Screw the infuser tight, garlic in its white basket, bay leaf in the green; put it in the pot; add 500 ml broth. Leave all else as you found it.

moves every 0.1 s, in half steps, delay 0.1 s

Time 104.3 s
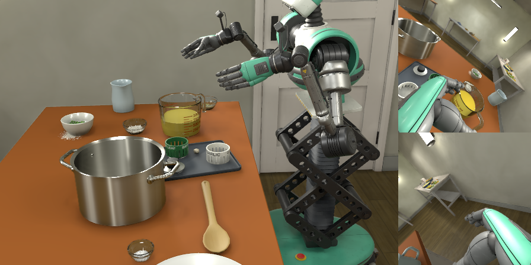C523 R481624757425543451452515586096t515488623i521606624m504606625r487607622l472604602e576649810 L520607618448534578580487559096t515512623i521394624m504394625r487393622l472396602e604663600

hold
R500494500e499508487 L502494499
R502480499e499520466 L503482501e502484499
R503464501e500518448 L503464501e504466500
R503450501501500502500e502506441 L502452499e506452500
R503442501e498494438 L504440498501500502500e505444496
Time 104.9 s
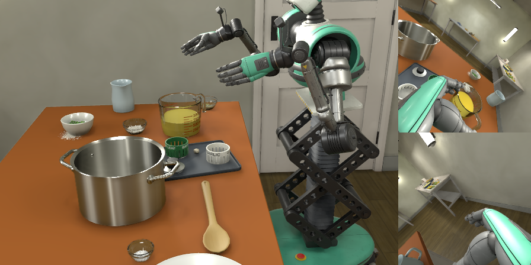C523 R481618757424543450452514586096t515488623i521606624m504606625r487607622l472604602e576652802 L520600618448534579580487559096t515512623i521394624m504394625r487393622l472396602e604657599

R502442499e493486442 L502442499e502444495
R500450500e497480451 L500450500e503448497
R497456499e503476460 L498456501e504452500
R498458501e503474460 L498456501e504452500
R500458500e504472462 L500458500e505454502
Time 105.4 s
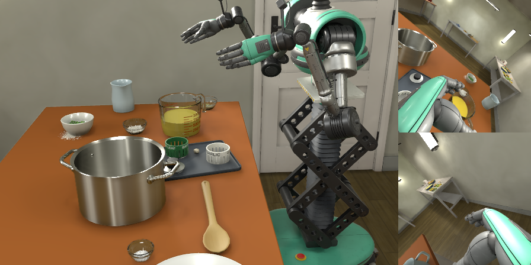C523 R481605757424543450452514586096t515488623i521606624m504606625r487607622l472604602e575647789 L520587618448533579580487558096t515512623i521394624m504394625r487393622l472396602e605644599

R500458500e505472459 L500458500e505456502
R500458500e506472456 L500460500e503456503
R498460501e505474448 L498460501499500498500e503454503
R498470501e511476443 L497468499e508458508
R498482501499500498500e514484440 L497480499e511470511
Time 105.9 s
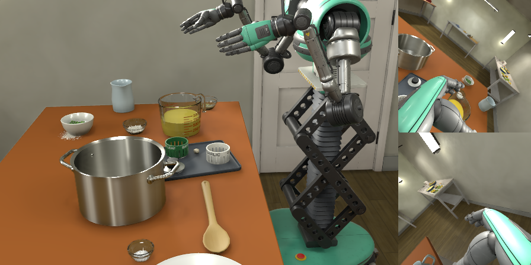C523 R481595757424543450451514586096t515488623i521606624m504606625r487607622l472604602e576640778 L520577618448534579580486559096t515512623i521394624m504394625r487393622l472396602e606633599

Re509496453
hold
R500502500500502500500
hold
hold
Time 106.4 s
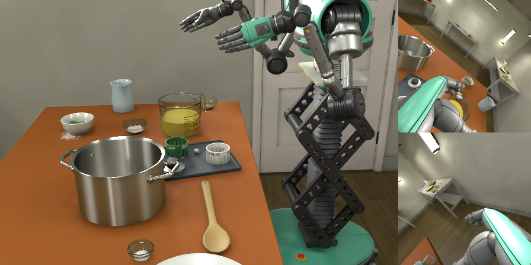C523 R481595757425543451452515586096t515488623i521606624m504606625r487607622l472604602e578640772 L520577618448534579580486559096t515512623i521394624m504394625r487393622l472396602e607631601

hold
B500503500
B500507500
B500514499
B500520499
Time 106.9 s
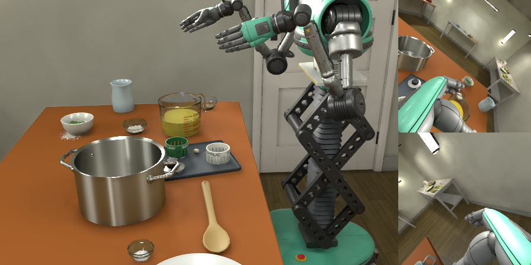C523 R481594756424543451452515586096t515488623i521606624m504606625r487607622l472604602e578640771 L520576617448534578580487559096t515512623i521394624m504394625r487393622l472396602e607631599

B501527499
B501532499
B501537498
R498498496 B501542497
B501547497
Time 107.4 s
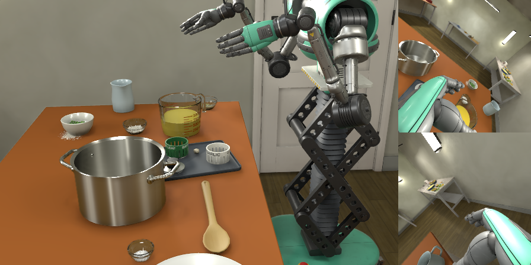C523 R482594739424543451453515587096t515488623i521606624m504606625r487607622l472604602e579640753 L520577600449534579580486558096t515512623i521394624m504394625r487393622l472396602e607631582

B501551498
L500500496 B501554498
B501557497
B502559497
B502561497
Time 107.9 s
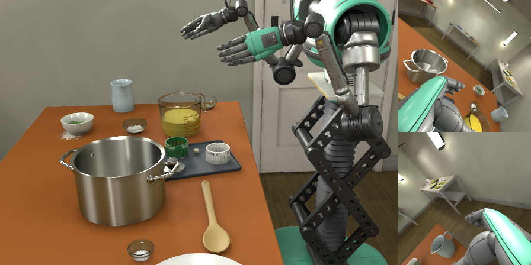C523 R483594716424543452453515587096t515488623i521606624m504606625r487607622l472604602e580640732 L520577576449534579581486557096t515512623i521394624m504394625r487393622l472396602e607631560

B502562497
B501563497
B501563497
B501562497
B501560497
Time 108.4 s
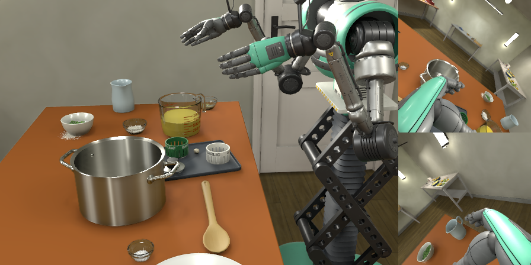C523 R484594683423543453454515588096t515488623i521606624m504606625r487607622l472604602e581640695 L519577543450534580581486556096t515512623i521394624m504394625r487393622l472396602e606631523

B501558497
B502555497
B502552497
B501548498
B500544498
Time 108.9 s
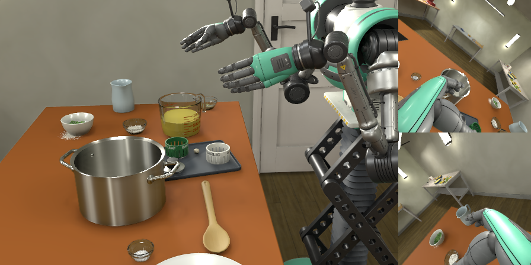C523 R485594659423543454455515588096t515488623i521606624m504606625r487607622l472604602e582640673 L519577519451534580582486556096t515512623i521394624m504394625r487393622l472396602e605631501

B501538498
B501533498
B501528499
B500522499
B500516499
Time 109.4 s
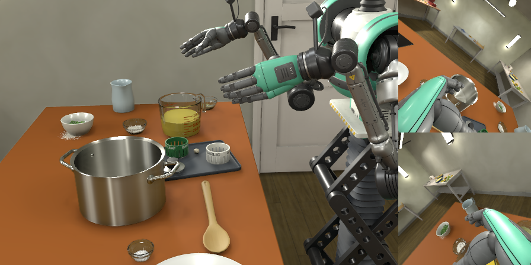C523 R485594642422543454456515588096t515488623i521606624m504606625r487607622l472604602e582640655 L518577502451534581582486555096t515512623i521394624m504394625r487393622l472396602e605631482

B500510499
hold
hold
hold
hold
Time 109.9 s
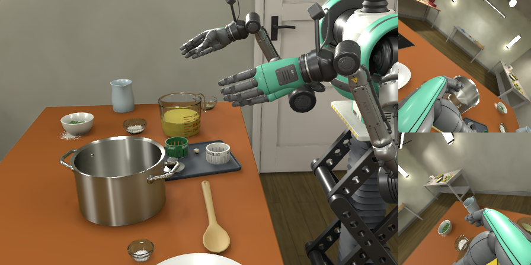C523 R485594640422543454456515589096t515488623i521606624m504606625r487607622l472604602e582640650 L518576499452534581582486555096t515512623i521394624m504394625r487393622l472396602e605631478

hold
hold
hold
Li499500500m500510500r500504501
Li497500500m500534493r500524499l501512505
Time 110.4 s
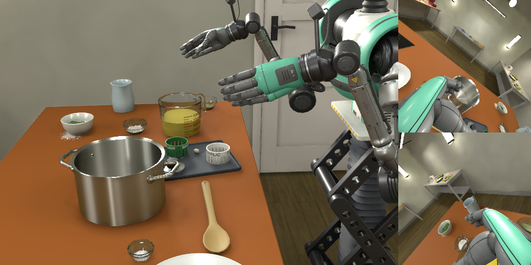C523 R485594639422543454456515589096t515488623i521606624m504606625r487607622l472604602e582640650 L518577499452534581582486555096t515512623i521394624m504394625r487393622l472396602e605631478

Li495500500m501555471r501558481l504543504
Li495500500m502549457r502559455l507563480
Lm502526462r503537450l506550456
Lm501508480r502511468l503522458
Lm500502493l500502477
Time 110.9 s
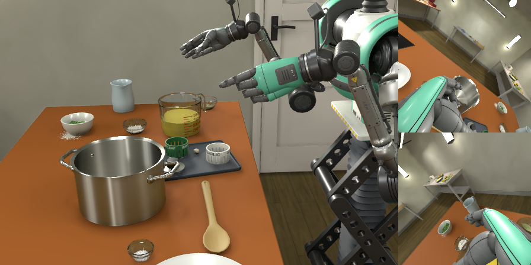C523 R485594640422543454456515588096t515488623i521606624m504606625r487607622l472604602e582640650 L518577499452534581582486555072t515512623i515395624m506456580r490460572l479463568e605631478

Lm500500495l500499492
Lm500500496r500499495l500499496
hold
Lr500500498
Lr500500499
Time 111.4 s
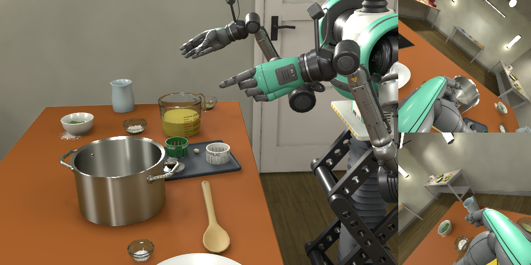C523 R485594640422543454456515588096t515488623i521606624m504606625r487607622l472604602e582640650 L518577499452534581582486555072t515512623i515395624m506457575r490460567l478461560e605631478

Ri499500500m500493500r500499500
Ri497500500m500467494r500480501l501492504
Ri495500500m501445473r501448487l503463506
Ri495500500m502449457r502438457l507439486
Rm502472461r502458447l506447460
Rr502486461l505474456
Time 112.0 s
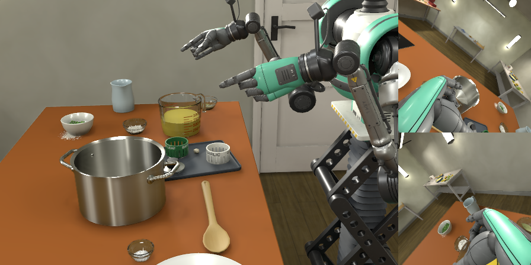C523 R485594640422543454456515588073t515488623i516605624m505547591r489545594l476551600e582640650 L518577499452534581582486555072t515512623i515395624m506457575r490460566l478461560e605631478

Rm500497492r501499487
Rm500500494r500500498
Rr500500498
Rl500500498
hold
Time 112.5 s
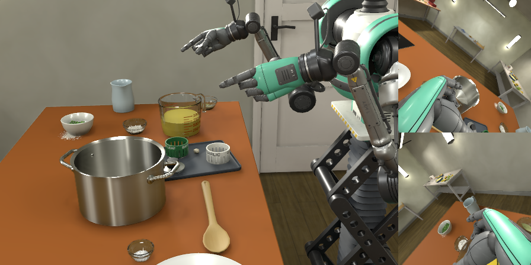C523 R485594640422543454456515588072t515488623i515605624m506544574r490540567l479539562e582640650 L518577499452534581582486555072t515512623i515395624m506457575r490460566l478461560e605631478

Rr500500498l500500498
Rt500503501i500492502l500500498 Lt500497501i500508502
R502502504503496501500t500508502i500486502l500500498 L498500505497504503500t500492502i500514502
R502508510507490501500t500511501i500484501 L495500515492508508500t500489501i500516501
R502516521514480503500t500512501i500488500 L490498528486518514500t500488501i500512500
R503524529520470502500t500510500i500490500 L486498540479524524500t500490500i500510500
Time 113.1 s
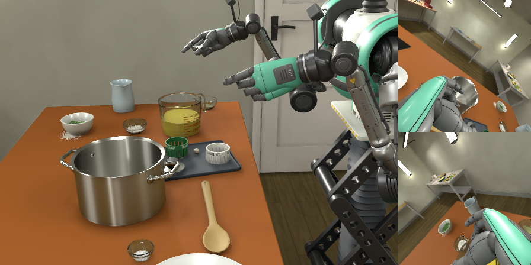C523 R486596641425545451450510586052t515499625i515588625m506544574r490540566l479539560e585640653 L517577501455535582586493551052t515501625i515412625m506457575r490460566l478461560e604632478

R505532539528460504500t500510500i500488500 L481498553474534530500t500490500i500512500
R506538545532452504500t500510500i500488500 L478500563468540537500t500490500i500512500
R505540550535448505500t500510500i500488500 L476500568465544541500t500490500i500512500
R506542552537446506500t500509500i500488500 L475504571463544541500t500491500i500505500
R507542549537446506500t500509500i500489500 L475506571463546541500t500491500i500505500
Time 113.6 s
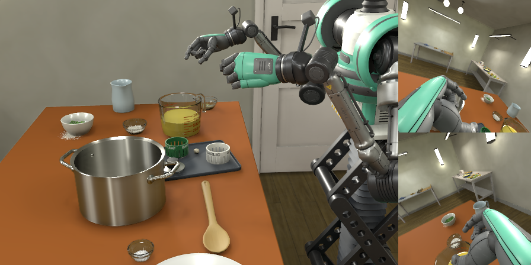C523 R488606652446558439420488559028t515514625i515571626m506544574r490540566l479539560e599637670 L512577517471547583594530516029t515486625i515428626m506457575r490460566l478461560e599632480

R507540549537444506500t500509500i500494500 L475510571463546541500t500491500
R506540547537444506500t500511500i500496500 L475514571463546541500t500498499i500506499
R506540547535446507500t500506499 L476518573463546541500t501484496i502518495m500500497r500500498l501499498
R508542544537446506500t500510497i501488496m500500499r500501499l500500499 L476522573463546541500t500496500i499500500m500499500r499500500l501500500
R508540544537444506500t500503500i500500499m500500501r500501500l501500500 L477528575463544541500t500491499i500506499m500500499r500500499l500500499
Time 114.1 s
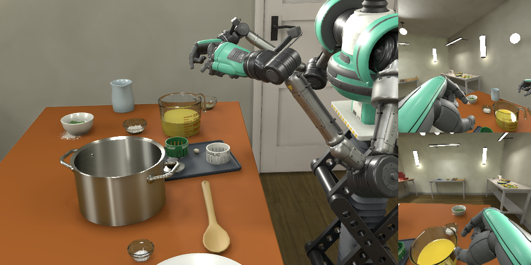C523 R491617664472575441405472510010t515527624i516561625m506544574r490540566l478539560e601627683 L507582535483565574574558466008t516471623i516440623m506457573r490460565l479461559e586628480

R508540544537444506500t500503500m500500501r500500501 L477536575463544541500t499504501i499491502m500500501r500500501l500500501e443488526
R507542543537444506500t500501501i499506502r500500501 L479544574463546541500m500500501e443490530
R507542543537446506500t501508498i501492498m500500498r500500499l500500499 L478550572464546543500
R507542543537446506500t502517495i503482494m500500497r500500497l500500497 L478560572463546541500
R509540544537446506500t499499501i499502501m500499500r499500500l499500500 L478566572465544541500
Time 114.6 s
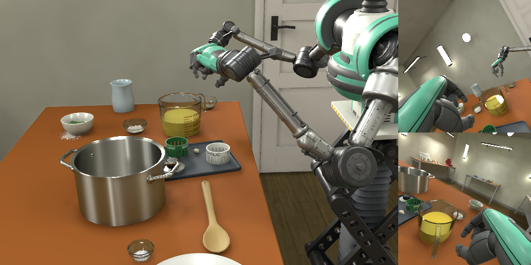C523 R493628675492591458414473457000t516537622i517553623m506544573r490540565l479539559e593618690 L501595553484580557531559426016t515475624i515432625m506456574r490460566l479461559e573625487

R509542544540444507500i498510503m500500501r500500501l500500501 L480574571465544541500
R510544541539446506500r500500502 L481582570465542541500
R510542541537448506500 L481588569466542538500
R508544536533452506500t500499500 L482594566468540537500
R507544532528458506500 L483598563470538536500
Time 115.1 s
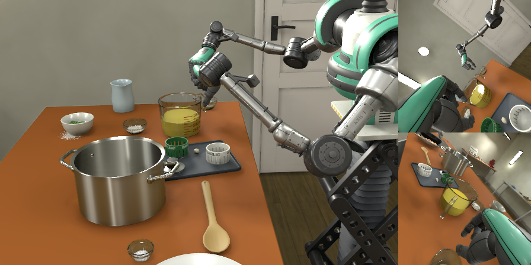C523 R496639687500599487445489417007t515531625i515563625m506544574r490540566l479539560e584610692 L496616570474588540482536408016t515475624i515432625m506456575r490460566l479461559e564623495

R505542522521468504500 L485602558471536534500
R504534516516480502500 L485604554472534531500
R503526507509490501500 L488600548477530527500
R502516504 L489592541479524524500
L493574529485518517500
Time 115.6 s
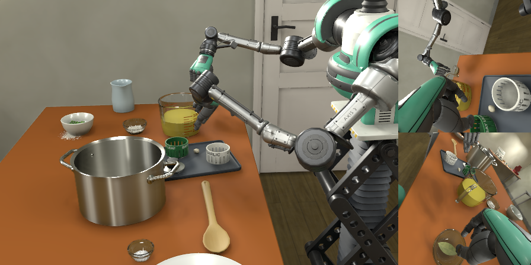C523 R497647691499600499459498409008t515531625i515563626m506544574r490540566l479539560e582609691 L493640581462588530453510412016t515475624i515432625m506456575r490460566l479461559e561623502

R502502499500500500500 L495558519490512513500
L498538510494506507500
L500522504
hold
L500502500
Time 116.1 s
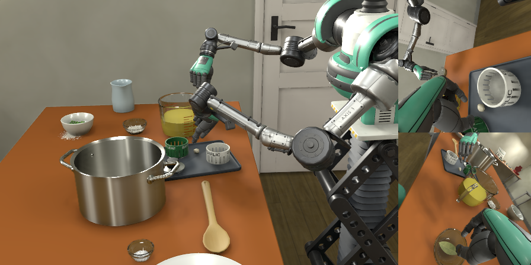C523 R497647691499600499460498409008t515531625i515563626m506544574r490540566l479539560e582610691 L491651585458587527446500416016t515475624i515432625m506456575r490460566l479461559e561624506

hold
hold
L500504500
L498512501
L497526503
L496532506
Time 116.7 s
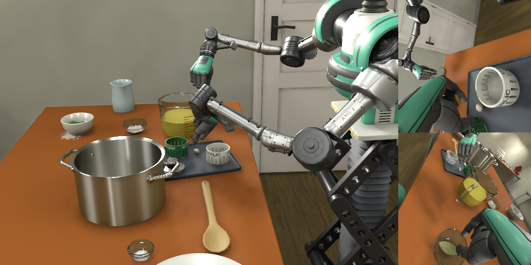C523 R497647691499600499460498409008t515531625i515563626m506544574r490540566l479539560e582610691 L491654585458587527446500416016t515475624i515432625m506456575r490460566l479461559e561625507

L496534506
L496530506
L497526503
L497520503
L496516502
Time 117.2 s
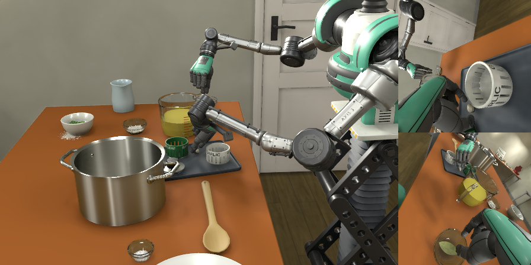C523 R497647691499600499460498409008t515531625i515563626m506544574r490540566l479539560e582610691 L490660586458587527446500416016t515475624i515432625m506456575r490460566l479461559e562626508

L498510501
L500504500
L500500500
L500500500t500498500i499502500
Lt500496500i499504500
Li500504500
Lt500496500i500505500
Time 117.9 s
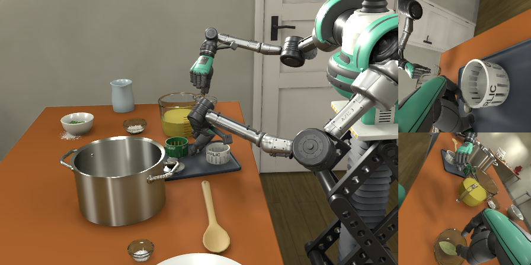C523 R497647691499600499460498409008t515531625i515563626m506544574r490540566l479539560e582610691 L490662587458587527446500416013t515473624i515434625m506456574r490460566l479461559e562626509

Li501505500
Lt500497500i501505500
Lt500501500i500502499
Lt500496499i500505498m500500499r500500499l500500499
Lt501492498i501509497m500500497r500500497l500500497
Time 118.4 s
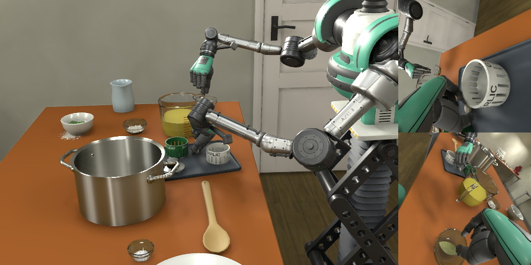C523 R497647691499600499460498409008t515531625i515563626m506544574r490540566l479539560e582610691 L490662587458587527446500416009t515471624i515437626m506456574r490460566l479461559e562626509

Li501506498l501500497
Lt500496499i500503499m500500497r500500497
Li500502500m500500497r500500497l501499498
Lm500500497
Lm500500497r500499498l500499498
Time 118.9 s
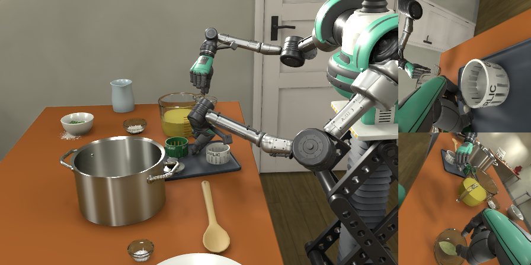C523 R497647691499600499460498409008t515531625i515563626m506544574r490540566l479539560e582610691 L490662587458587527446500416007t515469624i516439625m506456570r490460561l479460556e562626509

Lt501496499i501504499m500500497
hold
R500502500 L500496500m500500499
R500508500 L500492500i500503499
R501518497 L500484500m500500501
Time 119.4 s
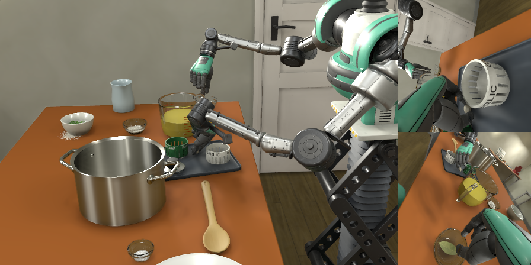C523 R497648691499600499460498409008t515531625i515563626m506544574r490540566l479539560e582610691 L490662587458587527446500416007t516469624i516439625m506456567r490459560l479459554e562626509

R501528497 L500474500
R502534499 L504462498499498498500
R502536499 L508454494497496493500
R502534499 L516452487494490485500
R500530500 L523454482491484478500
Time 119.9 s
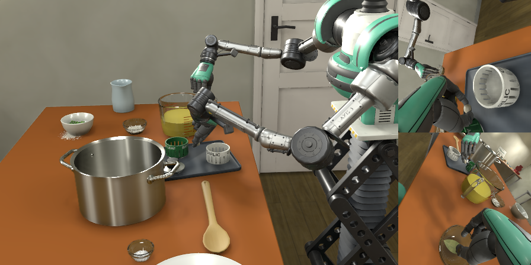C523 R497656691499600498460498409008t515531625i515563626m506544574r490540566l479539560e582612690 L491653586461589524449501414007t516469624i515439625m506456568r490459560l479459554e560624508

R500526500 L531460474487476469500
R500520500 L537464470484472461500
R500514500 L539472469483470459500
R500508500 L535480470484472461500
Rt500506500i500495500 L529490475486476467500
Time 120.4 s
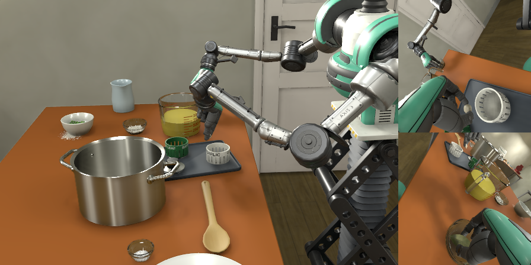C523 R497661691499600499460498409007t515531625i515563625m506544574r490540566l479539560e582613689 L501645578487599506470502405007t516469624i515439625m506456568r490459560l479459554e558621505

L522496480489482474500
R500498500t501506500i501494500 L514504488493488483500
R500496500t500506500i501494500 L508508494
Rt500505500i501494500 L504508498498498496500
R500496500t500505500i501494500
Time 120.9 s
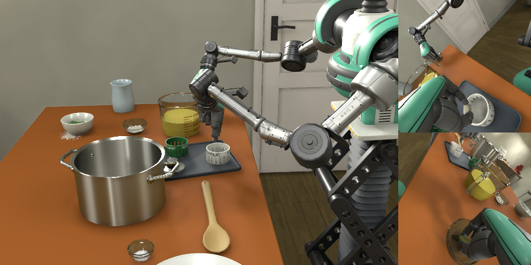C523 R497660691499600499460498409000t515538625i516555626m506544574r490540566l479539560e582613689 L505646575500600500480500402007t516469624i515439625m506456568r490459560l479459554e559621504

R500496500t500504498i500496498
R500496500t501508497i501492497m500500498r500500498l500501498
Rt501509496i501494497m500500497r500500497l501500497
Ri501496498m500500497l501500497
Ri501497498m500500497r500500497l501500497
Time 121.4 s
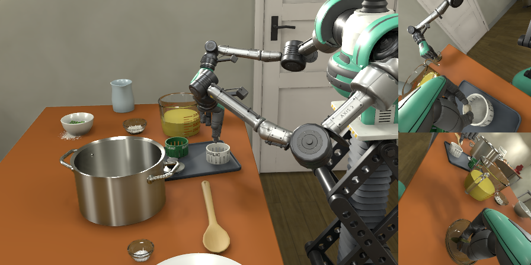C523 R497660691499600499460498409000t515537625i517551625m506544571r490540563l479539557e582613689 L505646575500600500480500402007t516469624i515439625m506456568r490459560l479459554e559621504

Rt502509497m500500497r500500497
hold
Ri500497498m500500497r500500497l500500498
R500498500
R500496500m500500497r500501498l500501498
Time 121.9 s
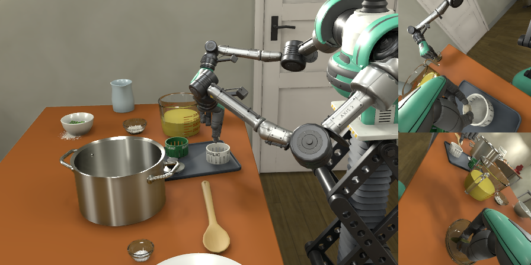C523 R497660691499600499460498409000t515537625i517551625m506544567r490540559l479539554e582613689 L505646575500600500480500402007t516469624i515439625m506456568r490459560l479459554e559621504

R502490499
R502484499
R502470499i500498498m500501499r499501499l500501499
R500452500
R500436500
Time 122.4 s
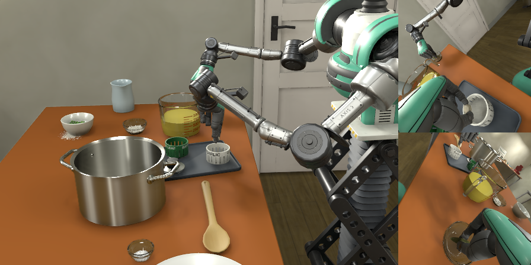C523 R497654691499600499459498409000t515537625i517551625m506545565r490541558l478541552e582612690 L505646575500600500480500402007t516469624i515439625m506456568r490459560l479459554e559621504

R500430500
R500434500
R500446500
R500466500
hold
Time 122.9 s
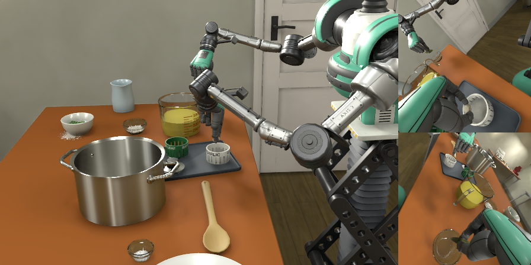C523 R497641691499600499459499409000t515537625i517551625m506545564r490541558l478541552e582608692 L505646575500600500480500402007t516469624i515439625m506456568r490459560l479459554e559621504

R502496499
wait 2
R500500500 L502504499
L503510501
L503520503
L503528503
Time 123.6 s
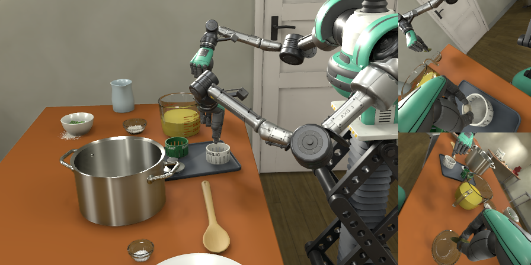C523 R497640691499600499459498409000t515537625i517551625m506545564r490541558l478541552e582608692 L505647575500600500479500402007t516469624i515439625m506456568r490459560l479459554e559622504

L505530502
L504528500
L503524501t499497500l500500501
L500522500
L500520500
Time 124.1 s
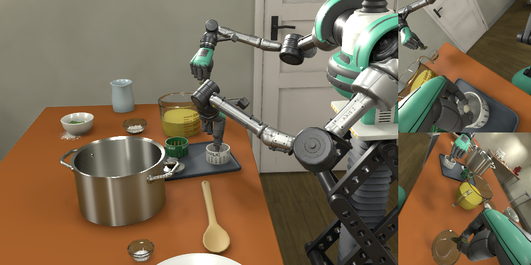C523 R497640691499600499460498409000t515537625i517551625m506545564r490541558l478541552e582608692 L506654575500600500479500402007t515469624i515439625m506456568r490459560l479459555e561624504

L500518500
L500514500t501496499
L500508500t500497499
Lt500499500i500501500
Lt500501500i500499500
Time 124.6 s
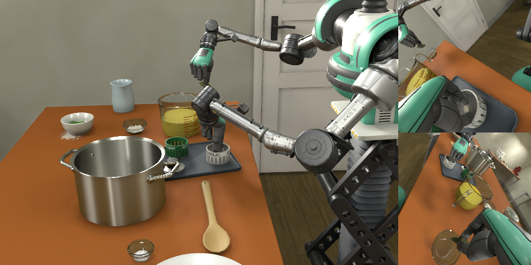C523 R497640691499600499460498409000t515537625i517551625m506545564r490541558l478541552e582608692 L506658575500600500479500402007t515469624i515439625m506456568r490459560l478459555e562625504

Lt500502500i500499500
Rt502510497r500501500 Lt500503500i500498500
hold
hold
Lt500502500
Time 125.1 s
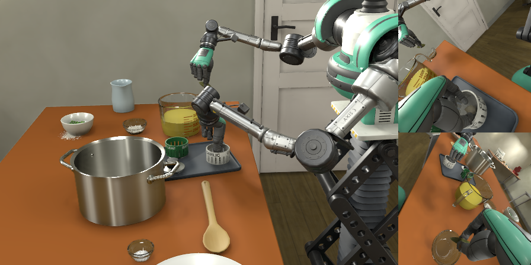C523 R497640691499600499460498409000t515537625i517551625m506545564r490542558l478541552e582608692 L506658575500600499479499402010t515471624i516437625m506456568r490459560l478459555e562625504

hold
Lt500503500
hold
Li499498500
Lt500503501
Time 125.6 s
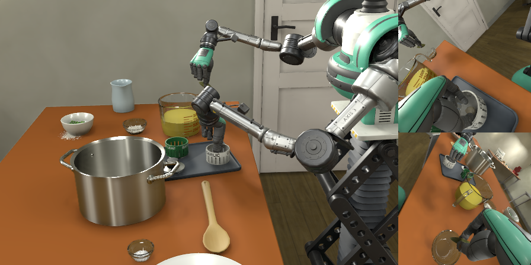C523 R497640691499600499460498409000t515537625i517551625m506545564r490542558l478541552e582608692 L506658575500600499480499402010t514472624i516437625m506456568r490459560l478459555e562625504

hold
L500498500t500503501
L500494500i499497500
L500484500
L500470500i500497500
L500456500t501500500m500500501r500500501l500500501
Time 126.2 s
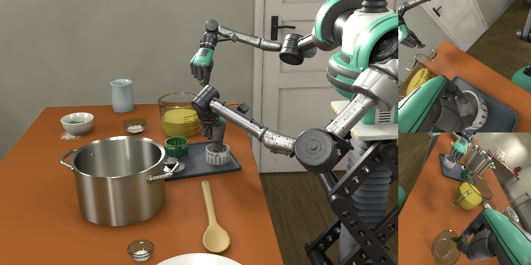C523 R497640691499600499460498409000t515537625i517551625m506545564r490542558l478541552e582608692 L506656575500600499480500402014t514474625i515435625m506456568r490459560l478459555e561624504

L502446499t500498499m500500502r500500502l500501502
L502448499l500501503
L502462499t500499500m500500502r500500502l501501503
L500478500m500500502r500500502
Lm500500502
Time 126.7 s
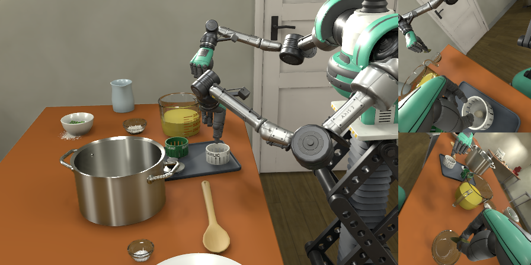C523 R497640691499600499460498409000t515537625i517551625m506545564r490542558l478541552e582608692 L506645575500600500480500402013t515473624i515434625m507456570r490459563l479461558e559621504

L500496500m500500502r500500502l500500501
Lm500500502
Lr500500502
Lm500500502
Lt500504501i500494502m499500505
Lt500516502i500482503m499499520
Lt500529501i503471501m497473544
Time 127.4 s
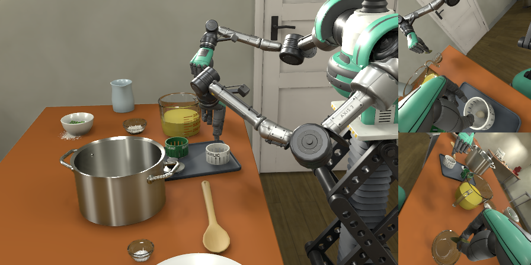C523 R497640691499600499460498409000t515537625i517551625m506545564r490542558l478541552e582608692 L506644575500600500480500402017t515475625i515430626m506457576r490459566l479461559e558621504

Lt500533498i506469498m498448546
Lt501524496i506478496m501442528
Li506489498m503465507
Lm502483499
hold
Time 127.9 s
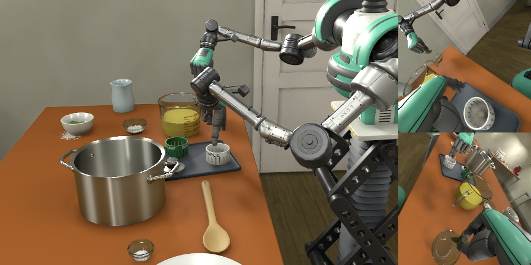C523 R497640691499600499460498409000t515537625i517551625m506545564r490542558l478541552e582608692 L506644575500600500480500402096t515511623i523395624m506398625r490459566l479461559e558621504

Lm500496500
hold
hold
hold
hold
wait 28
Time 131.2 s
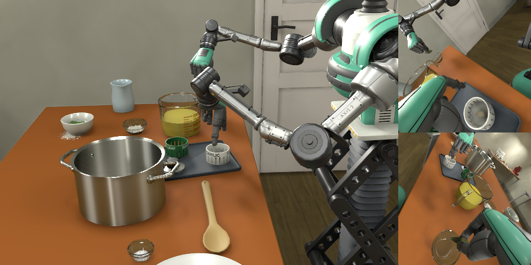C523 R497640691499600499460498409000t515537625i517551626m506545564r490542558l478541552e582608692 L506644575500600500480500402096t515512623i524396625m506393625r490459566l479461559e558621504

hold
Lt500498501i500501500m500501500
L491500504500496500500t500493501i500505500m500505500
L479498507500492500500t500493501i500504500
L460496512500484500500i500500499m500505500
L440496518501478502500i500497498m500505500
L420496527503468501500i500496498
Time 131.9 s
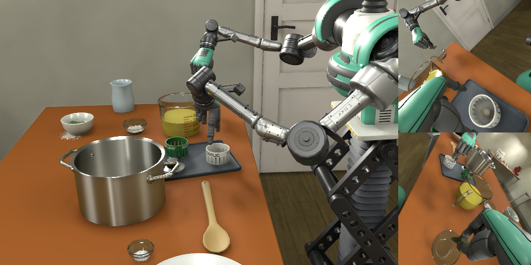C523 R497640691499600499460498409000t515537625i517551626m506545564r490542558l478541552e582608692 L500644577500600500487500401088t516505624i523405627m506399625r490459566l479461559e557620506

L404496529501464502500t499499500i500494498m500501500
L402498530500462500500i501496498m500501500
L412502528501466502500
L431508522501472502500i501498499
L450510514501480502500i500497498
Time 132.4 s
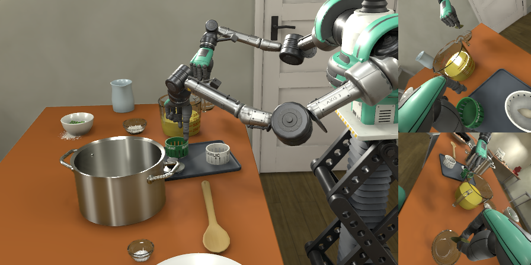C523 R497640691499600499460498409000t515537625i517552626m506545564r490542558l478541552e582608692 L477645584501600500518500402085t515504624i524405627m506402625r490459566l479461559e548611519

L471510508501488502500
L486510503i500495498
hold
hold
hold
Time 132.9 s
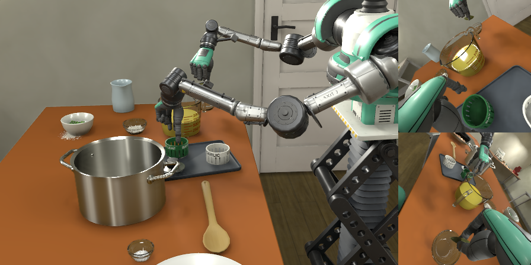C523 R497640691499600499460498409000t515537625i517552626m506545564r490542558l478541552e582608692 L473647585500600500523500403085t515504624i523405627m506402625r490459566l479461559e547609522

Li500498498
hold
Li501496498e497492493
Li501498499e491480478
Lt500501500e484468467
Le484462466
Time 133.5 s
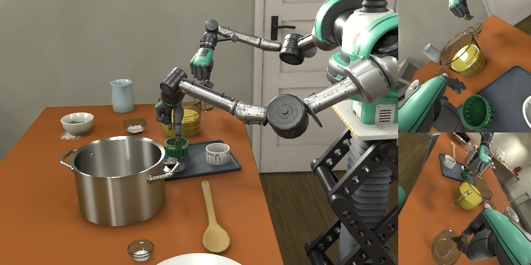C523 R497640691499600499460498409000t515537625i517552626m506545564r490542558l478541552e582608692 L473647586500600500523500403087t515504624i524402625m506402625r490459566l479461559e546606518

L500498500e485460469
Le485456474
Le486456476
L500500500500500500500e488454481
Le488454486
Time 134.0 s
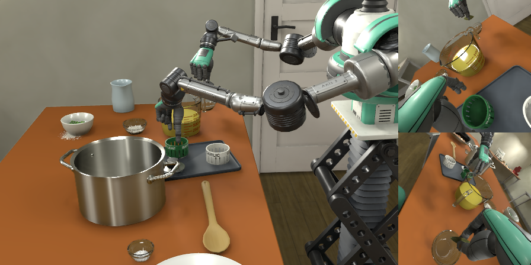C523 R497640691499600499460498409000t515537625i516552626m506545564r490542558l478541552e582608692 L473646585500600500523500403087t515505624i524403625m506402625r490459566l479461559e542595512

Le489452489
L502500499e490454491
Le491452495
Le493456499
hold
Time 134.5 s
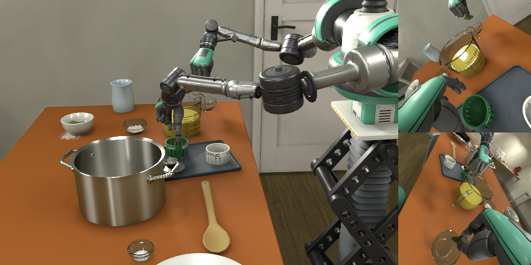C523 R497640691499600499460498409000t515537625i516552626m506545564r490542558l478541552e582608692 L473647586500600500523500403087t515505624i524403625m506402625r490459566l479461559e540584510

L500500500
hold
hold
hold
L503504501
L504512500
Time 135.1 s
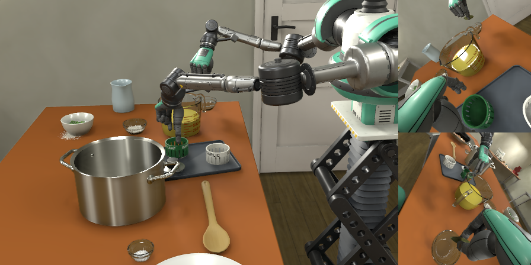C523 R497640691499600499460498409000t515538625i516552626m506545564r490542558l478541552e582608692 L473647585500600500523500403087t515505624i524403625m506402625r490459566l479461559e540583510

L504522500
L504530500
L503532501
L503530501
L500524500
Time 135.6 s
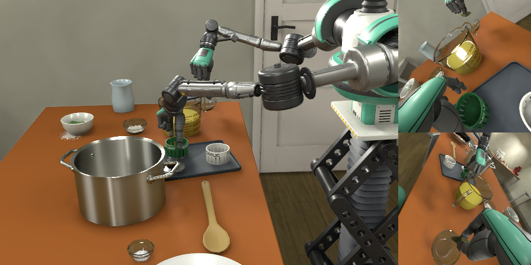C523 R497640691499600499460498409000t515538625i516552626m506545564r490542558l478541552e582608692 L474653586500600500523500403087t515505624i524403625m506402625r490459566l479461559e540586510

L500516500
hold
Rt503510497i501497498
hold
Lt500493500i500505500m500505500
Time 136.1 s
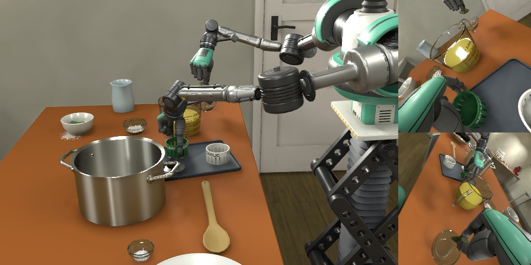C523 R497640691499600499460498409000t516538625i517552626m506545564r490542558l478541552e582608692 L474656586500600500523500403087t515505624i524403625m506402625r490459566l479461559e540588511

hold
L500500500t500493500i500505500m500505500
Lt500494500i500505500m500505500
Lt500494500i500505500m500505500
Lt500494500i500505500m500505500
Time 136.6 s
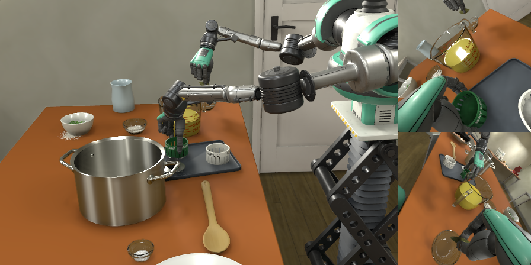C523 R497640691499600499460498409000t516538625i517552626m506545564r490542558l478541552e582608692 L474656586500600500523500403069t515495624i524411625m506410625r490459566l479461559e540588511

Lt500499500i500505500m500505500
Lt500494500i499502500m500502500
Lt501485500i499505500m500505499r500500498l500500498
Lt501476499i499508500m500508499r500500497
Lt501476498i499510500m500510499l501500497
Lt501477498i499512500m500512499r500500497
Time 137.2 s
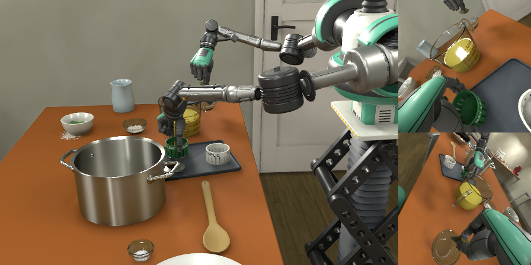C523 R497640691499600499460498409000t516538625i517552626m506545564r490542558l478541552e582608692 L474656586500600500523500403065t515492624i524412625m506411625r491459564l479461558e540588511

Lr499500497l501499498
Ll500500498
Lr500500497l500500498
hold
L500494500r500499497l500499498
L500488500e497486499
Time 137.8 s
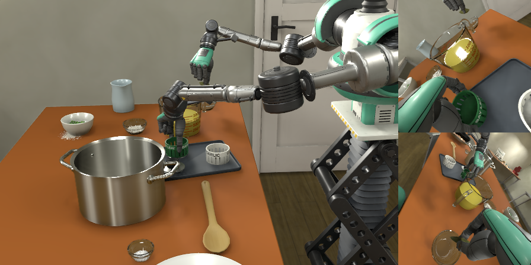C523 R497640691499600499460498409000t516538625i517552626m506545564r490542558l478541552e582608692 L474656586500600500523500403065t515492624i524413625m506412625r490460559l479460554e540588511

L500478500
L502468499r500499498l500499498
L506458498500496500500
L511450495500494500500
L522448491500484500500
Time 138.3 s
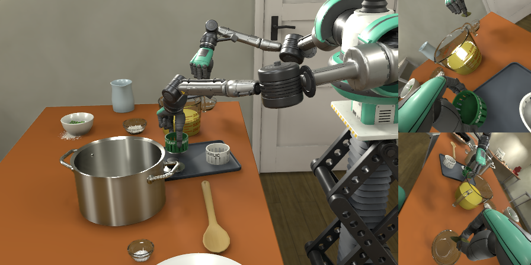C523 R497640691499600499460498409000t516538625i517552626m506545564r490542558l478541552e582608692 L474649586500600500524500403065t515492624i524413626m506412625r490458556l478459551e540582508

L538452487499476498500
L559460480499462498500e520430429
L574468476498452501500
L585476471500446500500
L591480473501444497500e533448443
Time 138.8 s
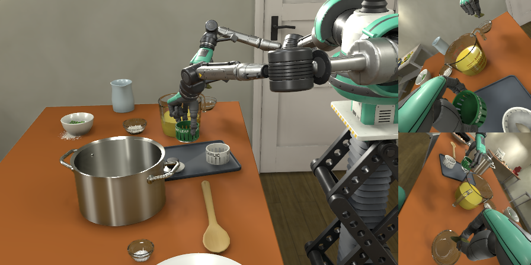C523 R497640691499600498460498409000t516538625i517552626m506545564r490542558l478541552e582608692 L487639581499600499551500414065t515492624i524413626m506412625r490458556l478459551e545565492

L583490476501448497500e527480454
L568500481500456500500e519494468
L546508485500468500500
L530518490499478498500
L514512497
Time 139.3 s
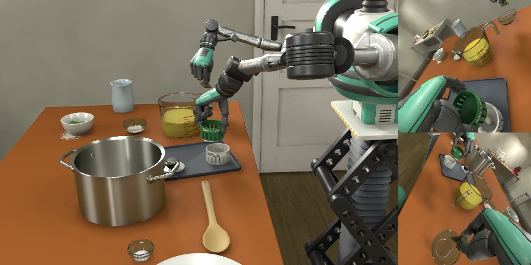C523 R498640690499600499460498409000t516538625i517552626m506545564r490542558l478541552e582608692 L504639576500600500578500438065t515492624i524413626m506412625r490458556l478459551e550563484

L506512500500496500500
L503508501
hold
hold
hold
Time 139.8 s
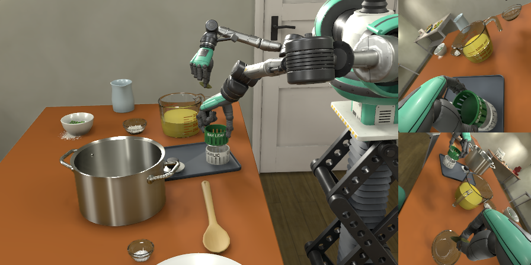C523 R497640691499600499460498409000t516538625i517552626m506545564r490542558l478541552e582608692 L505641576500600500580500440065t515492624i524413626m506412625r490458556l478459551e550564484

L500500500
L502504499
L504510498
L504512498
L504514498
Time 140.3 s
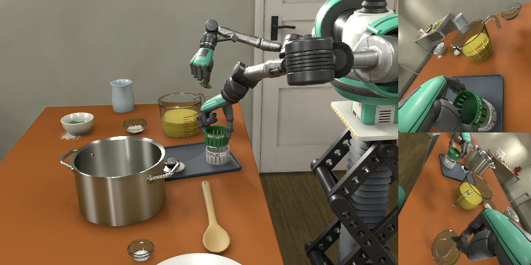C523 R497640691499600499460498409000t516538625i517552626m506545564r490542558l478541552e582608692 L505643576500600500580500440065t515492624i524413626m506412625r490458556l478459551e550565484

L502514499
L502512499
L500510500
L500508500
hold
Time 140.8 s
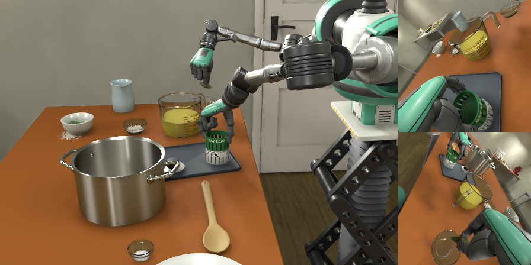C523 R497640691499600499460498409000t516538625i517552626m506545564r490542558l478541552e582608692 L506646576500600500580500440065t515492624i524413626m506412625r490458556l478459551e549567484

hold
hold
hold
L502502499
hold
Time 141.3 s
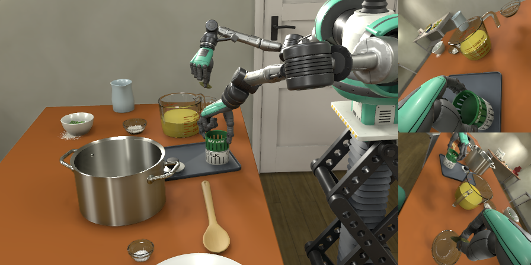C523 R497640691499600499460498409000t516538625i517552626m506545564r490542558l478541552e582608692 L506646576500600500580500440065t515492624i524413626m506412625r490458556l478459551e549567484

hold
hold
L502504499499526498500
L503504501499554498500e502476499
Re503494501 L502504499499568498500e500464506
L502504499499566498500
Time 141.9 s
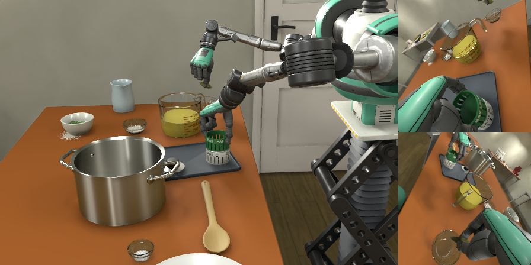C523 R497639691499600499459498409000t516538625i517552626m506545564r490542558l478541552e582607692 L506646576501600499560499420065t515492624i524413626m505412625r490458556l478459551e550563485

L500504500500564500500e498526496
L501502502502568499500e499578487
L502504499501576497500e499598492
L501502497501582497500
L501502497499590498500
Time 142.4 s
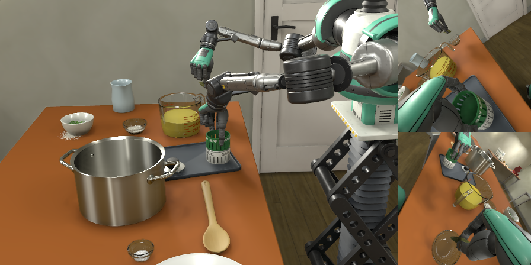C523 R497640691499600499460498409000t516538625i517552626m506545564r490542558l478541552e582607692 L506646576500600500511500401065t515492625i524413626m505412625r490458556l478459551e549573484

L502502499500600500500
L503502501499608498500t500477497m501511498r499499500
L502502499499610498500e464516595
Rt501510497i500498498 L500502500499610498500
L499502498500608500500
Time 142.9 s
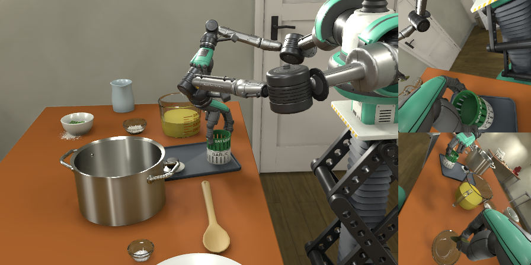C523 R497640691499600499460498409000t516538625i517552626m506545564r490542558l478541552e582607692 L506646576500600500425500433065t515492624i524413626m506412625r490457556l478459551e541583504

L502502499499608498500e480490610
L501502497497608499500
L499502498498596501500
L500504500497580499500t500481499i499509500m501509499e500490569
L499502498497550499500t500493500i500504500m500504500
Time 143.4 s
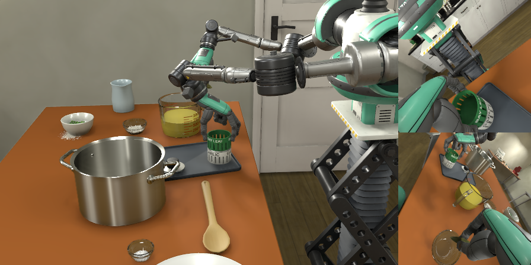C523 R497640691499600499460498409000t515538625i517552626m506545564r490542558l478541552e582607692 L506646576500600501400500505065t515492624i524413626m506412625r489457556l478459551e538582523

Lt500501500i500499500m500499500
Lt500501500
Lt500501500i500498500m500498500
Lt500502500i500498500m500498500
Lt500505500i500495500m500495500r500500501l500500501
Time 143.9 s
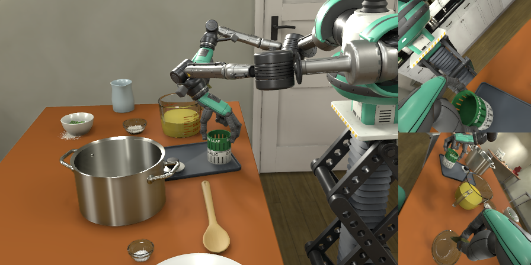C523 R497640691499600499460498409000t515538625i517552626m506545564r490542558l478541552e582607692 L506647575501600500402501520070t515495624i524411625m506409625r489457556l478459551e539581528

Lt500511500i500490500m500491500r500501502l500500503
Lt500508500i499493500m500493500r500502506l500501503
Lm500497500r500501504l501502505
Ll501501503
Lr500500502l500500503
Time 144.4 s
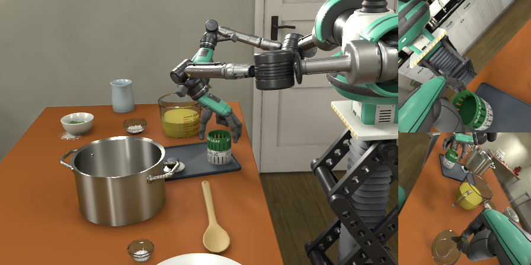C523 R497640691499600499460498409000t515538625i517552626m506545564r490542558l478541552e582607692 L506647575501600500402501520088t515504624i524402626m506402625r490459561l478460556e539581528

Ll500500502
Lr500500502
Lr500500502l501500501
Lr500500502l501500501
R500498496 L502498499
R501492487500502500500 L502494499r500500501
R503484471500504500500 L500484500r500501501l500501501
R504474453500506500500 L500472500
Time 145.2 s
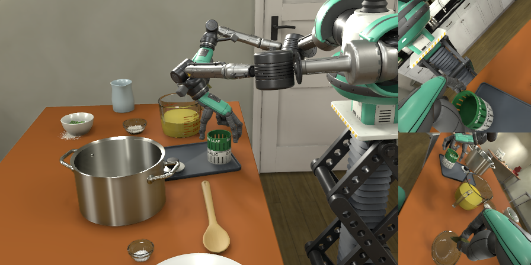C523 R497639689499600499459498409000t515538625i517552626m506545564r490542558l478541552e583608692 L506646576501600500402501520088t515504624i523402626m506402625r490459565l479460559e538580528

R507466432500510500500 L497458499500496500500
R508458414500512500500 L493448494500488500500
R510456398500514500500 L484442492500476500500t500494500i500504500m500505500
R511458390500516500500 L476442488500462500500t500489500i500510500m500511500
R510464388499516498500 L468446485500450500500t500488500i500511500m500512500
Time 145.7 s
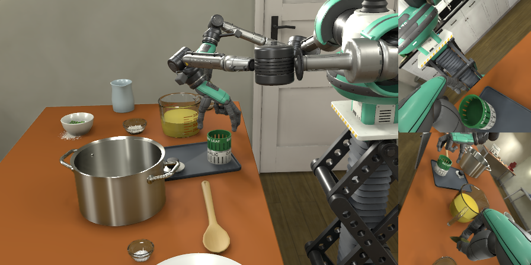C523 R499630669499600500450499413000t515538625i517552626m506545564r490542558l478541552e586611692 L504634575501600500400501509081t515501624i523405626m506405625r490460566l478461560e538575525

R509470386497516499500 L457456481501438502500t500488500i500511500m500512500e500480474
R510476383498516501500 L453468480501430502500t500490500i500511500m500510500e500484470
R509480381498516501500 L452480479500428500500t500495500i500502500m500502500l501500499e503494466
R511486381500518500500 L452492479500428500500t500501500i500501500m500501500l501500500e503502464
R509490381500518500500 L450502479500428500500t500501500i501500500e505504459
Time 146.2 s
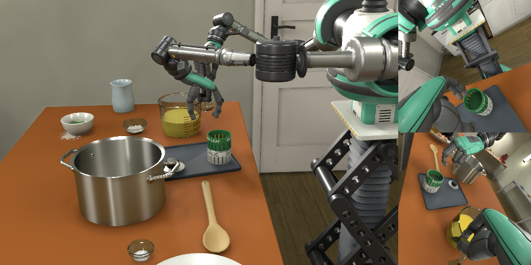C523 R501623641499600500439499421000t515538625i517552626m506545564r490542558l478541552e582614688 L493626570501600499411501455053t515486624i523418626m506419625r490460566l479461559e538573518

R511494381500518500500 L450514479501426502500t501493499i500506499m500505499r500500499l500500499e504508453
R511498381497516499500e457524448 L452524479501426502500t500499500i500501500m500502500r500500501l500499500e507512449
R511498379498516501500e456522440 L452530479501428502500t500496500i500502500m500502500r501500500
R511510379500518500500 L454546478501428502500t500501500r500500501l500500501
R509516381500518500500 L453558480501430502500i500501500
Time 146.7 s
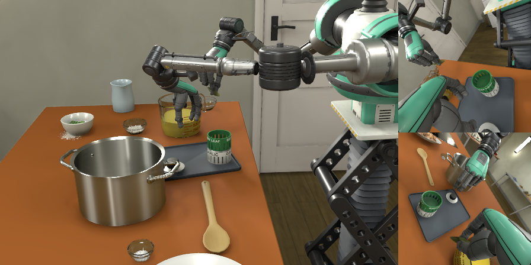C523 R504623614500600500429500430000t515538625i517552626m506545564r490542558l478541552e573618678 L482630565501600499450500413049t515485624i524421625m506421625r490460566l479461559e539575509

R510522383500516500500 L456566483501436502500t500501500
R510530388500516500500 L464568487501446502500
R508536399500514500500 L474562489501458502500e509520479
R509540416498512501500 L482550492501472502500
R506538437498510501500 L492534497501486502500
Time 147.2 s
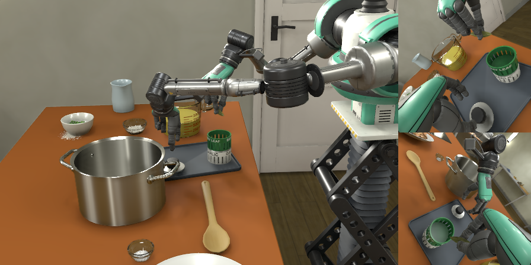C523 R506630583500600501419501442000t515538625i517552626m506545564r490542558l478541552e563625658 L472646561501600500502500400048t515485624i524422625m506422625r490460566l478461560e542582501

R505530459 L498518501
R502520480
R501514493 L501502502498500501500
R500506500500502500500
hold
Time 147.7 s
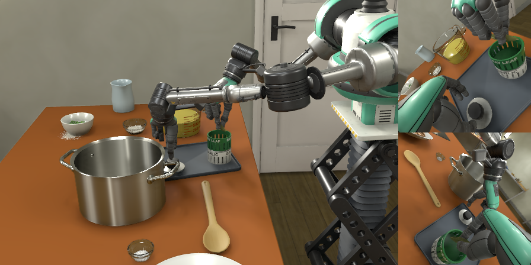C523 R507636575500600500417500445000t515538625i517552626m506545564r490542558l478541552e564627655 L471650560500600500506500400048t515485624i524422625m506422625r490460566l478461560e542583501

L500498500
hold
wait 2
R503506501 L503506501
R503512503 L504512500
R502522506 L504522500
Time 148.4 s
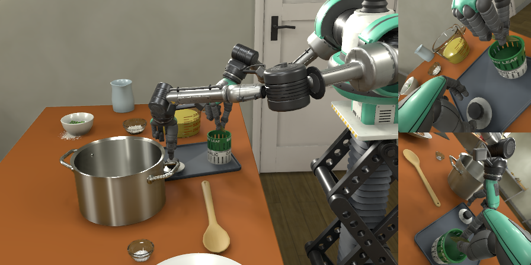C523 R507637576500600500416500445000t515538625i517552626m506545564r490542558l478541552e564627655 L471650561500600500506499400048t515485624i524422625m506422625r490460566l478461560e542583501

R502528506 L504526500
R502530504 L503530501
R502528504 L502530499
R501524502 L500524500
R500522500 L500514500
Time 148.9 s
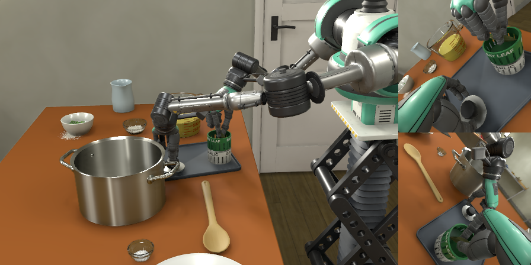C523 R507643577500600500416500445000t515538625i517552626m506545564r490542558l478541552e567629657 L472657560500600499506499400048t515485624i524422625m506422625r490460566l478461560e542587502

R499516498 L500506500
R500512500
hold
hold
hold
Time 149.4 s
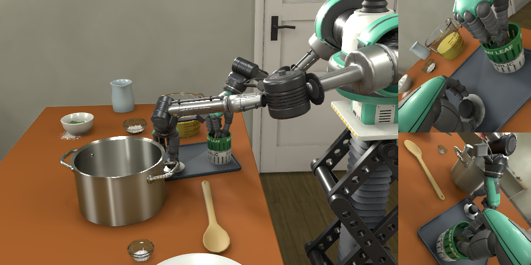C523 R507647577500600500416500445000t515538625i517552626m506545564r490542558l478541552e569630657 L472659561500600499506499400048t515485624i524422625m506422625r490460566l478461560e542588503

Rt501505499i500499500 Lt500495500i500505500m500505500
Rt500499500i500501500
Li500505500
Rt500498500i500501501 Lt500496500i500505500m500504500
Rt500499500i499504501 Li500505500m500504500
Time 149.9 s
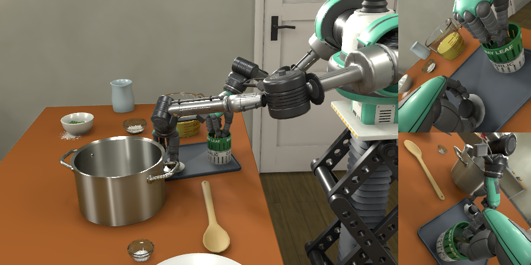C523 R507647577500600500416500445000t515535625i517551626m506545564r490542558l478541552e568630657 L472659560500600499506499400039t515480624i524427625m506427625r490460566l478461560e542588503

Rt500498500i499505501 Lt500496500i500505500m500504500
Rt500494500i499509500m500499504r500499502l500499502 Lt500496500i500505500m500504500
Rt500497499i499507499m500499505r500498504l500499504 Lt499500500i500501500m501500500
Ri499505499m500501504r500497504l500499503 Lt500492499i499504499m500503499r500500499l500500499
Ri500502500m500501503r500498504 Lt501484496i499507498m500506498r500500497l501500497
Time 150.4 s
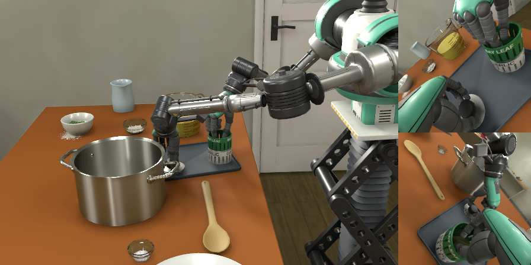C523 R507647577500600500416500445005t515532624i516560626m506544569r490541561l478540555e568630657 L472659560500600499506499400033t515479625i524432626m506430625r490460566l478461560e542588503

Rm500500502r500500502l500500502 Lt502478494i499510497m500510497
Rm500500502r500500502 Li499510497r500500497l501499497
Ri500499500m500500502r500500502 Lt502479494i498512497m500511496r500500497l501499497
Rt500499501m500500502r500500502l501500502
Lr500500497l500500498
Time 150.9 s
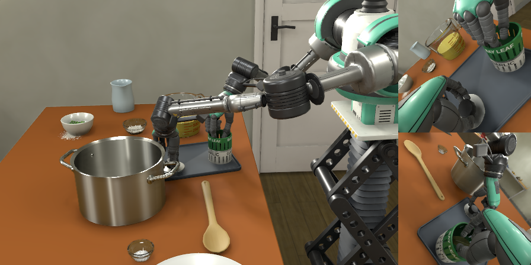C523 R507647577500600500416500445005t515532624i516561626m506545572r490539565l478540557e568630657 L472659560500600499506499400029t515476624i524433625m507431625r490460561l479460555e542588503

Rm500499501r500501501
Rm500499501l500499501 Lr500499497l500500498
hold
R500496500m500500501
R500488500 Lt503479494i499511497r500499498l500499498
R502476499
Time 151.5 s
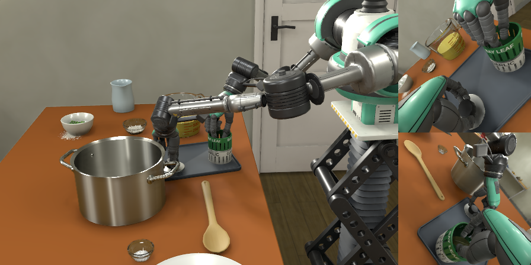C523 R507646577500600500416500445005t515532625i516561626m506544574r490540566l478539559e568629657 L472659560500600499506499400029t515476624i524433625m507431625r490459558l479460553e542588503

R503466501t500501500
R501456502497500499500 Lr500499499l500499499
R500450504493502499500t500499500i500502500
R499446507490504498500t500493500i499508500
R500448511487508495500t500487500i499513500
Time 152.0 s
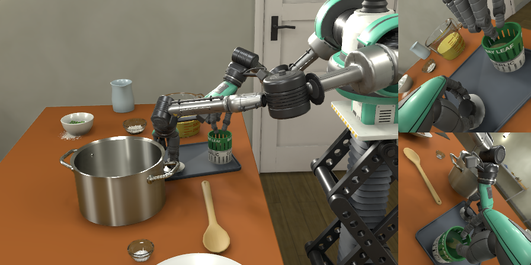C523 R507636577501600497416499446006t515532625i516562626m506544574r490540566l478539559e565627656 L472659560500600499506499400029t516476624i524433625m507431625r490458556l478458551e542588503

R498452512482510492500t500484500i500516500
R497460514477510492500t500482500i500517500
R498468516475510493500t500482499i500518499
R499476518475512493500t500482499i500518499
R499486518477512492500t500482499i500517499
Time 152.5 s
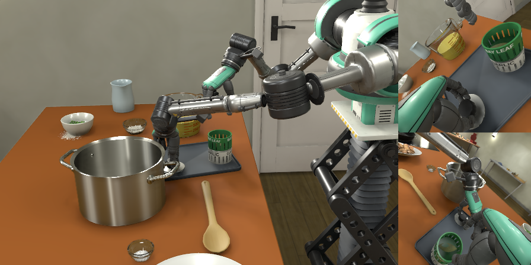C523 R507626580505598480411495454044t515507625i515587626m506544574r490540566l478539559e567628658 L472659560500600499506499400029t516476624i524433625m507431625r490458556l478458551e542588503

R496492517476512490500t500488500
R498498516475512491500 L500496500
R498502516475512493500i500501500 L500490500
R499508518475512493500 L500478500
R499512518477510492500 L503468501
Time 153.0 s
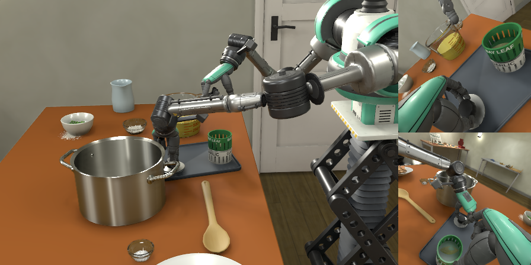C523 R506625583509591459407493465066t515492624i515602625m506544574r490540566l478539559e575633660 L472658560500600499506499400029t516476624i524433625m507431625r490458556l478458551e542587502

R499518518476512490500 L505456502500498500500e501472482
R498520516475512493500 L510446502500494500500e504464472
R498526516475512493500 L518436508500486500500e509456459
R500530515475510493500 L531432511500478500500e517452447
R500534515476512490500 L546430518500468500500e523440441
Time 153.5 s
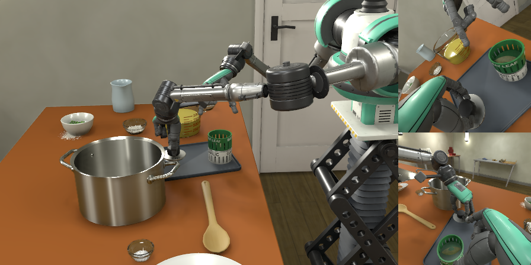C523 R506629586510581442404493474066t515492624i515601625m506544574r490540566l478539559e584637661 L473647561500600499510499401029t516476624i524433625m507431625r490458556l478458551e543580497

R500538515475512493500 L559432523500458500500
R500546515475512493500 L571440531499448498500
R500552515475512493500 L579448534499442498500
R500558515477510492500 L582464535500442500500
R498562516479510491500 L579476534502444499500
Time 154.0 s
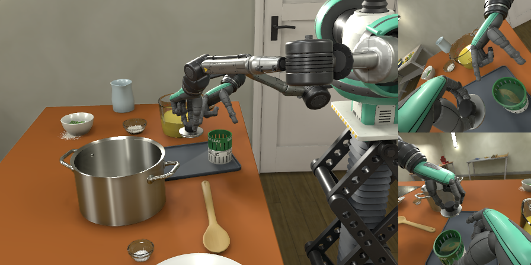C523 R505640590508564424401496487066t515492624i515601625m506544574r490540566l478539559e600642660 L490630568500600499550499413029t516476624i524433625m507431625r490458556l478458551e552558483

R499560513482510492500 L569492530501448497500e511450506
R498554510484510493500 L558506526501456497500e502474510
R498540505488506496500 L543516519500466500500e494496511
R500528504493504499500 L527522513500478500500e492502512
R501512502496502500500 L512518508500488500500
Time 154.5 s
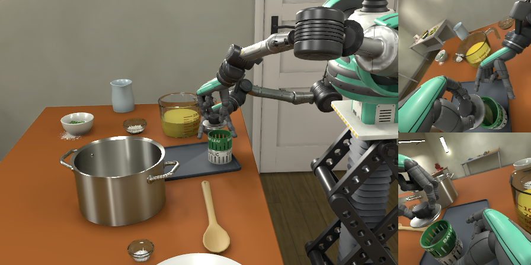C523 R505652592506553415400500493066t515492624i515601625m506544574r490540566l478539559e606643658 L504629575501600500576499436029t516476624i524433625m507431625r490458556l478458551e553551485

R500504500 L506516504500494500500
L503508501
hold
hold
hold
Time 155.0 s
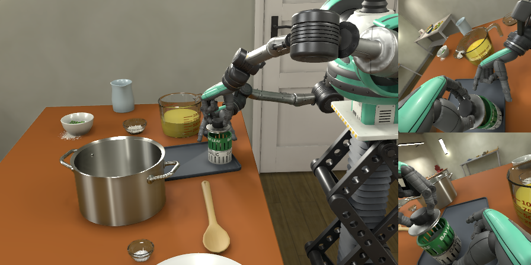C523 R505654592505551414400500494066t515492624i515601625m506544574r490540566l478539559e607643657 L506633576501600500580499440029t516476624i524433625m507431625r490458556l478458551e552552486

hold
hold
L500500500
hold
hold
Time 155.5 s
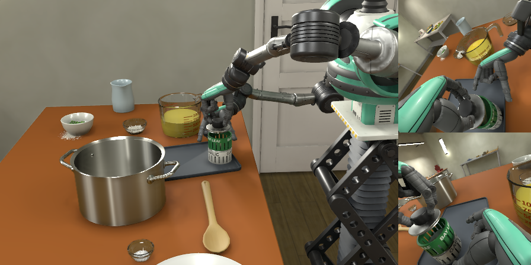C523 R505654592505551414400500494066t515492624i515601625m506544574r490540566l478539559e607643657 L506633576501600500580499440029t516476624i524433625m507431625r490458556l478458551e552552486

hold
hold
hold
hold
hold
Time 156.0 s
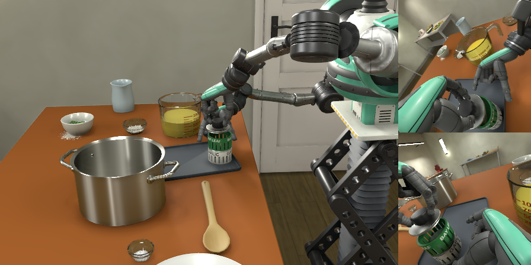C523 R505654592505551414400500494066t515492624i515601625m506544574r490540566l478539559e607643657 L506633576501600500580499440029t516476624i524433625m507431625r490458556l478458551e552552486

hold
hold
hold
hold
Rt500499500i501501500m500499503
Rt500498500i504502500m499503520
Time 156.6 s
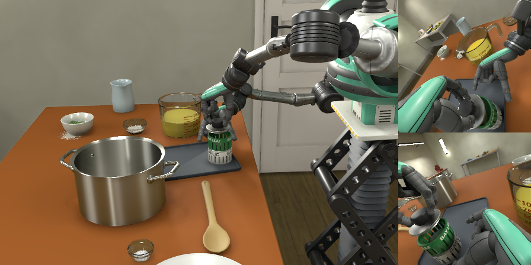C523 R505654592505551414400500494066t515492624i515602625m506544574r490540566l478539559e607643657 L506633576501600500580499440029t516476624i524433625m507431625r490458556l478458551e552552486

Rt500497499i507503500m498521540
Rt500497499i507503500m500554545
Rt500497499m501553529
Rm502540509
Rm501518500
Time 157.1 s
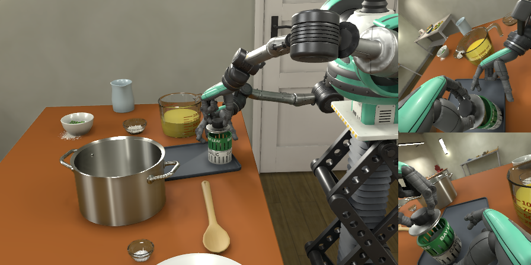C523 R505654592505551414400500494096t515488623i523605624m506598626r490540566l478539559e607643657 L506633576501600500580499440029t516476624i524433625m507431625r490458556l478458551e552552486

hold
hold
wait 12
Lt504479494m499511497r499499500
hold
hold
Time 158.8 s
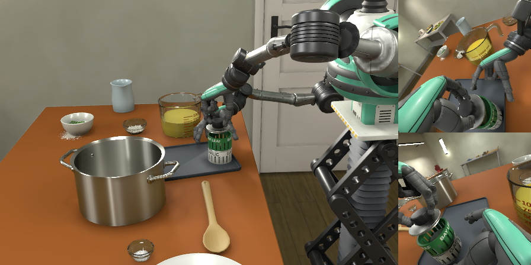C523 R505654592505551414400500494096t515488623i523606624m506606625r490540566l478539559e607643657 L506633576501600500580499440029t516476624i524433625m507431625r490458556l478458551e552552486

hold
Lt500478494m499509497
hold
hold
hold
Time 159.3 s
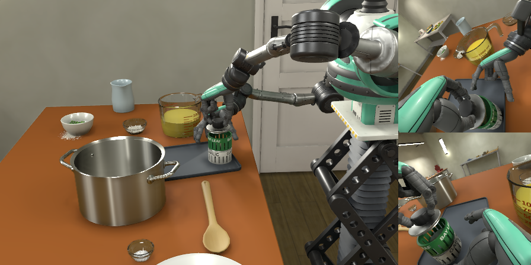C523 R505654592505551414400500494096t515488623i523606624m506606625r490540566l478539559e607643657 L506633576501600500580499440029t517476624i524433625m505432625r490457556l478458551e552552486

hold
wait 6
Lt500479494m501509497
hold
hold
hold
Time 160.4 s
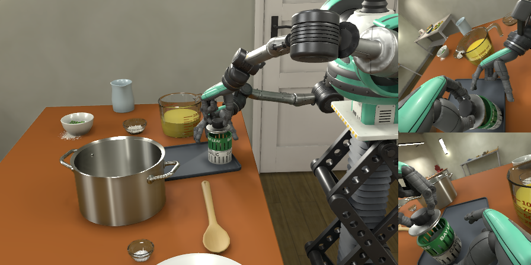C523 R505654592505551414400500494096t515488623i523606624m506606625r490540566l478539559e607643657 L506633576501600500580499440029t515476624i524433625m506431625r490457556l478458551e552552486

hold
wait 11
Lm500510496
hold
hold
hold
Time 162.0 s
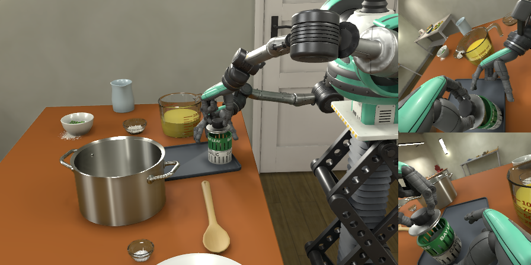C523 R505654592505551414400500494096t515488623i523606624m506606625r490540566l478539559e607643657 L506633576501600500580499440029t515476624i524433625m506431625r490457556l478458551e552552486

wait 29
Lt503479494m500511496
hold
hold
hold
hold
hold
hold
hold
hold
hold
hold
Lt501479494
hold
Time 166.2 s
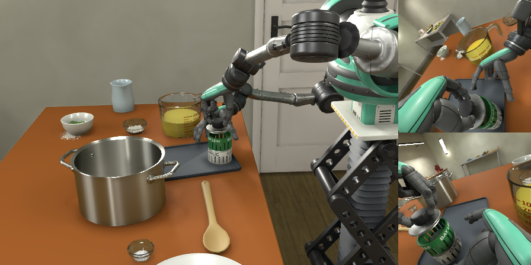C523 R505654592505551414400500494096t515488623i523606624m506606625r490540566l478539559e607643657 L506633576501600500580499440029t516476624i524433625m506432625r490457556l478458551e552552486

hold
hold
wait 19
Lt500479494
hold
hold
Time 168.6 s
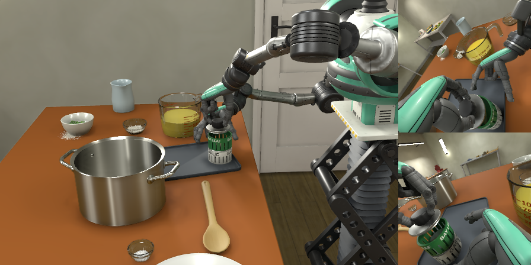C523 R505654592505551414400500494096t515488623i523606624m506606625r490540566l478539559e607643657 L506633576501600500580499440029t515476624i524433625m506431625r490457556l478458551e552552486

hold
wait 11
Lt502479495
hold
hold
hold
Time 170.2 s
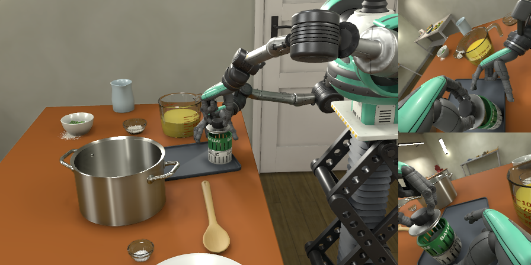C523 R505654592505551414400500494096t515488623i523606624m506606625r490540566l478539559e607643657 L506633576501600500580499440029t515476625i524433625m506431625r490457556l478458551e552552486

hold
R502500495t500508501i500493501m500495500 L501502502t503474492i498514496m500513495
R504502488 L503504503t503472491m500514495
R506504474t500506501m500495500 L504510505
R509504464t500503501m500499500 L504512505m499514494
R508506458t500500501m500497500 L504514505
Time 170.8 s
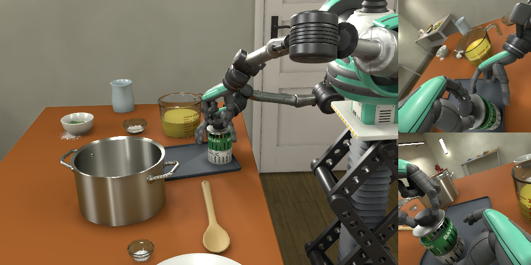C523 R506654589505551414400500494089t515495624i523599625m506601625r490540566l478539559e608644656 L507634576501600500580499440029t515476624i525433625m507431625r490457556l478458551e551553486

R507506458 L503514503
R504508462 L503514501
R503510466 L500512500
R502512473 L499508498
R501514482 L500506500
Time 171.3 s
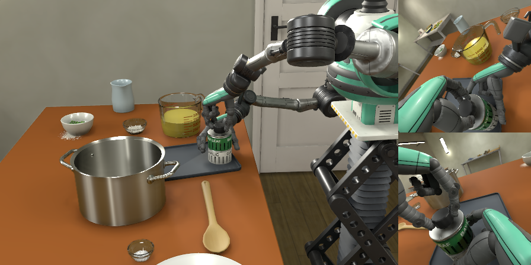C523 R507657579505551414400500494088t515495625i523599625m506598625r490540566l478539559e608645650 L507637577501600500580499440028t515476624i525433625m506432625r490457556l478458551e550555487

R500512489
R500510494t500500499 L500506500500500500500
Lt504472490i497514495m500513495
hold
hold
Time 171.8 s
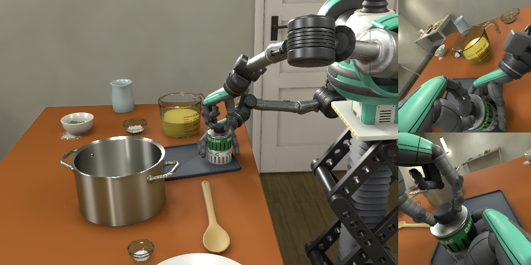C523 R507659577505552414400500494088t515496624i523599625m506598625r490540566l478539559e608646649 L507637577500600500580500440028t515476624i524434625m506432625r490457556l478458551e550555487

Rt500506500i500494500m500495500 L499506498
hold
Rt500506500i500495500m500495500
Rt500506500i500495500m500495500
Rt500506500i500495500m500495500
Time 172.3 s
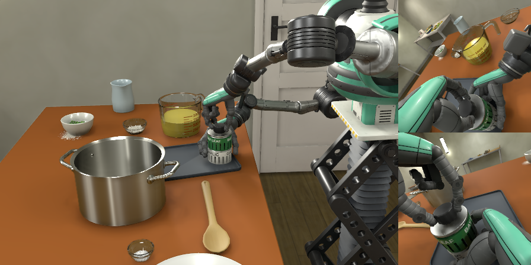C523 R507659577505551414400500494074t515503624i523591625m506592625r490540566l478539559e608646649 L507637577500600500580500440028t515476624i524433625m506432624r490457556l478458551e550555487

Rt500506500i500495500m500495500
Rt500505500i501500500m501500500
Rt500505500i500497500m500498500
Rt500516499i500491500m500492499r500500498l501500498
Rt501527497i499485500m499486498r500500497
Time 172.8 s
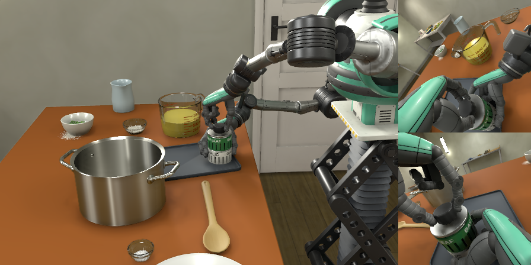C523 R507659577505552414400500494067t515508624i524589625m506590625r490540565l478539559e608646649 L507637577500600500580500440028t515476624i524433625m506432624r490457556l478458551e550555487

Rt502530496i499484500m500485498l501501497
Rt502531495i499483499m500483498r500500497
Ri499483499r500500497l501500498
Rl500500498
Rr500500497l500500498
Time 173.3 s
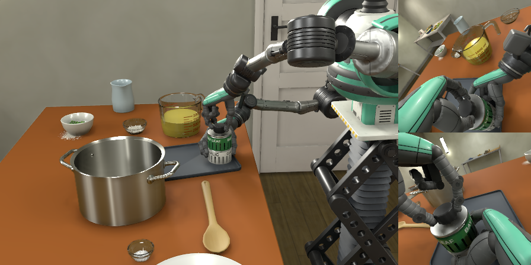C523 R507659577505551414400500494065t515509624i524588625m507589625r490540561l479540555e608646649 L507637577500600500580500440028t515476624i524433625m506432624r490457556l478458551e550555487

L500506500500504500500t504471490i497515495
Rr500501497l500501498 L502506499499528498500t504470490i497516495m500514495
L502506499499554498500t504469490e507488495
L502506499499568498500
Rr500501499l500501498 L502506499499568498500e500522489
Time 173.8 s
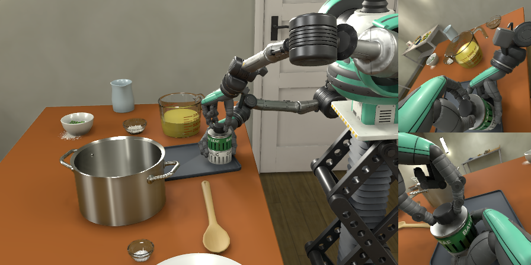C523 R507659577505552414400500494065t515508624i524588625m507589625r490541558l478541552e608646649 L507637577500600500564500423028t517476624i523433625m506432624r490457556l478458551e551554486

L503504501499566498500e497562477
L503504501501572497500e495602476
Rt502531495r499501499 L503502501501582497500t501469489e490610491
L502502499501590497500
L503502501502600499500
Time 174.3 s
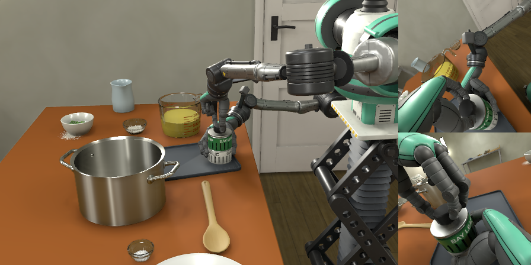C523 R507659577505552414400500494065t515508624i524587625m507588625r490542556l478542551e608645649 L507638577500600499508499400028t517476624i523433625m506433624r490457556l478458551e550569483

L503500501502608499500
L503500501501614497500e459524590
L503498501499614498500t500469489
L503498501499614498500
L503498501499612498500e473490613
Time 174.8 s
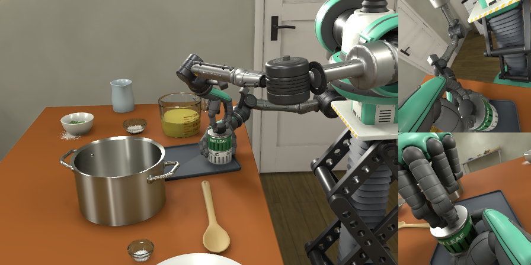C523 R507659577505552414400500494064t516508624i524587625m507588625r490542556l478542551e608645649 L507638576500600500419500441028t517476624i523433625m506433624r490457556l478458551e540579505

L501496502499600498500
L501496502499582498500t499476493i499512497m500510497
L503496501499548498500t499492498i500504499m500504499
L503496501498520501500t500501500i499500500m500500499
Lt500501500i499499500m500499500
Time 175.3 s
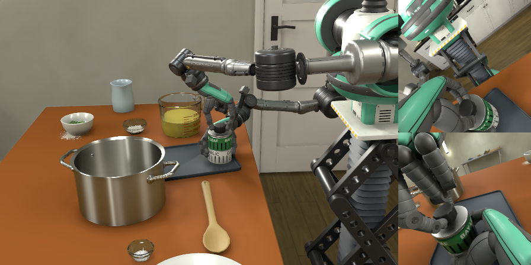C523 R507658577505551414400500494064t516508624i524587625m507588625r490542556l478542551e608645649 L507638577501600500400501493030t517478624i524433625m505432625r490457556l478458551e538578520

L500498500500502500500t500501500i499498500m500498500
L500498500t500501500i500497500m500497500
Lt499504500i500494500m500494500r500501501l500501501
Lt498506500i501493500m500493500r500503503l501503503
Lt498504500i501494500r500502506l500501504
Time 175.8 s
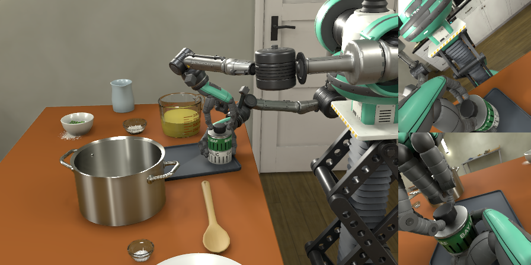C523 R507659577505551414400500494064t516508624i524587625m507588625r490542556l478542551e608645649 L507637577501600500400501494040t517482625i523427625m505427625r490458557l478459551e538578521

Lt498501500l501501503
Lt499499500m501499501l501500505
Lr500500502
Lr500500502l500500504
Lr500500502l500500502
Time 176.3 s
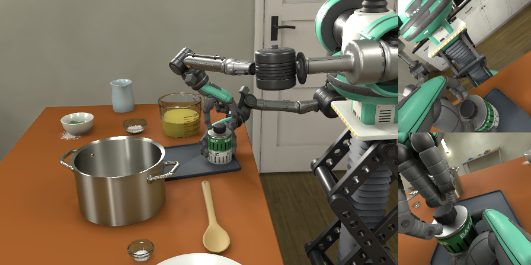C523 R507659577505551414400500494064t516508624i524587625m507588625r490542556l478542551e608645649 L507637577501600500400501494046t515484625i524423625m506423626r490460564l478461559e538578521

Lr500500502
Lr500500502
L500500500500484500500
L500500500500456500500e502496462
L500500500501426502500
L500500500501402502500
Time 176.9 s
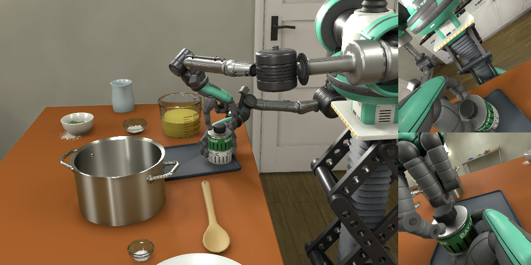C523 R507659577505551414400500494064t516508624i524587625m507588625r490542556l478542551e608645649 L507638577500600500405500469046t515484625i524423625m506423626r490460566l478461559e539577514

L502500499500390500500e523498393
Rt503532495m499485498r500501499 L502500499500384500500
L500498500503384501500e540480393
L500500500503382501500
L500498500503390501500
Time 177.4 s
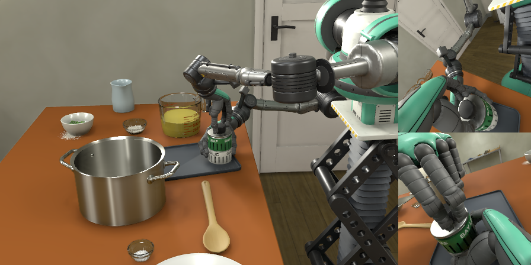C523 R507659577505552414400500494064t516508624i524587625m506588625r490543556l478542551e608645649 L507638576500600499472499404046t515484625i524423625m506423626r490460566l478461559e546574489

L501500502503402501500e527442456
L501500502501412502500
L500500500501420502500
L500498500501428502500e508424514
L500498500500432500500
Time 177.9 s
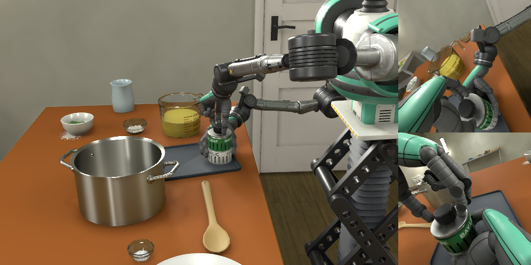C523 R507659577505551414400500494064t516508624i524587625m506588625r490543556l478542551e608645649 L507638577500600499539499408046t515484625i524423625m506423626r490460566l478461559e551562483

L500500500500430500500
L500500500500424500500
L497498499501418502500e487498525
L497496499502408504500
L498498501502396504500
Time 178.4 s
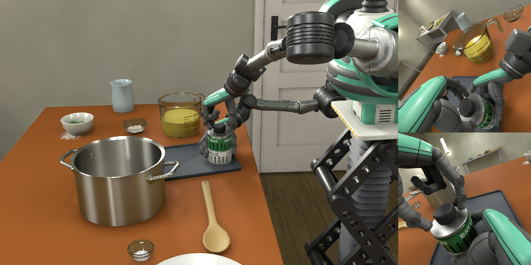C523 R507659577505552414400500494064t516508624i524587625m506588625r490543556l478542551e608645649 L507638576501600500590499457046t515484625i524423625m506423626r490460566l478461559e549554490

L499498503501386502500e463510578
L498498501500382500500e464506595
L500498500500382500500
L503500501500384500500e473520598
L503500501498392501500
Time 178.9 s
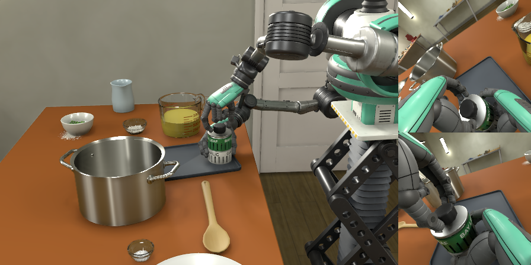C523 R507659577505551414400500494064t516508624i524587625m506588625r490543556l478542551e608645649 L507637576500600501586499551046t515484625i524423625m506423626r490460566l478461559e541557510

L503500501497406499500
L504502500499434498500
L502500499499466498500
hold
hold
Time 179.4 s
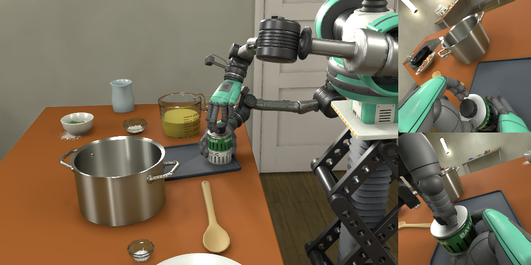C523 R507659577505551414400500494064t516508624i524587625m506588625r490543556l478542551e608645649 L507637576500600500552500585046t515484625i524423625m506423626r490460566l478461559e539562521

L501500502500512500500
L501502502500520500500t500497500i500503500m500504500
L501502502500518500500t500495500i500505500m500506500
L500500500t500495500i500505500m500506500
Lt500495500i500505500m500506500
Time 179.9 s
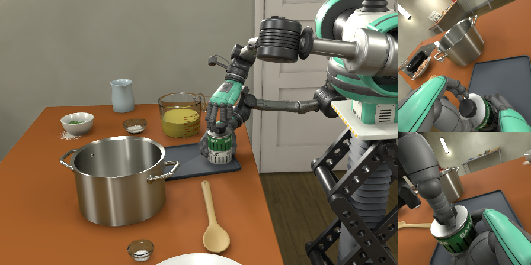C523 R507659577505552414400500494064t516508624i524587625m506588625r490543556l478542551e608645649 L507638577500600500561500580037t515480625i524427625m506428626r490460566l478461559e539561519

Lt500495500i500505500m500506500
Lt500496500i500505500m500502499
Lt500499500i500501500m500502499
Lt501488497i499506498m500508497r500500499l501500499
Lt502476493i498511497m499513495r500500497l501500497
Lt503468489i498516495m499517493
L501498502500504500500t503470489r500500497
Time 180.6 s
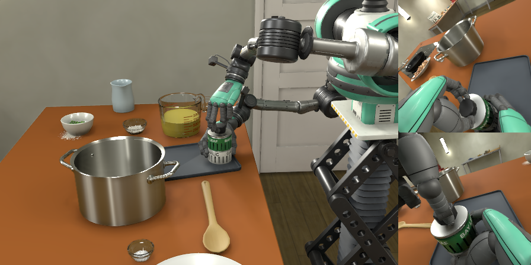C523 R507659577505551414400500494064t516508624i524587625m506588625r490543556l478542551e608645649 L507638577500600500561500580030t515476624i524431625m506431626r490460565l479461558e539561519

L500498500500528500500t503470489m500517493r500500497l500500498e504486483
L500500500500558500500l500500498
L499500498500586500500m499517494r500500497l500499498e513474438
L499500498499602498500
L499502498499612498500r500499497l501499498e526480407
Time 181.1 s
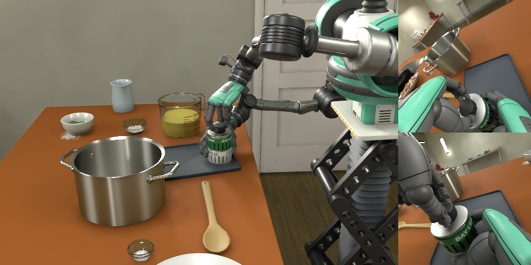C523 R507659577505551414400500494064t516508624i524587625m506588625r490543556l478542551e608646649 L507638577500600500584500554029t516475624i524432625m507432625r490460560l479460555e541558512

L499502498499614498500e532484409
L500502500502614499500r500499498l500499498
L500504500501612497500e535496423
L500504500501600497500
L500504500499586498500t500469489r500499499l500499499e521476476
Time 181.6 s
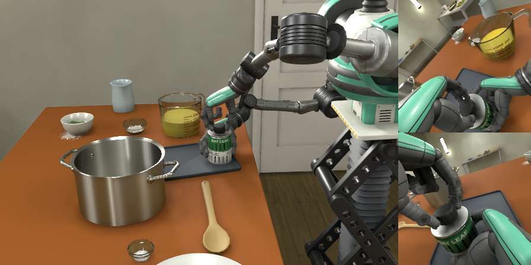C523 R507659577505552414400500494064t516508624i524587625m506588625r490543556l478542551e608645649 L507638577501600499589499454028t517476624i524432625m505433625r490459557l478459552e549554489

L501504502499578498500
L501504502501570497500
L501504502501564497500r500499499e499530483
L500504500501562497500e495574472
Rt502531495 L501502502501568497500e493608473
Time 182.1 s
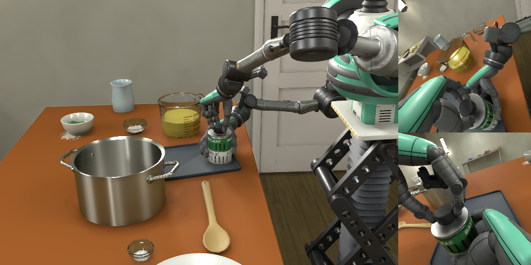C523 R507659577505551414400500494064t516508624i524587625m506588625r490543556l478542551e608645649 L507638577500600499550500413028t516476624i524432625m505433625r490458556l478458551e551553487

L502502499501580497500e490616487
L502502499501592497500
L502502499498602496500
L503502501498610496500
L503502501499614498500e459528590
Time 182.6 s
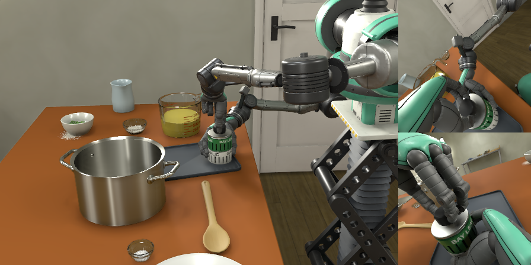C523 R507659577505552414400500494064t516508624i524587625m506588625r490543556l478542551e608645649 L507638576500600500482499402028t516476624i524432625m505433625r490457556l478458551e547575487

L503502501501614497500
L502502499499602498500t499469489i498515496
L502502499499586498500t499475492i498512497m500512495e476500590
L502500499497554499500t500490498i499505499m500505499
Lt501500500i500499500m500499500
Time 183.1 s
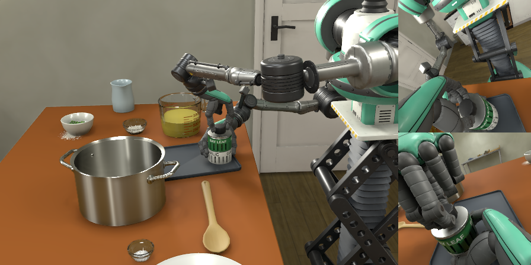C523 R507659577505552414400500494064t516508624i524587625m506588625r490543556l478542551e608645649 L507638576500600501410501456029t515476624i523432625m505432625r490457556l478458551e539579511

Lt501501500
Lt500501500i500498500m500498500
L500500500t500501500i500498500m500498500
Lt500504500i500495500m500494500r500500501l500501501
Lt500507499i500493500m500492499r500500503l500502503
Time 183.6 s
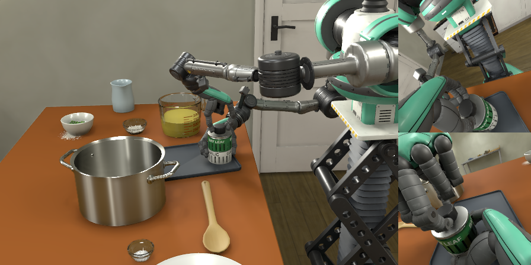C523 R507659577505552414400500494064t516508624i524587625m506588625r490543556l478542551e608645649 L507638576500600500408500460035t516479625i524429625m505430626r490457556l478458551e539579512

Lt499505500i500495500m501494500r500501503l501502506
Lm501497500r500502507l500501503
Lr500501504l501502503
Lt500499500r500500504l501501503
Lr500500502l501501503
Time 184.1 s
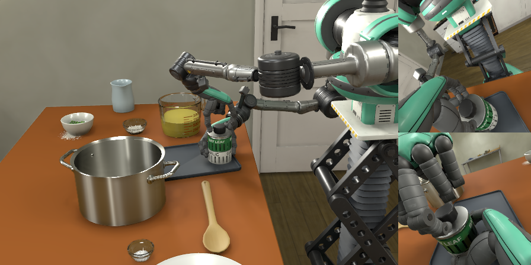C523 R507659577505552414400500494064t516508624i524587625m506588625r490543556l478542551e608645649 L507638576500600500408500460047t515485624i524423625m506423625r490459562l478460556e539579512

hold
Lr500500502l500500502
Lr500500502l500500501
L500500500500488500500
L500500500500460500500
L502500499500430500500
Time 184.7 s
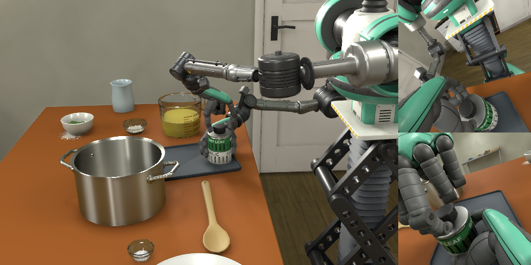C523 R507659577505551414400500494064t516508624i524587625m506588625r490543556l478542551e608645649 L507639577500600500413500451046t515484624i524423625m506423625r490459566l479461560e540579509

L502500499501406502500e525494408
L502500499501392502500
L500498500501384502500e541476401
L501498502502388499500
L501498502503398501500e531450444
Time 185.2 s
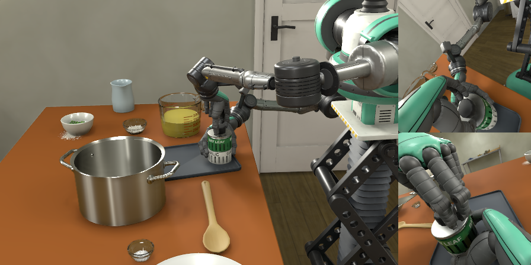C523 R507659577505552414400500494064t516508624i524587625m506588625r490543556l478542551e608645649 L507638576500600499484499401046t515484624i524423625m506423625r490459566l479461560e547575487

L501502502501408502500
L500500500501416502500e514428486
L500500500500422500500e510422502
L500498500500428500500
L502500499500428500500
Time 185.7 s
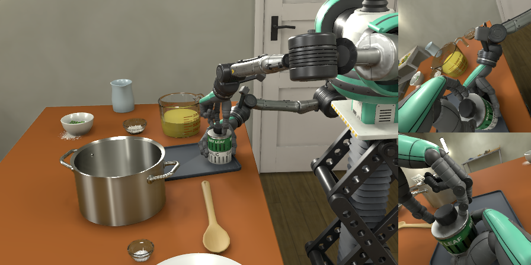C523 R507659577505551414400500494064t516508624i524587625m506588625r490543556l478542551e608645649 L507638577500600499547499412046t515484624i524423625m506423625r490459566l479461560e551562483

L500498500501422502500
L498498501501418502500
L496498502501408502500e477508538
L498498501501396502500
L499498503501386502500e462506581
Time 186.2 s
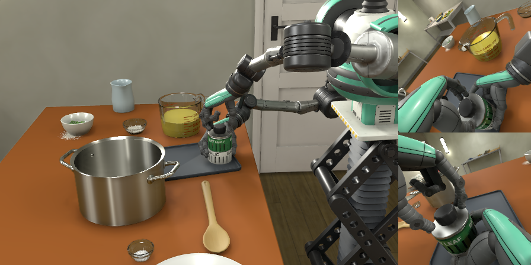C523 R507659577505552414400500494064t516508624i524587625m506588625r490543556l478542551e608646649 L507638577501600500593499462046t515484624i524423625m506423625r490459566l479461560e549558488

L501498502501384502500
L501496502499384503500e466512596
L502500499498384501500
L503500501497394499500e479522586
L503500501499410498500
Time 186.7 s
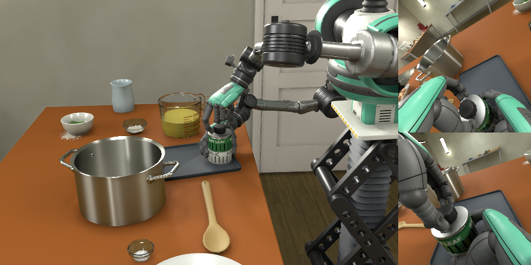C523 R507659577505551414400500494064t516508624i524587625m506588625r490543556l478542551e608645649 L507638577500600500583500556046t515484624i524423625m506423625r490459566l479461560e540561509

L503500501499440498500
hold
L502500499500494500500
Lt500499500i500501500m500501500
Lt500495500i500505500m500505500
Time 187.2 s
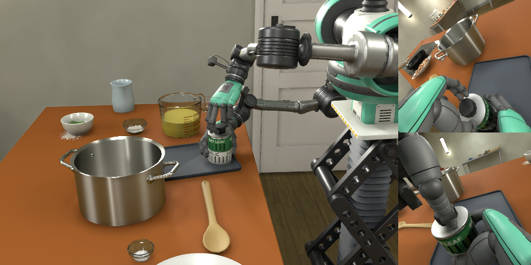C523 R507659577505552414400500494064t516508624i524587625m506588625r490543556l478542551e608645649 L507638577500600500558500581046t515484624i524423625m506423625r490459566l479461560e539565518

hold
Lt500495500i500505500m500505500
Lt500496500i500504500m500505500
Lt500496500i500504500m500505500
L500498500t500496500i500499500m500505500
Lt500493499i500503500m500504499
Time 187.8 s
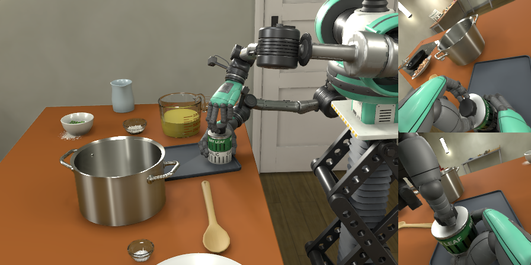C523 R507659577505551414400500494064t516508624i524587625m506588625r490543556l478542551e608645649 L507638577500600500559500581033t515477625i524429625m506430626r490459566l479461560e539565518

Lt501482495i499509498m500509496r500500497l500499498
Lt502474492i498513497m500512495l501500497
Lt502479494i499510497m500511496l501500497
L500500500500520500500t502477493i499512497m499513495r499500497l501500497
L499500498500548500500
L499500498499580498500t501476493i498512497r500500497l500500498e511474443
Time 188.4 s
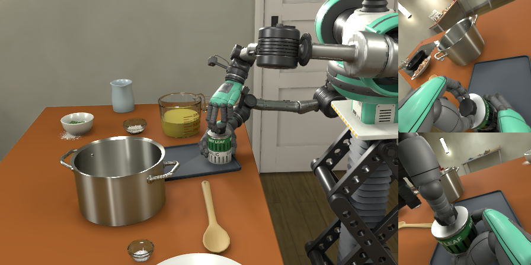C523 R507659577505551414400500494064t516508624i524587625m506588625r490543556l478542551e608645649 L507638577500600500565500576029t516475624i524431625m506431625r490459562l479461556e539564515

L497500499499600498500i498513497r500499497l500500498
Rt501531495i498484499m500485498 L497500499500612500500t501474492l500500498e525474414
L499500498500614500500t501471490i498514496m501514495r500499497l500499498
L499502498500614500500t501469489i498515496m501515495e536488409
L500502500499614498500m500515494r500499498l500499499
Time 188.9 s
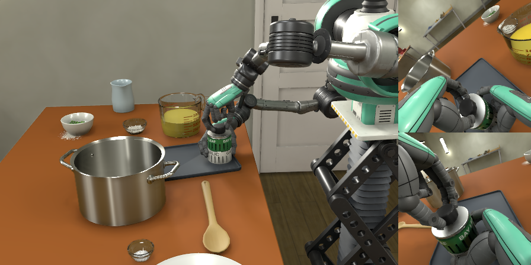C523 R507658577505551414400500494064t516508624i523587625m506588625r490543556l478542551e608645649 L507638577501600499600499498029t516475624i524431625m506432625r490458558l479460553e545559495

L500502500499606498500l500499499e533496434
L500504500501594497500e526484459
L500504500501586497500e517472484
L500502500501578497500
L498502501502570499500
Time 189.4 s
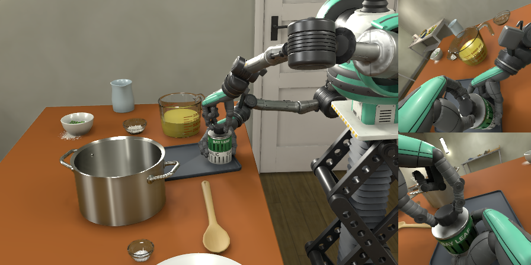C523 R507659577505551414400500494064t515508624i523587625m506588625r490543556l478542551e608646649 L507638577500600499565499424028t516475624i524432625m505432625r490458557l478459551e551555486

L499502503502566499500e495562483
L501502502500572500500e492598482
L502500499499582498500e488614496
L502502499499590498500
L500500500501600497500
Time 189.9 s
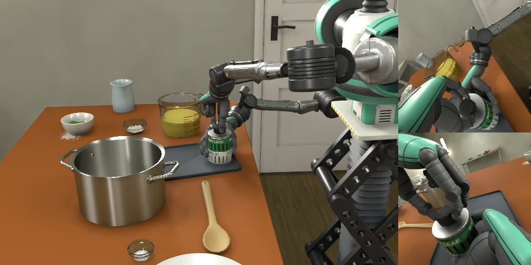C523 R507659577505552414400500494064t515508624i523587625m506588625r490543556l478542551e608645649 L507638577500600499516499401028t516475624i524432625m505432625r490458557l478459551e550570483

L500500500499610498500
L500500500500616500500
L502500499500616500500e462512602
L502500499500602500500
L502498499497586499500t500475492i498512497m500512496l500499500e479488586
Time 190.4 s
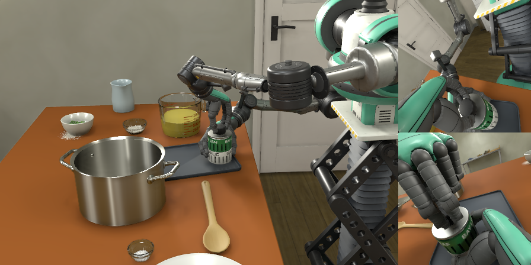C523 R507659577505551414400500494064t515508624i523587625m506588625r490543556l478542551e608646649 L507639576501600501425501434028t516475624i524432625m505432625r490458557l478459551e541581505

L500498500498554501500t500490498i499505499m500505499
Lt500501500i500499500m500499500l500501500
Lt500501500i500499500m500499500l500501500
Lt500501500i500498500m500498500
Lt500501500i500498500m500498500
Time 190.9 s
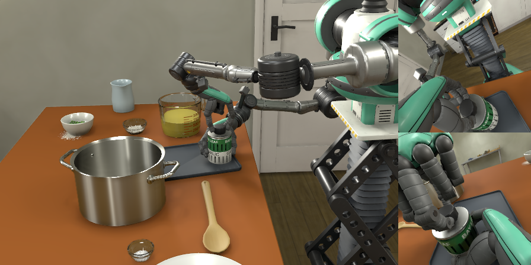C523 R507659577505551414400500494064t515508624i523587625m506588625r490543556l478542551e608645649 L507638577501600500408501460033t516478625i524430626m505431626r490458556l478459551e539580512

L499500498t500504500i500495500m500495500r500500501l501500501
Lt499507500i500494500m501492500r500501502l501501503
Lt499505500i500495500m501494500r500502506
Lr500501504l501501506
hold
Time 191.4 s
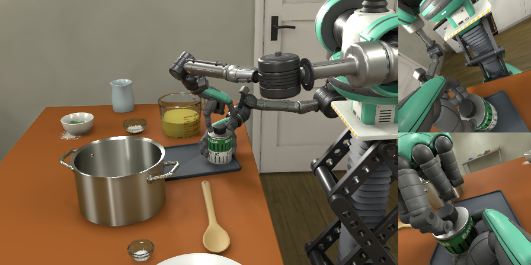C523 R507659577505551414400500494064t515508624i523587625m506588625r490543556l478542551e608645649 L507638576500600500408500460046t516484625i524423626m506423626r490459560l479460554e539580512

Lr500500502
Ll500500502
Lr500500502
Lr500500502
Lr500500502
hold
Lr500501501
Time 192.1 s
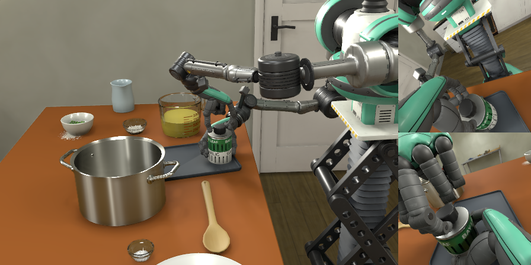C523 R507659577505551414400500494064t515508624i523587625m506588625r490543556l478542551e608645649 L507638576500600500408500460047t515484625i524423626m506422626r490459565l479461559e539580512

L500500500500488500500
L500500500500460500500r500500501e507496460
L502500499500428500500
L502500499500404500500
L502500499500390500500e533490402
L501500502501384502500
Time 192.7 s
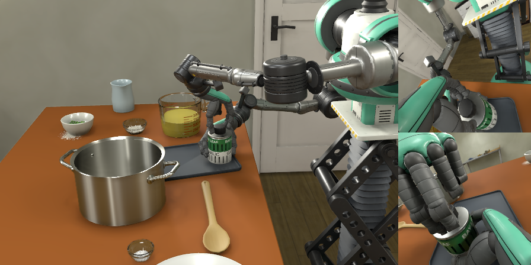C523 R507659577505551414400500494064t515508624i523587625m506588625r490543556l478542551e608646649 L507639576500600499440499420047t515484625i524423626m506422626r490460566l479461559e543579496

L501498502503388501500e541464416
L502500504503398501500
L501500502501408502500e524434464
L501500502501416502500
L500498500501424502500e509430501
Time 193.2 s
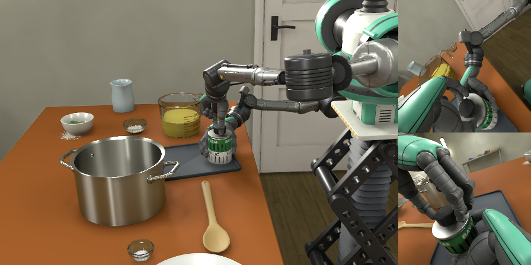C523 R507658577505552414400500494064t515508624i523587625m506588625r490543556l478542551e608645649 L507639577500600499523499403047t515484625i524423626m506422626r490460566l479461559e550566483

L500500500502428499500e505438511
L500500500500426500500
L500500500500420500500
L498498501501414502500
L496498502502404504500
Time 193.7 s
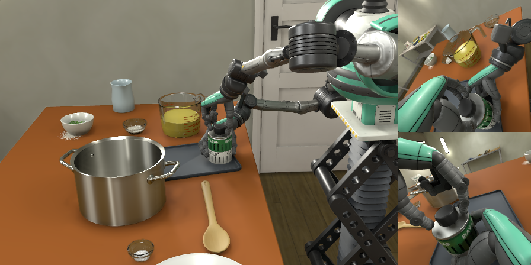C523 R507658577505551414400500494064t515508624i523587625m506588625r490543556l478542551e608646649 L507639577501600499577499436047t515484625i524423626m506422626r490460566l479461559e550558486

L498498501501394502500e467508561
L501498502501386502500
L499498503499382503500
L501500502498382501500e465522599
L503500501500382500500
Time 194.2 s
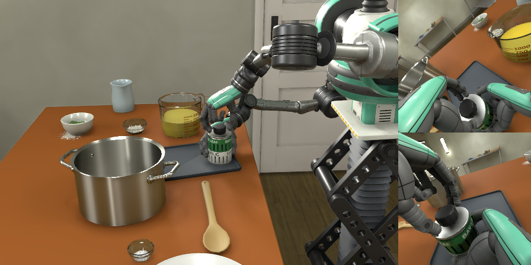C523 R507659577505551414400500494064t515508624i523587625m506588625r490543556l478542551e608645649 L507639577500600500597500524047t515484625i524423626m506422626r490460566l479461559e541562505

L503498501500394500500e481522586
Re500504496 L504500500499410498500
L503498501499440498500
L504504500499472498500
hold
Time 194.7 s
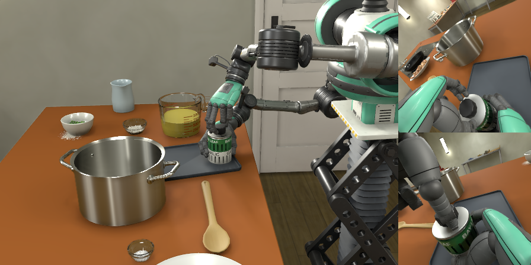C523 R507659577505551414400500494064t515508624i523587625m506588625r490543556l478542551e608646649 L507639577500600500556500583047t515484625i524423626m506422626r490460566l479461559e538567519

Lt500498500i500502500m500502500
Lt500494500i500505500m500506500
Li500505500
Lt499495500i500506500m500506500
Lt499495500i500506500m500506500
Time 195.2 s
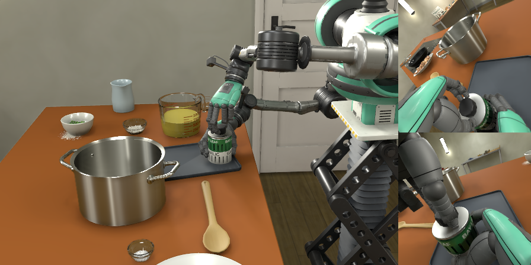C523 R507659577505551414400500494064t515508624i523587625m506588625r490543556l478542551e608646649 L507639577500600500555500583038t516480625i524427626m506427626r490460566l479461559e538567519

Lt500495500i500503500m500506500
Lt500495499i500500499m500500499
Lt501491498i499506499m500505498r500500499
Lt502480494i498512497m500511495r500500497l500500498
Rt503531495i500484499m499485498 L500498500t503471490i498518496m500517494
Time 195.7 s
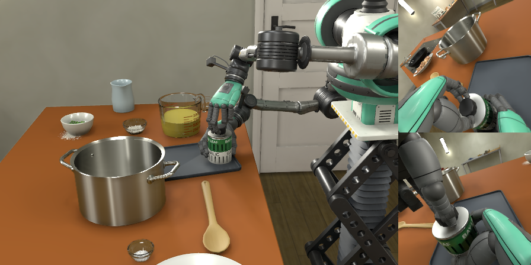C523 R507659577505551414400500494064t515508624i523587625m506588625r490543556l478542551e608646649 L507639577500600500556500583031t515475624i524430626m506430626r490460566l479461559e538567519

Lt503470489i498518495r500500497l501500497
L500498500500520500500m500516494r500500497
L498500501500548500500l501499498e505480470
L497500499499580498500r500500497l500500498
L499500498499602498500m499516494l500500498
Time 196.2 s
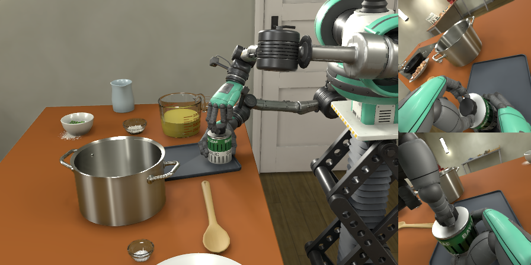C523 R507659577505552414400500494064t516508624i524587625m506588625r490543556l478542551e608645649 L507639577500600500571500570029t516475624i524431626m507431625r491460561l479460555e539564513

L499502498500612500500r500500497l500500498e524476410
L499502498500616500500
L500502500499616498500t502470489r499499498l500499498e536482409
L500502500499616498500
L501502502501608497500e535490433
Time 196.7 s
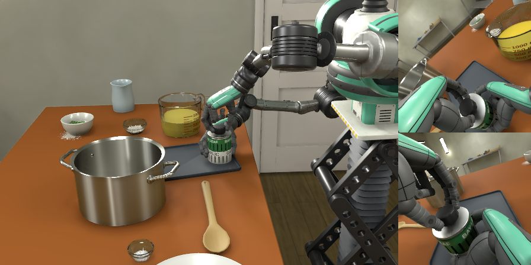C523 R507659577505551414400500494064t516508624i524587625m506588625r490543556l478542551e608646649 L507639577501600499598499481028t516475624i524431626m506432625r490459558l479460552e547559491

L501504502501598497500m500515494r500499499l500499499e526482459
L501504502501588497500
L501502502502580499500e510482492
L501502502502572499500t501469489r500499499e501514493
L501502502500568500500e499554481
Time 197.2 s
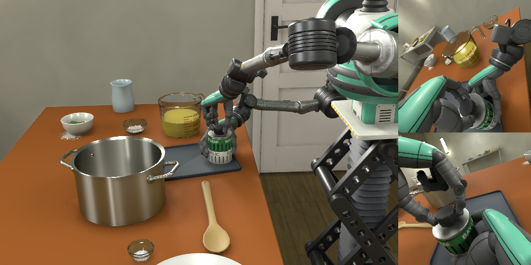C523 R507659577505551414400500494064t515508624i524587625m506588625r490543556l478542551e608645649 L507639577500600500556500417028t516475624i524431625m506432625r490458557l478458551e551556485

L501502502499572498500e493594483
L501502502499582498500e488610498
L503502501501590497500
L503502501501600497500
L503500501499610498500
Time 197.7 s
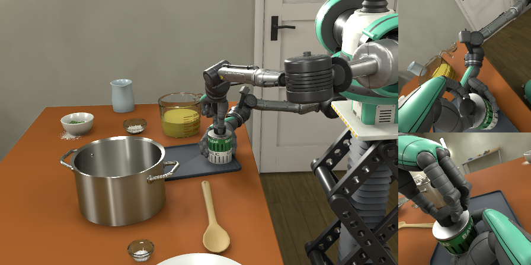C523 R507659577505552414400500494064t515508624i524587625m506588625r490543556l478542551e608646649 L507639577500600500493500400028t515475624i524431625m506432625r490458556l478458551e548577487

L503500501500618500500
L502500499500618500500e461512605
L502500499499604498500
L502500499497586499500t501475492i498513496m500512496e476488590
L502500499497554499500t500490498i499505499m500505499
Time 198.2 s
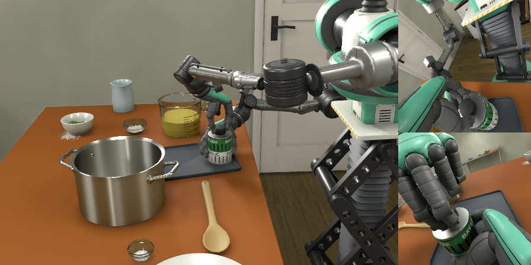C523 R507659577505552414400500494064t516508624i524587625m506588625r490543556l478542551e608645649 L507639577500600501420501439028t515475624i524432625m506432625r490458556l478458551e541581505

Lt500501500i500499500m500499500
L501500497498506501500t500501500i500499500
Lt500501500i500498500m500498500
Lt500501500i500498500m500498500
Lt500504500i500495500m500495500r500500501l500500501
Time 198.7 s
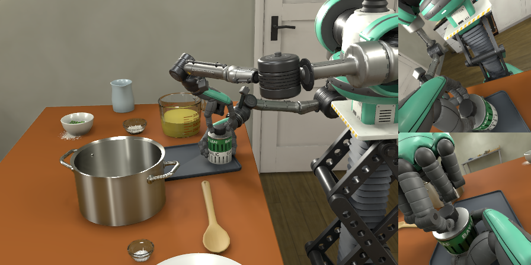C523 R507659577505552414400500494064t516508624i524587625m506588625r490543556l478542551e608645649 L507639576501600500408501460034t515478625i524430625m506430625r490458556l478458551e539580512

Lt500508500i500493500m500492500r500500503
Lt500505500i500495500m500494500r500501503l501502505
Lr500502507l500501503
Ll501503504
Lt500499500r500500504l501502503
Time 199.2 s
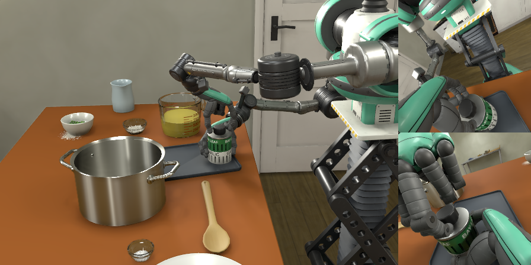C523 R507659577505552414400500494064t516508624i524587625m506588625r490543556l478542551e608645649 L507639576500600500408500460047t515484625i524423626m506423626r490460562l478460555e539580512

Lr500500502
Lr500500502l500500502
hold
hold
L500498500500472500500l500499501
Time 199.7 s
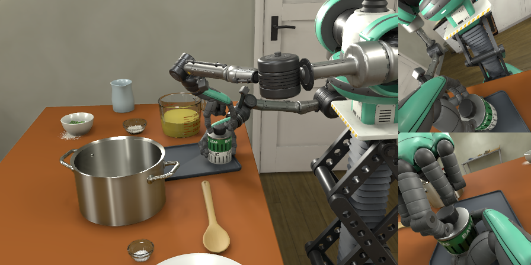C523 R507659577505551414400500494064t516508624i524587625m506588625r490543556l478542551e608645649 L507639576500600500408500460046t515484625i524423626m506423625r490460566l479462558e539580512

L501500502500442500500e511498443
L502500499500414500500
L502500499500400500500
L500498500501392502500e536484403
L500498500501390502500
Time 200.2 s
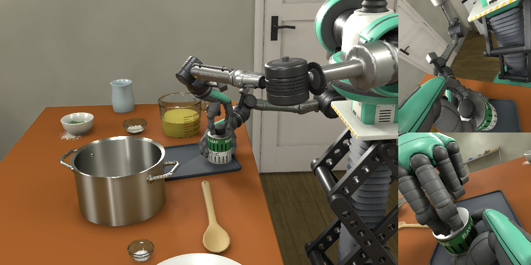C523 R507659577505551414400500494064t516508624i524587625m506588625r490543556l478542551e608645649 L507639577501600499439499420046t515484625i524423626m506423625r490460566l479461559e543580498

L501498502501392502500
L501500502503394501500e532442446
L501500502503408501500
L500498500503420501500e515430489
L503498501500428500500e506430508
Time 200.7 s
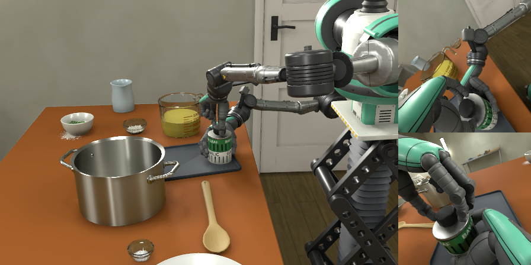C523 R507659577505551414400500494064t516508624i524587625m506588625r490543556l478542551e608646649 L507639577500600499524499403046t515484625i524423626m506423625r490460566l479461559e550568483

L500498500500430500500
L500500500500428500500
L498500501501426502500
L498498501501416502500
L498498501501402502500e473506546
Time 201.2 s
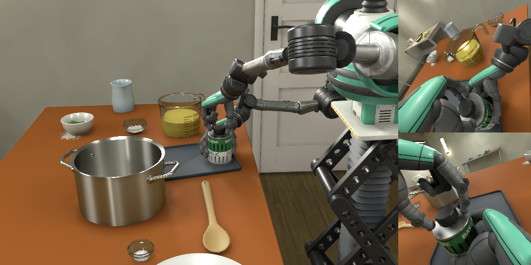C523 R507659577505551414400500494064t516508624i524587625m506588625r490543556l478542551e608646649 L507639577501600500579499439046t515484625i524423626m506423625r490460566l479461559e549560486

L498498501501392502500
L499496503499390503500
L501498502498388501500e464510591
L503498501498390501500
L503500501500400500500
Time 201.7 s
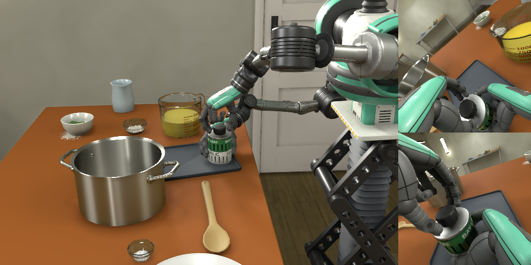C523 R507659577505552414400500494064t516508624i524587625m506588625r490543556l478542551e608646649 L507639577500600500597500526046t515484625i524423626m506423625r490460566l479461559e541562505

L503500501500414500500
L502500499499442498500e491512547
L502500499
hold
Lt500498500i500502500m500501500
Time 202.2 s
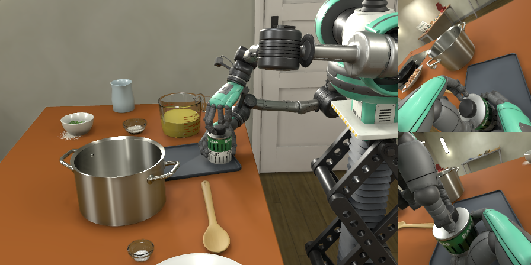C523 R507659577505552414400500494064t516508624i524587625m506588625r490543556l478542551e608645649 L507639577500600500571500570046t515484625i524423626m506423625r490460566l479461559e539565515

Lt500495500i500505500m500505500
Lt500495500i500505500
Lt500495500i500506500m501505500
Lt500495500i500506500m501505500
Lt500495500i500506500m500505500
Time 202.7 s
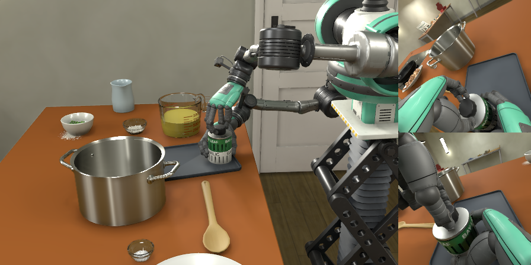C523 R507659577505551414400500494064t516508624i524587625m506588625r490543556l478542551e608645649 L507639577501600500572499570036t515479625i524428626m506428625r490460566l479461559e539565515

Lt500500499i500501500m500506500
Lt501488497i499507498m499505498r500500499
Lt503471491i498515496m499512495r500500497l500500498
Lt505457482i497522493m499519491l501500497
Lt505457481i497522492m499520491r500500497
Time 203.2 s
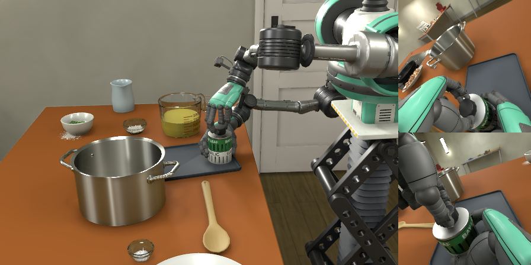C523 R507659577505551414400500494064t516508624i524587625m506588625r490543556l478542551e608645649 L507639577501600500572499570028t515475624i524432626m506431625r490460564l479461558e539565515

L500500500500520500500t505457480i497524491m500522490r500500497l501499497
L499500498500550500500r500500497
L499500498500580500500r500500497l500500498
L497500499500602500500r500500497l500500498e523476419
L497502499500612500500
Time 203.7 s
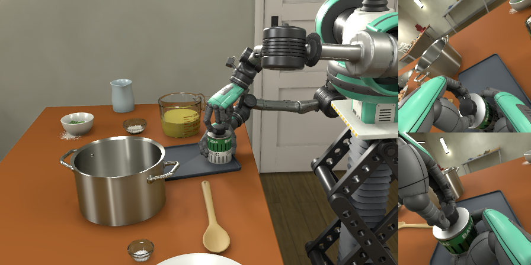C523 R507659577505551414400500494064t516508624i524587625m506588625r490543556l478542551e608645649 L507639577501600500596499528028t515475624i526433625m508431625r491460559l479460554e541562504

L500502500500616500500r500499498l500499498
L500502500500614500500e538494415
L500502500499612498500
L500502500499600498500t506457480r499499499l500499499e526476463
L500502500501584497500
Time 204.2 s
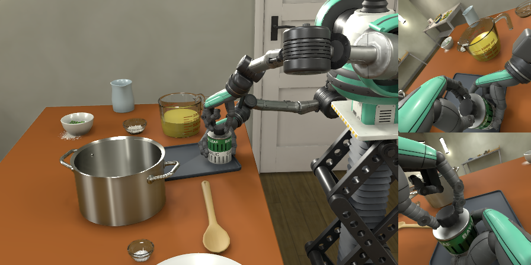C523 R507659577505552414400500494064t515508624i524587625m506588625r490543556l478542551e608646649 L507639577501600499583499445028t515475624i526433625m508431625r491459557l479459552e548560488

L500504500501572497500e508480494
Rt502531495i498484499m501485498 L501502502502568499500r500499499
L501502502500570500500e495550489
L501502502500572500500e493590483
L500502500501574497500e494604490
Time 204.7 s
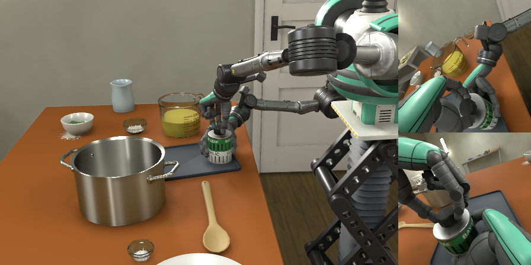C523 R507659577505551414400500494064t515508624i523587625m507588625r490543556l478542551e608646649 L507639577500600499530499405028t516475624i526433625m508432625r490458556l478458551e550564483

L502500499501586497500e486600514
L502500499499602498500
L503502501501604497500
L503500501501592497500
L503500501500572500500
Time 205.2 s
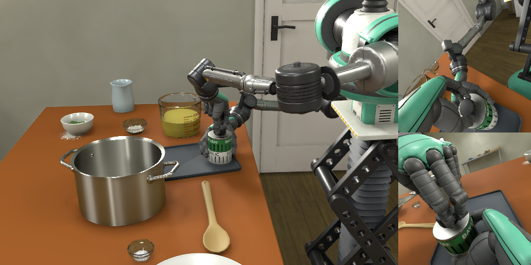C523 R507659577505551414400500494064t515508624i523587625m507588625r490543556l478542551e608645649 L507639577501600500461500408028t516475624i526433625m508432625r490458556l478458551e546580490

L503498501500554500500e482498546
L502498499500532500500
hold
Lt506457479r500499499
hold
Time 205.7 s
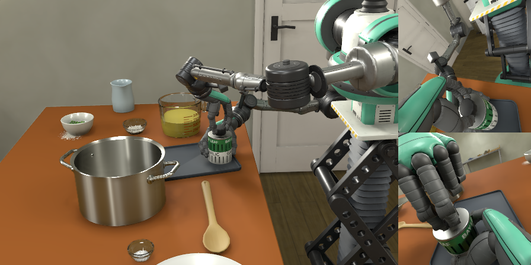C523 R507659577505551414400500494064t515508624i523587625m507588625r490543556l478542551e608646649 L507639577500600500434501425028t516475624i526433625m508432625r490457556l478458551e542581500

hold
L501498502500516500500
L501498502500528500500
L502498499500524500500
L502498499
hold
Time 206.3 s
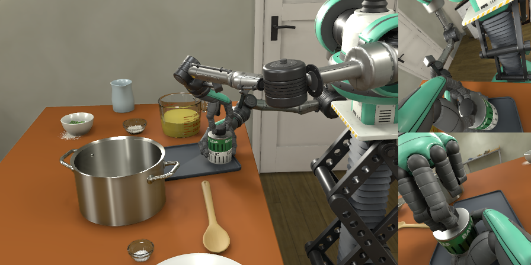C523 R507659577505551414400500494064t515508624i523587625m507588625r490543556l478542551e608646649 L507639577500600500425500434028t516475624i526433625m508432625r490457556l478458551e541581503

hold
L502500499497512499500
L500500500497522499500
L500498500500518500500
hold
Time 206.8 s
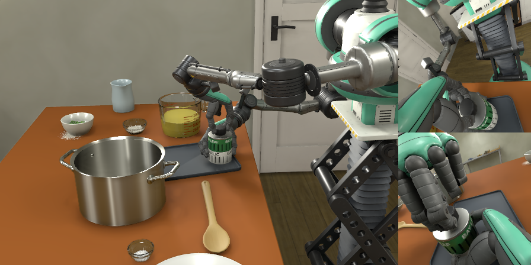C523 R507659577505552414400500494064t516508624i523587625m507588625r490543556l478542551e608646649 L507639577501600500419500442028t516475624i526433625m508432625r490457556l478458551e540582507

L502498499
hold
hold
L502498499500512500500
L502498499500522500500
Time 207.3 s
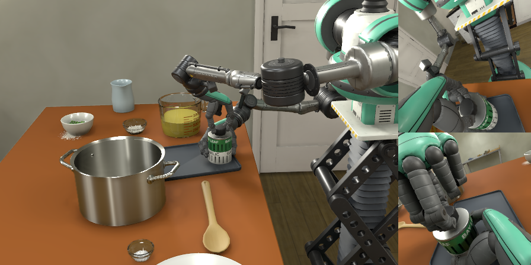C523 R507659577505552414400500494064t516508624i523587625m507588625r490543556l478542551e608646649 L507639577500600500418500443028t516475624i526433625m508432625r490457556l478458551e540582507

L502498499499520498500
hold
hold
hold
L502498499498518501500
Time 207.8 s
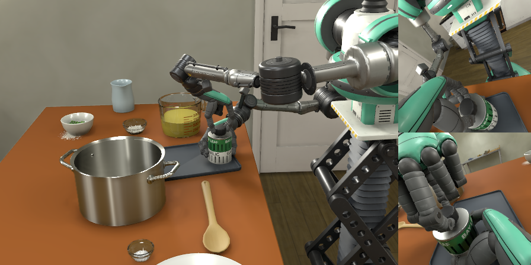C523 R507659577505551414400500494064t516508624i523587625m507588625r490543556l478542551e608646649 L507639577501600500412501452028t516475624i526433625m508432625r490457556l478458551e540582510

L500498500498534501500e495490535
L500498500500538500500
L500498500500528500500
L502498499500516500500
hold
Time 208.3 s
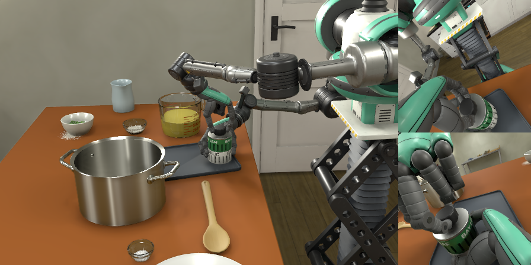C523 R507659577505551414400500494064t516508624i523587625m507588625r490543556l478542551e608645649 L507639577500600500404500473028t517475624i526433625m508432625r490457556l478458551e539581516

L501498497
hold
hold
Rt503531495m499485498 L500498500500518500500
L500498500500536500500t506457479i495524491
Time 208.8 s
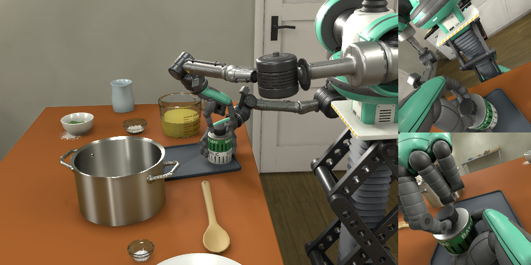C523 R507659577505551414400500494064t516508624i523587625m507588625r490543556l478542551e608645649 L507639577500600500403500474028t517475624i526433625m508432625r490457556l478458551e539581516

L500498500498538501500
L502498499497528499500
L502498499498516501500
hold
L502498499500502500500
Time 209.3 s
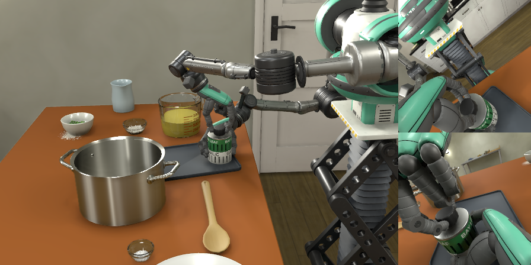C523 R507659577505551414400499494064t517508624i523587625m506588625r490543556l478542551e608645649 L507639577500600500400500498028t518475624i526432625m508432625r490457556l478458551e538580522

hold
Lm497520491
Lt502476493i497512497m498511496
Lt501500500i501500500m501500500
Lt501501500i501499500m502499500
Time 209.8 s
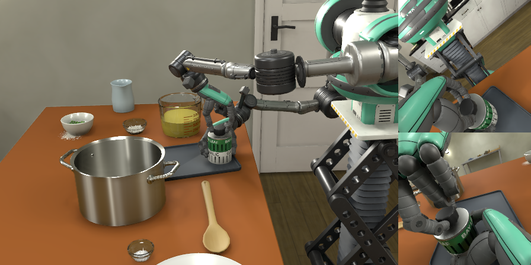C523 R507659577505552414400499494064t516508624i523587625m506588625r490543556l478542551e608645649 L507639577500600500400500499029t518476625i525432626m506432625r490457556l478458551e538580522

Rt501531495i499484500 Lt500501500i501498500m501498500
Lt500501500i500498500m500498500
L499500498i500497500m500497500
Lt499507499i499493500m500492500r500502504l500501502
Lt498507500i498493500m499492500l500502505
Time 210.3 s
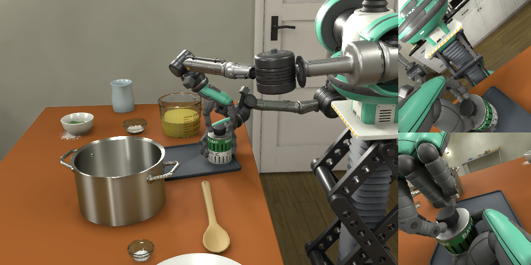C523 R507659577505551414400500494064t515508624i523587626m506588626r490543556l478542551e608645649 L507639576500600500400500499038t518480625i526427626m508427625r490458556l478459552e538580522

Lt498505500m499496500r500502507l500501504
Lt498501500
L501500502500484500500t499499500r500501504l500500502
L501500502500458500500r500500502e501498465
L500500500500428500500r500500502
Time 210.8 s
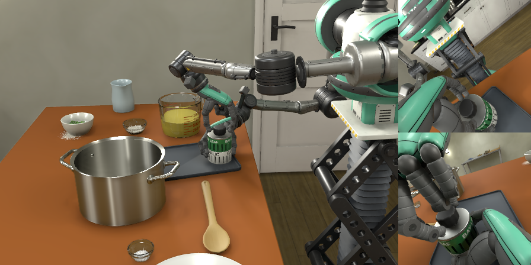C523 R507659577505551414400500494064t515508624i523587626m506588626r490543556l478542551e608645649 L507640577501600500401501487047t516484625i524422626m507423625r490460564l478460557e538581520

L499498498501406502500r500500502l501500502
L501498497501394502500e520504392
L502498499501388502500
L500500500502386499500l500501501e536492394
L500500500503386501500
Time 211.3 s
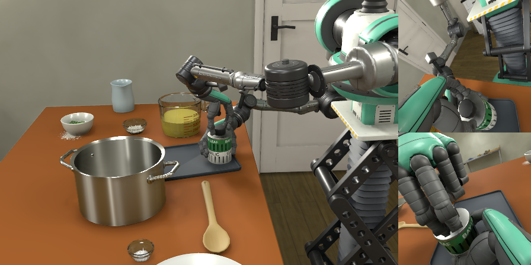C523 R507659577505551414400500494064t515508624i523587626m507588626r490543556l478542551e608646649 L507640577500600499447499415047t516484625i524422626m507423625r490460566l479460559e544581496

L500498500503392501500
L501500502501398502500e535464433
L500500500501404502500
L500498500501412502500
L500498500503416501500
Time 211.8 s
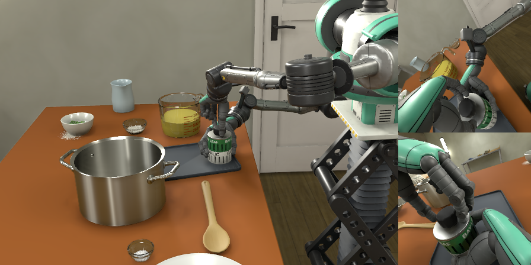C523 R507659577505551414400500494064t515508624i523587626m506588626r490543556l478542551e608645649 L507640576500600499523499403047t516484625i524422626m507423625r490460566l478461559e550574483

L500500500501418502500
L500500500500416500500
L498498501501414502500
L498498501501406502500
L497498499501396502500
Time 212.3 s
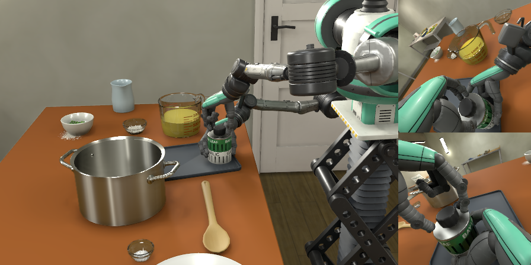C523 R507659577505551414400500494064t515508624i523587626m506588626r490543556l478542551e608645649 L507640576501600500585499448047t516484625i524422626m507423625r490460566l478461559e550570484

L498498501501388502500e461514568
L500498500501386502500
L500500500498386501500e461516594
L502498499498388501500
L502498499497398499500e475514592
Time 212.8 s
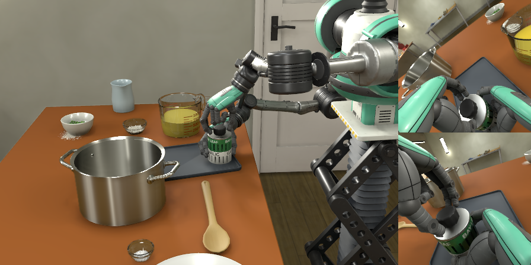C523 R507658577505551414400500494064t515508624i523587626m506588626r490543556l478542551e608645649 L507639576500600501592500540047t516484625i524422626m507423625r490460566l478461559e541574503

Rt504531495i499484499m499485498 L504502498497412499500e483492579
L502500499497442499500e490480558
L502500499499472498500
hold
Lt499498500i500502500m499501500
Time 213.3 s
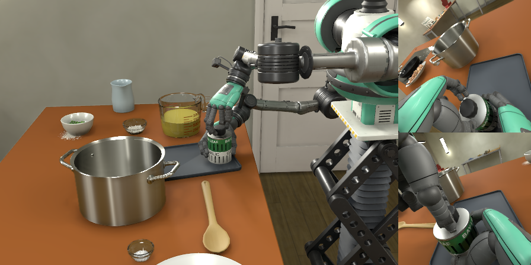C523 R507659577505551414400500494064t516508624i523587626m506588626r490543556l478542551e608646649 L507639576501600500566499575047t516484625i524422626m507423625r490460566l478461559e539573514

Lt499495500i500506500m499505500
Lt500495500m500505500
Lt500495500i500506500m500505500
Lt500495500i500506500m500505500
L500498500t500495500i500506500m500505500
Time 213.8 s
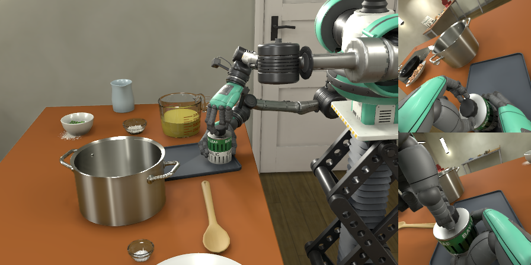C523 R507659577505551414400500494064t516508624i523587626m506588626r490543556l478542551e608646649 L507639576501600500567499575035t515479625i524429626m506429625r490460566l478461559e539573514

Lt500500499i500501500m500505500
Lm500505500
Lt500494499i499505499m500502499
Lt502476494i498513496m500508496r500500498l501500498
Lt504465488i497519494m499514493r500500497
L500500500500514500500t504466488l501499497
L500500500500530500500i498519494m499514494r500500497
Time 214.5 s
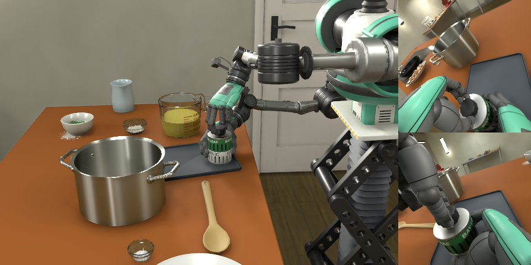C523 R507659577505551414400500494064t516508624i523587626m506588626r490543556l478542551e608646649 L507639576501600500567499574028t514476624i524432626m506434625r490460564l479461558e539572513

L500500500500536500500t504466488m500514494r500500497l500500498
Rt501531495 L500500500500532500500t504463485i498521493m500516493r500500497l500500498
L500500500500520500500t504459482i496523492m500518492r500500497l500500498
Lt504457480i496524491m500519491r500500497l500499498
Lt504457481i496525491l500499498
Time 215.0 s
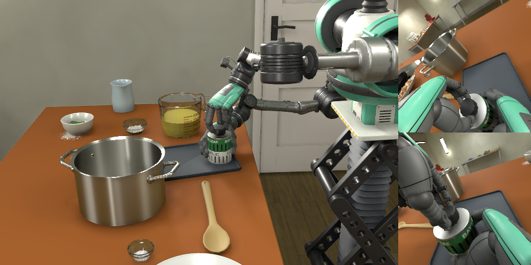C523 R507659577505551414400500494064t516508624i523587626m506588626r490543556l478542551e608646649 L507639576501600500582499557028t515475624i524432626m505434625r491460560l479460554e539571509

Lr500499498l500499498
Ll500499498
L500500500500506500500
L500500500500522500500r499499499l500499499e504486488
L500500500500536500500
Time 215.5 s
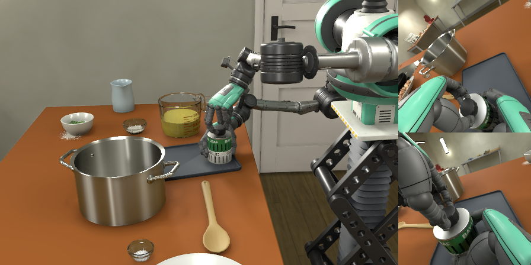C523 R507658577505551414400500494064t515508624i523587626m506588626r490543556l478542551e608646649 L507639576501600500584499554028t515475624i525432626m506434625r491459557l478459551e540570507

L500500500500536500500
L499500498500526500500r500498499
L500500500500514500500
hold
hold
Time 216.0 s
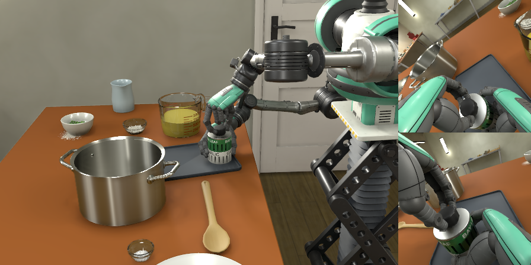C523 R507659577505551414400500494064t515508624i523587626m506588626r490543556l478542551e608646649 L507639576501600500594499535028t515475624i525432626m506434625r490457556l478458551e541569503

L498500501500518500500
L500500500500534500500
L499500498500538500500
L500500500500528500500
L500500500500516500500
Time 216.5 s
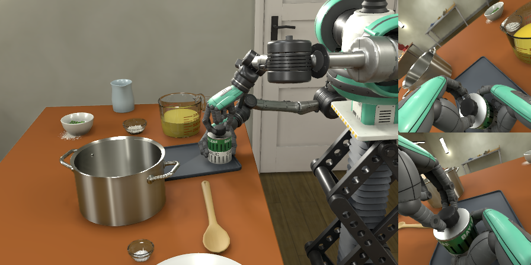C523 R507659577505551414400500494064t515508624i523587626m506588626r490543556l478542551e608646649 L507639576501600500599499516028t516475624i525432626m506434625r490457556l478458551e543568498

hold
hold
hold
hold
L500500500500520500500e506490489
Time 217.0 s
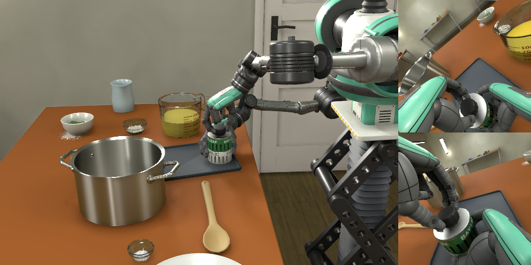C523 R507659577504551414400500495064t515508624i523587626m506588626r490543556l478542551e608646649 L507639576501600500599499512028t516475624i525432626m506434625r490457556l478458551e543568497

L501500502500538500500
L500500500500540500500t502457481
L500502500500530500500
Lt499458480
hold
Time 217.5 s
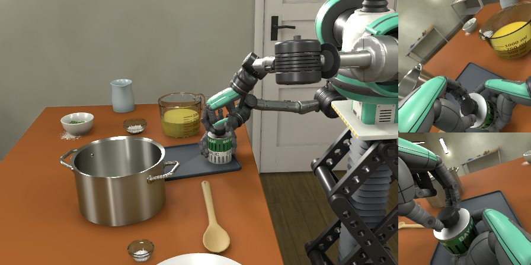C523 R507658577504552414400499495064t515508624i523587626m506588625r490543556l478542551e608645649 L507639576501600499599499488027t518475624i524431626m505435625r490457556l478458551e545567492

L501500502
hold
hold
L501500502500520500500t498458481
L501500502500538500500
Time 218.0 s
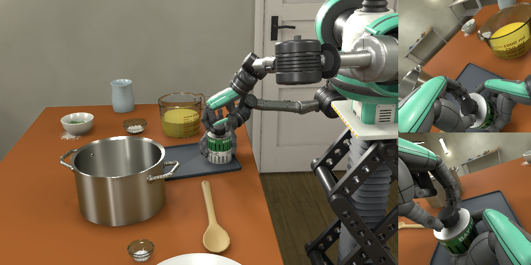C523 R507658577504551414400499495064t516508624i523587626m506588625r490543556l478542551e608645649 L507639576500600499599499484027t518475624i524431626m505434625r490457556l478458551e546567491

L500500500502540499500
L500500500502530499500e511494480
L501500502500518500500t496458481
hold
hold
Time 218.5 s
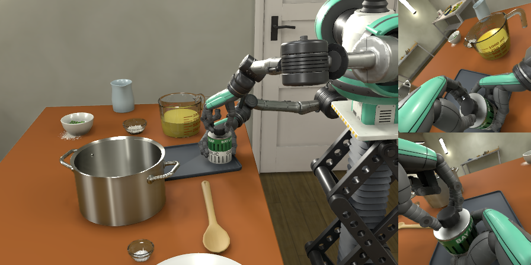C523 R507659577504552414400499495064t516508624i523587626m505588625r490543556l478542551e609646649 L507639576500600499593500464027t518475624i524431626m505434625r490457556l478458551e548566487

hold
Rt500531495m501486498
L502502499502512499500t495458481
L502502499502530499500
L501502502500538500500
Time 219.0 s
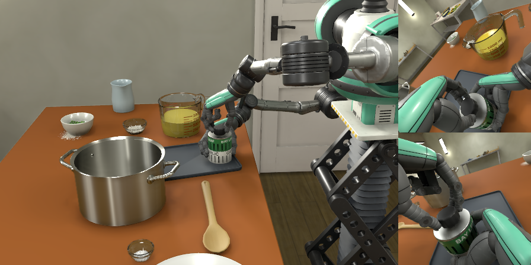C523 R507659577504552414400499495064t516508624i523587626m506588625r490543556l478542551e609646648 L507639576500600500590500457027t518475624i524431626m505434625r490457556l478458551e549566486

L501500502500536500500
L501500502500524500500t494458481m501518492
hold
L503500501500506500500
Lt493458480
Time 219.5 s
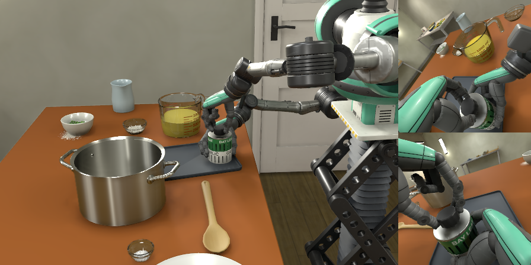C523 R507659577503552414400499496064t516508624i523586626m506588625r490543556l478542551e609646648 L507639576500600500582500443027t518475624i524431626m506434625r490457556l478458551e550566484

hold
Rt499531495 L501502502501506497500
L501502502501522497500
L501502497499536498500t497459482e505490491
Ri499488499 L504502498499538498500t511466486i495528489m498520491
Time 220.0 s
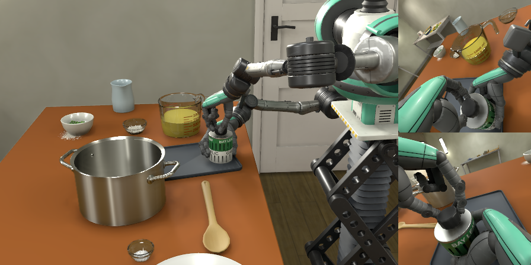C523 R508658577504551414400500495063t514507624i524583626m507586625r490543556l478542551e609646648 L506639577500600500577500436000t502454616i524438624m507442622r490457556l478458551e550566483

Ri498491499m499488499 L506504498499528498500t514485494i497519493m498515494
L506504498499516498500m498516493
Lt513484492i500516494m498517492
Lt512482490i499517493m497519490
Rt503533495 Lt512482490m498520490
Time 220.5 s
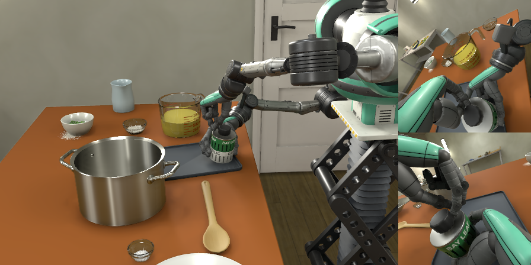C523 R508658576504552414400498494064t514505624i525583626m508586625r490543556l478542551e609646648 L506639577499600501564501424000t507446615i522450622m506441624r490457556l478458551e551564482

Lt512482489i498515493m499521489
Lt511481489i498515493m498522489
hold
Li498515493
Lt510486492i497510495m498517491r500500501l500500501
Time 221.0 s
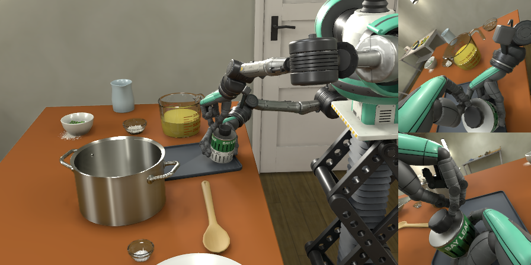C523 R508658576504552414400498494064t515505624i524583626m508586625r490543556l478542551e609646648 L506638577499600501564501424000t509446616i523451623m507442625r490457556l478458551e551564482

Lt507512506i500489503m499496499r500501502
Lt504541509i503463505m499472502r500501505l501501504
Rt503533495i498490499 Lt503552508i502459503m498467502r500502505l501502505
Lt503560506i502465500m499469501r500501504
Lt506559498i500480497m498483498
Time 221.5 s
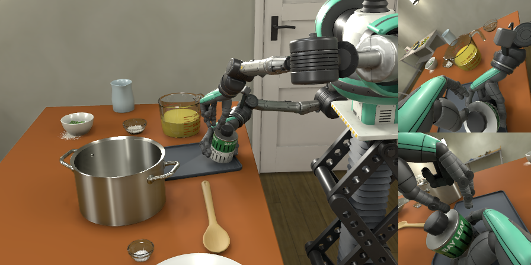C523 R508659576505551414400499493061t515506624i525586625m507580625r490543556l478542551e609646648 L506637577499600500564501423052t508477624i524411627m508410627r490459562l479460556e551564482

Rt504534494i497486499m499494498 Lt509550491i500492498r500500502l500500502
Rt508530495i496483499 Lt513534491m499498499r500500502
Rt507521494i499478496m500490498 Lt509513495r500500502l500500502
Rt501513496i500485497m500488498 Lt502487505r500500502
Rt499510498i500489498m500489498 Lt497479508
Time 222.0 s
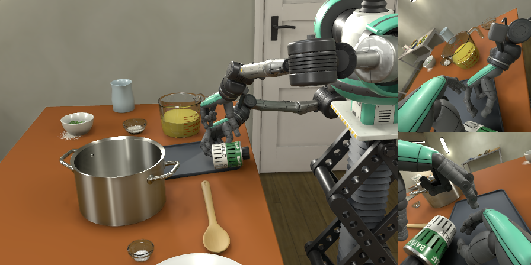C523 R507659577505551414400500494005t519544617i522562622m506567622r490543556l478542551e608646649 L507639577500600500564500424096t520525617i524403625m506403626r490459564l478460558e551564482

Rt496482507i502508503m500505503r500499502l501499502 Lt496480507r500501501l500501501
Rt497485508i502505504m500503504r500497511l501497509 Lt499488503r500501501
Rt498490505i501502502m500501503 L498500501
Rt499501502r500499507 L500500500l501500500
Rt500505500i500495500m500495500
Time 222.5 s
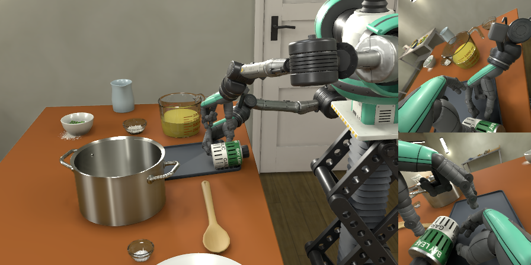C523 R507658577505551414400500494018t515533624i524565625m506566625r490540565l479539559e608646649 L507639577500600500565500424085t517503625i524403625m506403626r490460566l478461559e551564482

Rt500505500m500495500 Lt498500500
Rt500506500i500496500m500495500
Ri500494500m500495500
Rt500504500m500495500
Rt500504500i500495500m500495500
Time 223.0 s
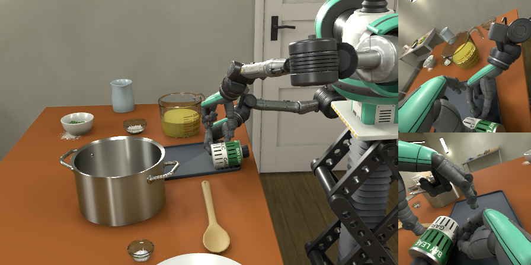C523 R507658577505551414400500494002t515540625i524558626m506558625r490540566l479539559e608646649 L507639577500600500565500424085t515503624i524403625m506403626r490460566l479461559e551564482

Ri500494500m500495500
Ri500494500m500495500
Rt500503499i499497499m500499499
Rt501515494i498492496m500494496r500500498l500501498
Rt503525489i497488495m499489494r500500497l501500497
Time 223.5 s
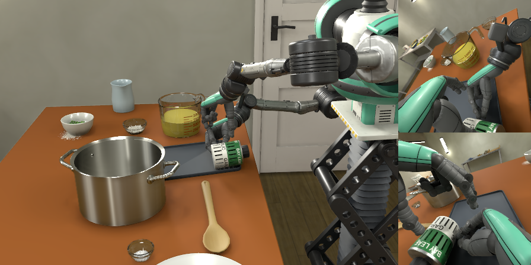C523 R507659577505551414400500494000t515544624i524552625m506553624r490540566l479539559e608646649 L507639577500600500565500424085t515503624i524403625m506403626r490460566l479461559e551564482

Rt502518492i498491496m500492496r500500497l501501497
Rt501508497i498496498m500496499r500500497l501501497
Rt500501499i499499499m501500500r500500497
Rt500501499i499499500m499500500r500500497l500500498 L500496500
Ri500499500r500501498l500501498 L500492500
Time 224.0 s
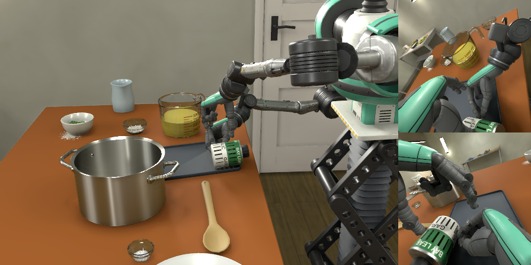C523 R507659577505551414400500494000t515545624i524552625m506553625r490540561l479540555e608646649 L507639577500600500565500424085t515503624i524403625m506403626r490460566l479461559e551564482

R501496502l500501499 L500484500
R500494504 L500474500
R499488509l500500501 L498460494500506500500
R500478515501498502500l500499501 L495448487500514500500
R498466516505494507500t501498501i500503501m500504502r500500501 L489442474500524500500t500501500
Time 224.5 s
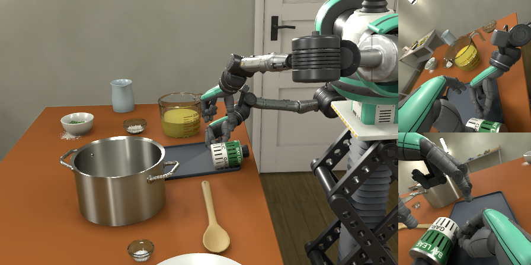C523 R507656579505552415400500494000t515545624i524553625m505553625r490541560l478541554e608645650 L506632575500600500561500421085t515503624i524403625m506403626r490460566l479461559e553562480

R499454513510488513500t500477504i502521504m501522504r500500502l501499502 L483436464499536498500
R499444507515482520500t500456502i501539502m501541502l501499504 L476436452499546498500
R497440499517478525500t500452499i501540499m501541499r500500502 L470438443499556498500
R496440491521472530500t500468497i498529496m500528497r500500502l500500503 L469448439500564500500
R498442484525468533500r500500502l500500502 L467456436502568499500
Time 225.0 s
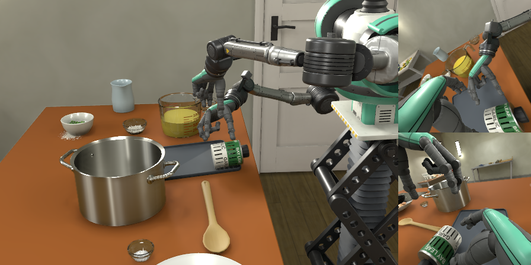C523 R507643580508563423404484477086t515496625i525597627m506598627r490541563l479539558e600643657 L500617563500600500526500403086t515504624i524403625m506403626r490460566l479461559e557564475

R499448481525468535500r500500502 L467466436502568499500e483514516
R499456481525468535500r500500502 L466476434500568500500
R499464481525468535500 L467482436498568501500
R499468481525466535500r500499501 L468488438498564501500
R501476480523466536500 L469492446497558499500
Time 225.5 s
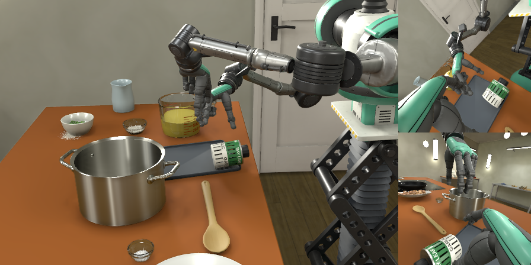C523 R506634576506579439420467449094t515492624i524602625m506602626r490541565l479539560e588639660 L493611549500600501475501403086t515504624i524403625m506403626r490460566l479461559e553567479

R501482480523466536500 L474498452497548499500
R502486480525468535500 L481500465497538499500
R501490482526468537500 L488500477498524501500
R501494482524468538500 L495498487498514501500e493490516
R503500481523468536500
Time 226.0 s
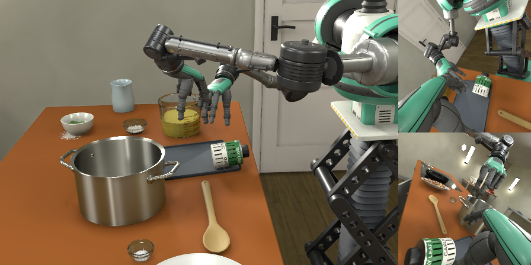C523 R506631572494591458451461422094t515492624i524602625m506602626r490540566l479539560e577633662 L487610539500600501444501417086t515504624i524403625m506403626r490460566l479461559e546568489

R502506480525468535500 L499500498
R502516480525468535500
R501522482525468535500
R501530482525468535500
R502532484522472532500
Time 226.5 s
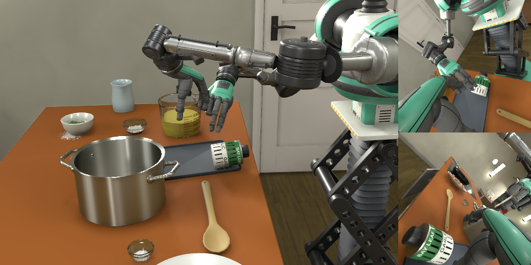C523 R505634568474593474486470406094t515492624i524602625m506602626r490540566l479539560e570629661 L487611539500600500443500418086t515504624i524403625m506403626r490460566l479461559e546567490

R503532486517476525500
R502524490512482519500
R502516495510488513500
R501510497506494508500
hold
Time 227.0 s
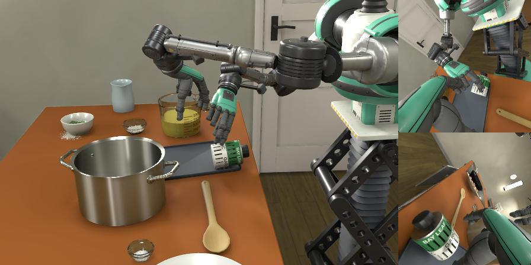C523 R505641566461590481508483402094t515492624i524602625m506602626r490540566l479539560e568627661 L487611539500600500443500418086t515504624i524403625m506403626r490460566l479461559e546567490

hold
hold
R502504499t500502500i500497500m500498500
R504514500t500504501i500498501m500499500
R508526499499500498500t500512502i499494501m500494500r500500498l500500498
R510536498t500502500i500499500m500499500r500500501l501500500
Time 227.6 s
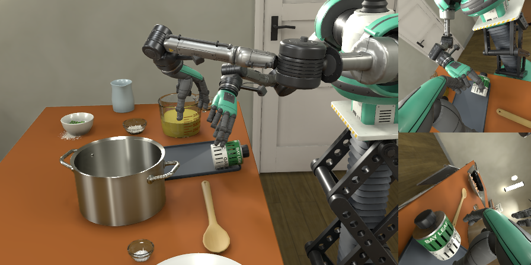C523 R506643566461590481508483402090t515495625i524600626m506601626r490540566l479539560e569628661 L487611539500600500443500418086t515504624i524403625m506403626r490460566l479461559e546567490

R511540495501500497500t500508501i500496500m500496500r500500499l500500499e519516494
R509542496t500494499i500503499m500502500r500500501l500500501
R508536494
R505530496
R503520497
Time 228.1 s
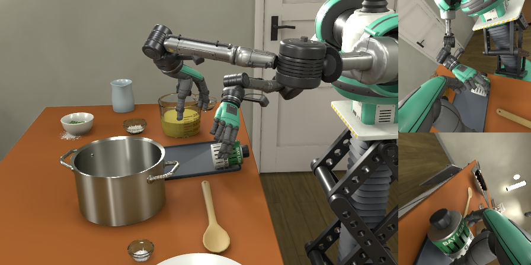C523 R508652565462591481507483402087t515497625i524599626m506599626r490540565l479539559e573631660 L487610539500600500443500418086t515504624i524403625m506403626r490460566l479461559e546567490

R501512497
hold
R502502499
hold
Rt500503500i500495500m500496500
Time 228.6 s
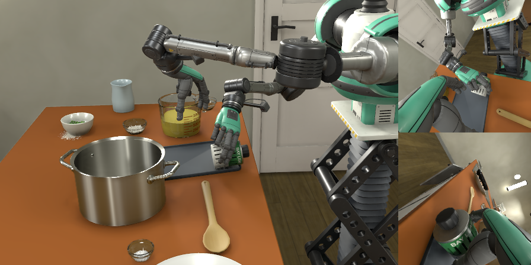C523 R508655564462591481508483402090t515495625i524599625m506600626r490540566l479539560e573632660 L487611539500600500443500418086t515504624i524403625m506403626r490460566l479461559e546567490

R500498500
Ri500496500m500496500
Rt500502500i500496500m500496500
Ri500496500m500496500
Rt500502500i500496500m500496500
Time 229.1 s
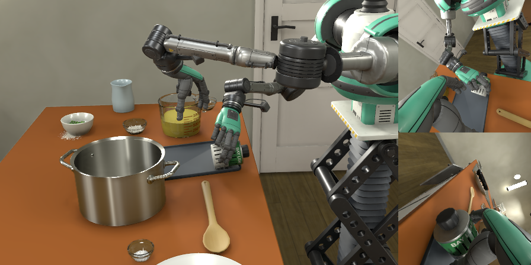C523 R508655564462591481507483402078t515499625i523592626m506593626r490540566l479539560e574632660 L487611539500600500443500418086t515504624i524403625m506403626r490460566l479461559e546567490

Ri500496500m500495500
Rt500502499i500496500m500495500
Ri500496500m500495500
Rt500502500i500496500m500495500
Rt500505500i500495500m500495500
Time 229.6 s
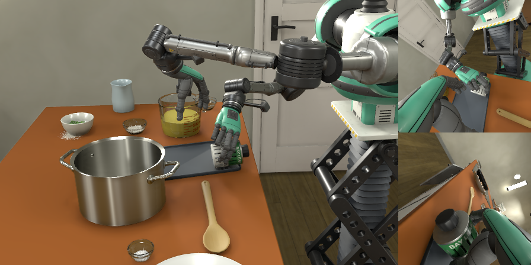C523 R508655564462591481508483402070t515501624i523586625m506587626r490540566l479539560e573632660 L487611539500600500443500418086t515504624i524403625m506403626r490460566l479461559e546567490

Ri500496500m501500500
Rt500501500i501500500m500499500
Rt500511501i500495500m500494499r500500499l500500499
Rt501522499i499489499m500487497r500500497l501500497
Rt501530498i499485499m500484497
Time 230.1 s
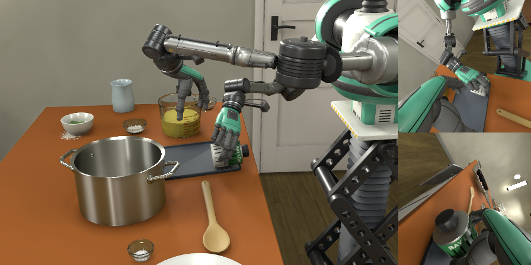C523 R508655564462591481507483402066t515503625i524584626m506585626r490540565l478539559e574632660 L487611539500600500443500418086t515504624i524403625m506403626r490460566l479461559e546567490

Rm500485497r500500497l501501497
Rt501530497i499485499m500484497r500500497l501500498
Rl500500498
Rr500500497l500500498
hold
Rr500501497l500501498
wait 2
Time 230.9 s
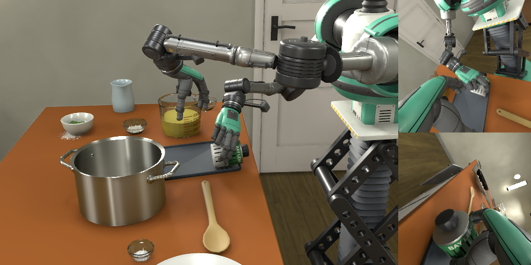C523 R508655564462591481507483402064t516504625i524583626m506584625r490541557l478541552e574632660 L487611539500600500443500418086t515504624i524403625m506403626r490460566l479461559e546567490

Rr499501499l500501498
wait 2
R501492502r500501499
R501486502
R500476500
R500468500497502499500
R501462502496506495500
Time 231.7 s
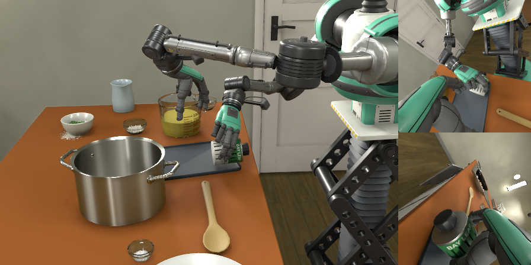C523 R508652564462591481507482402064t516504625i524583626m507584625r490542556l478541551e573631660 L487611539500600500443500418086t515504624i524403625m506403626r490460566l479461559e546567490

R500464504492508492500
R498474505488512488500
R494484507487516484500
R495494509485520480500
R493496509483522481500
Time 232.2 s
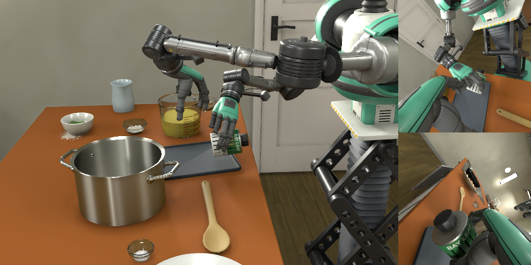C523 R507646566470592476493473404064t516504625i524582626m507584625r490542556l478541551e574632660 L487611539500600500443500418086t515504624i524403625m506403626r490460566l479461559e546567490

R495500509483522479500
R493500509483522479500
R493500509483524479500
R494500511483524479500
R494500511481522480500
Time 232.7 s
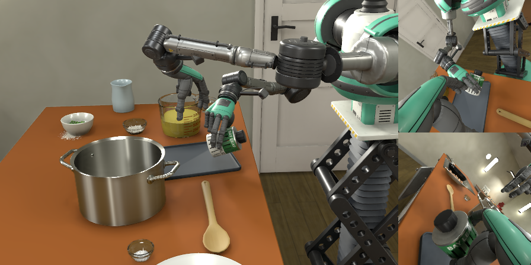C523 R506647567480593468471464411064t516504625i524582626m507584625r490542556l478541551e578634660 L487611539500600500443500418086t515504624i524403625m506403626r490460566l479461559e546567490

R495500509481522480500
R493500509483522479500
R495500509483522479500
R494502511483522479500
R496502510483522479500
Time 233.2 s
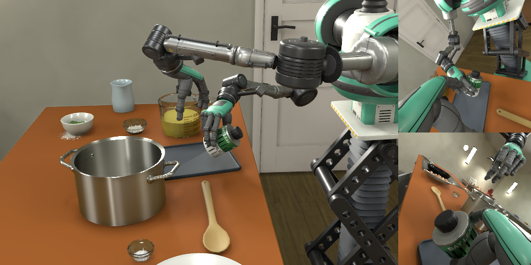C523 R505648570490589455446458427064t516504625i524582626m507584625r490542556l478541551e584638659 L487611539500600500443500418086t515504624i524403625m506403626r490460566l479461559e546567490

R496500510483522479500
R496500510483524479500
R495502509483524479500
R494502511483522479500t503531497r500501499
R496502510483522479500
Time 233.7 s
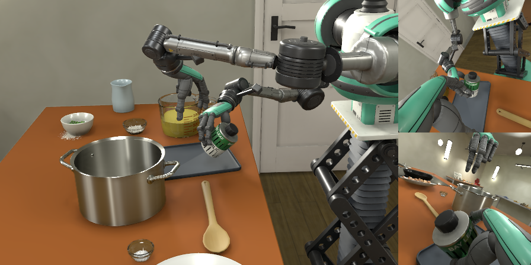C523 R503648571496582443426460447064t515504625i524582626m507584625r490542556l478541551e590640657 L487611539500600500443500418086t515504624i524403625m506403626r490460566l479461559e546567490

R494502511483522479500
R495502509483522479500
R496500510483522479500
R498502510483522479500
R496502510483524479500
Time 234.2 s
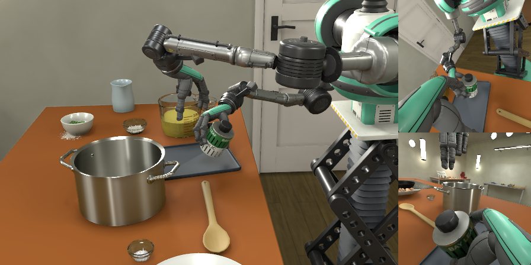C523 R502649574498573432411468468064t516504625i524582626m506584625r490543556l478541551e596643653 L487611539500600500443500418086t515504624i524403625m506403626r490460566l479461559e546567490

R495502509483524479500
R496500510481522480500e528512469
R498502510481522480500e526510470
R498504510483522479500e522506485
R495502509483522481500e513502499
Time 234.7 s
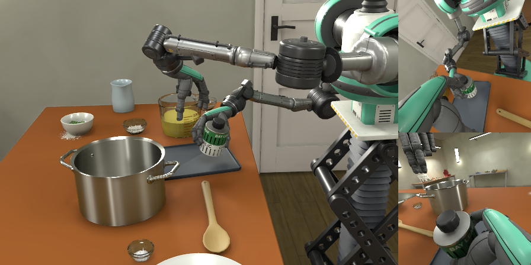C523 R501650576496562422402482491064t516504625i524582626m506584625r490543556l478541551e603646647 L487611539500600500443500418086t515504624i524403625m506403626r490460566l479461559e546567490

R498504510483522481500e509500507
R497506508483520481500e510500509
R499510507486518482500
R498512505490514487500e509500496
R500514504492510490500e507500501
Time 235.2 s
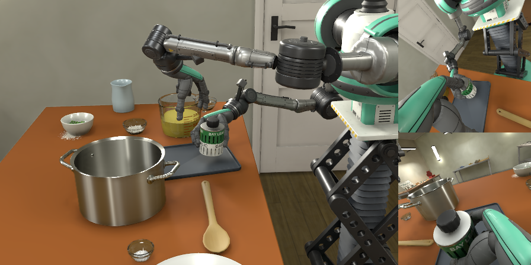C523 R500651577492553416400496508064t516504625i524582626m506584625r490543556l478541551e605646647 L487611539500600500443500418086t515504624i524403625m506403626r490460566l479461559e546567490

R499512503496506495500e504500505
R501512502
hold
R500500500500500500500
hold
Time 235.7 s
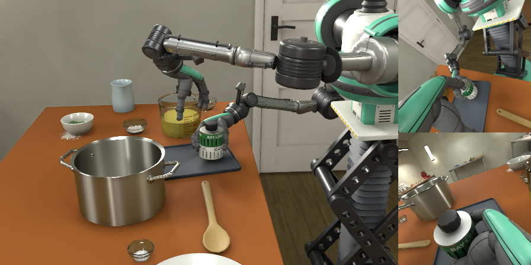C523 R500654577490551415401500511064t516504625i524582626m506584625r490543556l478541551e606646648 L487611539500600500443500418086t515504624i524403625m506403626r490460566l479461559e546567490

hold
hold
L503498507
R500502500502500499500 L508500518
R500506500 L512502534
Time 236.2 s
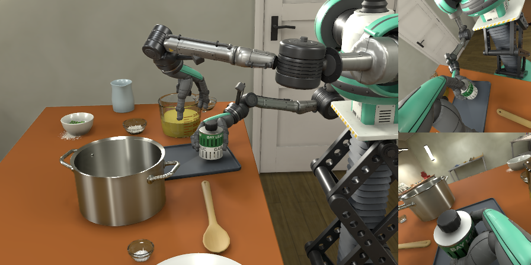C523 R499654577490552415401500511064t516504625i524582626m506584625r490543556l478541551e606646647 L488610540500600500443500418086t515504624i524403625m506403626r490460566l479461559e546567490

R500512500503500497500t504531497i498486498m499485498 L516506550
R500512500503500497500 L521510567
R500510500503500497500t503523499i499490499m500489499 L527516580
R502506499t500508500i500497500m501496499 L529528585e491506519
R502502499502500499500t499500500i501500500m501501499 L527538586e490506524
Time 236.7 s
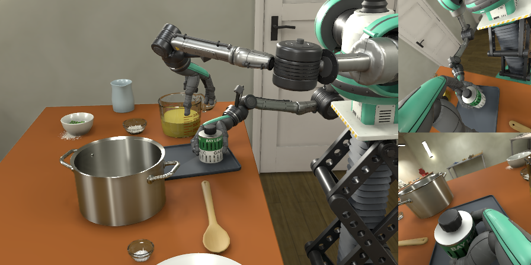C523 R499657577491553416401502511064t517504625i523582625m505584626r490543556l478541551e605646647 L492613554500600500443500418086t515504624i524403625m506403626r490460566l479461559e545568492

Rt499499500i500501500m501501499 L527550580
Rt500499500i500502500m500502500 L523558573
R500500500t500498500i500502500m500502500 L518564560
Rt500495500i500507500m500507500r500499501l500499501 L514562549
Rt500494500i500510500m500509500r500499502l501498503 L509556533
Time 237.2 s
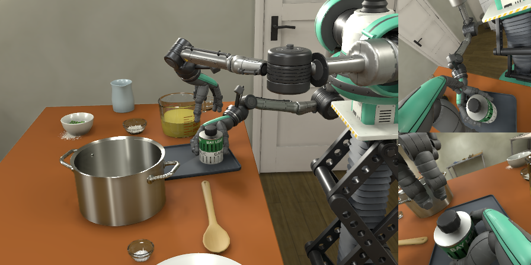C523 R499657577491554416401502511071t516500625i524585626m506587625r490543556l478541551e605646647 L498627573500600500443500418086t515504624i524403625m506403626r490460566l479461559e542573499

Rt500496500m500507500r500499505l500498505 L507546523
Rt499500500r500499504 L504530509
Rt499503500r500499507l500500502 L502516504
Rl500501503 L500506500
Rr500499504
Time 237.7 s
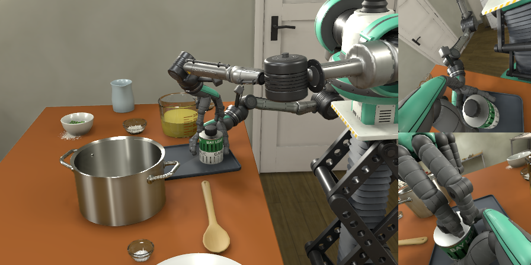C523 R499657577491554416401502511082t515498625i524595626m506595625r490541563l478539556e605646647 L499636577500600500443500418086t515504624i524403625m506403626r490460566l479461559e541578502

Rr500500502
Rl501500501
Rl501499502
Rl500500501
Rl500499501
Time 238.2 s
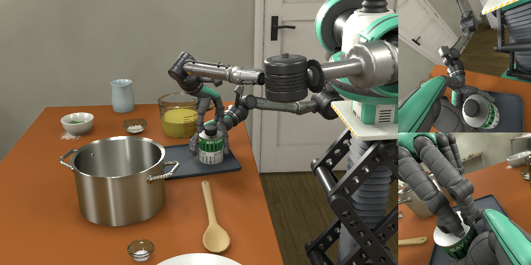C523 R499658577491554416401502511081t515499625i524595626m506595625r490540566l479539559e605646647 L499636577500600500443500418086t515504624i524403625m506403626r490460566l479461559e541578502

hold
hold
hold
hold
hold
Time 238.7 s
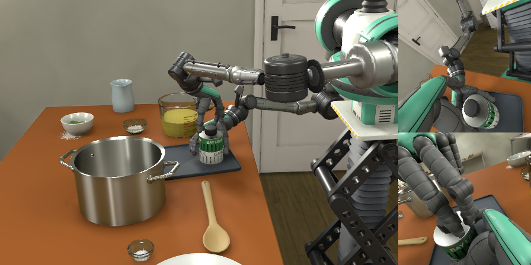C523 R499658577491554416401502511081t515499625i524595626m506595625r490540566l479539560e605646647 L499636577500600500443500418086t515504624i524403625m506403626r490460566l479461559e541578502

L503504501e500494500
R503502501498500501500 L504512500
R503504503496500502500 L506520500
R504506505497500503500 L506528500
R504502505497500503500 L504530500
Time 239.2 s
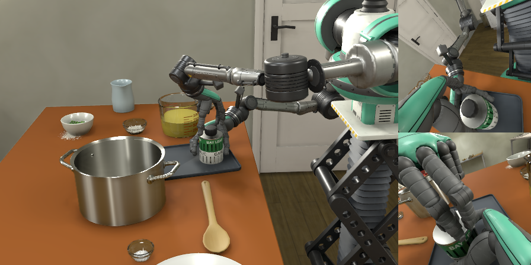C523 R500658578491553415401501511081t515499625i524595626m506595625r490540566l479539560e606646648 L500639577500600500443500418086t515504624i524403625m506403626r490460566l479461559e541579501

R503502503 L503528501
R503500501498500501500 L501518502
L501512502
hold
hold
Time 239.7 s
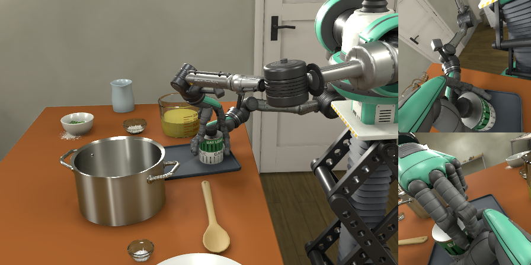C523 R500658578490551415401500511081t515499625i524595626m506595625r490540566l479539560e607646648 L500644577500600500443500418086t515504624i524403625m506403626r490460566l479461559e541581502

Lm500499500
Rt500504500i500496500m500495500 Lt500495500i500506500m500504500
hold
Rt500504500i500496500m500495500 Lt500495500i500506500m500504500
Rt500504500i500496500m500495500 Lt500496500i500506500m500505500
Rt500504500i500496500m500495500 Lt500495500i500506500m500505500
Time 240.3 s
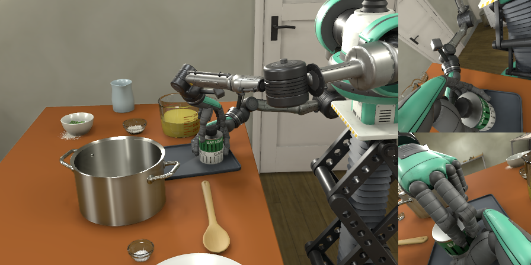C523 R500658578490551415401500511071t515503625i524590626m506589625r490540566l479539560e607645648 L500644577500600500443500418074t515498624i524411625m506408626r490460566l479461559e541581502

Rt500504500i500496500m500495500 Li500506500m500505500
Rt500499500i500501500m500501500 Lt500499500i500506500m500505500
Rt501516500i499493500m500492499r500500499l500501499 Lt500501500i500501500m500505500
Rt502534496i499484499m500484497r500500497l501500497 Lt500499500i500501500m500500499
Rt503547490i498476498m499476495l501500497 Lt500480500i499508500m500507499r500500499l500500499
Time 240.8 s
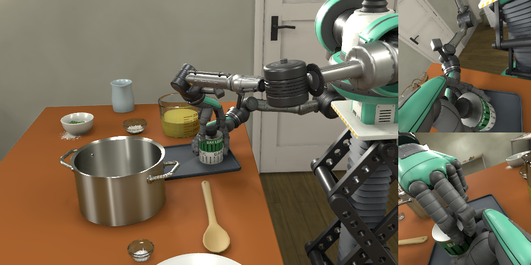C523 R500658578490551415401500511066t515506625i524587626m506588625r490540565l479539558e607646648 L501644577500600500443500418069t515497624i524414625m506414626r490460566l479461559e541581502

R500500500r500500497l501501497 L499500498t502463495i499517499m500515497r500500497l500500497
Rt504546488i498476497m499475495r500500497l501500497 Lt503452489i498524497m500522495
Rl500500498 Li498524497m500522495r500500497l501500497
Rr500500497l500500498 Lt504453488i497526496m500524494r500500497l501499498
Ll501499498
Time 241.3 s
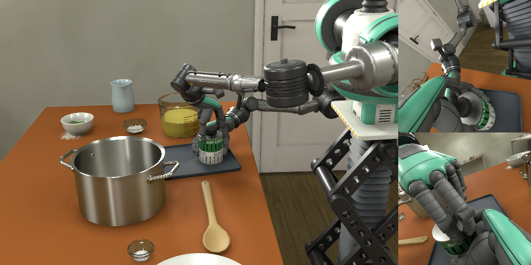C523 R500658578490551415401500511064t515507625i524586626m506587625r491540561l479539555e607645648 L500644577500600500443500418064t515493625i525415625m506414625r490460562l479461556e541581502

Rr500500497l500501498 Lr500500497l500500498
hold
L501500502500506500500r500499497l500500498
Rt503547488r499501499l500501499 L501500502500530500500
L500500500500552500500
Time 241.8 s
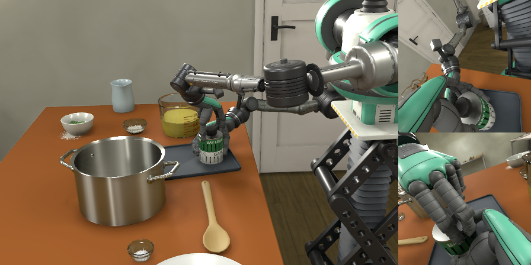C523 R500658578490552415401500511064t515507625i524586626m506587625r491540558l479540552e607645648 L500644577500600500441500419064t516493625i524415625m506414625r491460558l479460553e541581502

L502500499500556500500r499499498l500499499e487498557
Rr500501499l500501499 L502500499500546500500
L500500500500526500500t494454488m501522495l500499499
Lt492454488r500498499l500499499
Rt501547488m501477495r500502499 L500500500498504501500
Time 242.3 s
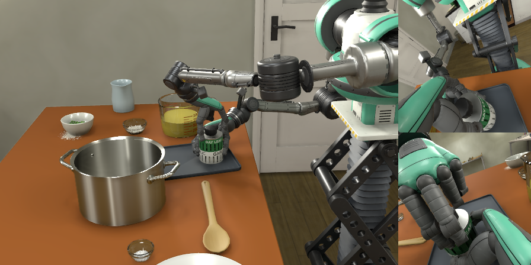C523 R500658578489552415401500513064t516507625i524585625m505586625r490542556l478542551e608646648 L501644577500600501417501444062t524492625i523416625m505415625r490458556l478459551e539581513

Lt489454488i499526496
hold
L500502500500516500500t488454488
L500502500500540500500
Rt499546488m500476495 L500502500500548500500t488454488i499525496
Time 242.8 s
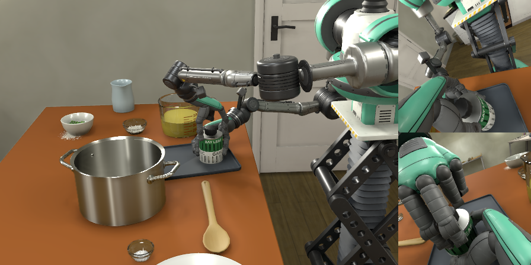C523 R500659578489552415401500513063t517508625i523585625m506587625r490543556l478542551e608646647 L501644577500600501412501453062t521492625i523416625m504414625r490457556l478458551e539582516

L500502500498532501500
Li499520496m501524494
hold
hold
Rt497545488 Lt494477497i498508499m501513498
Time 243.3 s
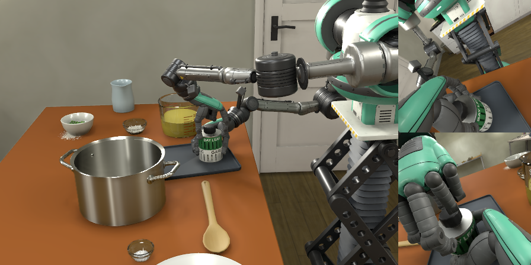C523 R500658578489552415401500513063t517508625i523586625m505587625r490543556l478542551e607646648 L501644576500600500407500464057t517490625i526422625m506414625r490457556l478458551e538581520

Lt501500500i499499500m500501500
Lt500501500i499498500m500499500
Lt499502500i499499500m500499500
Lt498501500i499499500m500499500
Lt498502500i499499500m500499500
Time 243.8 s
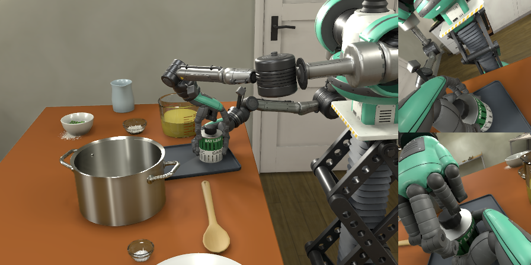C523 R500658578490552415401501512063t513508624i523585625m506587625r490543556l478542551e607646648 L501644577500600500406500465065t519494625i526417625m506411625r490457556l478458551e538582521

Lt497507499i498493500m500493500r500502504l500501503
Lt496512499i498486500m500485500r500501504
Lt497511499i498484499r500502507l501502506
Lt499506500i499491500m500494500l500501503
Lt500501500i500499500m500501500r500500503l500500503
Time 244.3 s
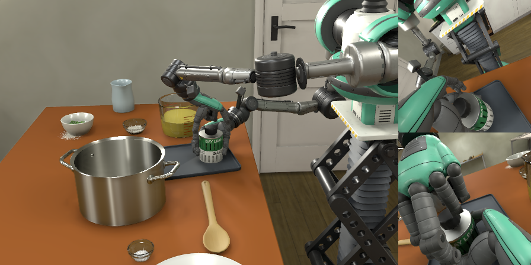C523 R500658578491552415401501511063t513508624i524585625m506587625r490543556l478542551e607646648 L501644577500600500406500465092t515505624i524401625m506397625r490459562l478460556e538582521

Lm500504500r500500502l500500502
Lm500504500r500500502
Rt502545489i499478497m500475494 Lt500499500
Lr500500502l501500501
hold
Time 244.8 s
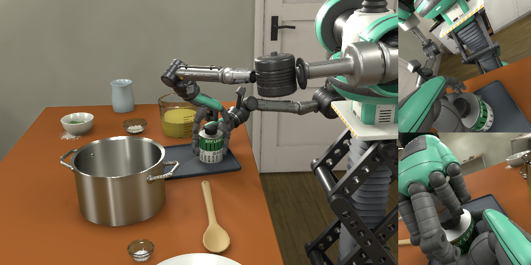C523 R500658578491552415401501511063t513508624i524585625m507587625r490543556l478542551e607646648 L501644577500600500406500465088t515505624i524402625m506401625r490459565l478460558e538582521

hold
Rt501524497i499489499m500487498 L500496500t500498500i500502500m500502500l500501501
Rt500500499i499500500m500499500 L501490502
Rt500499500i500501500m500501500 L502484504
Rt499499500i500501500m500501500 L502480506500498500500t500496500i500503500m500502500
Rt499499500i500502500m500502500 L502482504500490500500t500490500i500509500m500508500
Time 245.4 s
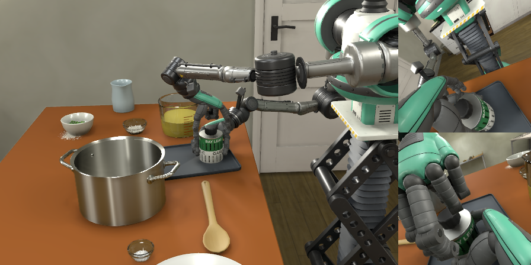C523 R500659578491552415401501511067t514505624i524587625m507589625r490543556l478542551e607646648 L501642577500600500406500465084t515503624i524404625m506403625r490459566l479461560e538581521

Rt500499500i500503500m500502500 L502486504500484500500t500486500i500513500m500512500e501488482
Rt501491499i500508500m500508500r500498504l501498502 L501492502500476500500t500487500i500513500m500512500
Rt501492500i500508500m499509500r500499503l500499503 L500496500500472500500t500495500i500506500m501511500
Rt501495500i500504500m499505500r500498507l501498506 L500500500500470500500t500496500i500505500m501505500
Rt501500501i499499500m499500500r500500504l500499504 L502500499502470499500t500501500i500501500m500501500
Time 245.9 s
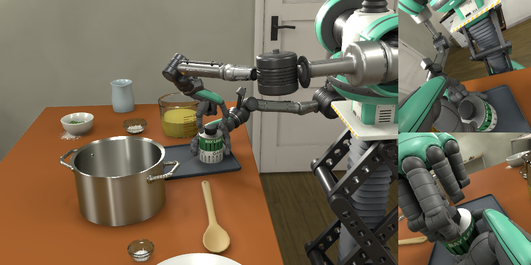C523 R500658578490551415401500511084t514498624i524595625m506598625r490542559l478541553e607646648 L501640578500600500414500449054t516488624i524419625m506419625r490459566l479461560e539579516

Rt501502501m500497500r500500504 L502500499502468499500t500491500i500505500m500503499r500500499l500500499
Rm500496500r500500503l500500502 L499498498501468502500t500499500i500501500m500502500r500501500l501500500
R501500502 L500500500501470502500t500493500i500504500m500504500r500500499l500500499
R500500504t500501500r499499503 L500500500500472500500t499502500i500499500m500501500r500500501l501500500e506492472
R500500506r500499503l500500501 L500500500500478500500r499500500
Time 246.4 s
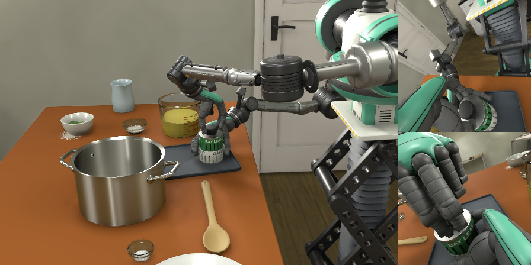C523 R500658578490551415401500511079t515499625i523594625m506594625r490541565l478540558e607646649 L501640578500600500432500427044t515482624i524423625m506422625r490460566l479461559e540580506

Rr500499501 L500498500500484500500m500499500r500500501l500500501
R500500504 Lt500501500
Rl501500501
hold
Lr500500499
hold
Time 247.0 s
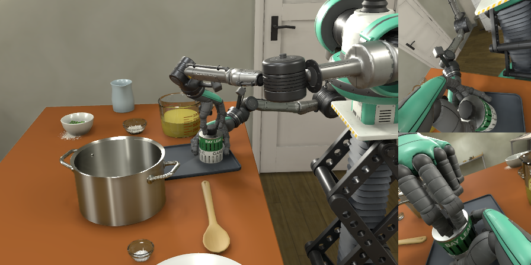C523 R500659579490552415401500511079t515500625i523594625m506594625r490540566l479540559e607645649 L501640578500600500437500422048t515485624i524422625m506422625r490460566l479461560e541579504

hold
R501498497 L500502500
L500506500
L500508500
R500500500 L500508500
L500506500
hold
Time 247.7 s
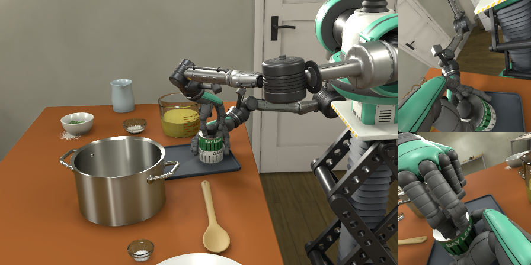C523 R500658579490551415401500511079t515500625i523594625m506594625r490540566l479540559e607645649 L501641578500600500437500422048t515485624i524422625m506422625r490460566l479461560e541580504

Rt500501500i500498500m500497500 Lt500497500i500503500m500502500
Rt500503500i500495500m500495500 Lt500495500i500505500m500504500
Rt500503500m500495500
Rt500503500i500495500m500495500 Lt500495500i500499500m500504500
Rt500503500i500495500m500495500 Li500499500m500504500
Rt500503500i500495500m501500500 Lt500495500m500504500
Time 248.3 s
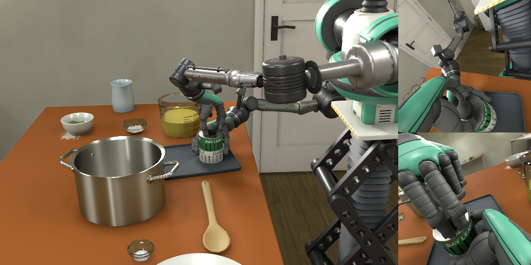C523 R500658579490551415401500511071t515503625i523589625m506589625r490540566l479540559e607645649 L501641578500600500437500422043t515482624i524423625m506426625r490460566l479461560e541580504

Rt500503500i500501500m500501500 Lm500504500
Rt500507500i500496500m500495499 Lt500495500m500504500
Rt501525498i499487499m500486498r500500497l500500498 Lt500495500m500499500
Rt502541493i499477498m500478496 Lt500494500m500499500
Rt503545490i498476497m499477495r500500497l500500497 Lt500492498i500504499m500504499l500500499
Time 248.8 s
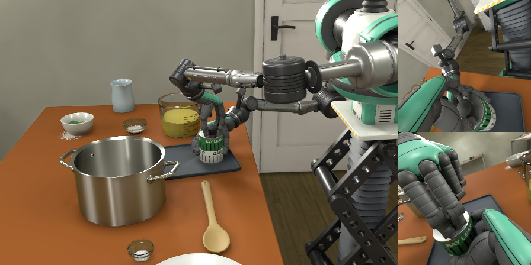C523 R500658579490552415401500511064t515507625i524585625m507587625r490540564l479540558e607645649 L501641578500600500437500422039t515479625i524422625m506429625r490460566l479461560e541579504

Rt503547488i498475496m499475494r500500497 Lt502476493i499512498m499512496r500500498l501499498
Rr500500497l501501498 L501504502t504461485i498520496m499520493r500500497l501500497
Rr500500497l501501498 Lt505458482i498519496m499522491r500500497l501500497
Rr500500497l500501498 Lt505458481i498516496m499524490r500500497l501500497
Lm499525490r500500497
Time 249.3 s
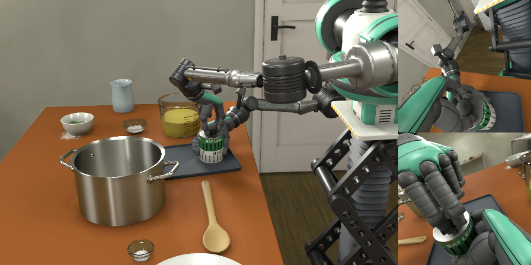C523 R500658579490552415401500511064t515507625i523585625m506586625r490540560l479541555e607645649 L501641578500600500437500422029t515475624i523432624m506430625r490460563l479461557e541580504

Rr500501497l500500498 Li498515495r500500497l500500498
Lr500500497l500500498
Rl500501498
Lr500499497l500499498
Rt504546488r499501499l500501498 L501506502
L501510502
L501512502t504458481r499499499l500499499
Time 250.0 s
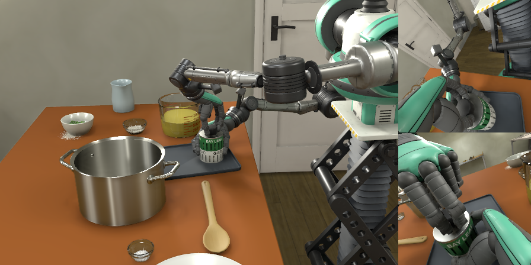C523 R501658579491552415401500511064t514507624i523585625m506587625r490541556l478542551e607645649 L501641578500600500437500422028t515475624i523432624m505431625r491459557l479460552e541580504

Rt505546489r500502499 L501516502
L501518502
Lr500498499l500499499
Lt505458480i498515495m501523490
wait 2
L500518500499516498500
L502518499499530498500
L502518499499532498500
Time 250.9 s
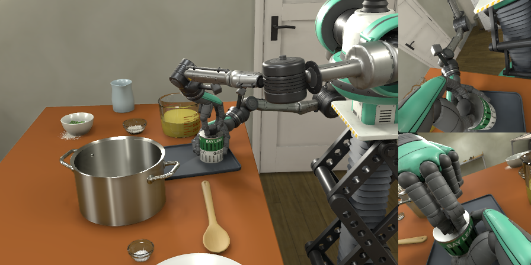C523 R501658579491552415401500511064t515507624i523585625m506587625r490543556l478542550e607645649 L501641578499600500435500424029t517475624i523432624m507431625r490457556l478458551e540580505

L502518499499524498500
L503516497499514498500
L503516497
hold
hold
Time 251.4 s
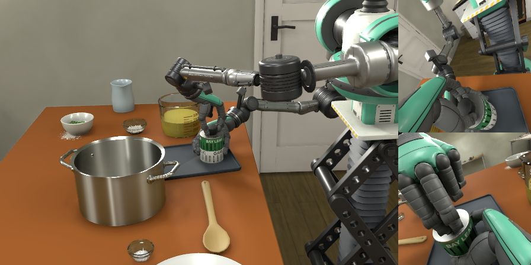C523 R501658579490552415401500512064t515507624i523584625m506586625r490543556l478542550e607645649 L501641578500600500423500436028t521474624i523431624m507432625r490457556l478458551e539581511

L503518497499516498500
L503516497499528498500
L503516497499524498500
hold
hold
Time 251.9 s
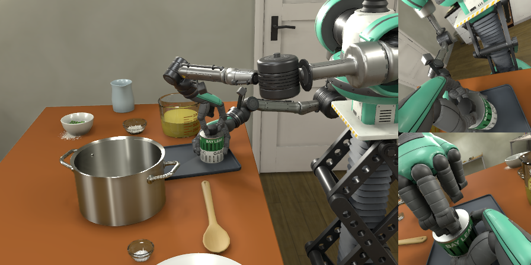C523 R501658579490551415401500512064t516506624i523584625m506586625r490543556l478542550e608646649 L501641578500600501416500446028t524474624i522431624m507432625r490457556l478458551e539581515

L502520495
L500524496
L500526496
Rt502547488m500477495 L502530495e498504505
L502530495497506499500e500504506
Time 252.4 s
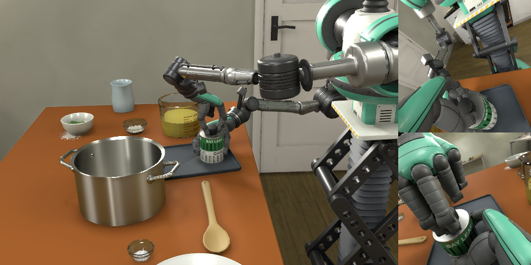C523 R501658579490552415401500512064t516506624i523584625m506586625r490543556l478542550e608645649 L501641578500600501416500446028t524474623i522431624m507432624r490457556l478458551e539581515

L501530493497508499500
L503530492499510498500
L502530490499510498500
hold
hold
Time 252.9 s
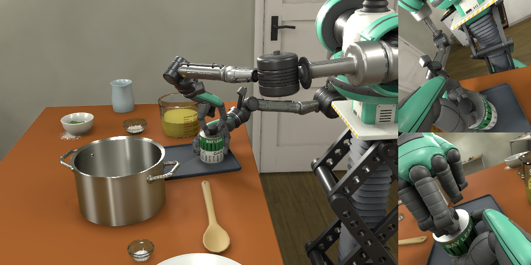C523 R501658579490551415401500512064t515506624i523584625m506586625r490543556l478542550e608646648 L501641578499600501413500450027t525474623i522431624m507433624r490457556l478458551e539580516

L501526493499494498500
L500524496499484498500
L500518496499474498500
L500512496499472498500
L501508497499474498500
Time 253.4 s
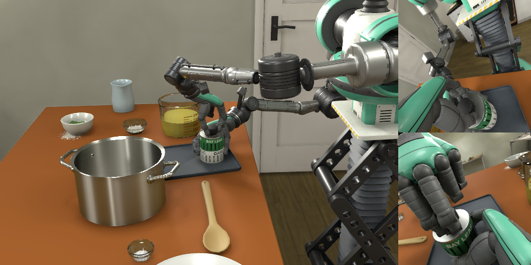C523 R501658579490551415401500512064t515506624i523584625m506586625r490543556l478542550e608646649 L501641578499600500420500440028t522474624i522431624m507431624r490457556l478458551e539580513

L501502497499478498500
L502502499t501459481
L502502499500494500500
R498500501
hold
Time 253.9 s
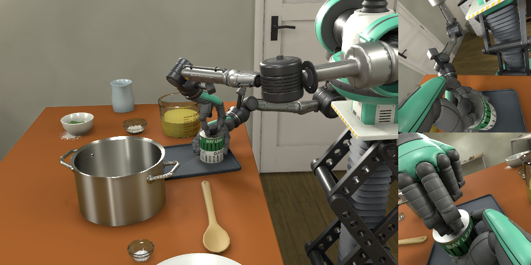C523 R501658579490551415401500511064t515506624i523584625m506586625r490543556l478542550e607645649 L501641578500600500428500430029t519474624i523431624m507430625r490457556l478458551e540580508

hold
Rt501525497i499488499m500488498 Lt503458480m498524490
Rt501500500i500500501m500499500
Rt500499500i500501500m500501500
Rt500499500i500502500m500502500 Lt504458480
Ri500502499m500503500
Rt501500500i500503500m500503500
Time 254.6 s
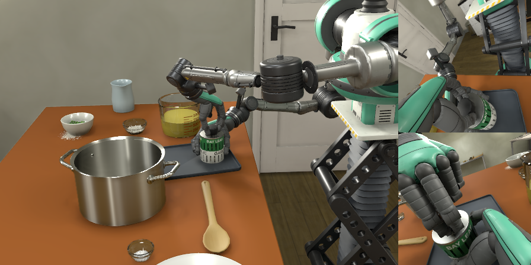C523 R500658579490551415401500511070t514501624i523586625m506588625r490543556l478542550e607645649 L501641578500600500428500430028t521474624i523431624m507431625r490457556l478458551e540580508

Rt501495500i500508500m500508500r500498504l500498503
Rt501490499i500512500m500513500l500499503
Rt501488499i500510500m500513500r500498507l501498506
Rt500495500i500507500m500507500
Rt500500501m500501500r500500504l500500502
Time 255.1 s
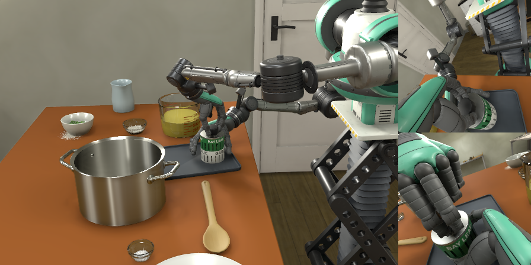C523 R500658579490551415401500511095t515490623i523599625m506602625r490541561l478540555e607645649 L501641578500600500428500430028t522474624i523431624m507431625r490457556l478458551e540580508

Rt500503501m500498500r500500502l500500502
R501498502r500500502
R500496506r500500502
R502494516l500500502
R504490526 L500502500500500500500
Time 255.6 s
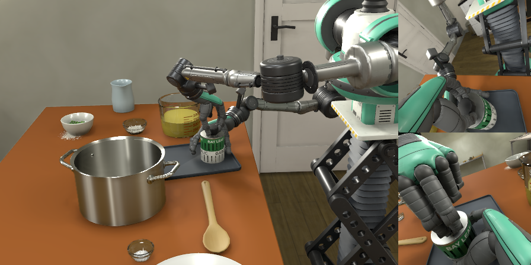C523 R500658580490552415401500511093t515493624i523601625m506601625r490541566l478540558e607645650 L501641578500600500428500430028t523474624i523431624m507431625r490457556l478458551e540581508

R504484537
R505478548
R505468554498502501500
R505458559498506501500l501499500
R503444559497510503500 L500500500
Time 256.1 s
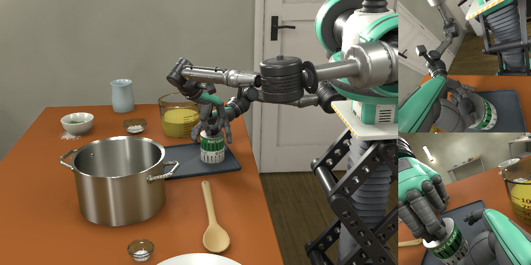C523 R502652590489551415401500513093t515493624i523601625m506601625r490541566l478540560e609643656 L501641578500600500428500430028t523474624i523431624m507431625r490457556l478458551e540581508

R503430559495514504500 L500494500
R502420562493518505500 L499482498
R501414566492522508500 L498466494500498500500e500478494
R501414571490524508500 L494446490500494500500
R502420577489528509500 L489426483500488500500t498460481i499518495
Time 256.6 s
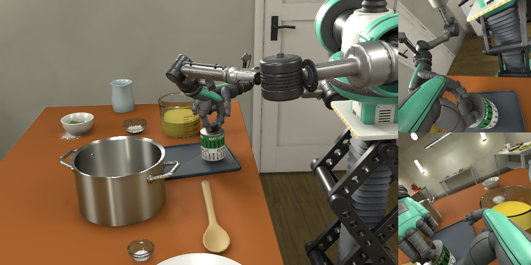C523 R501632608472545415405496529093t515493624i523601625m506601625r490541566l479539560e616641661 L500636577500600500429500429027t526473624i522430624m507432625r490457556l478458551e540577507

R500432584487532510500 L480412473500482500500
R499444591488534512500 L472404464500478500500e508456473
R497458598488536512500 L466400455500474500500e510454472
R499472602486538512500 L465400452500468500500e510456472
R500488604486540512500 L461404447500464500500e511460474
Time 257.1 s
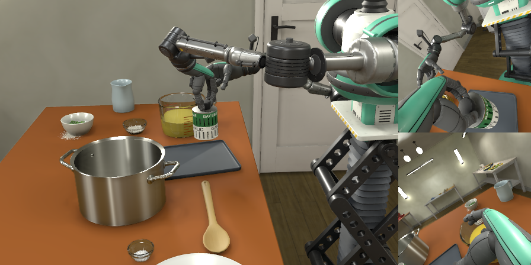C523 R500618632444532424418493557093t515493624i523601625m506601625r490541566l479539560e623642656 L493613568500600500445500416027t526473624i523430624m507432625r490457556l478458551e542568500

R499504607486540512500e537498474 L456410440500462500500e514460477
R497522603486540512500e537494489 L449418434500460500500e513464479
R497540598486538512500e534492493 L445424430500456500500t496460481e512468482
R496556590487534510500e527496487 L442434427500452500500e511472485
R497568581489532509500e516500476 L439440421500450500500e511474489
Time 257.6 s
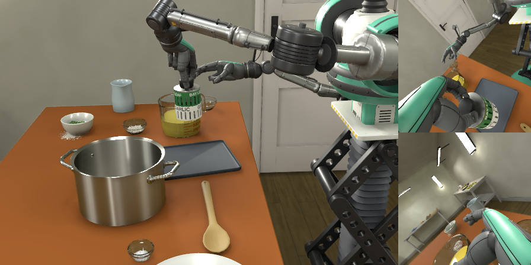C523 R498624658420517443441493581093t515493624i523601625m506601625r490541566l479539560e632641652 L480593551500600501479501402027t525473624i523430624m507432625r490457556l478458551e545559495

R498572568490528508500e507506469 L436454418498448501500e508480492
R498568553492522508500e500510468 L434468415498446501500e506486498
R498552538493516505500 L432486413500444500500e503490501
R500536526496510502500 L433506415500446500500
R500520515498506501500 L437526420500448500500
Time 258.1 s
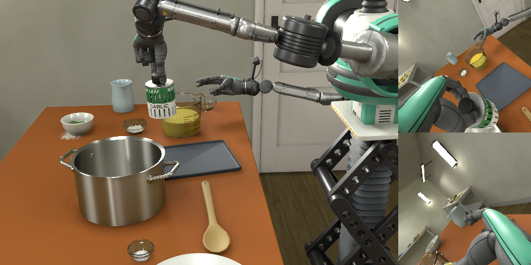C523 R498638671410510457456496590093t515493624i523601625m506601625r490541566l479539560e632643647 L463588530501600501525500403027t525473624i523430624m507432625r490457556l478458551e546556495

L442544429498454501500
L451552440499462503500
L462552455499470503500
L475542471500480500500t496460481
L488528486498490501500
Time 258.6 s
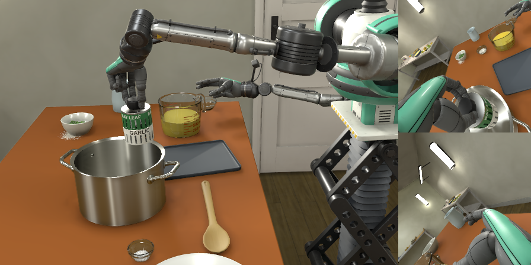C523 R497639672410510458457496590093t515493624i523601625m506601625r490541566l479539560e632643646 L452599516501600501553500415027t525473624i523430625m507432625r490457556l478458551e545562495

L494514496
L500502500
hold
hold
hold
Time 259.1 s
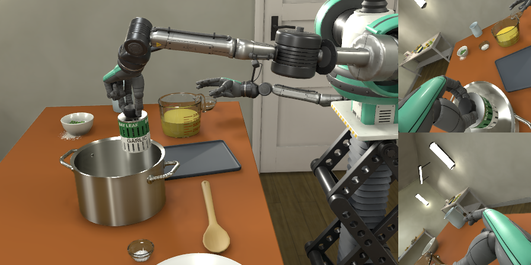C523 R497639672410510458457496590093t515493624i523601625m506601625r490541566l479539560e632643646 L452602515500600500554500416028t524473624i523430625m507431625r490457556l478458551e544563495

Lt496460482
hold
hold
L503496501
hold
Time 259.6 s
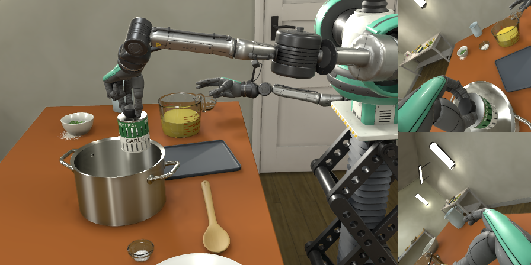C523 R497639672410510458457496590093t515493624i523601625m506601625r490541566l479539560e632643646 L452602515500600500554500416028t522474624i524431624m507431625r490457556l478458551e545563495

hold
hold
Rt505503501i500503499m500501500
Rt533523501i501512495m500509500r500499507l500500501
Rt555552488i502525488m499524497r499507532l500500514
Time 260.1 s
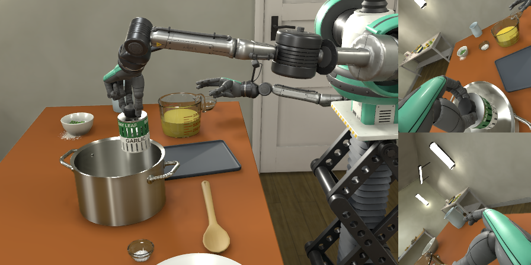C523 R497639672410510458457496590092t519494625i523603625m506601625r490540566l479539560e632643646 L452602515500600500554500416028t522474624i524431624m507431625r490457556l478458551e545563495

Rt552576468i503532480m499539487r494547553l492522540
Rt516584453i502529478m498535483r494592533l481563538
Rt488562462i501517485m499522486r494591501l480577513
Rt479534479i500508492m499511491l486559488
Rt489511494i500499500m500504496r499517488l496524486
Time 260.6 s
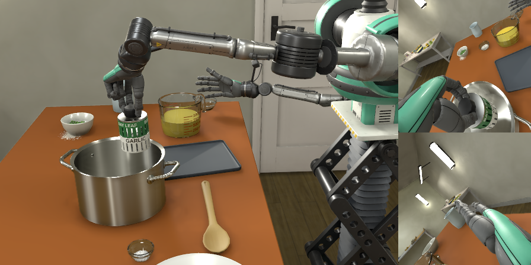C523 R497639672410510457457496590031t563599577i526642599m504648608r483636606l459613595e632643646 L452602515500600500554500416028t522474624i524431624m507431625r490457556l478458551e545563495

Rt496501501i499483511m500492505r500499500l499506494
Rt502498502i497459514m500468513r501480510l501493504
Rt503496503i497450505m500449508r503457510l506474509
Ri498459495m500450498r503451500l509458505
Ri499480494m500470494r502462492l507463496
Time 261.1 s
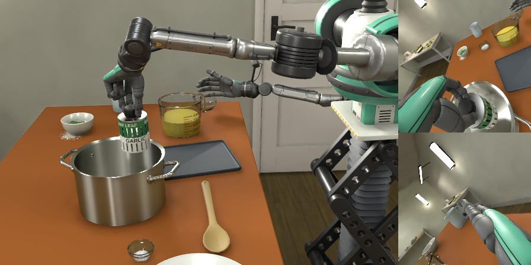C523 R497639672410510457457496590000t562598579i523588609m504598616r486597613l464591599e632643646 L452602515500600500554500416028t522474624i524431624m507431625r490457556l478458551e545563495

Rt503498500i500492496l504478493
Rm500495498
Rt501499500l501497498
R497500499i500494495m500492494r501494495l501494495 L502502499
R489500494i500493495m500492494r501493495 L502512499
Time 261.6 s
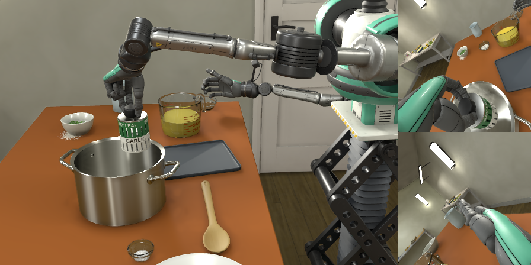C523 R497639672410510458457496590000t564596579i523580605m504584611r486578606l469569591e632643646 L452602515500600500554500416028t522474624i524431624m507431625r490457556l478458551e545563495

R473500487t498501500i500494496m500493495r500494496l500495497 L502530499
R457502479t497502500i500495497m500494497r500495497l500497498 L503552497t499459481i497518494m499524488
R447506472t495502499i500494497m500494497r500495497l501496498 L502572495502498499500
R446506468t502499500i500497500m500497500r500496500l501497499 L501582497e504532483
R453508465r500498501 L500584500i498517495m496523489e501534491
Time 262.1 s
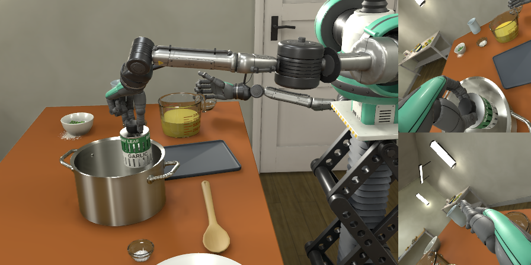C523 R487640666410510457457496590000t561598579i523569598m505572604r487568599l470561586e621646641 L452616515500600500555500417029t522475624i523431624m510431625r490457556l478458551e546569490

R464510465t504498501 L500584500e499536498
R477512464 L501582502e497538503
R485510463 L501572502e498532505
R494514464 L501558502
R500514468e504498483 L502540499
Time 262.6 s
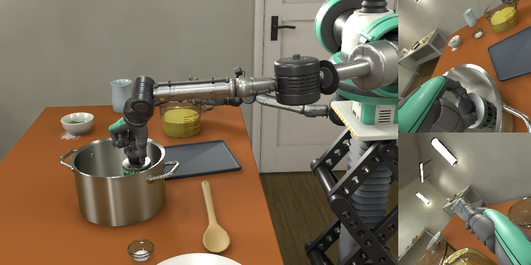C523 R481643657410510457457496590000t565596580i523570600m505572605r487567600l470560586e615647632 L452636515500600500555500417028t522474624i523431624m508431625r490457556l478458551e545577491

R507512469e511498489 L500524500
R509510470e512498488 L500516500
R510508472e512498482 L501514502t500459481
R508504473e510498483 L500506500
R508502477e509498485 L502504499
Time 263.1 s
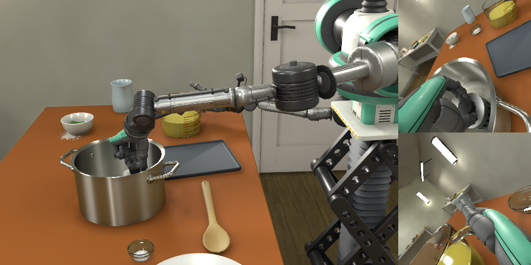C523 R482646650410510458457496590000t565596580i523570600m505572605r487567600l470560586e618647628 L452641515500600500555500417028t523474624i523431624m508431625r490457556l478458551e545580493

R507502484e507498491
R504502490e505498496
hold
hold
hold
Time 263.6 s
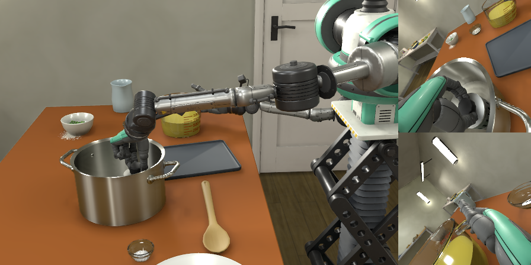C523 R483646647410510458457496590000t565596580i523570600m505572605r487567600l470560586e619646627 L452641515500600500555500416028t523474624i523431624m508431625r490457556l478458551e545580493

Ri499490491m500489490r501490490l501492492 L499504498t499478493i499509498m498512495
Lt499500500i500501500m500501500
Ri500491491m501490490r500491490l500493491 Lt500501500i500499500m500499500
Ri500493490m501492489r500493489l500495491 Lt499502500i500499500m501499500
Ri500495490m500493489r500494489l500496491 Lt499502500i500498500m501498500
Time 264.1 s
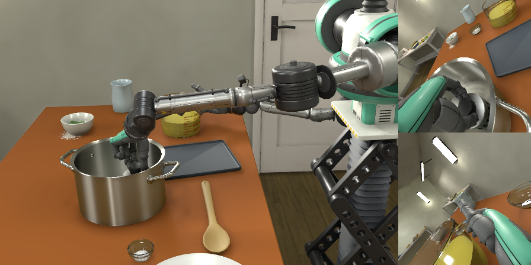C523 R483646647410510457457496590000t565596580i522558588m505559592r488555587l470551575e619646627 L452641515500600500555500417032t524476624i523429625m508430625r490457556l478458551e545580493

Ri500494490m500493488r500494489l500496491 Lt499503500i500498500m501498500
Ri500494489m500494488r500494488l500498497 Lt496511500i500490500m500492500r500502504l500501503
Ri500494489m500494487r500495488l500501503 Lt493513500i500490500m499489500r500501503
Ri500498495m500497495r500498495l501500500 Lt491512500i501493500m498489500r500502507l501502506
Rt499500500i501500500m501500500l500500499 Lt491508500i501499500r500500504l500501503
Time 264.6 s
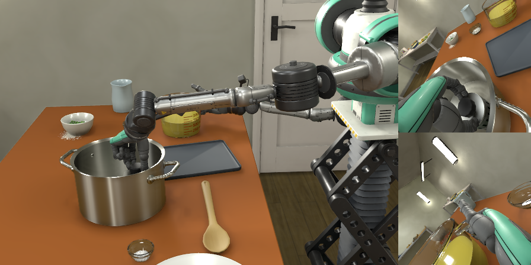C523 R483646647410510457457496590000t565596580i522550572m505550574r488547569l471548570e619646627 L452641515500600500555500417050t519486624i523419625m507422625r490458559l478459553e545580493

Rt497501500i501500500m500501500r500501500l500500499 Lt496500500i501503500m498495500r500500504l500500503
Rt497502499i500500499m500500499l500500499 Lt500496501m499497501r500500502l500500502
Rt495502499m500500499 Lm499498501r500500502
Rt496502499m500500499 Lt502497500i500503501m500500501
Rt496502499i500500498m500500498r500500499 Li500500501m500503501r500501502l501501502
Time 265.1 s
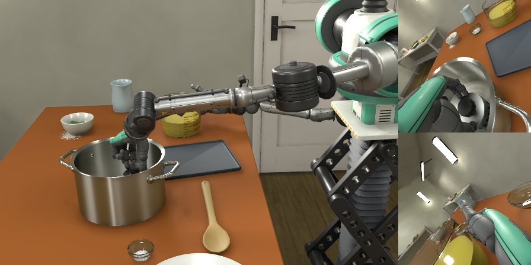C523 R483646647410510457457496590000t559598579i522550571m505550573r488548569l471548567e619646627 L452641515500600500555500417052t514486625i524421625m505418625r490459564l478460558e545580493

Rt496502499 Lt501490499i499505500m501505500r500501501l501501501
Rr500500499 Lt501481497i499510499m501510498r500500498l501500498
Ri500500499m500500498r500500499 Lt500501500i500499500m501503500r500500501l500500501
Rt498500500i500500499r500500499 Ll500500501
Rr500500499 Lt500506501m500497501r500500502
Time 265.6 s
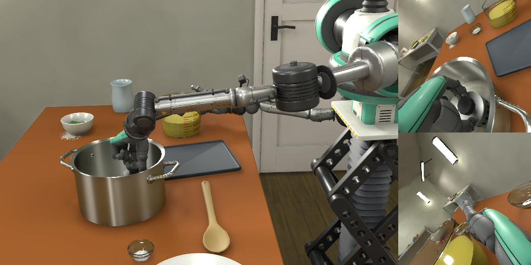C523 R483646647410510457457496590000t555600578i523550570m505550570r488548567l471548567e619646627 L452641514500600500555500417043t515482624i523424625m507423625r490460566l479461559e545580493

Ri500500499m500500498r500500499 Lt500503500i500496500
Rr500500499 Li500495500m500498500
Ri500500499r500500499
Rl500500499 L501502502
Rm500500499
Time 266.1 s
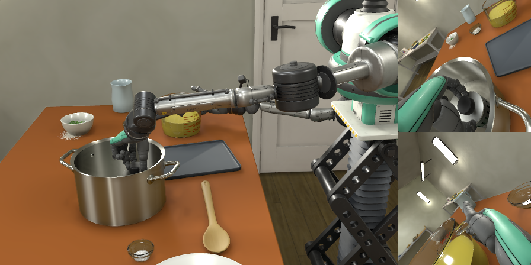C523 R483646647410510457457496590000t554600578i522549569m505550568r488548566l471548567e619646627 L452641515500600500555500417048t515485624i523421625m506422625r490459566l479461560e545580493

Ri500500499r500500499 Li501497500m500498501
Ri500500498m500500498r500500498l500500499
Rm500500498
Ri500500498m500500498r500500498 Li500499500
Ri500500498m500500498r500500498l500500499 Li500502500
Ri500500498m500500498
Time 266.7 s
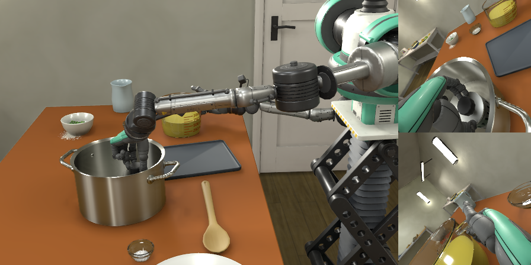C523 R483646647410510457457496590000t555600578i522549567m505550566r488547563l471548565e619646627 L452641515500600500555500417049t515485624i524420625m506422625r490459566l479461560e545580492

R500498500t501500500m500500499 L500500500i499503500m500497501
R500496500t503499501m500500499 L500494500
R500494500t506498501i500500498m500500499r500500499l500500499 L500484500
R500490500t508497501 L501472502
R500484500i500500497m500501497r500500497l500500499e501502508 L502458499m500501499
R500478500l500500499e499502509 L502448499m500502499
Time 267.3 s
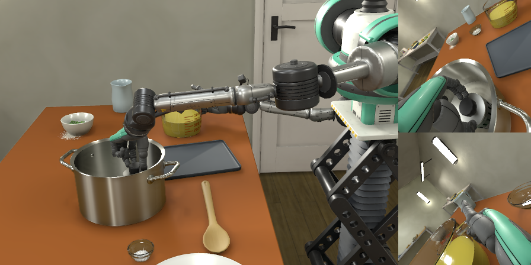C523 R483646647410510458457496590000t560598579i522548565m505549565r488547562l471548565e619646627 L452639515500600500555500416049t515485624i523422625m506420626r490459566l479461560e545579492

R502474499i501500497m500501497e499500509 L502442499
R502468499t496502500m500501497r500501498l500500499e500500506 L504436498
R503462501i500501497m500501497r500501498l500500499e499500509 L507436495503494501500
R503452501i500501497m500501497r500501497e497502514 L514436492507486501500
R504442500t498501500m500501497l500500499e498500520 L520438485512474504500
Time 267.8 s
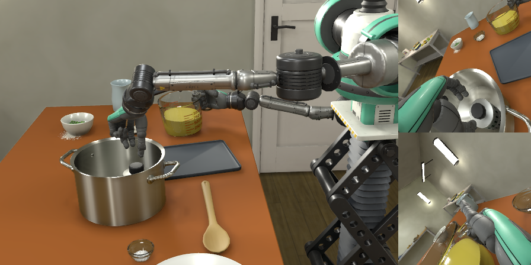C523 R483640647410510458457496590000t561598579i523547563m505549562r488547560l471549564e619647629 L452625515500600501556501417048t515485624i523422625m506421625r490459566l479461560e546572489

R504434498i500501497m500501497e495502526 L528440478517462504500
R504436498t499500500i500501497m500501497r500501497l500500499e493500525 L535444470524450505500
R504440498m500501497l500500499e491502519 L543446467528442506500
R504452498t499500499i501501496m500501497e492500512 L546452466531436507500
R504466498t498501499m500501497r499501497l500500499e494502511 L547458468531434507500
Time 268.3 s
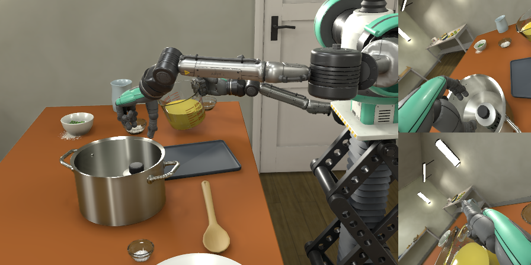C523 R483628648410511458457495590000t559599579i522545562m505547560r488546558l471549562e618647634 L458610510493599515581514443048t515485624i523422625m506421625r490459566l479461560e562566469

R504474498494500502500t497501499m500501497e497500508 L547464468531434507500
Rt497501499i500502496m500501497l500500499e498500505 L546470470533434506500
Rm500501497r500501497 L546474470533434506500
R502494499494500502500t498500500i500502496m500502497l500500499 L546478470533434506500
Rm500502497 L546480470531434507500
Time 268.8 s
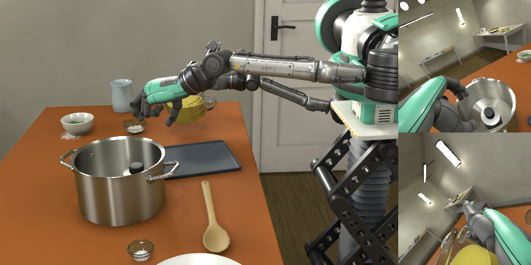C523 R483624647410511458457496590000t555600578i522544561m505545556r487545557l471549561e617647636 L469601502471590532596528506048t515485624i523422625m506422625r490459566l479461560e587565454

Ri501502496r500501497l500500499 L545484468531434507500
Rm500501497 L545486468531434507500
Ri501502496l499500499 L545490468531434507500
Rr500501497 L544492471531434507500
Rl500500499 L544494471531432507500
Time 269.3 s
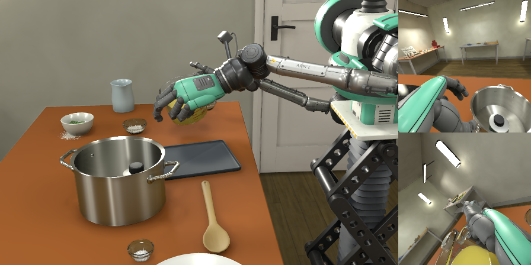C523 R483624647410510457457496590000t554600578i522543560m505545554r488545555l470549560e617647636 L479597495450580533578525557048t515485624i523422625m506422625r490459566l479461560e597570451

Rl500500499 L544498471531434507500
R504492498494500502500 L542500472531436507500
Rr500501497l500500499 L539502475528442504500
L533500480523450503500
R503494501l500500499 L526500485516462502500
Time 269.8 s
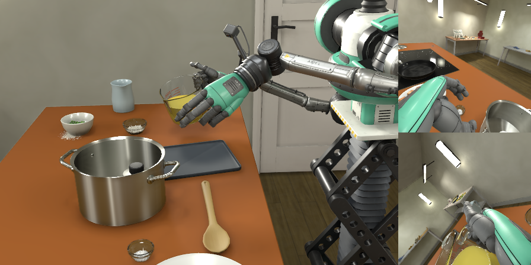C523 R483624647410510457457496590000t554600578i522543559m505544553r488545555l470549559e617647636 L488596489430569519534509593048t515485624i523422625m506422625r490459566l479461560e598570451

Rl500500499 L517502489511474500500e487488505
L510502494506484500500
Rl500500499
L506500498
hold
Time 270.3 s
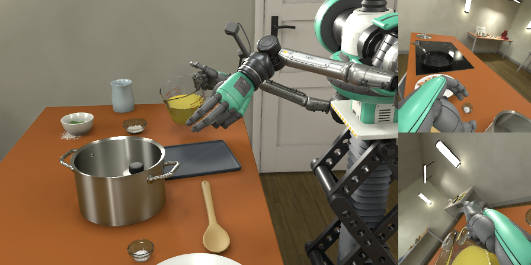C523 R483624648410510457457496590000t554600578i522543559m505544553r488544554l470549558e617646636 L491596486426567510514500599048t515485624i523422625m506422625r490459566l479461560e595568451

Rl500500499
hold
hold
R504492498l500500499
R506490498
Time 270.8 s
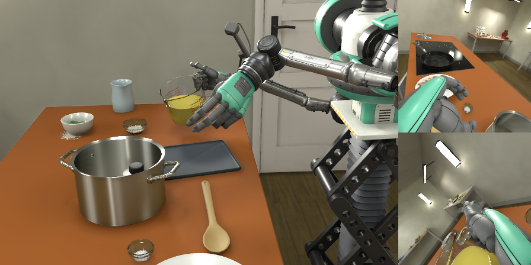C523 R483624648410510457457496590000t554600578i522543559m505544553r488544554l470549558e617646636 L491596486426567510514500599048t515485624i523422625m506422625r490459566l479461560e595569451

hold
hold
hold
R500490494l500500499
R493484488496496500500e489504515
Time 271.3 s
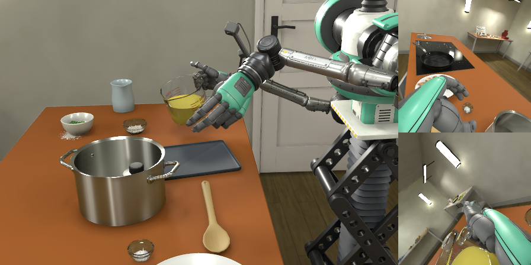C523 R483624647410510457457496590000t554600578i522543559m505544553r488544554l470549558e617646635 L491596486427567510514500599048t515485624i523422625m506422625r490459566l479461560e595568451

R486474476496494502500e479502533
R478466468496492502500e470500543
R470458454496488502500e457496548 L504498498
R463452446498486501500e445492555
R458452441498484501500e436492544
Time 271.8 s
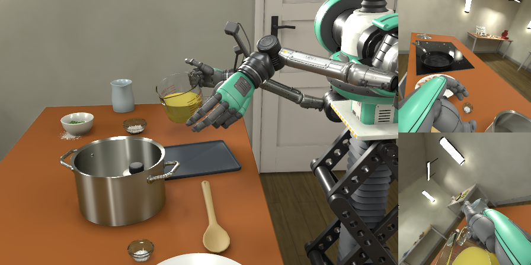C523 R477618639413510451451496587000t554600578i522543559m505544553r488544554l470549557e608646646 L491596486426567510514500599048t515485624i523422625m506422625r490459566l479461560e595569451

R458454440498484501500e433490526
R457456438498484501500 L504498498
R456458436499484503500
R454462435499482503500
R454466435498482501500
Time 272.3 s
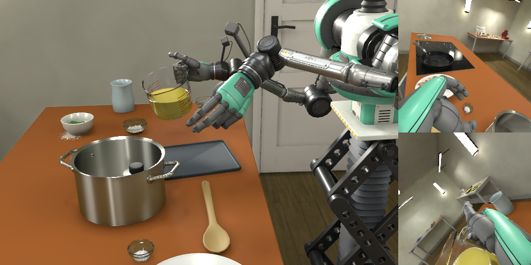C523 R466608623421510440439493579000t554600578i522543559m505544553r488544554l470549557e591643649 L491596486427567510514500599048t515485624i523422625m506422625r490459566l479461560e595569451

R453468433500482500500
R453470433500482500500
R450474432498482501500
R449476430498482501500e432466493
R449480428498482501500
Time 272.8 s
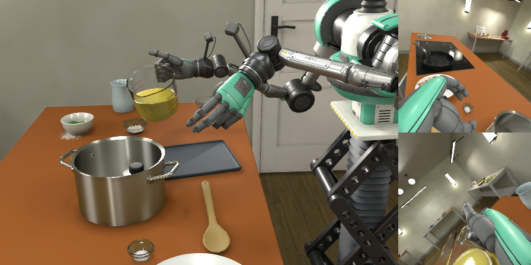C523 R453603606431512429428491568000t554600578i522543559m505544553r488544554l470549557e575636648 L491596486427567510514500599048t515485624i523422625m506422625r490459566l479461560e595569451

R449482430498482501500
R449484430498482501500
R449484428500482500500
R449486428500482500500
R452488431497482499500
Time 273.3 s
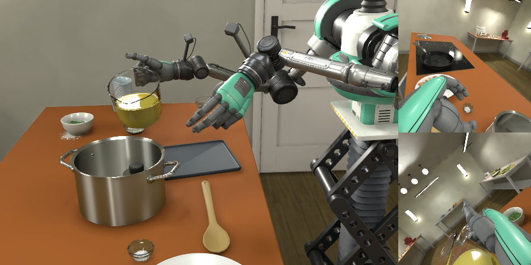C523 R440602588443514419418488556000t554600578i522543559m505544553r488544554l470549557e559625645 L491596486427567510514500599048t515485624i523422625m506422625r490459566l479461560e595569451

R458488441497484499500
R468488455497488499500
R481488469497492499500
R490488480
R496488491
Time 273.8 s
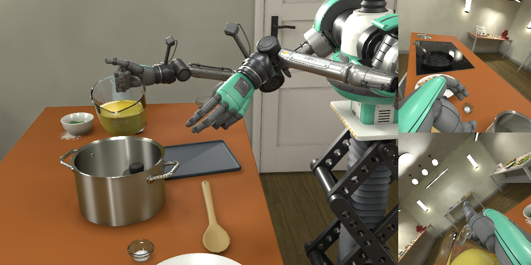C523 R431602576452515414412487547000t554600578i522543559m505544553r488544554l470549557e551616642 L491596485427567510514500599048t515485624i523422625m506422625r490459566l479461560e595569451

R501488497
R504490500497500497500
hold
hold
R505482496501500497500
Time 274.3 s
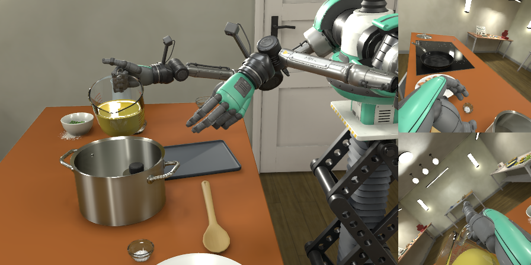C523 R430601575452515413412487546000t554600578i522543559m505544553r488544554l470549557e549615640 L491596486427567510514500599048t515485624i523422625m506422625r490459566l479461560e595569451

R504474490506500498500
R504470483510500498500
R504472483512500497500
R504478483512500497500
R505478485512500497500
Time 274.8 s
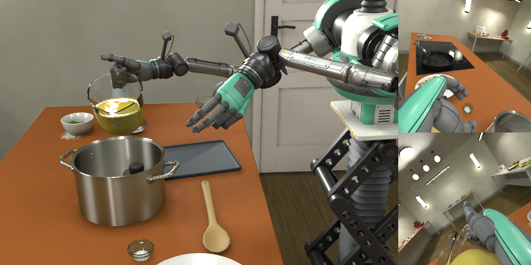C523 R430598572452523415412484545000t554600578i522543559m505544553r488544554l470549557e547611639 L491596485427567510514500599048t515485624i523422625m506422625r490459566l479461560e595569451

R505482485510500498500
R504482490510500498500
R504484490508500499500
R504488494506500498500
R504488494504500498500
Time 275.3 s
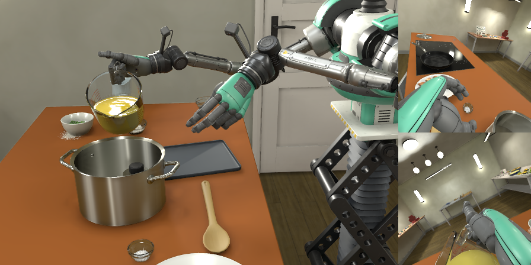C523 R430596568453532418412479543000t554600578i522543559m505544553r488544554l470549557e545608638 L491596485427567510514500599048t515485624i523422625m506422625r490459566l479461560e595569451

R505488496506500498500
R505488496506500498500
R506490498506500498500
R505488496504500498500
R505488496504500498500
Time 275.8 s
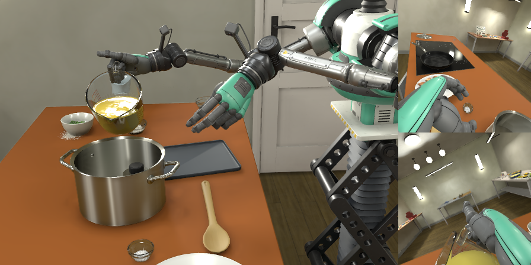C523 R429596567453537420412477541000t554600578i522543559m505544553r488544554l470549557e544607637 L491596486427567510514500599048t515485624i523422625m506422625r490459566l479461560e595569451

R505486496504500498500
R506488498506500498500
R507488495506500498500
R507488495506500498500
R507488495504500498500e494490502
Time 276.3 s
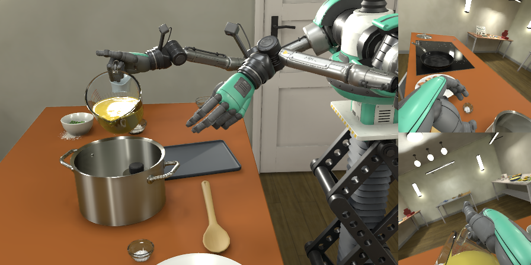C523 R429595565453542423412474540000t554600578i522543559m505544553r488544554l470549557e543605636 L491596486427567510514500599048t515485624i523422625m506422625r490459566l479461560e595569451

R506488498504500498500e494490502
R506488498504500498500e496490500
R505488496506500498500e497490497
R505488496506500500500e497490497
R505490496506500500500e495490498
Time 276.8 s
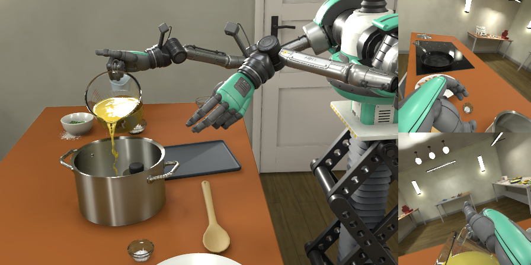C523 R429595564453546425412472539000t554600578i522543559m505544553r488544554l470549557e543603636 L491596486427567510514500599048t515485624i523422625m506422625r490459566l479461560e595569451

R505488496506500498500e495488498
R507488495506500498500e494488496
R507488495506500498500l500500499e496488495
R506488493508500499500e496488495
R506488493508500499500e495488493
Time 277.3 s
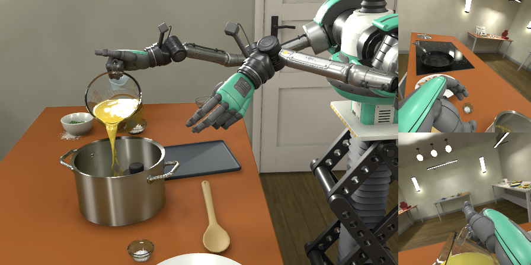C523 R429594563453551428412470537000t554600578i522543559m505544553r488544554l471549557e542601635 L491596485427567510514500599048t515485624i523422625m506422625r490459566l479461560e595569451

R506490493508500499500e496488495
R504486494507500497500e496486495
R506486493507500497500r499501497e495486493
R506488493507500497500e495488493
R506486493508500499500e496486495
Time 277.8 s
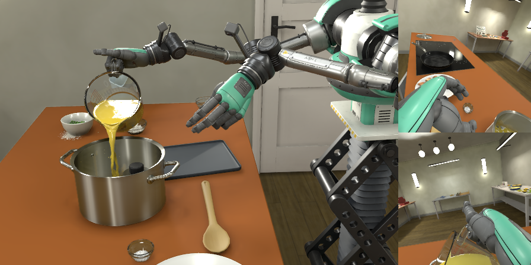C523 R429594561453556432412467534000t554600578i522543558m505544553r488544553l471549557e541599633 L491596485427567510514500599048t515485624i523422625m506422625r490459566l479461560e595569451

R506486493508500499500e495486493
R504490494508502499500e497486493
R503486492508500499500e497484493
R504488494508500499500e497486493
R506488493507500497500r500501497e500488494
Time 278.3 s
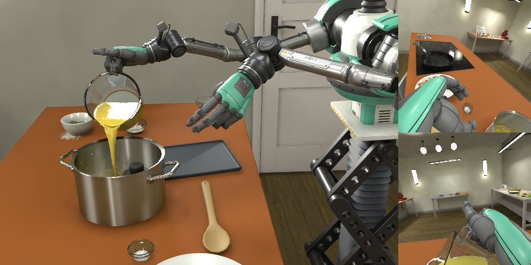C523 R429593559453561436412464532000t554600578i522543558m505544553r487544553l471548557e540596631 L491596485427567510514500599048t515485624i523422625m506422625r490459566l479461560e595569451

R507490495506500498500e498490494
R506490498e499492498
Rl500500499e500496500
hold
hold
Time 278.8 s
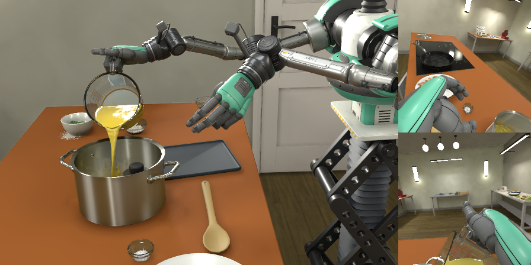C523 R429593557453563438412464530000t554600578i522543558m505544553r487543552l471548557e540595630 L491596485427567510514500599048t515485624i523422625m506422625r490459566l479461560e595569451

hold
hold
hold
hold
hold
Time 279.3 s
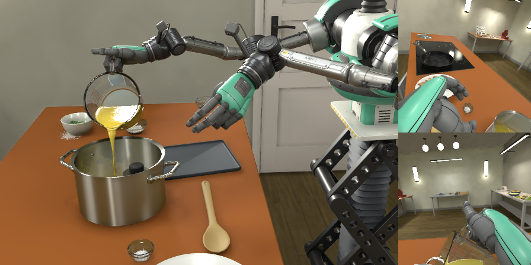C523 R429593558453563438412464530000t554600578i522543558m505544553r487543552l471548556e540595630 L491596485427567510514500599048t515485624i523422625m506422625r490459566l479461560e595569451

hold
hold
R504492500504498498500
R506490498507498497500
R507488495508496494500
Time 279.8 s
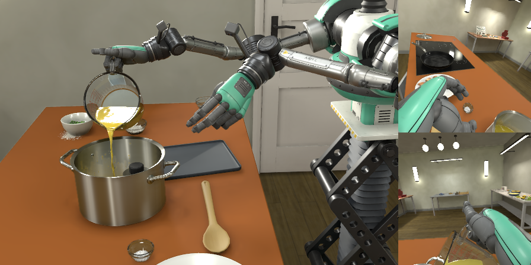C523 R429593558453563439412464530000t554600578i522543558m505544553r487543552l471548556e540595630 L491596485427567510514500599048t515485624i523422625m506422625r490459566l479461560e595569451

R508488492508496494500
R508490492508496494500
R508490492509496496500
R506490493509496496500
R507490495509496496500
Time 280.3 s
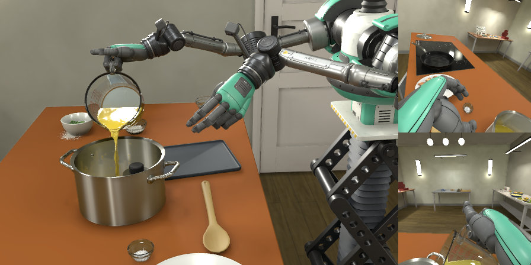C523 R430592555457570442410464524000t554600578i522543558m505544553r487543552l471548556e539591628 L491596485427567510514500599048t515485624i523422625m506422625r490459566l479461560e595569451

R507488495508496494500
R507490495509496496500
R505488491509498496500
R505488491510500498500
R504486490510500498500e500474489
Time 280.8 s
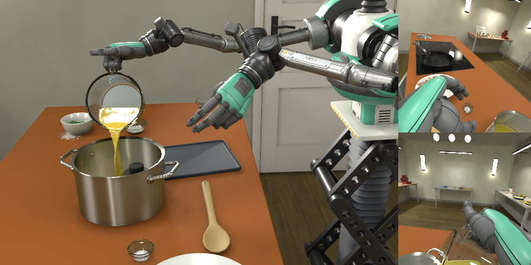C523 R431592554460574446408465519000t554600578i523543558m505544553r487543552l471548556e538588626 L491596486427567510514500599048t515485624i523422625m506422625r490459566l479461560e595569451

R505490491510500498500e499474492
R503488492508500499500e500474494
R504488494508500499500e500478494
R504490498r500501497e501484497
Re502492499
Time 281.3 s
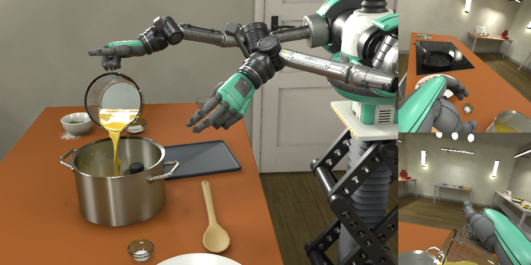C523 R431591551460578451408463516000t554600578i523543558m505544553r487543552l471548556e538582623 L492596486427567510514500599048t515485624i523422625m506422625r490459566l479461560e595569451

hold
hold
R504496509497500499500
R504498516491500499500
R504502524482500499500
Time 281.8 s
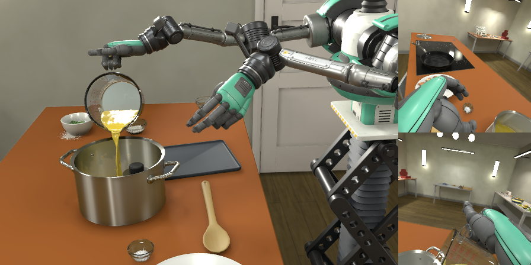C523 R431591552460578451408464516000t554600578i523544558m505544553r487543551l471548556e538583623 L492596485427567510514500599048t515485624i523422625m506422625r490459566l479461560e595569451

R504506531476500499500
R503510540469500498500
R502510542464500497500
R504510542461500499500e514546549
R503508540461500499500e516544543
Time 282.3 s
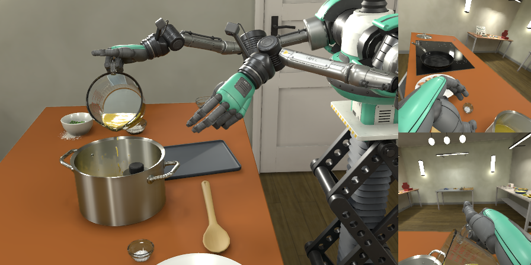C523 R431594559460565435408468524000t554600578i523544558m505544553r487543551l471548556e539592633 L492596486427567510514500599048t515485624i523422625m506422625r490459566l479461560e595569451

R504508537461500499500e517542536
R504508535461498499500e519540529
R504512535461498499500e521540524
R502520540461500499500e521538524
R504534546459500500500e524540527
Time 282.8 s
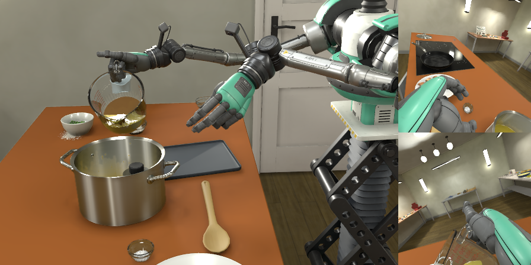C523 R431597568461537416408479534000t554600578i522543558m505544553r487543551l471548556e544605643 L492596485426567510514500599048t515485624i523422625m506422625r490459566l479461560e595569451

R504546550459500500500l500500499e524536531
R502556553458500498500e521524535
R502556553461500499500
R502542542471500499500
R503520527480500499500l499500499
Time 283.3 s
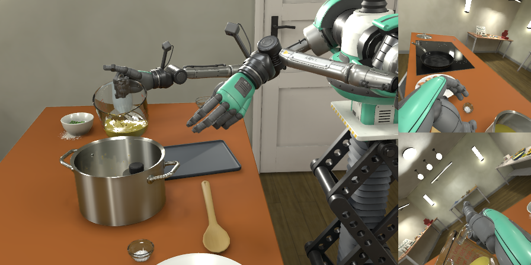C523 R431610580460508409409491539000t554600578i522543558m505544553r487543551l471547556e549610651 L492596486427567510514500599048t515485624i523422625m506422625r490459566l479461560e595569451

R502500510
hold
R504494498497500499500r500501497l500500499
hold
R503494501495500498500
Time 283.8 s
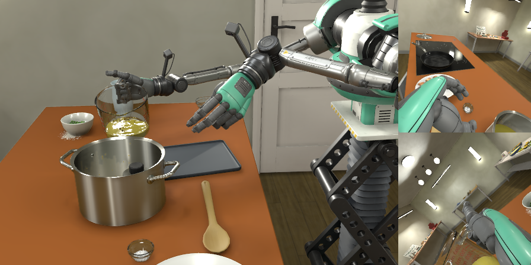C523 R431611583460503408409492540000t554600578i522543558m505544553r488543550l470547555e548609652 L492596485426567510514500599048t515485624i523422625m506422625r490459566l479461560e595569451

Rl500500499
R503494501
hold
Rl500500499
hold
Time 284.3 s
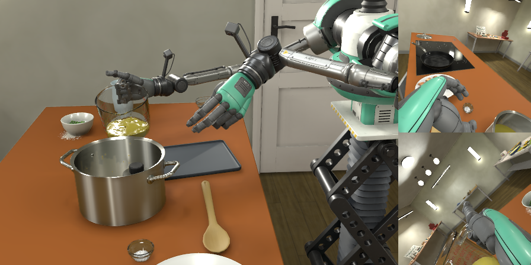C523 R431611583460503408409493540000t554600578i522543558m505544553r488543550l470547555e548609652 L492596486427567510514500599048t515485624i523422625m506422625r490459566l479461560e595569451

hold
hold
Rl500500499
Re496488506
hold
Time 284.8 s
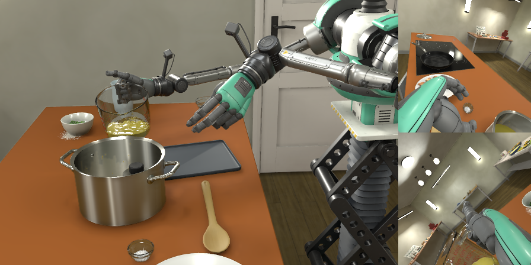C523 R431611583460503408409493540000t554600578i522543558m505544553r488543550l470546554e548609652 L492596486427567510514500599048t515485624i523422625m506422625r490459566l479461560e595569451

Re491478510
R504496498e490474513
Re486466514
Re488464512
Rl500500499e487460510
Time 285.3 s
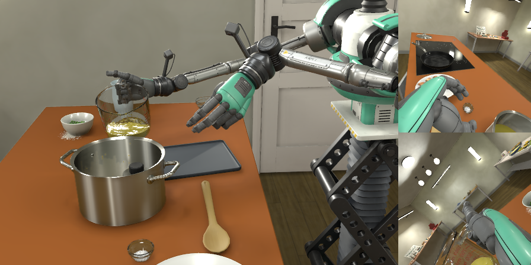C523 R431611582460503408409493540000t554600578i522543558m505544553r488543550l470546554e546602655 L492596486427567510514500599048t515485624i523422625m506422625r490459566l479461560e595569451

Re483458507
Re483454505
Re483456501
Re486452497
R502496499e486452493
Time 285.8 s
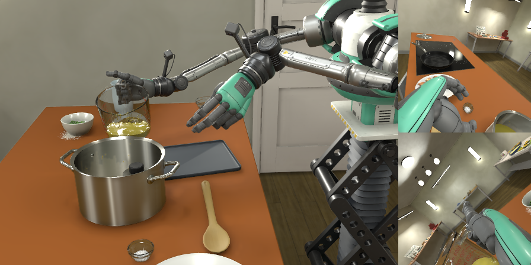C523 R431611583460502408409493540000t554600578i522543558m505544553r488543550l470546554e543593657 L492596486427567510514500599048t515485624i523422625m506422625r490459566l479461560e595569451

Re487452490
R503494501e490456491
R508488508e494466502
R512482512497504499500
R521474526497508497500
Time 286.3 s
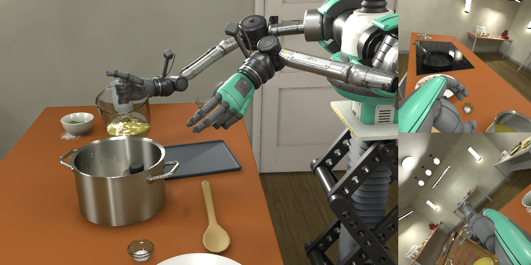C523 R431611583460502409409493540000t554600578i522543558m505544553r488543550l470546554e541582656 L491596485427567510514500599048t515485624i523422625m506422625r490459566l479461560e595569451

R532464536496512500500
R546456553494516500500
R556456563494520500500
R565460573492522501500e543464578
R568470576492524501500e543470569
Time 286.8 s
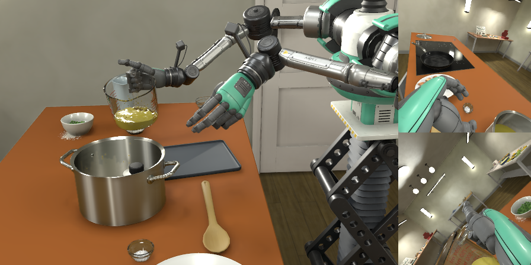C523 R439604593449500414414493551000t554600578i522543558m505544553r488543550l470546554e546576669 L491596486427567510514500599048t515485624i523422625m506422625r490459566l479461560e595569451

R569486578492526501500
R570498579492526501500
R570510579492526501500
R568520580490524502500
R566530577490524502500e545518540
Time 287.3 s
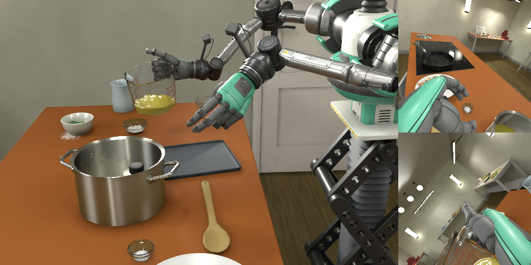C523 R456602616429496430430495571000t554600578i522543558m505544553r488543550l470546554e560574688 L492596486426567510514500599048t515485624i523422625m506422625r490459566l479461560e595569451

R565538575493524503500e536514529
R563546569493524503500e528514521
R558554567493522503500e524522516
R554562562491520504500
R552568558493520503500
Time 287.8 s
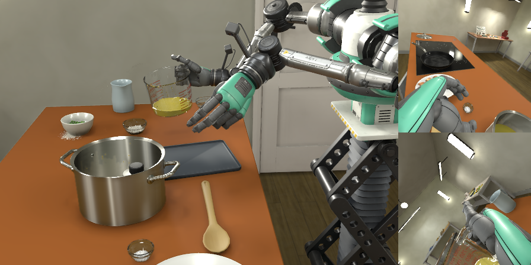C523 R471614635416493446446497584000t554600578i522543558m505544553r488543550l470546554e569578694 L492596486426567510514500599048t515485624i523422625m506422625r490459566l479461560e595569451

R546572553493518503500
R540570544493514503500
R531560533493510503500e491526489
R523548523494508502500e491524489
R514530512
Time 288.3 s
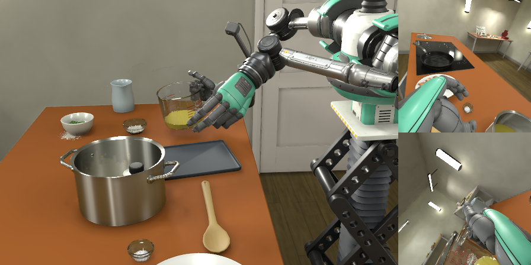C523 R481632647410490458458499591000t554600578i522543558m505544553r488543550l470546554e569585693 L492596486426567510514500599048t515485624i523422625m506422625r490459566l479461560e595569451

R507518506496502500500
R503506503e504516498
R503506503494502502500e504518498
R506512504493502505500e503522497
R508516503492500506500e502522495
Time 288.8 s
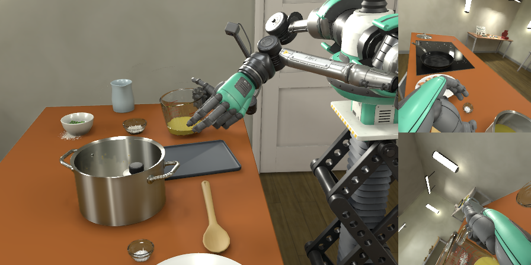C523 R482636649409489460459499591000t554600578i522543558m505544553r488543550l470546554e570588693 L492596486427567510514500599048t515485624i523422625m506422625r490459566l479461560e595569451

R508518503492500506500e502522495
R505518502492500506500l500500499e502522495
R503514501e501524493
R502512499493500503500
R502510499
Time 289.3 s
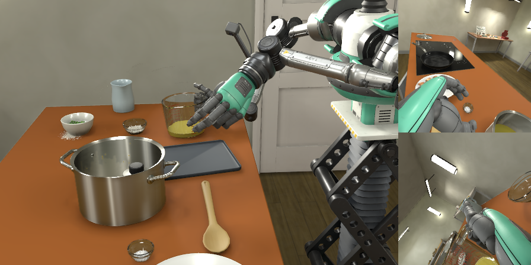C523 R483641650410483461460501592000t554600578i523543557m505544553r488543550l470546553e570594692 L492596486426567510514500599048t515485624i523422625m506422625r490459566l479461560e595569451

R500508500
hold
hold
hold
R500502500
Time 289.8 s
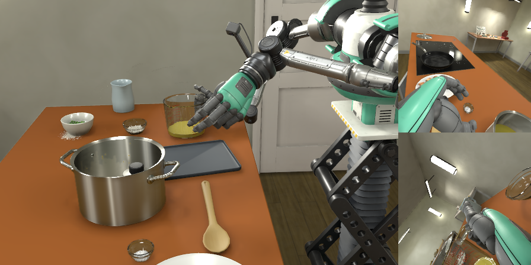C523 R483642649410482461460502591000t554600578i523543556m506544552r488543550l471545553e570595691 L492596485426567510514500599048t515485624i523422625m506422625r490459566l479461560e595569451

hold
R500504500502500499500t501500500i500500501m500501501r500500501l500500501
R501504502t505499501i499502518m500500521r501499520l501500513
Rt509497502i499518538m499515544r500513542l500508527
R501502502497500499500t509496502i500524538m499529548r500522543l499512527
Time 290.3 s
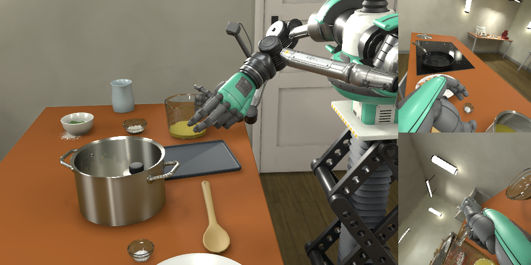C523 R483643649410482460460501592000t555599578i522542560m506542557r488541554l471544557e570595691 L492596485426567510514500599048t515485624i523422625m506422625r490459566l479461560e595569451

Ri501525525m499526528r499524529
R500498500i500512509m500514510r499513511l499507506
Ri500507502m500507503r499508504l499505504
Ri500503500
Rr500503501
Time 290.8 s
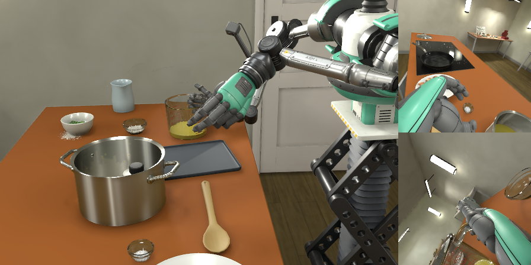C523 R483643650410482461460502591000t564596580i522569599m505570604r487566599l470558585e570595691 L492596486426567510514500599048t515485624i523422625m506422625r490459566l479461560e595569451

Rm500501501l500501500
R503498501
R505498502
hold
hold
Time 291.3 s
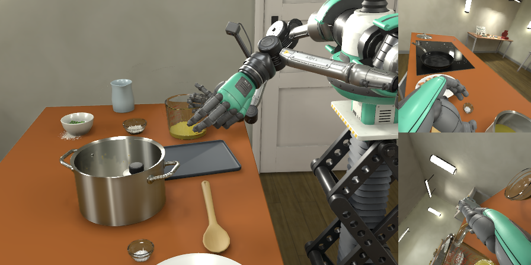C523 R484643650410482461460502592000t564596580i522570599m505572605r487567600l469560586e570595691 L492596486426567510514500599048t515485624i523422625m506422625r490459566l479461560e595569451

R503498501
R503498503
R503498503
R503498501
R504498500
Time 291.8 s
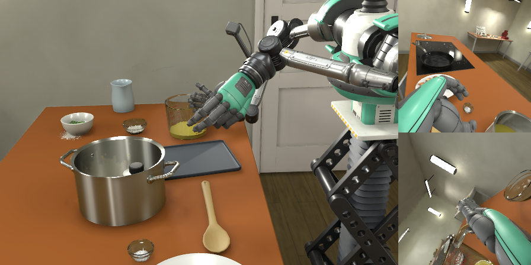C523 R484642650410482461460502592000t564596580i522570599m505572605r487567600l469560586e571595692 L492596486426567510514500599048t515485624i523422625m506422625r490459566l479461560e595569451

hold
hold
hold
hold
R501500502
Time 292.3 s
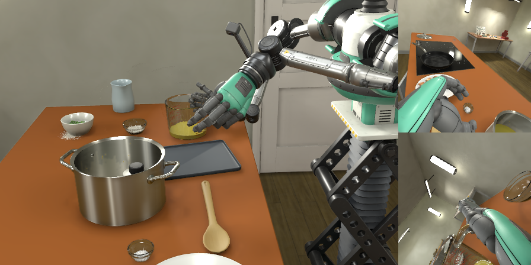C523 R485642650410482461460502592000t564596580i522570599m505572605r487567600l469560586e571595692 L492596486426567510514500599048t515485624i523422625m506422625r490459566l479461560e595569451

R499500507
R495498513
R491496521
R489494531
R490490539
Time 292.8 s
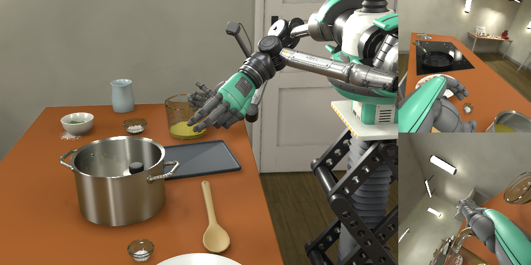C523 R484642653410482461460502592000t564596580i522570599m505572605r487567600l469560586e572594693 L492596486426567510514500599048t515485624i523422625m506422625r490459566l479461560e595569451

R494484544
R504478546
R515474548
R532470547
R550466547
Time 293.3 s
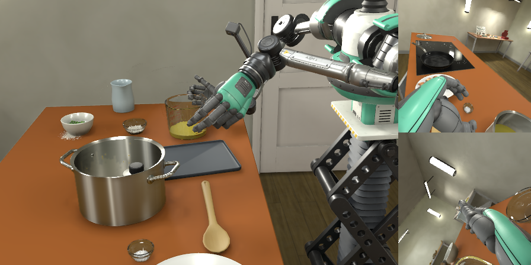C523 R484637664410482461460502591000t564596580i522570599m505572605r487567600l469560586e581589699 L492596486426567510514500599048t515485624i523422625m506422625r490459566l479461560e595569451

R563464543
R568464539
R561470531
R544478523
R525486513
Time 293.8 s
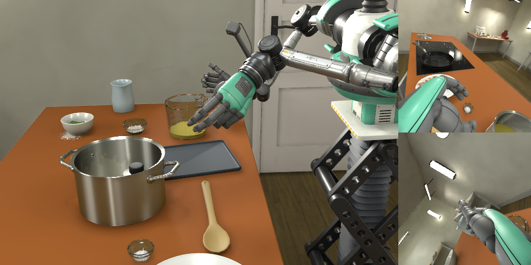C523 R499629674410483461460502592000t564596580i522570599m505572605r487567600l469560586e599582705 L492596486426567510514500599048t515485624i523422625m506422625r490459566l479461560e595569451

R511494506
hold
hold
hold
hold
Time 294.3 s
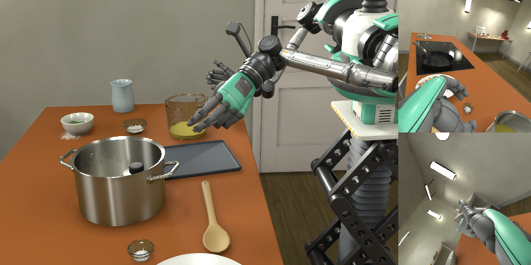C523 R501628675410482461460502591000t564596580i522570599m505572605r487567600l469560586e601581706 L492596486426567510514500599048t515485624i523422625m506422625r490459566l479461560e595569451

hold
R498500501
R496502502
hold
hold
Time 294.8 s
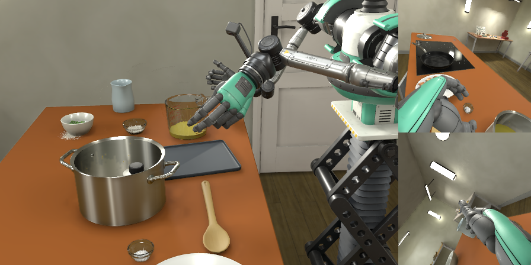C523 R501628676410482461460502592000t564596580i522570599m505572605r487567600l469560586e600581706 L492596486426567510514500599048t515485624i523422625m506422625r490459566l479461560e595569451

hold
hold
hold
hold
hold
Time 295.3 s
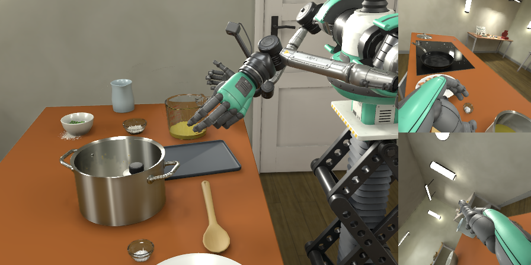C523 R501628675410482461460502592000t564596580i522570599m505572605r487567600l469560586e600581706 L492596486426567510514500599048t515485624i523422625m506422625r490459566l479461560e595569451

hold
hold
hold
hold
hold
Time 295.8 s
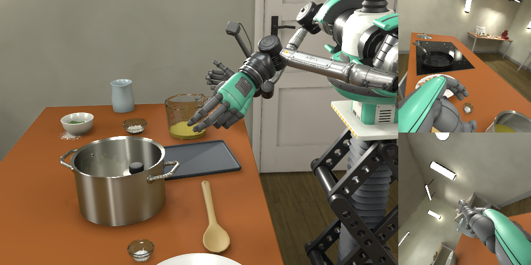C523 R501628675410482461460502591000t564596580i522570599m505572605r487567600l469560586e600581706 L492596486426567510514500599048t515485624i523422625m506422625r490459566l479461560e595569451

hold
hold
hold
hold
hold
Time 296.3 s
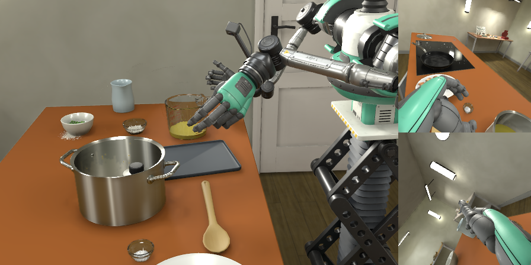C523 R501628675410482461460502592000t564596580i522570599m505572605r487567600l469560586e600581706 L492596486426567510514500599048t515485624i523422625m506422625r490459566l479461560e595569451

done
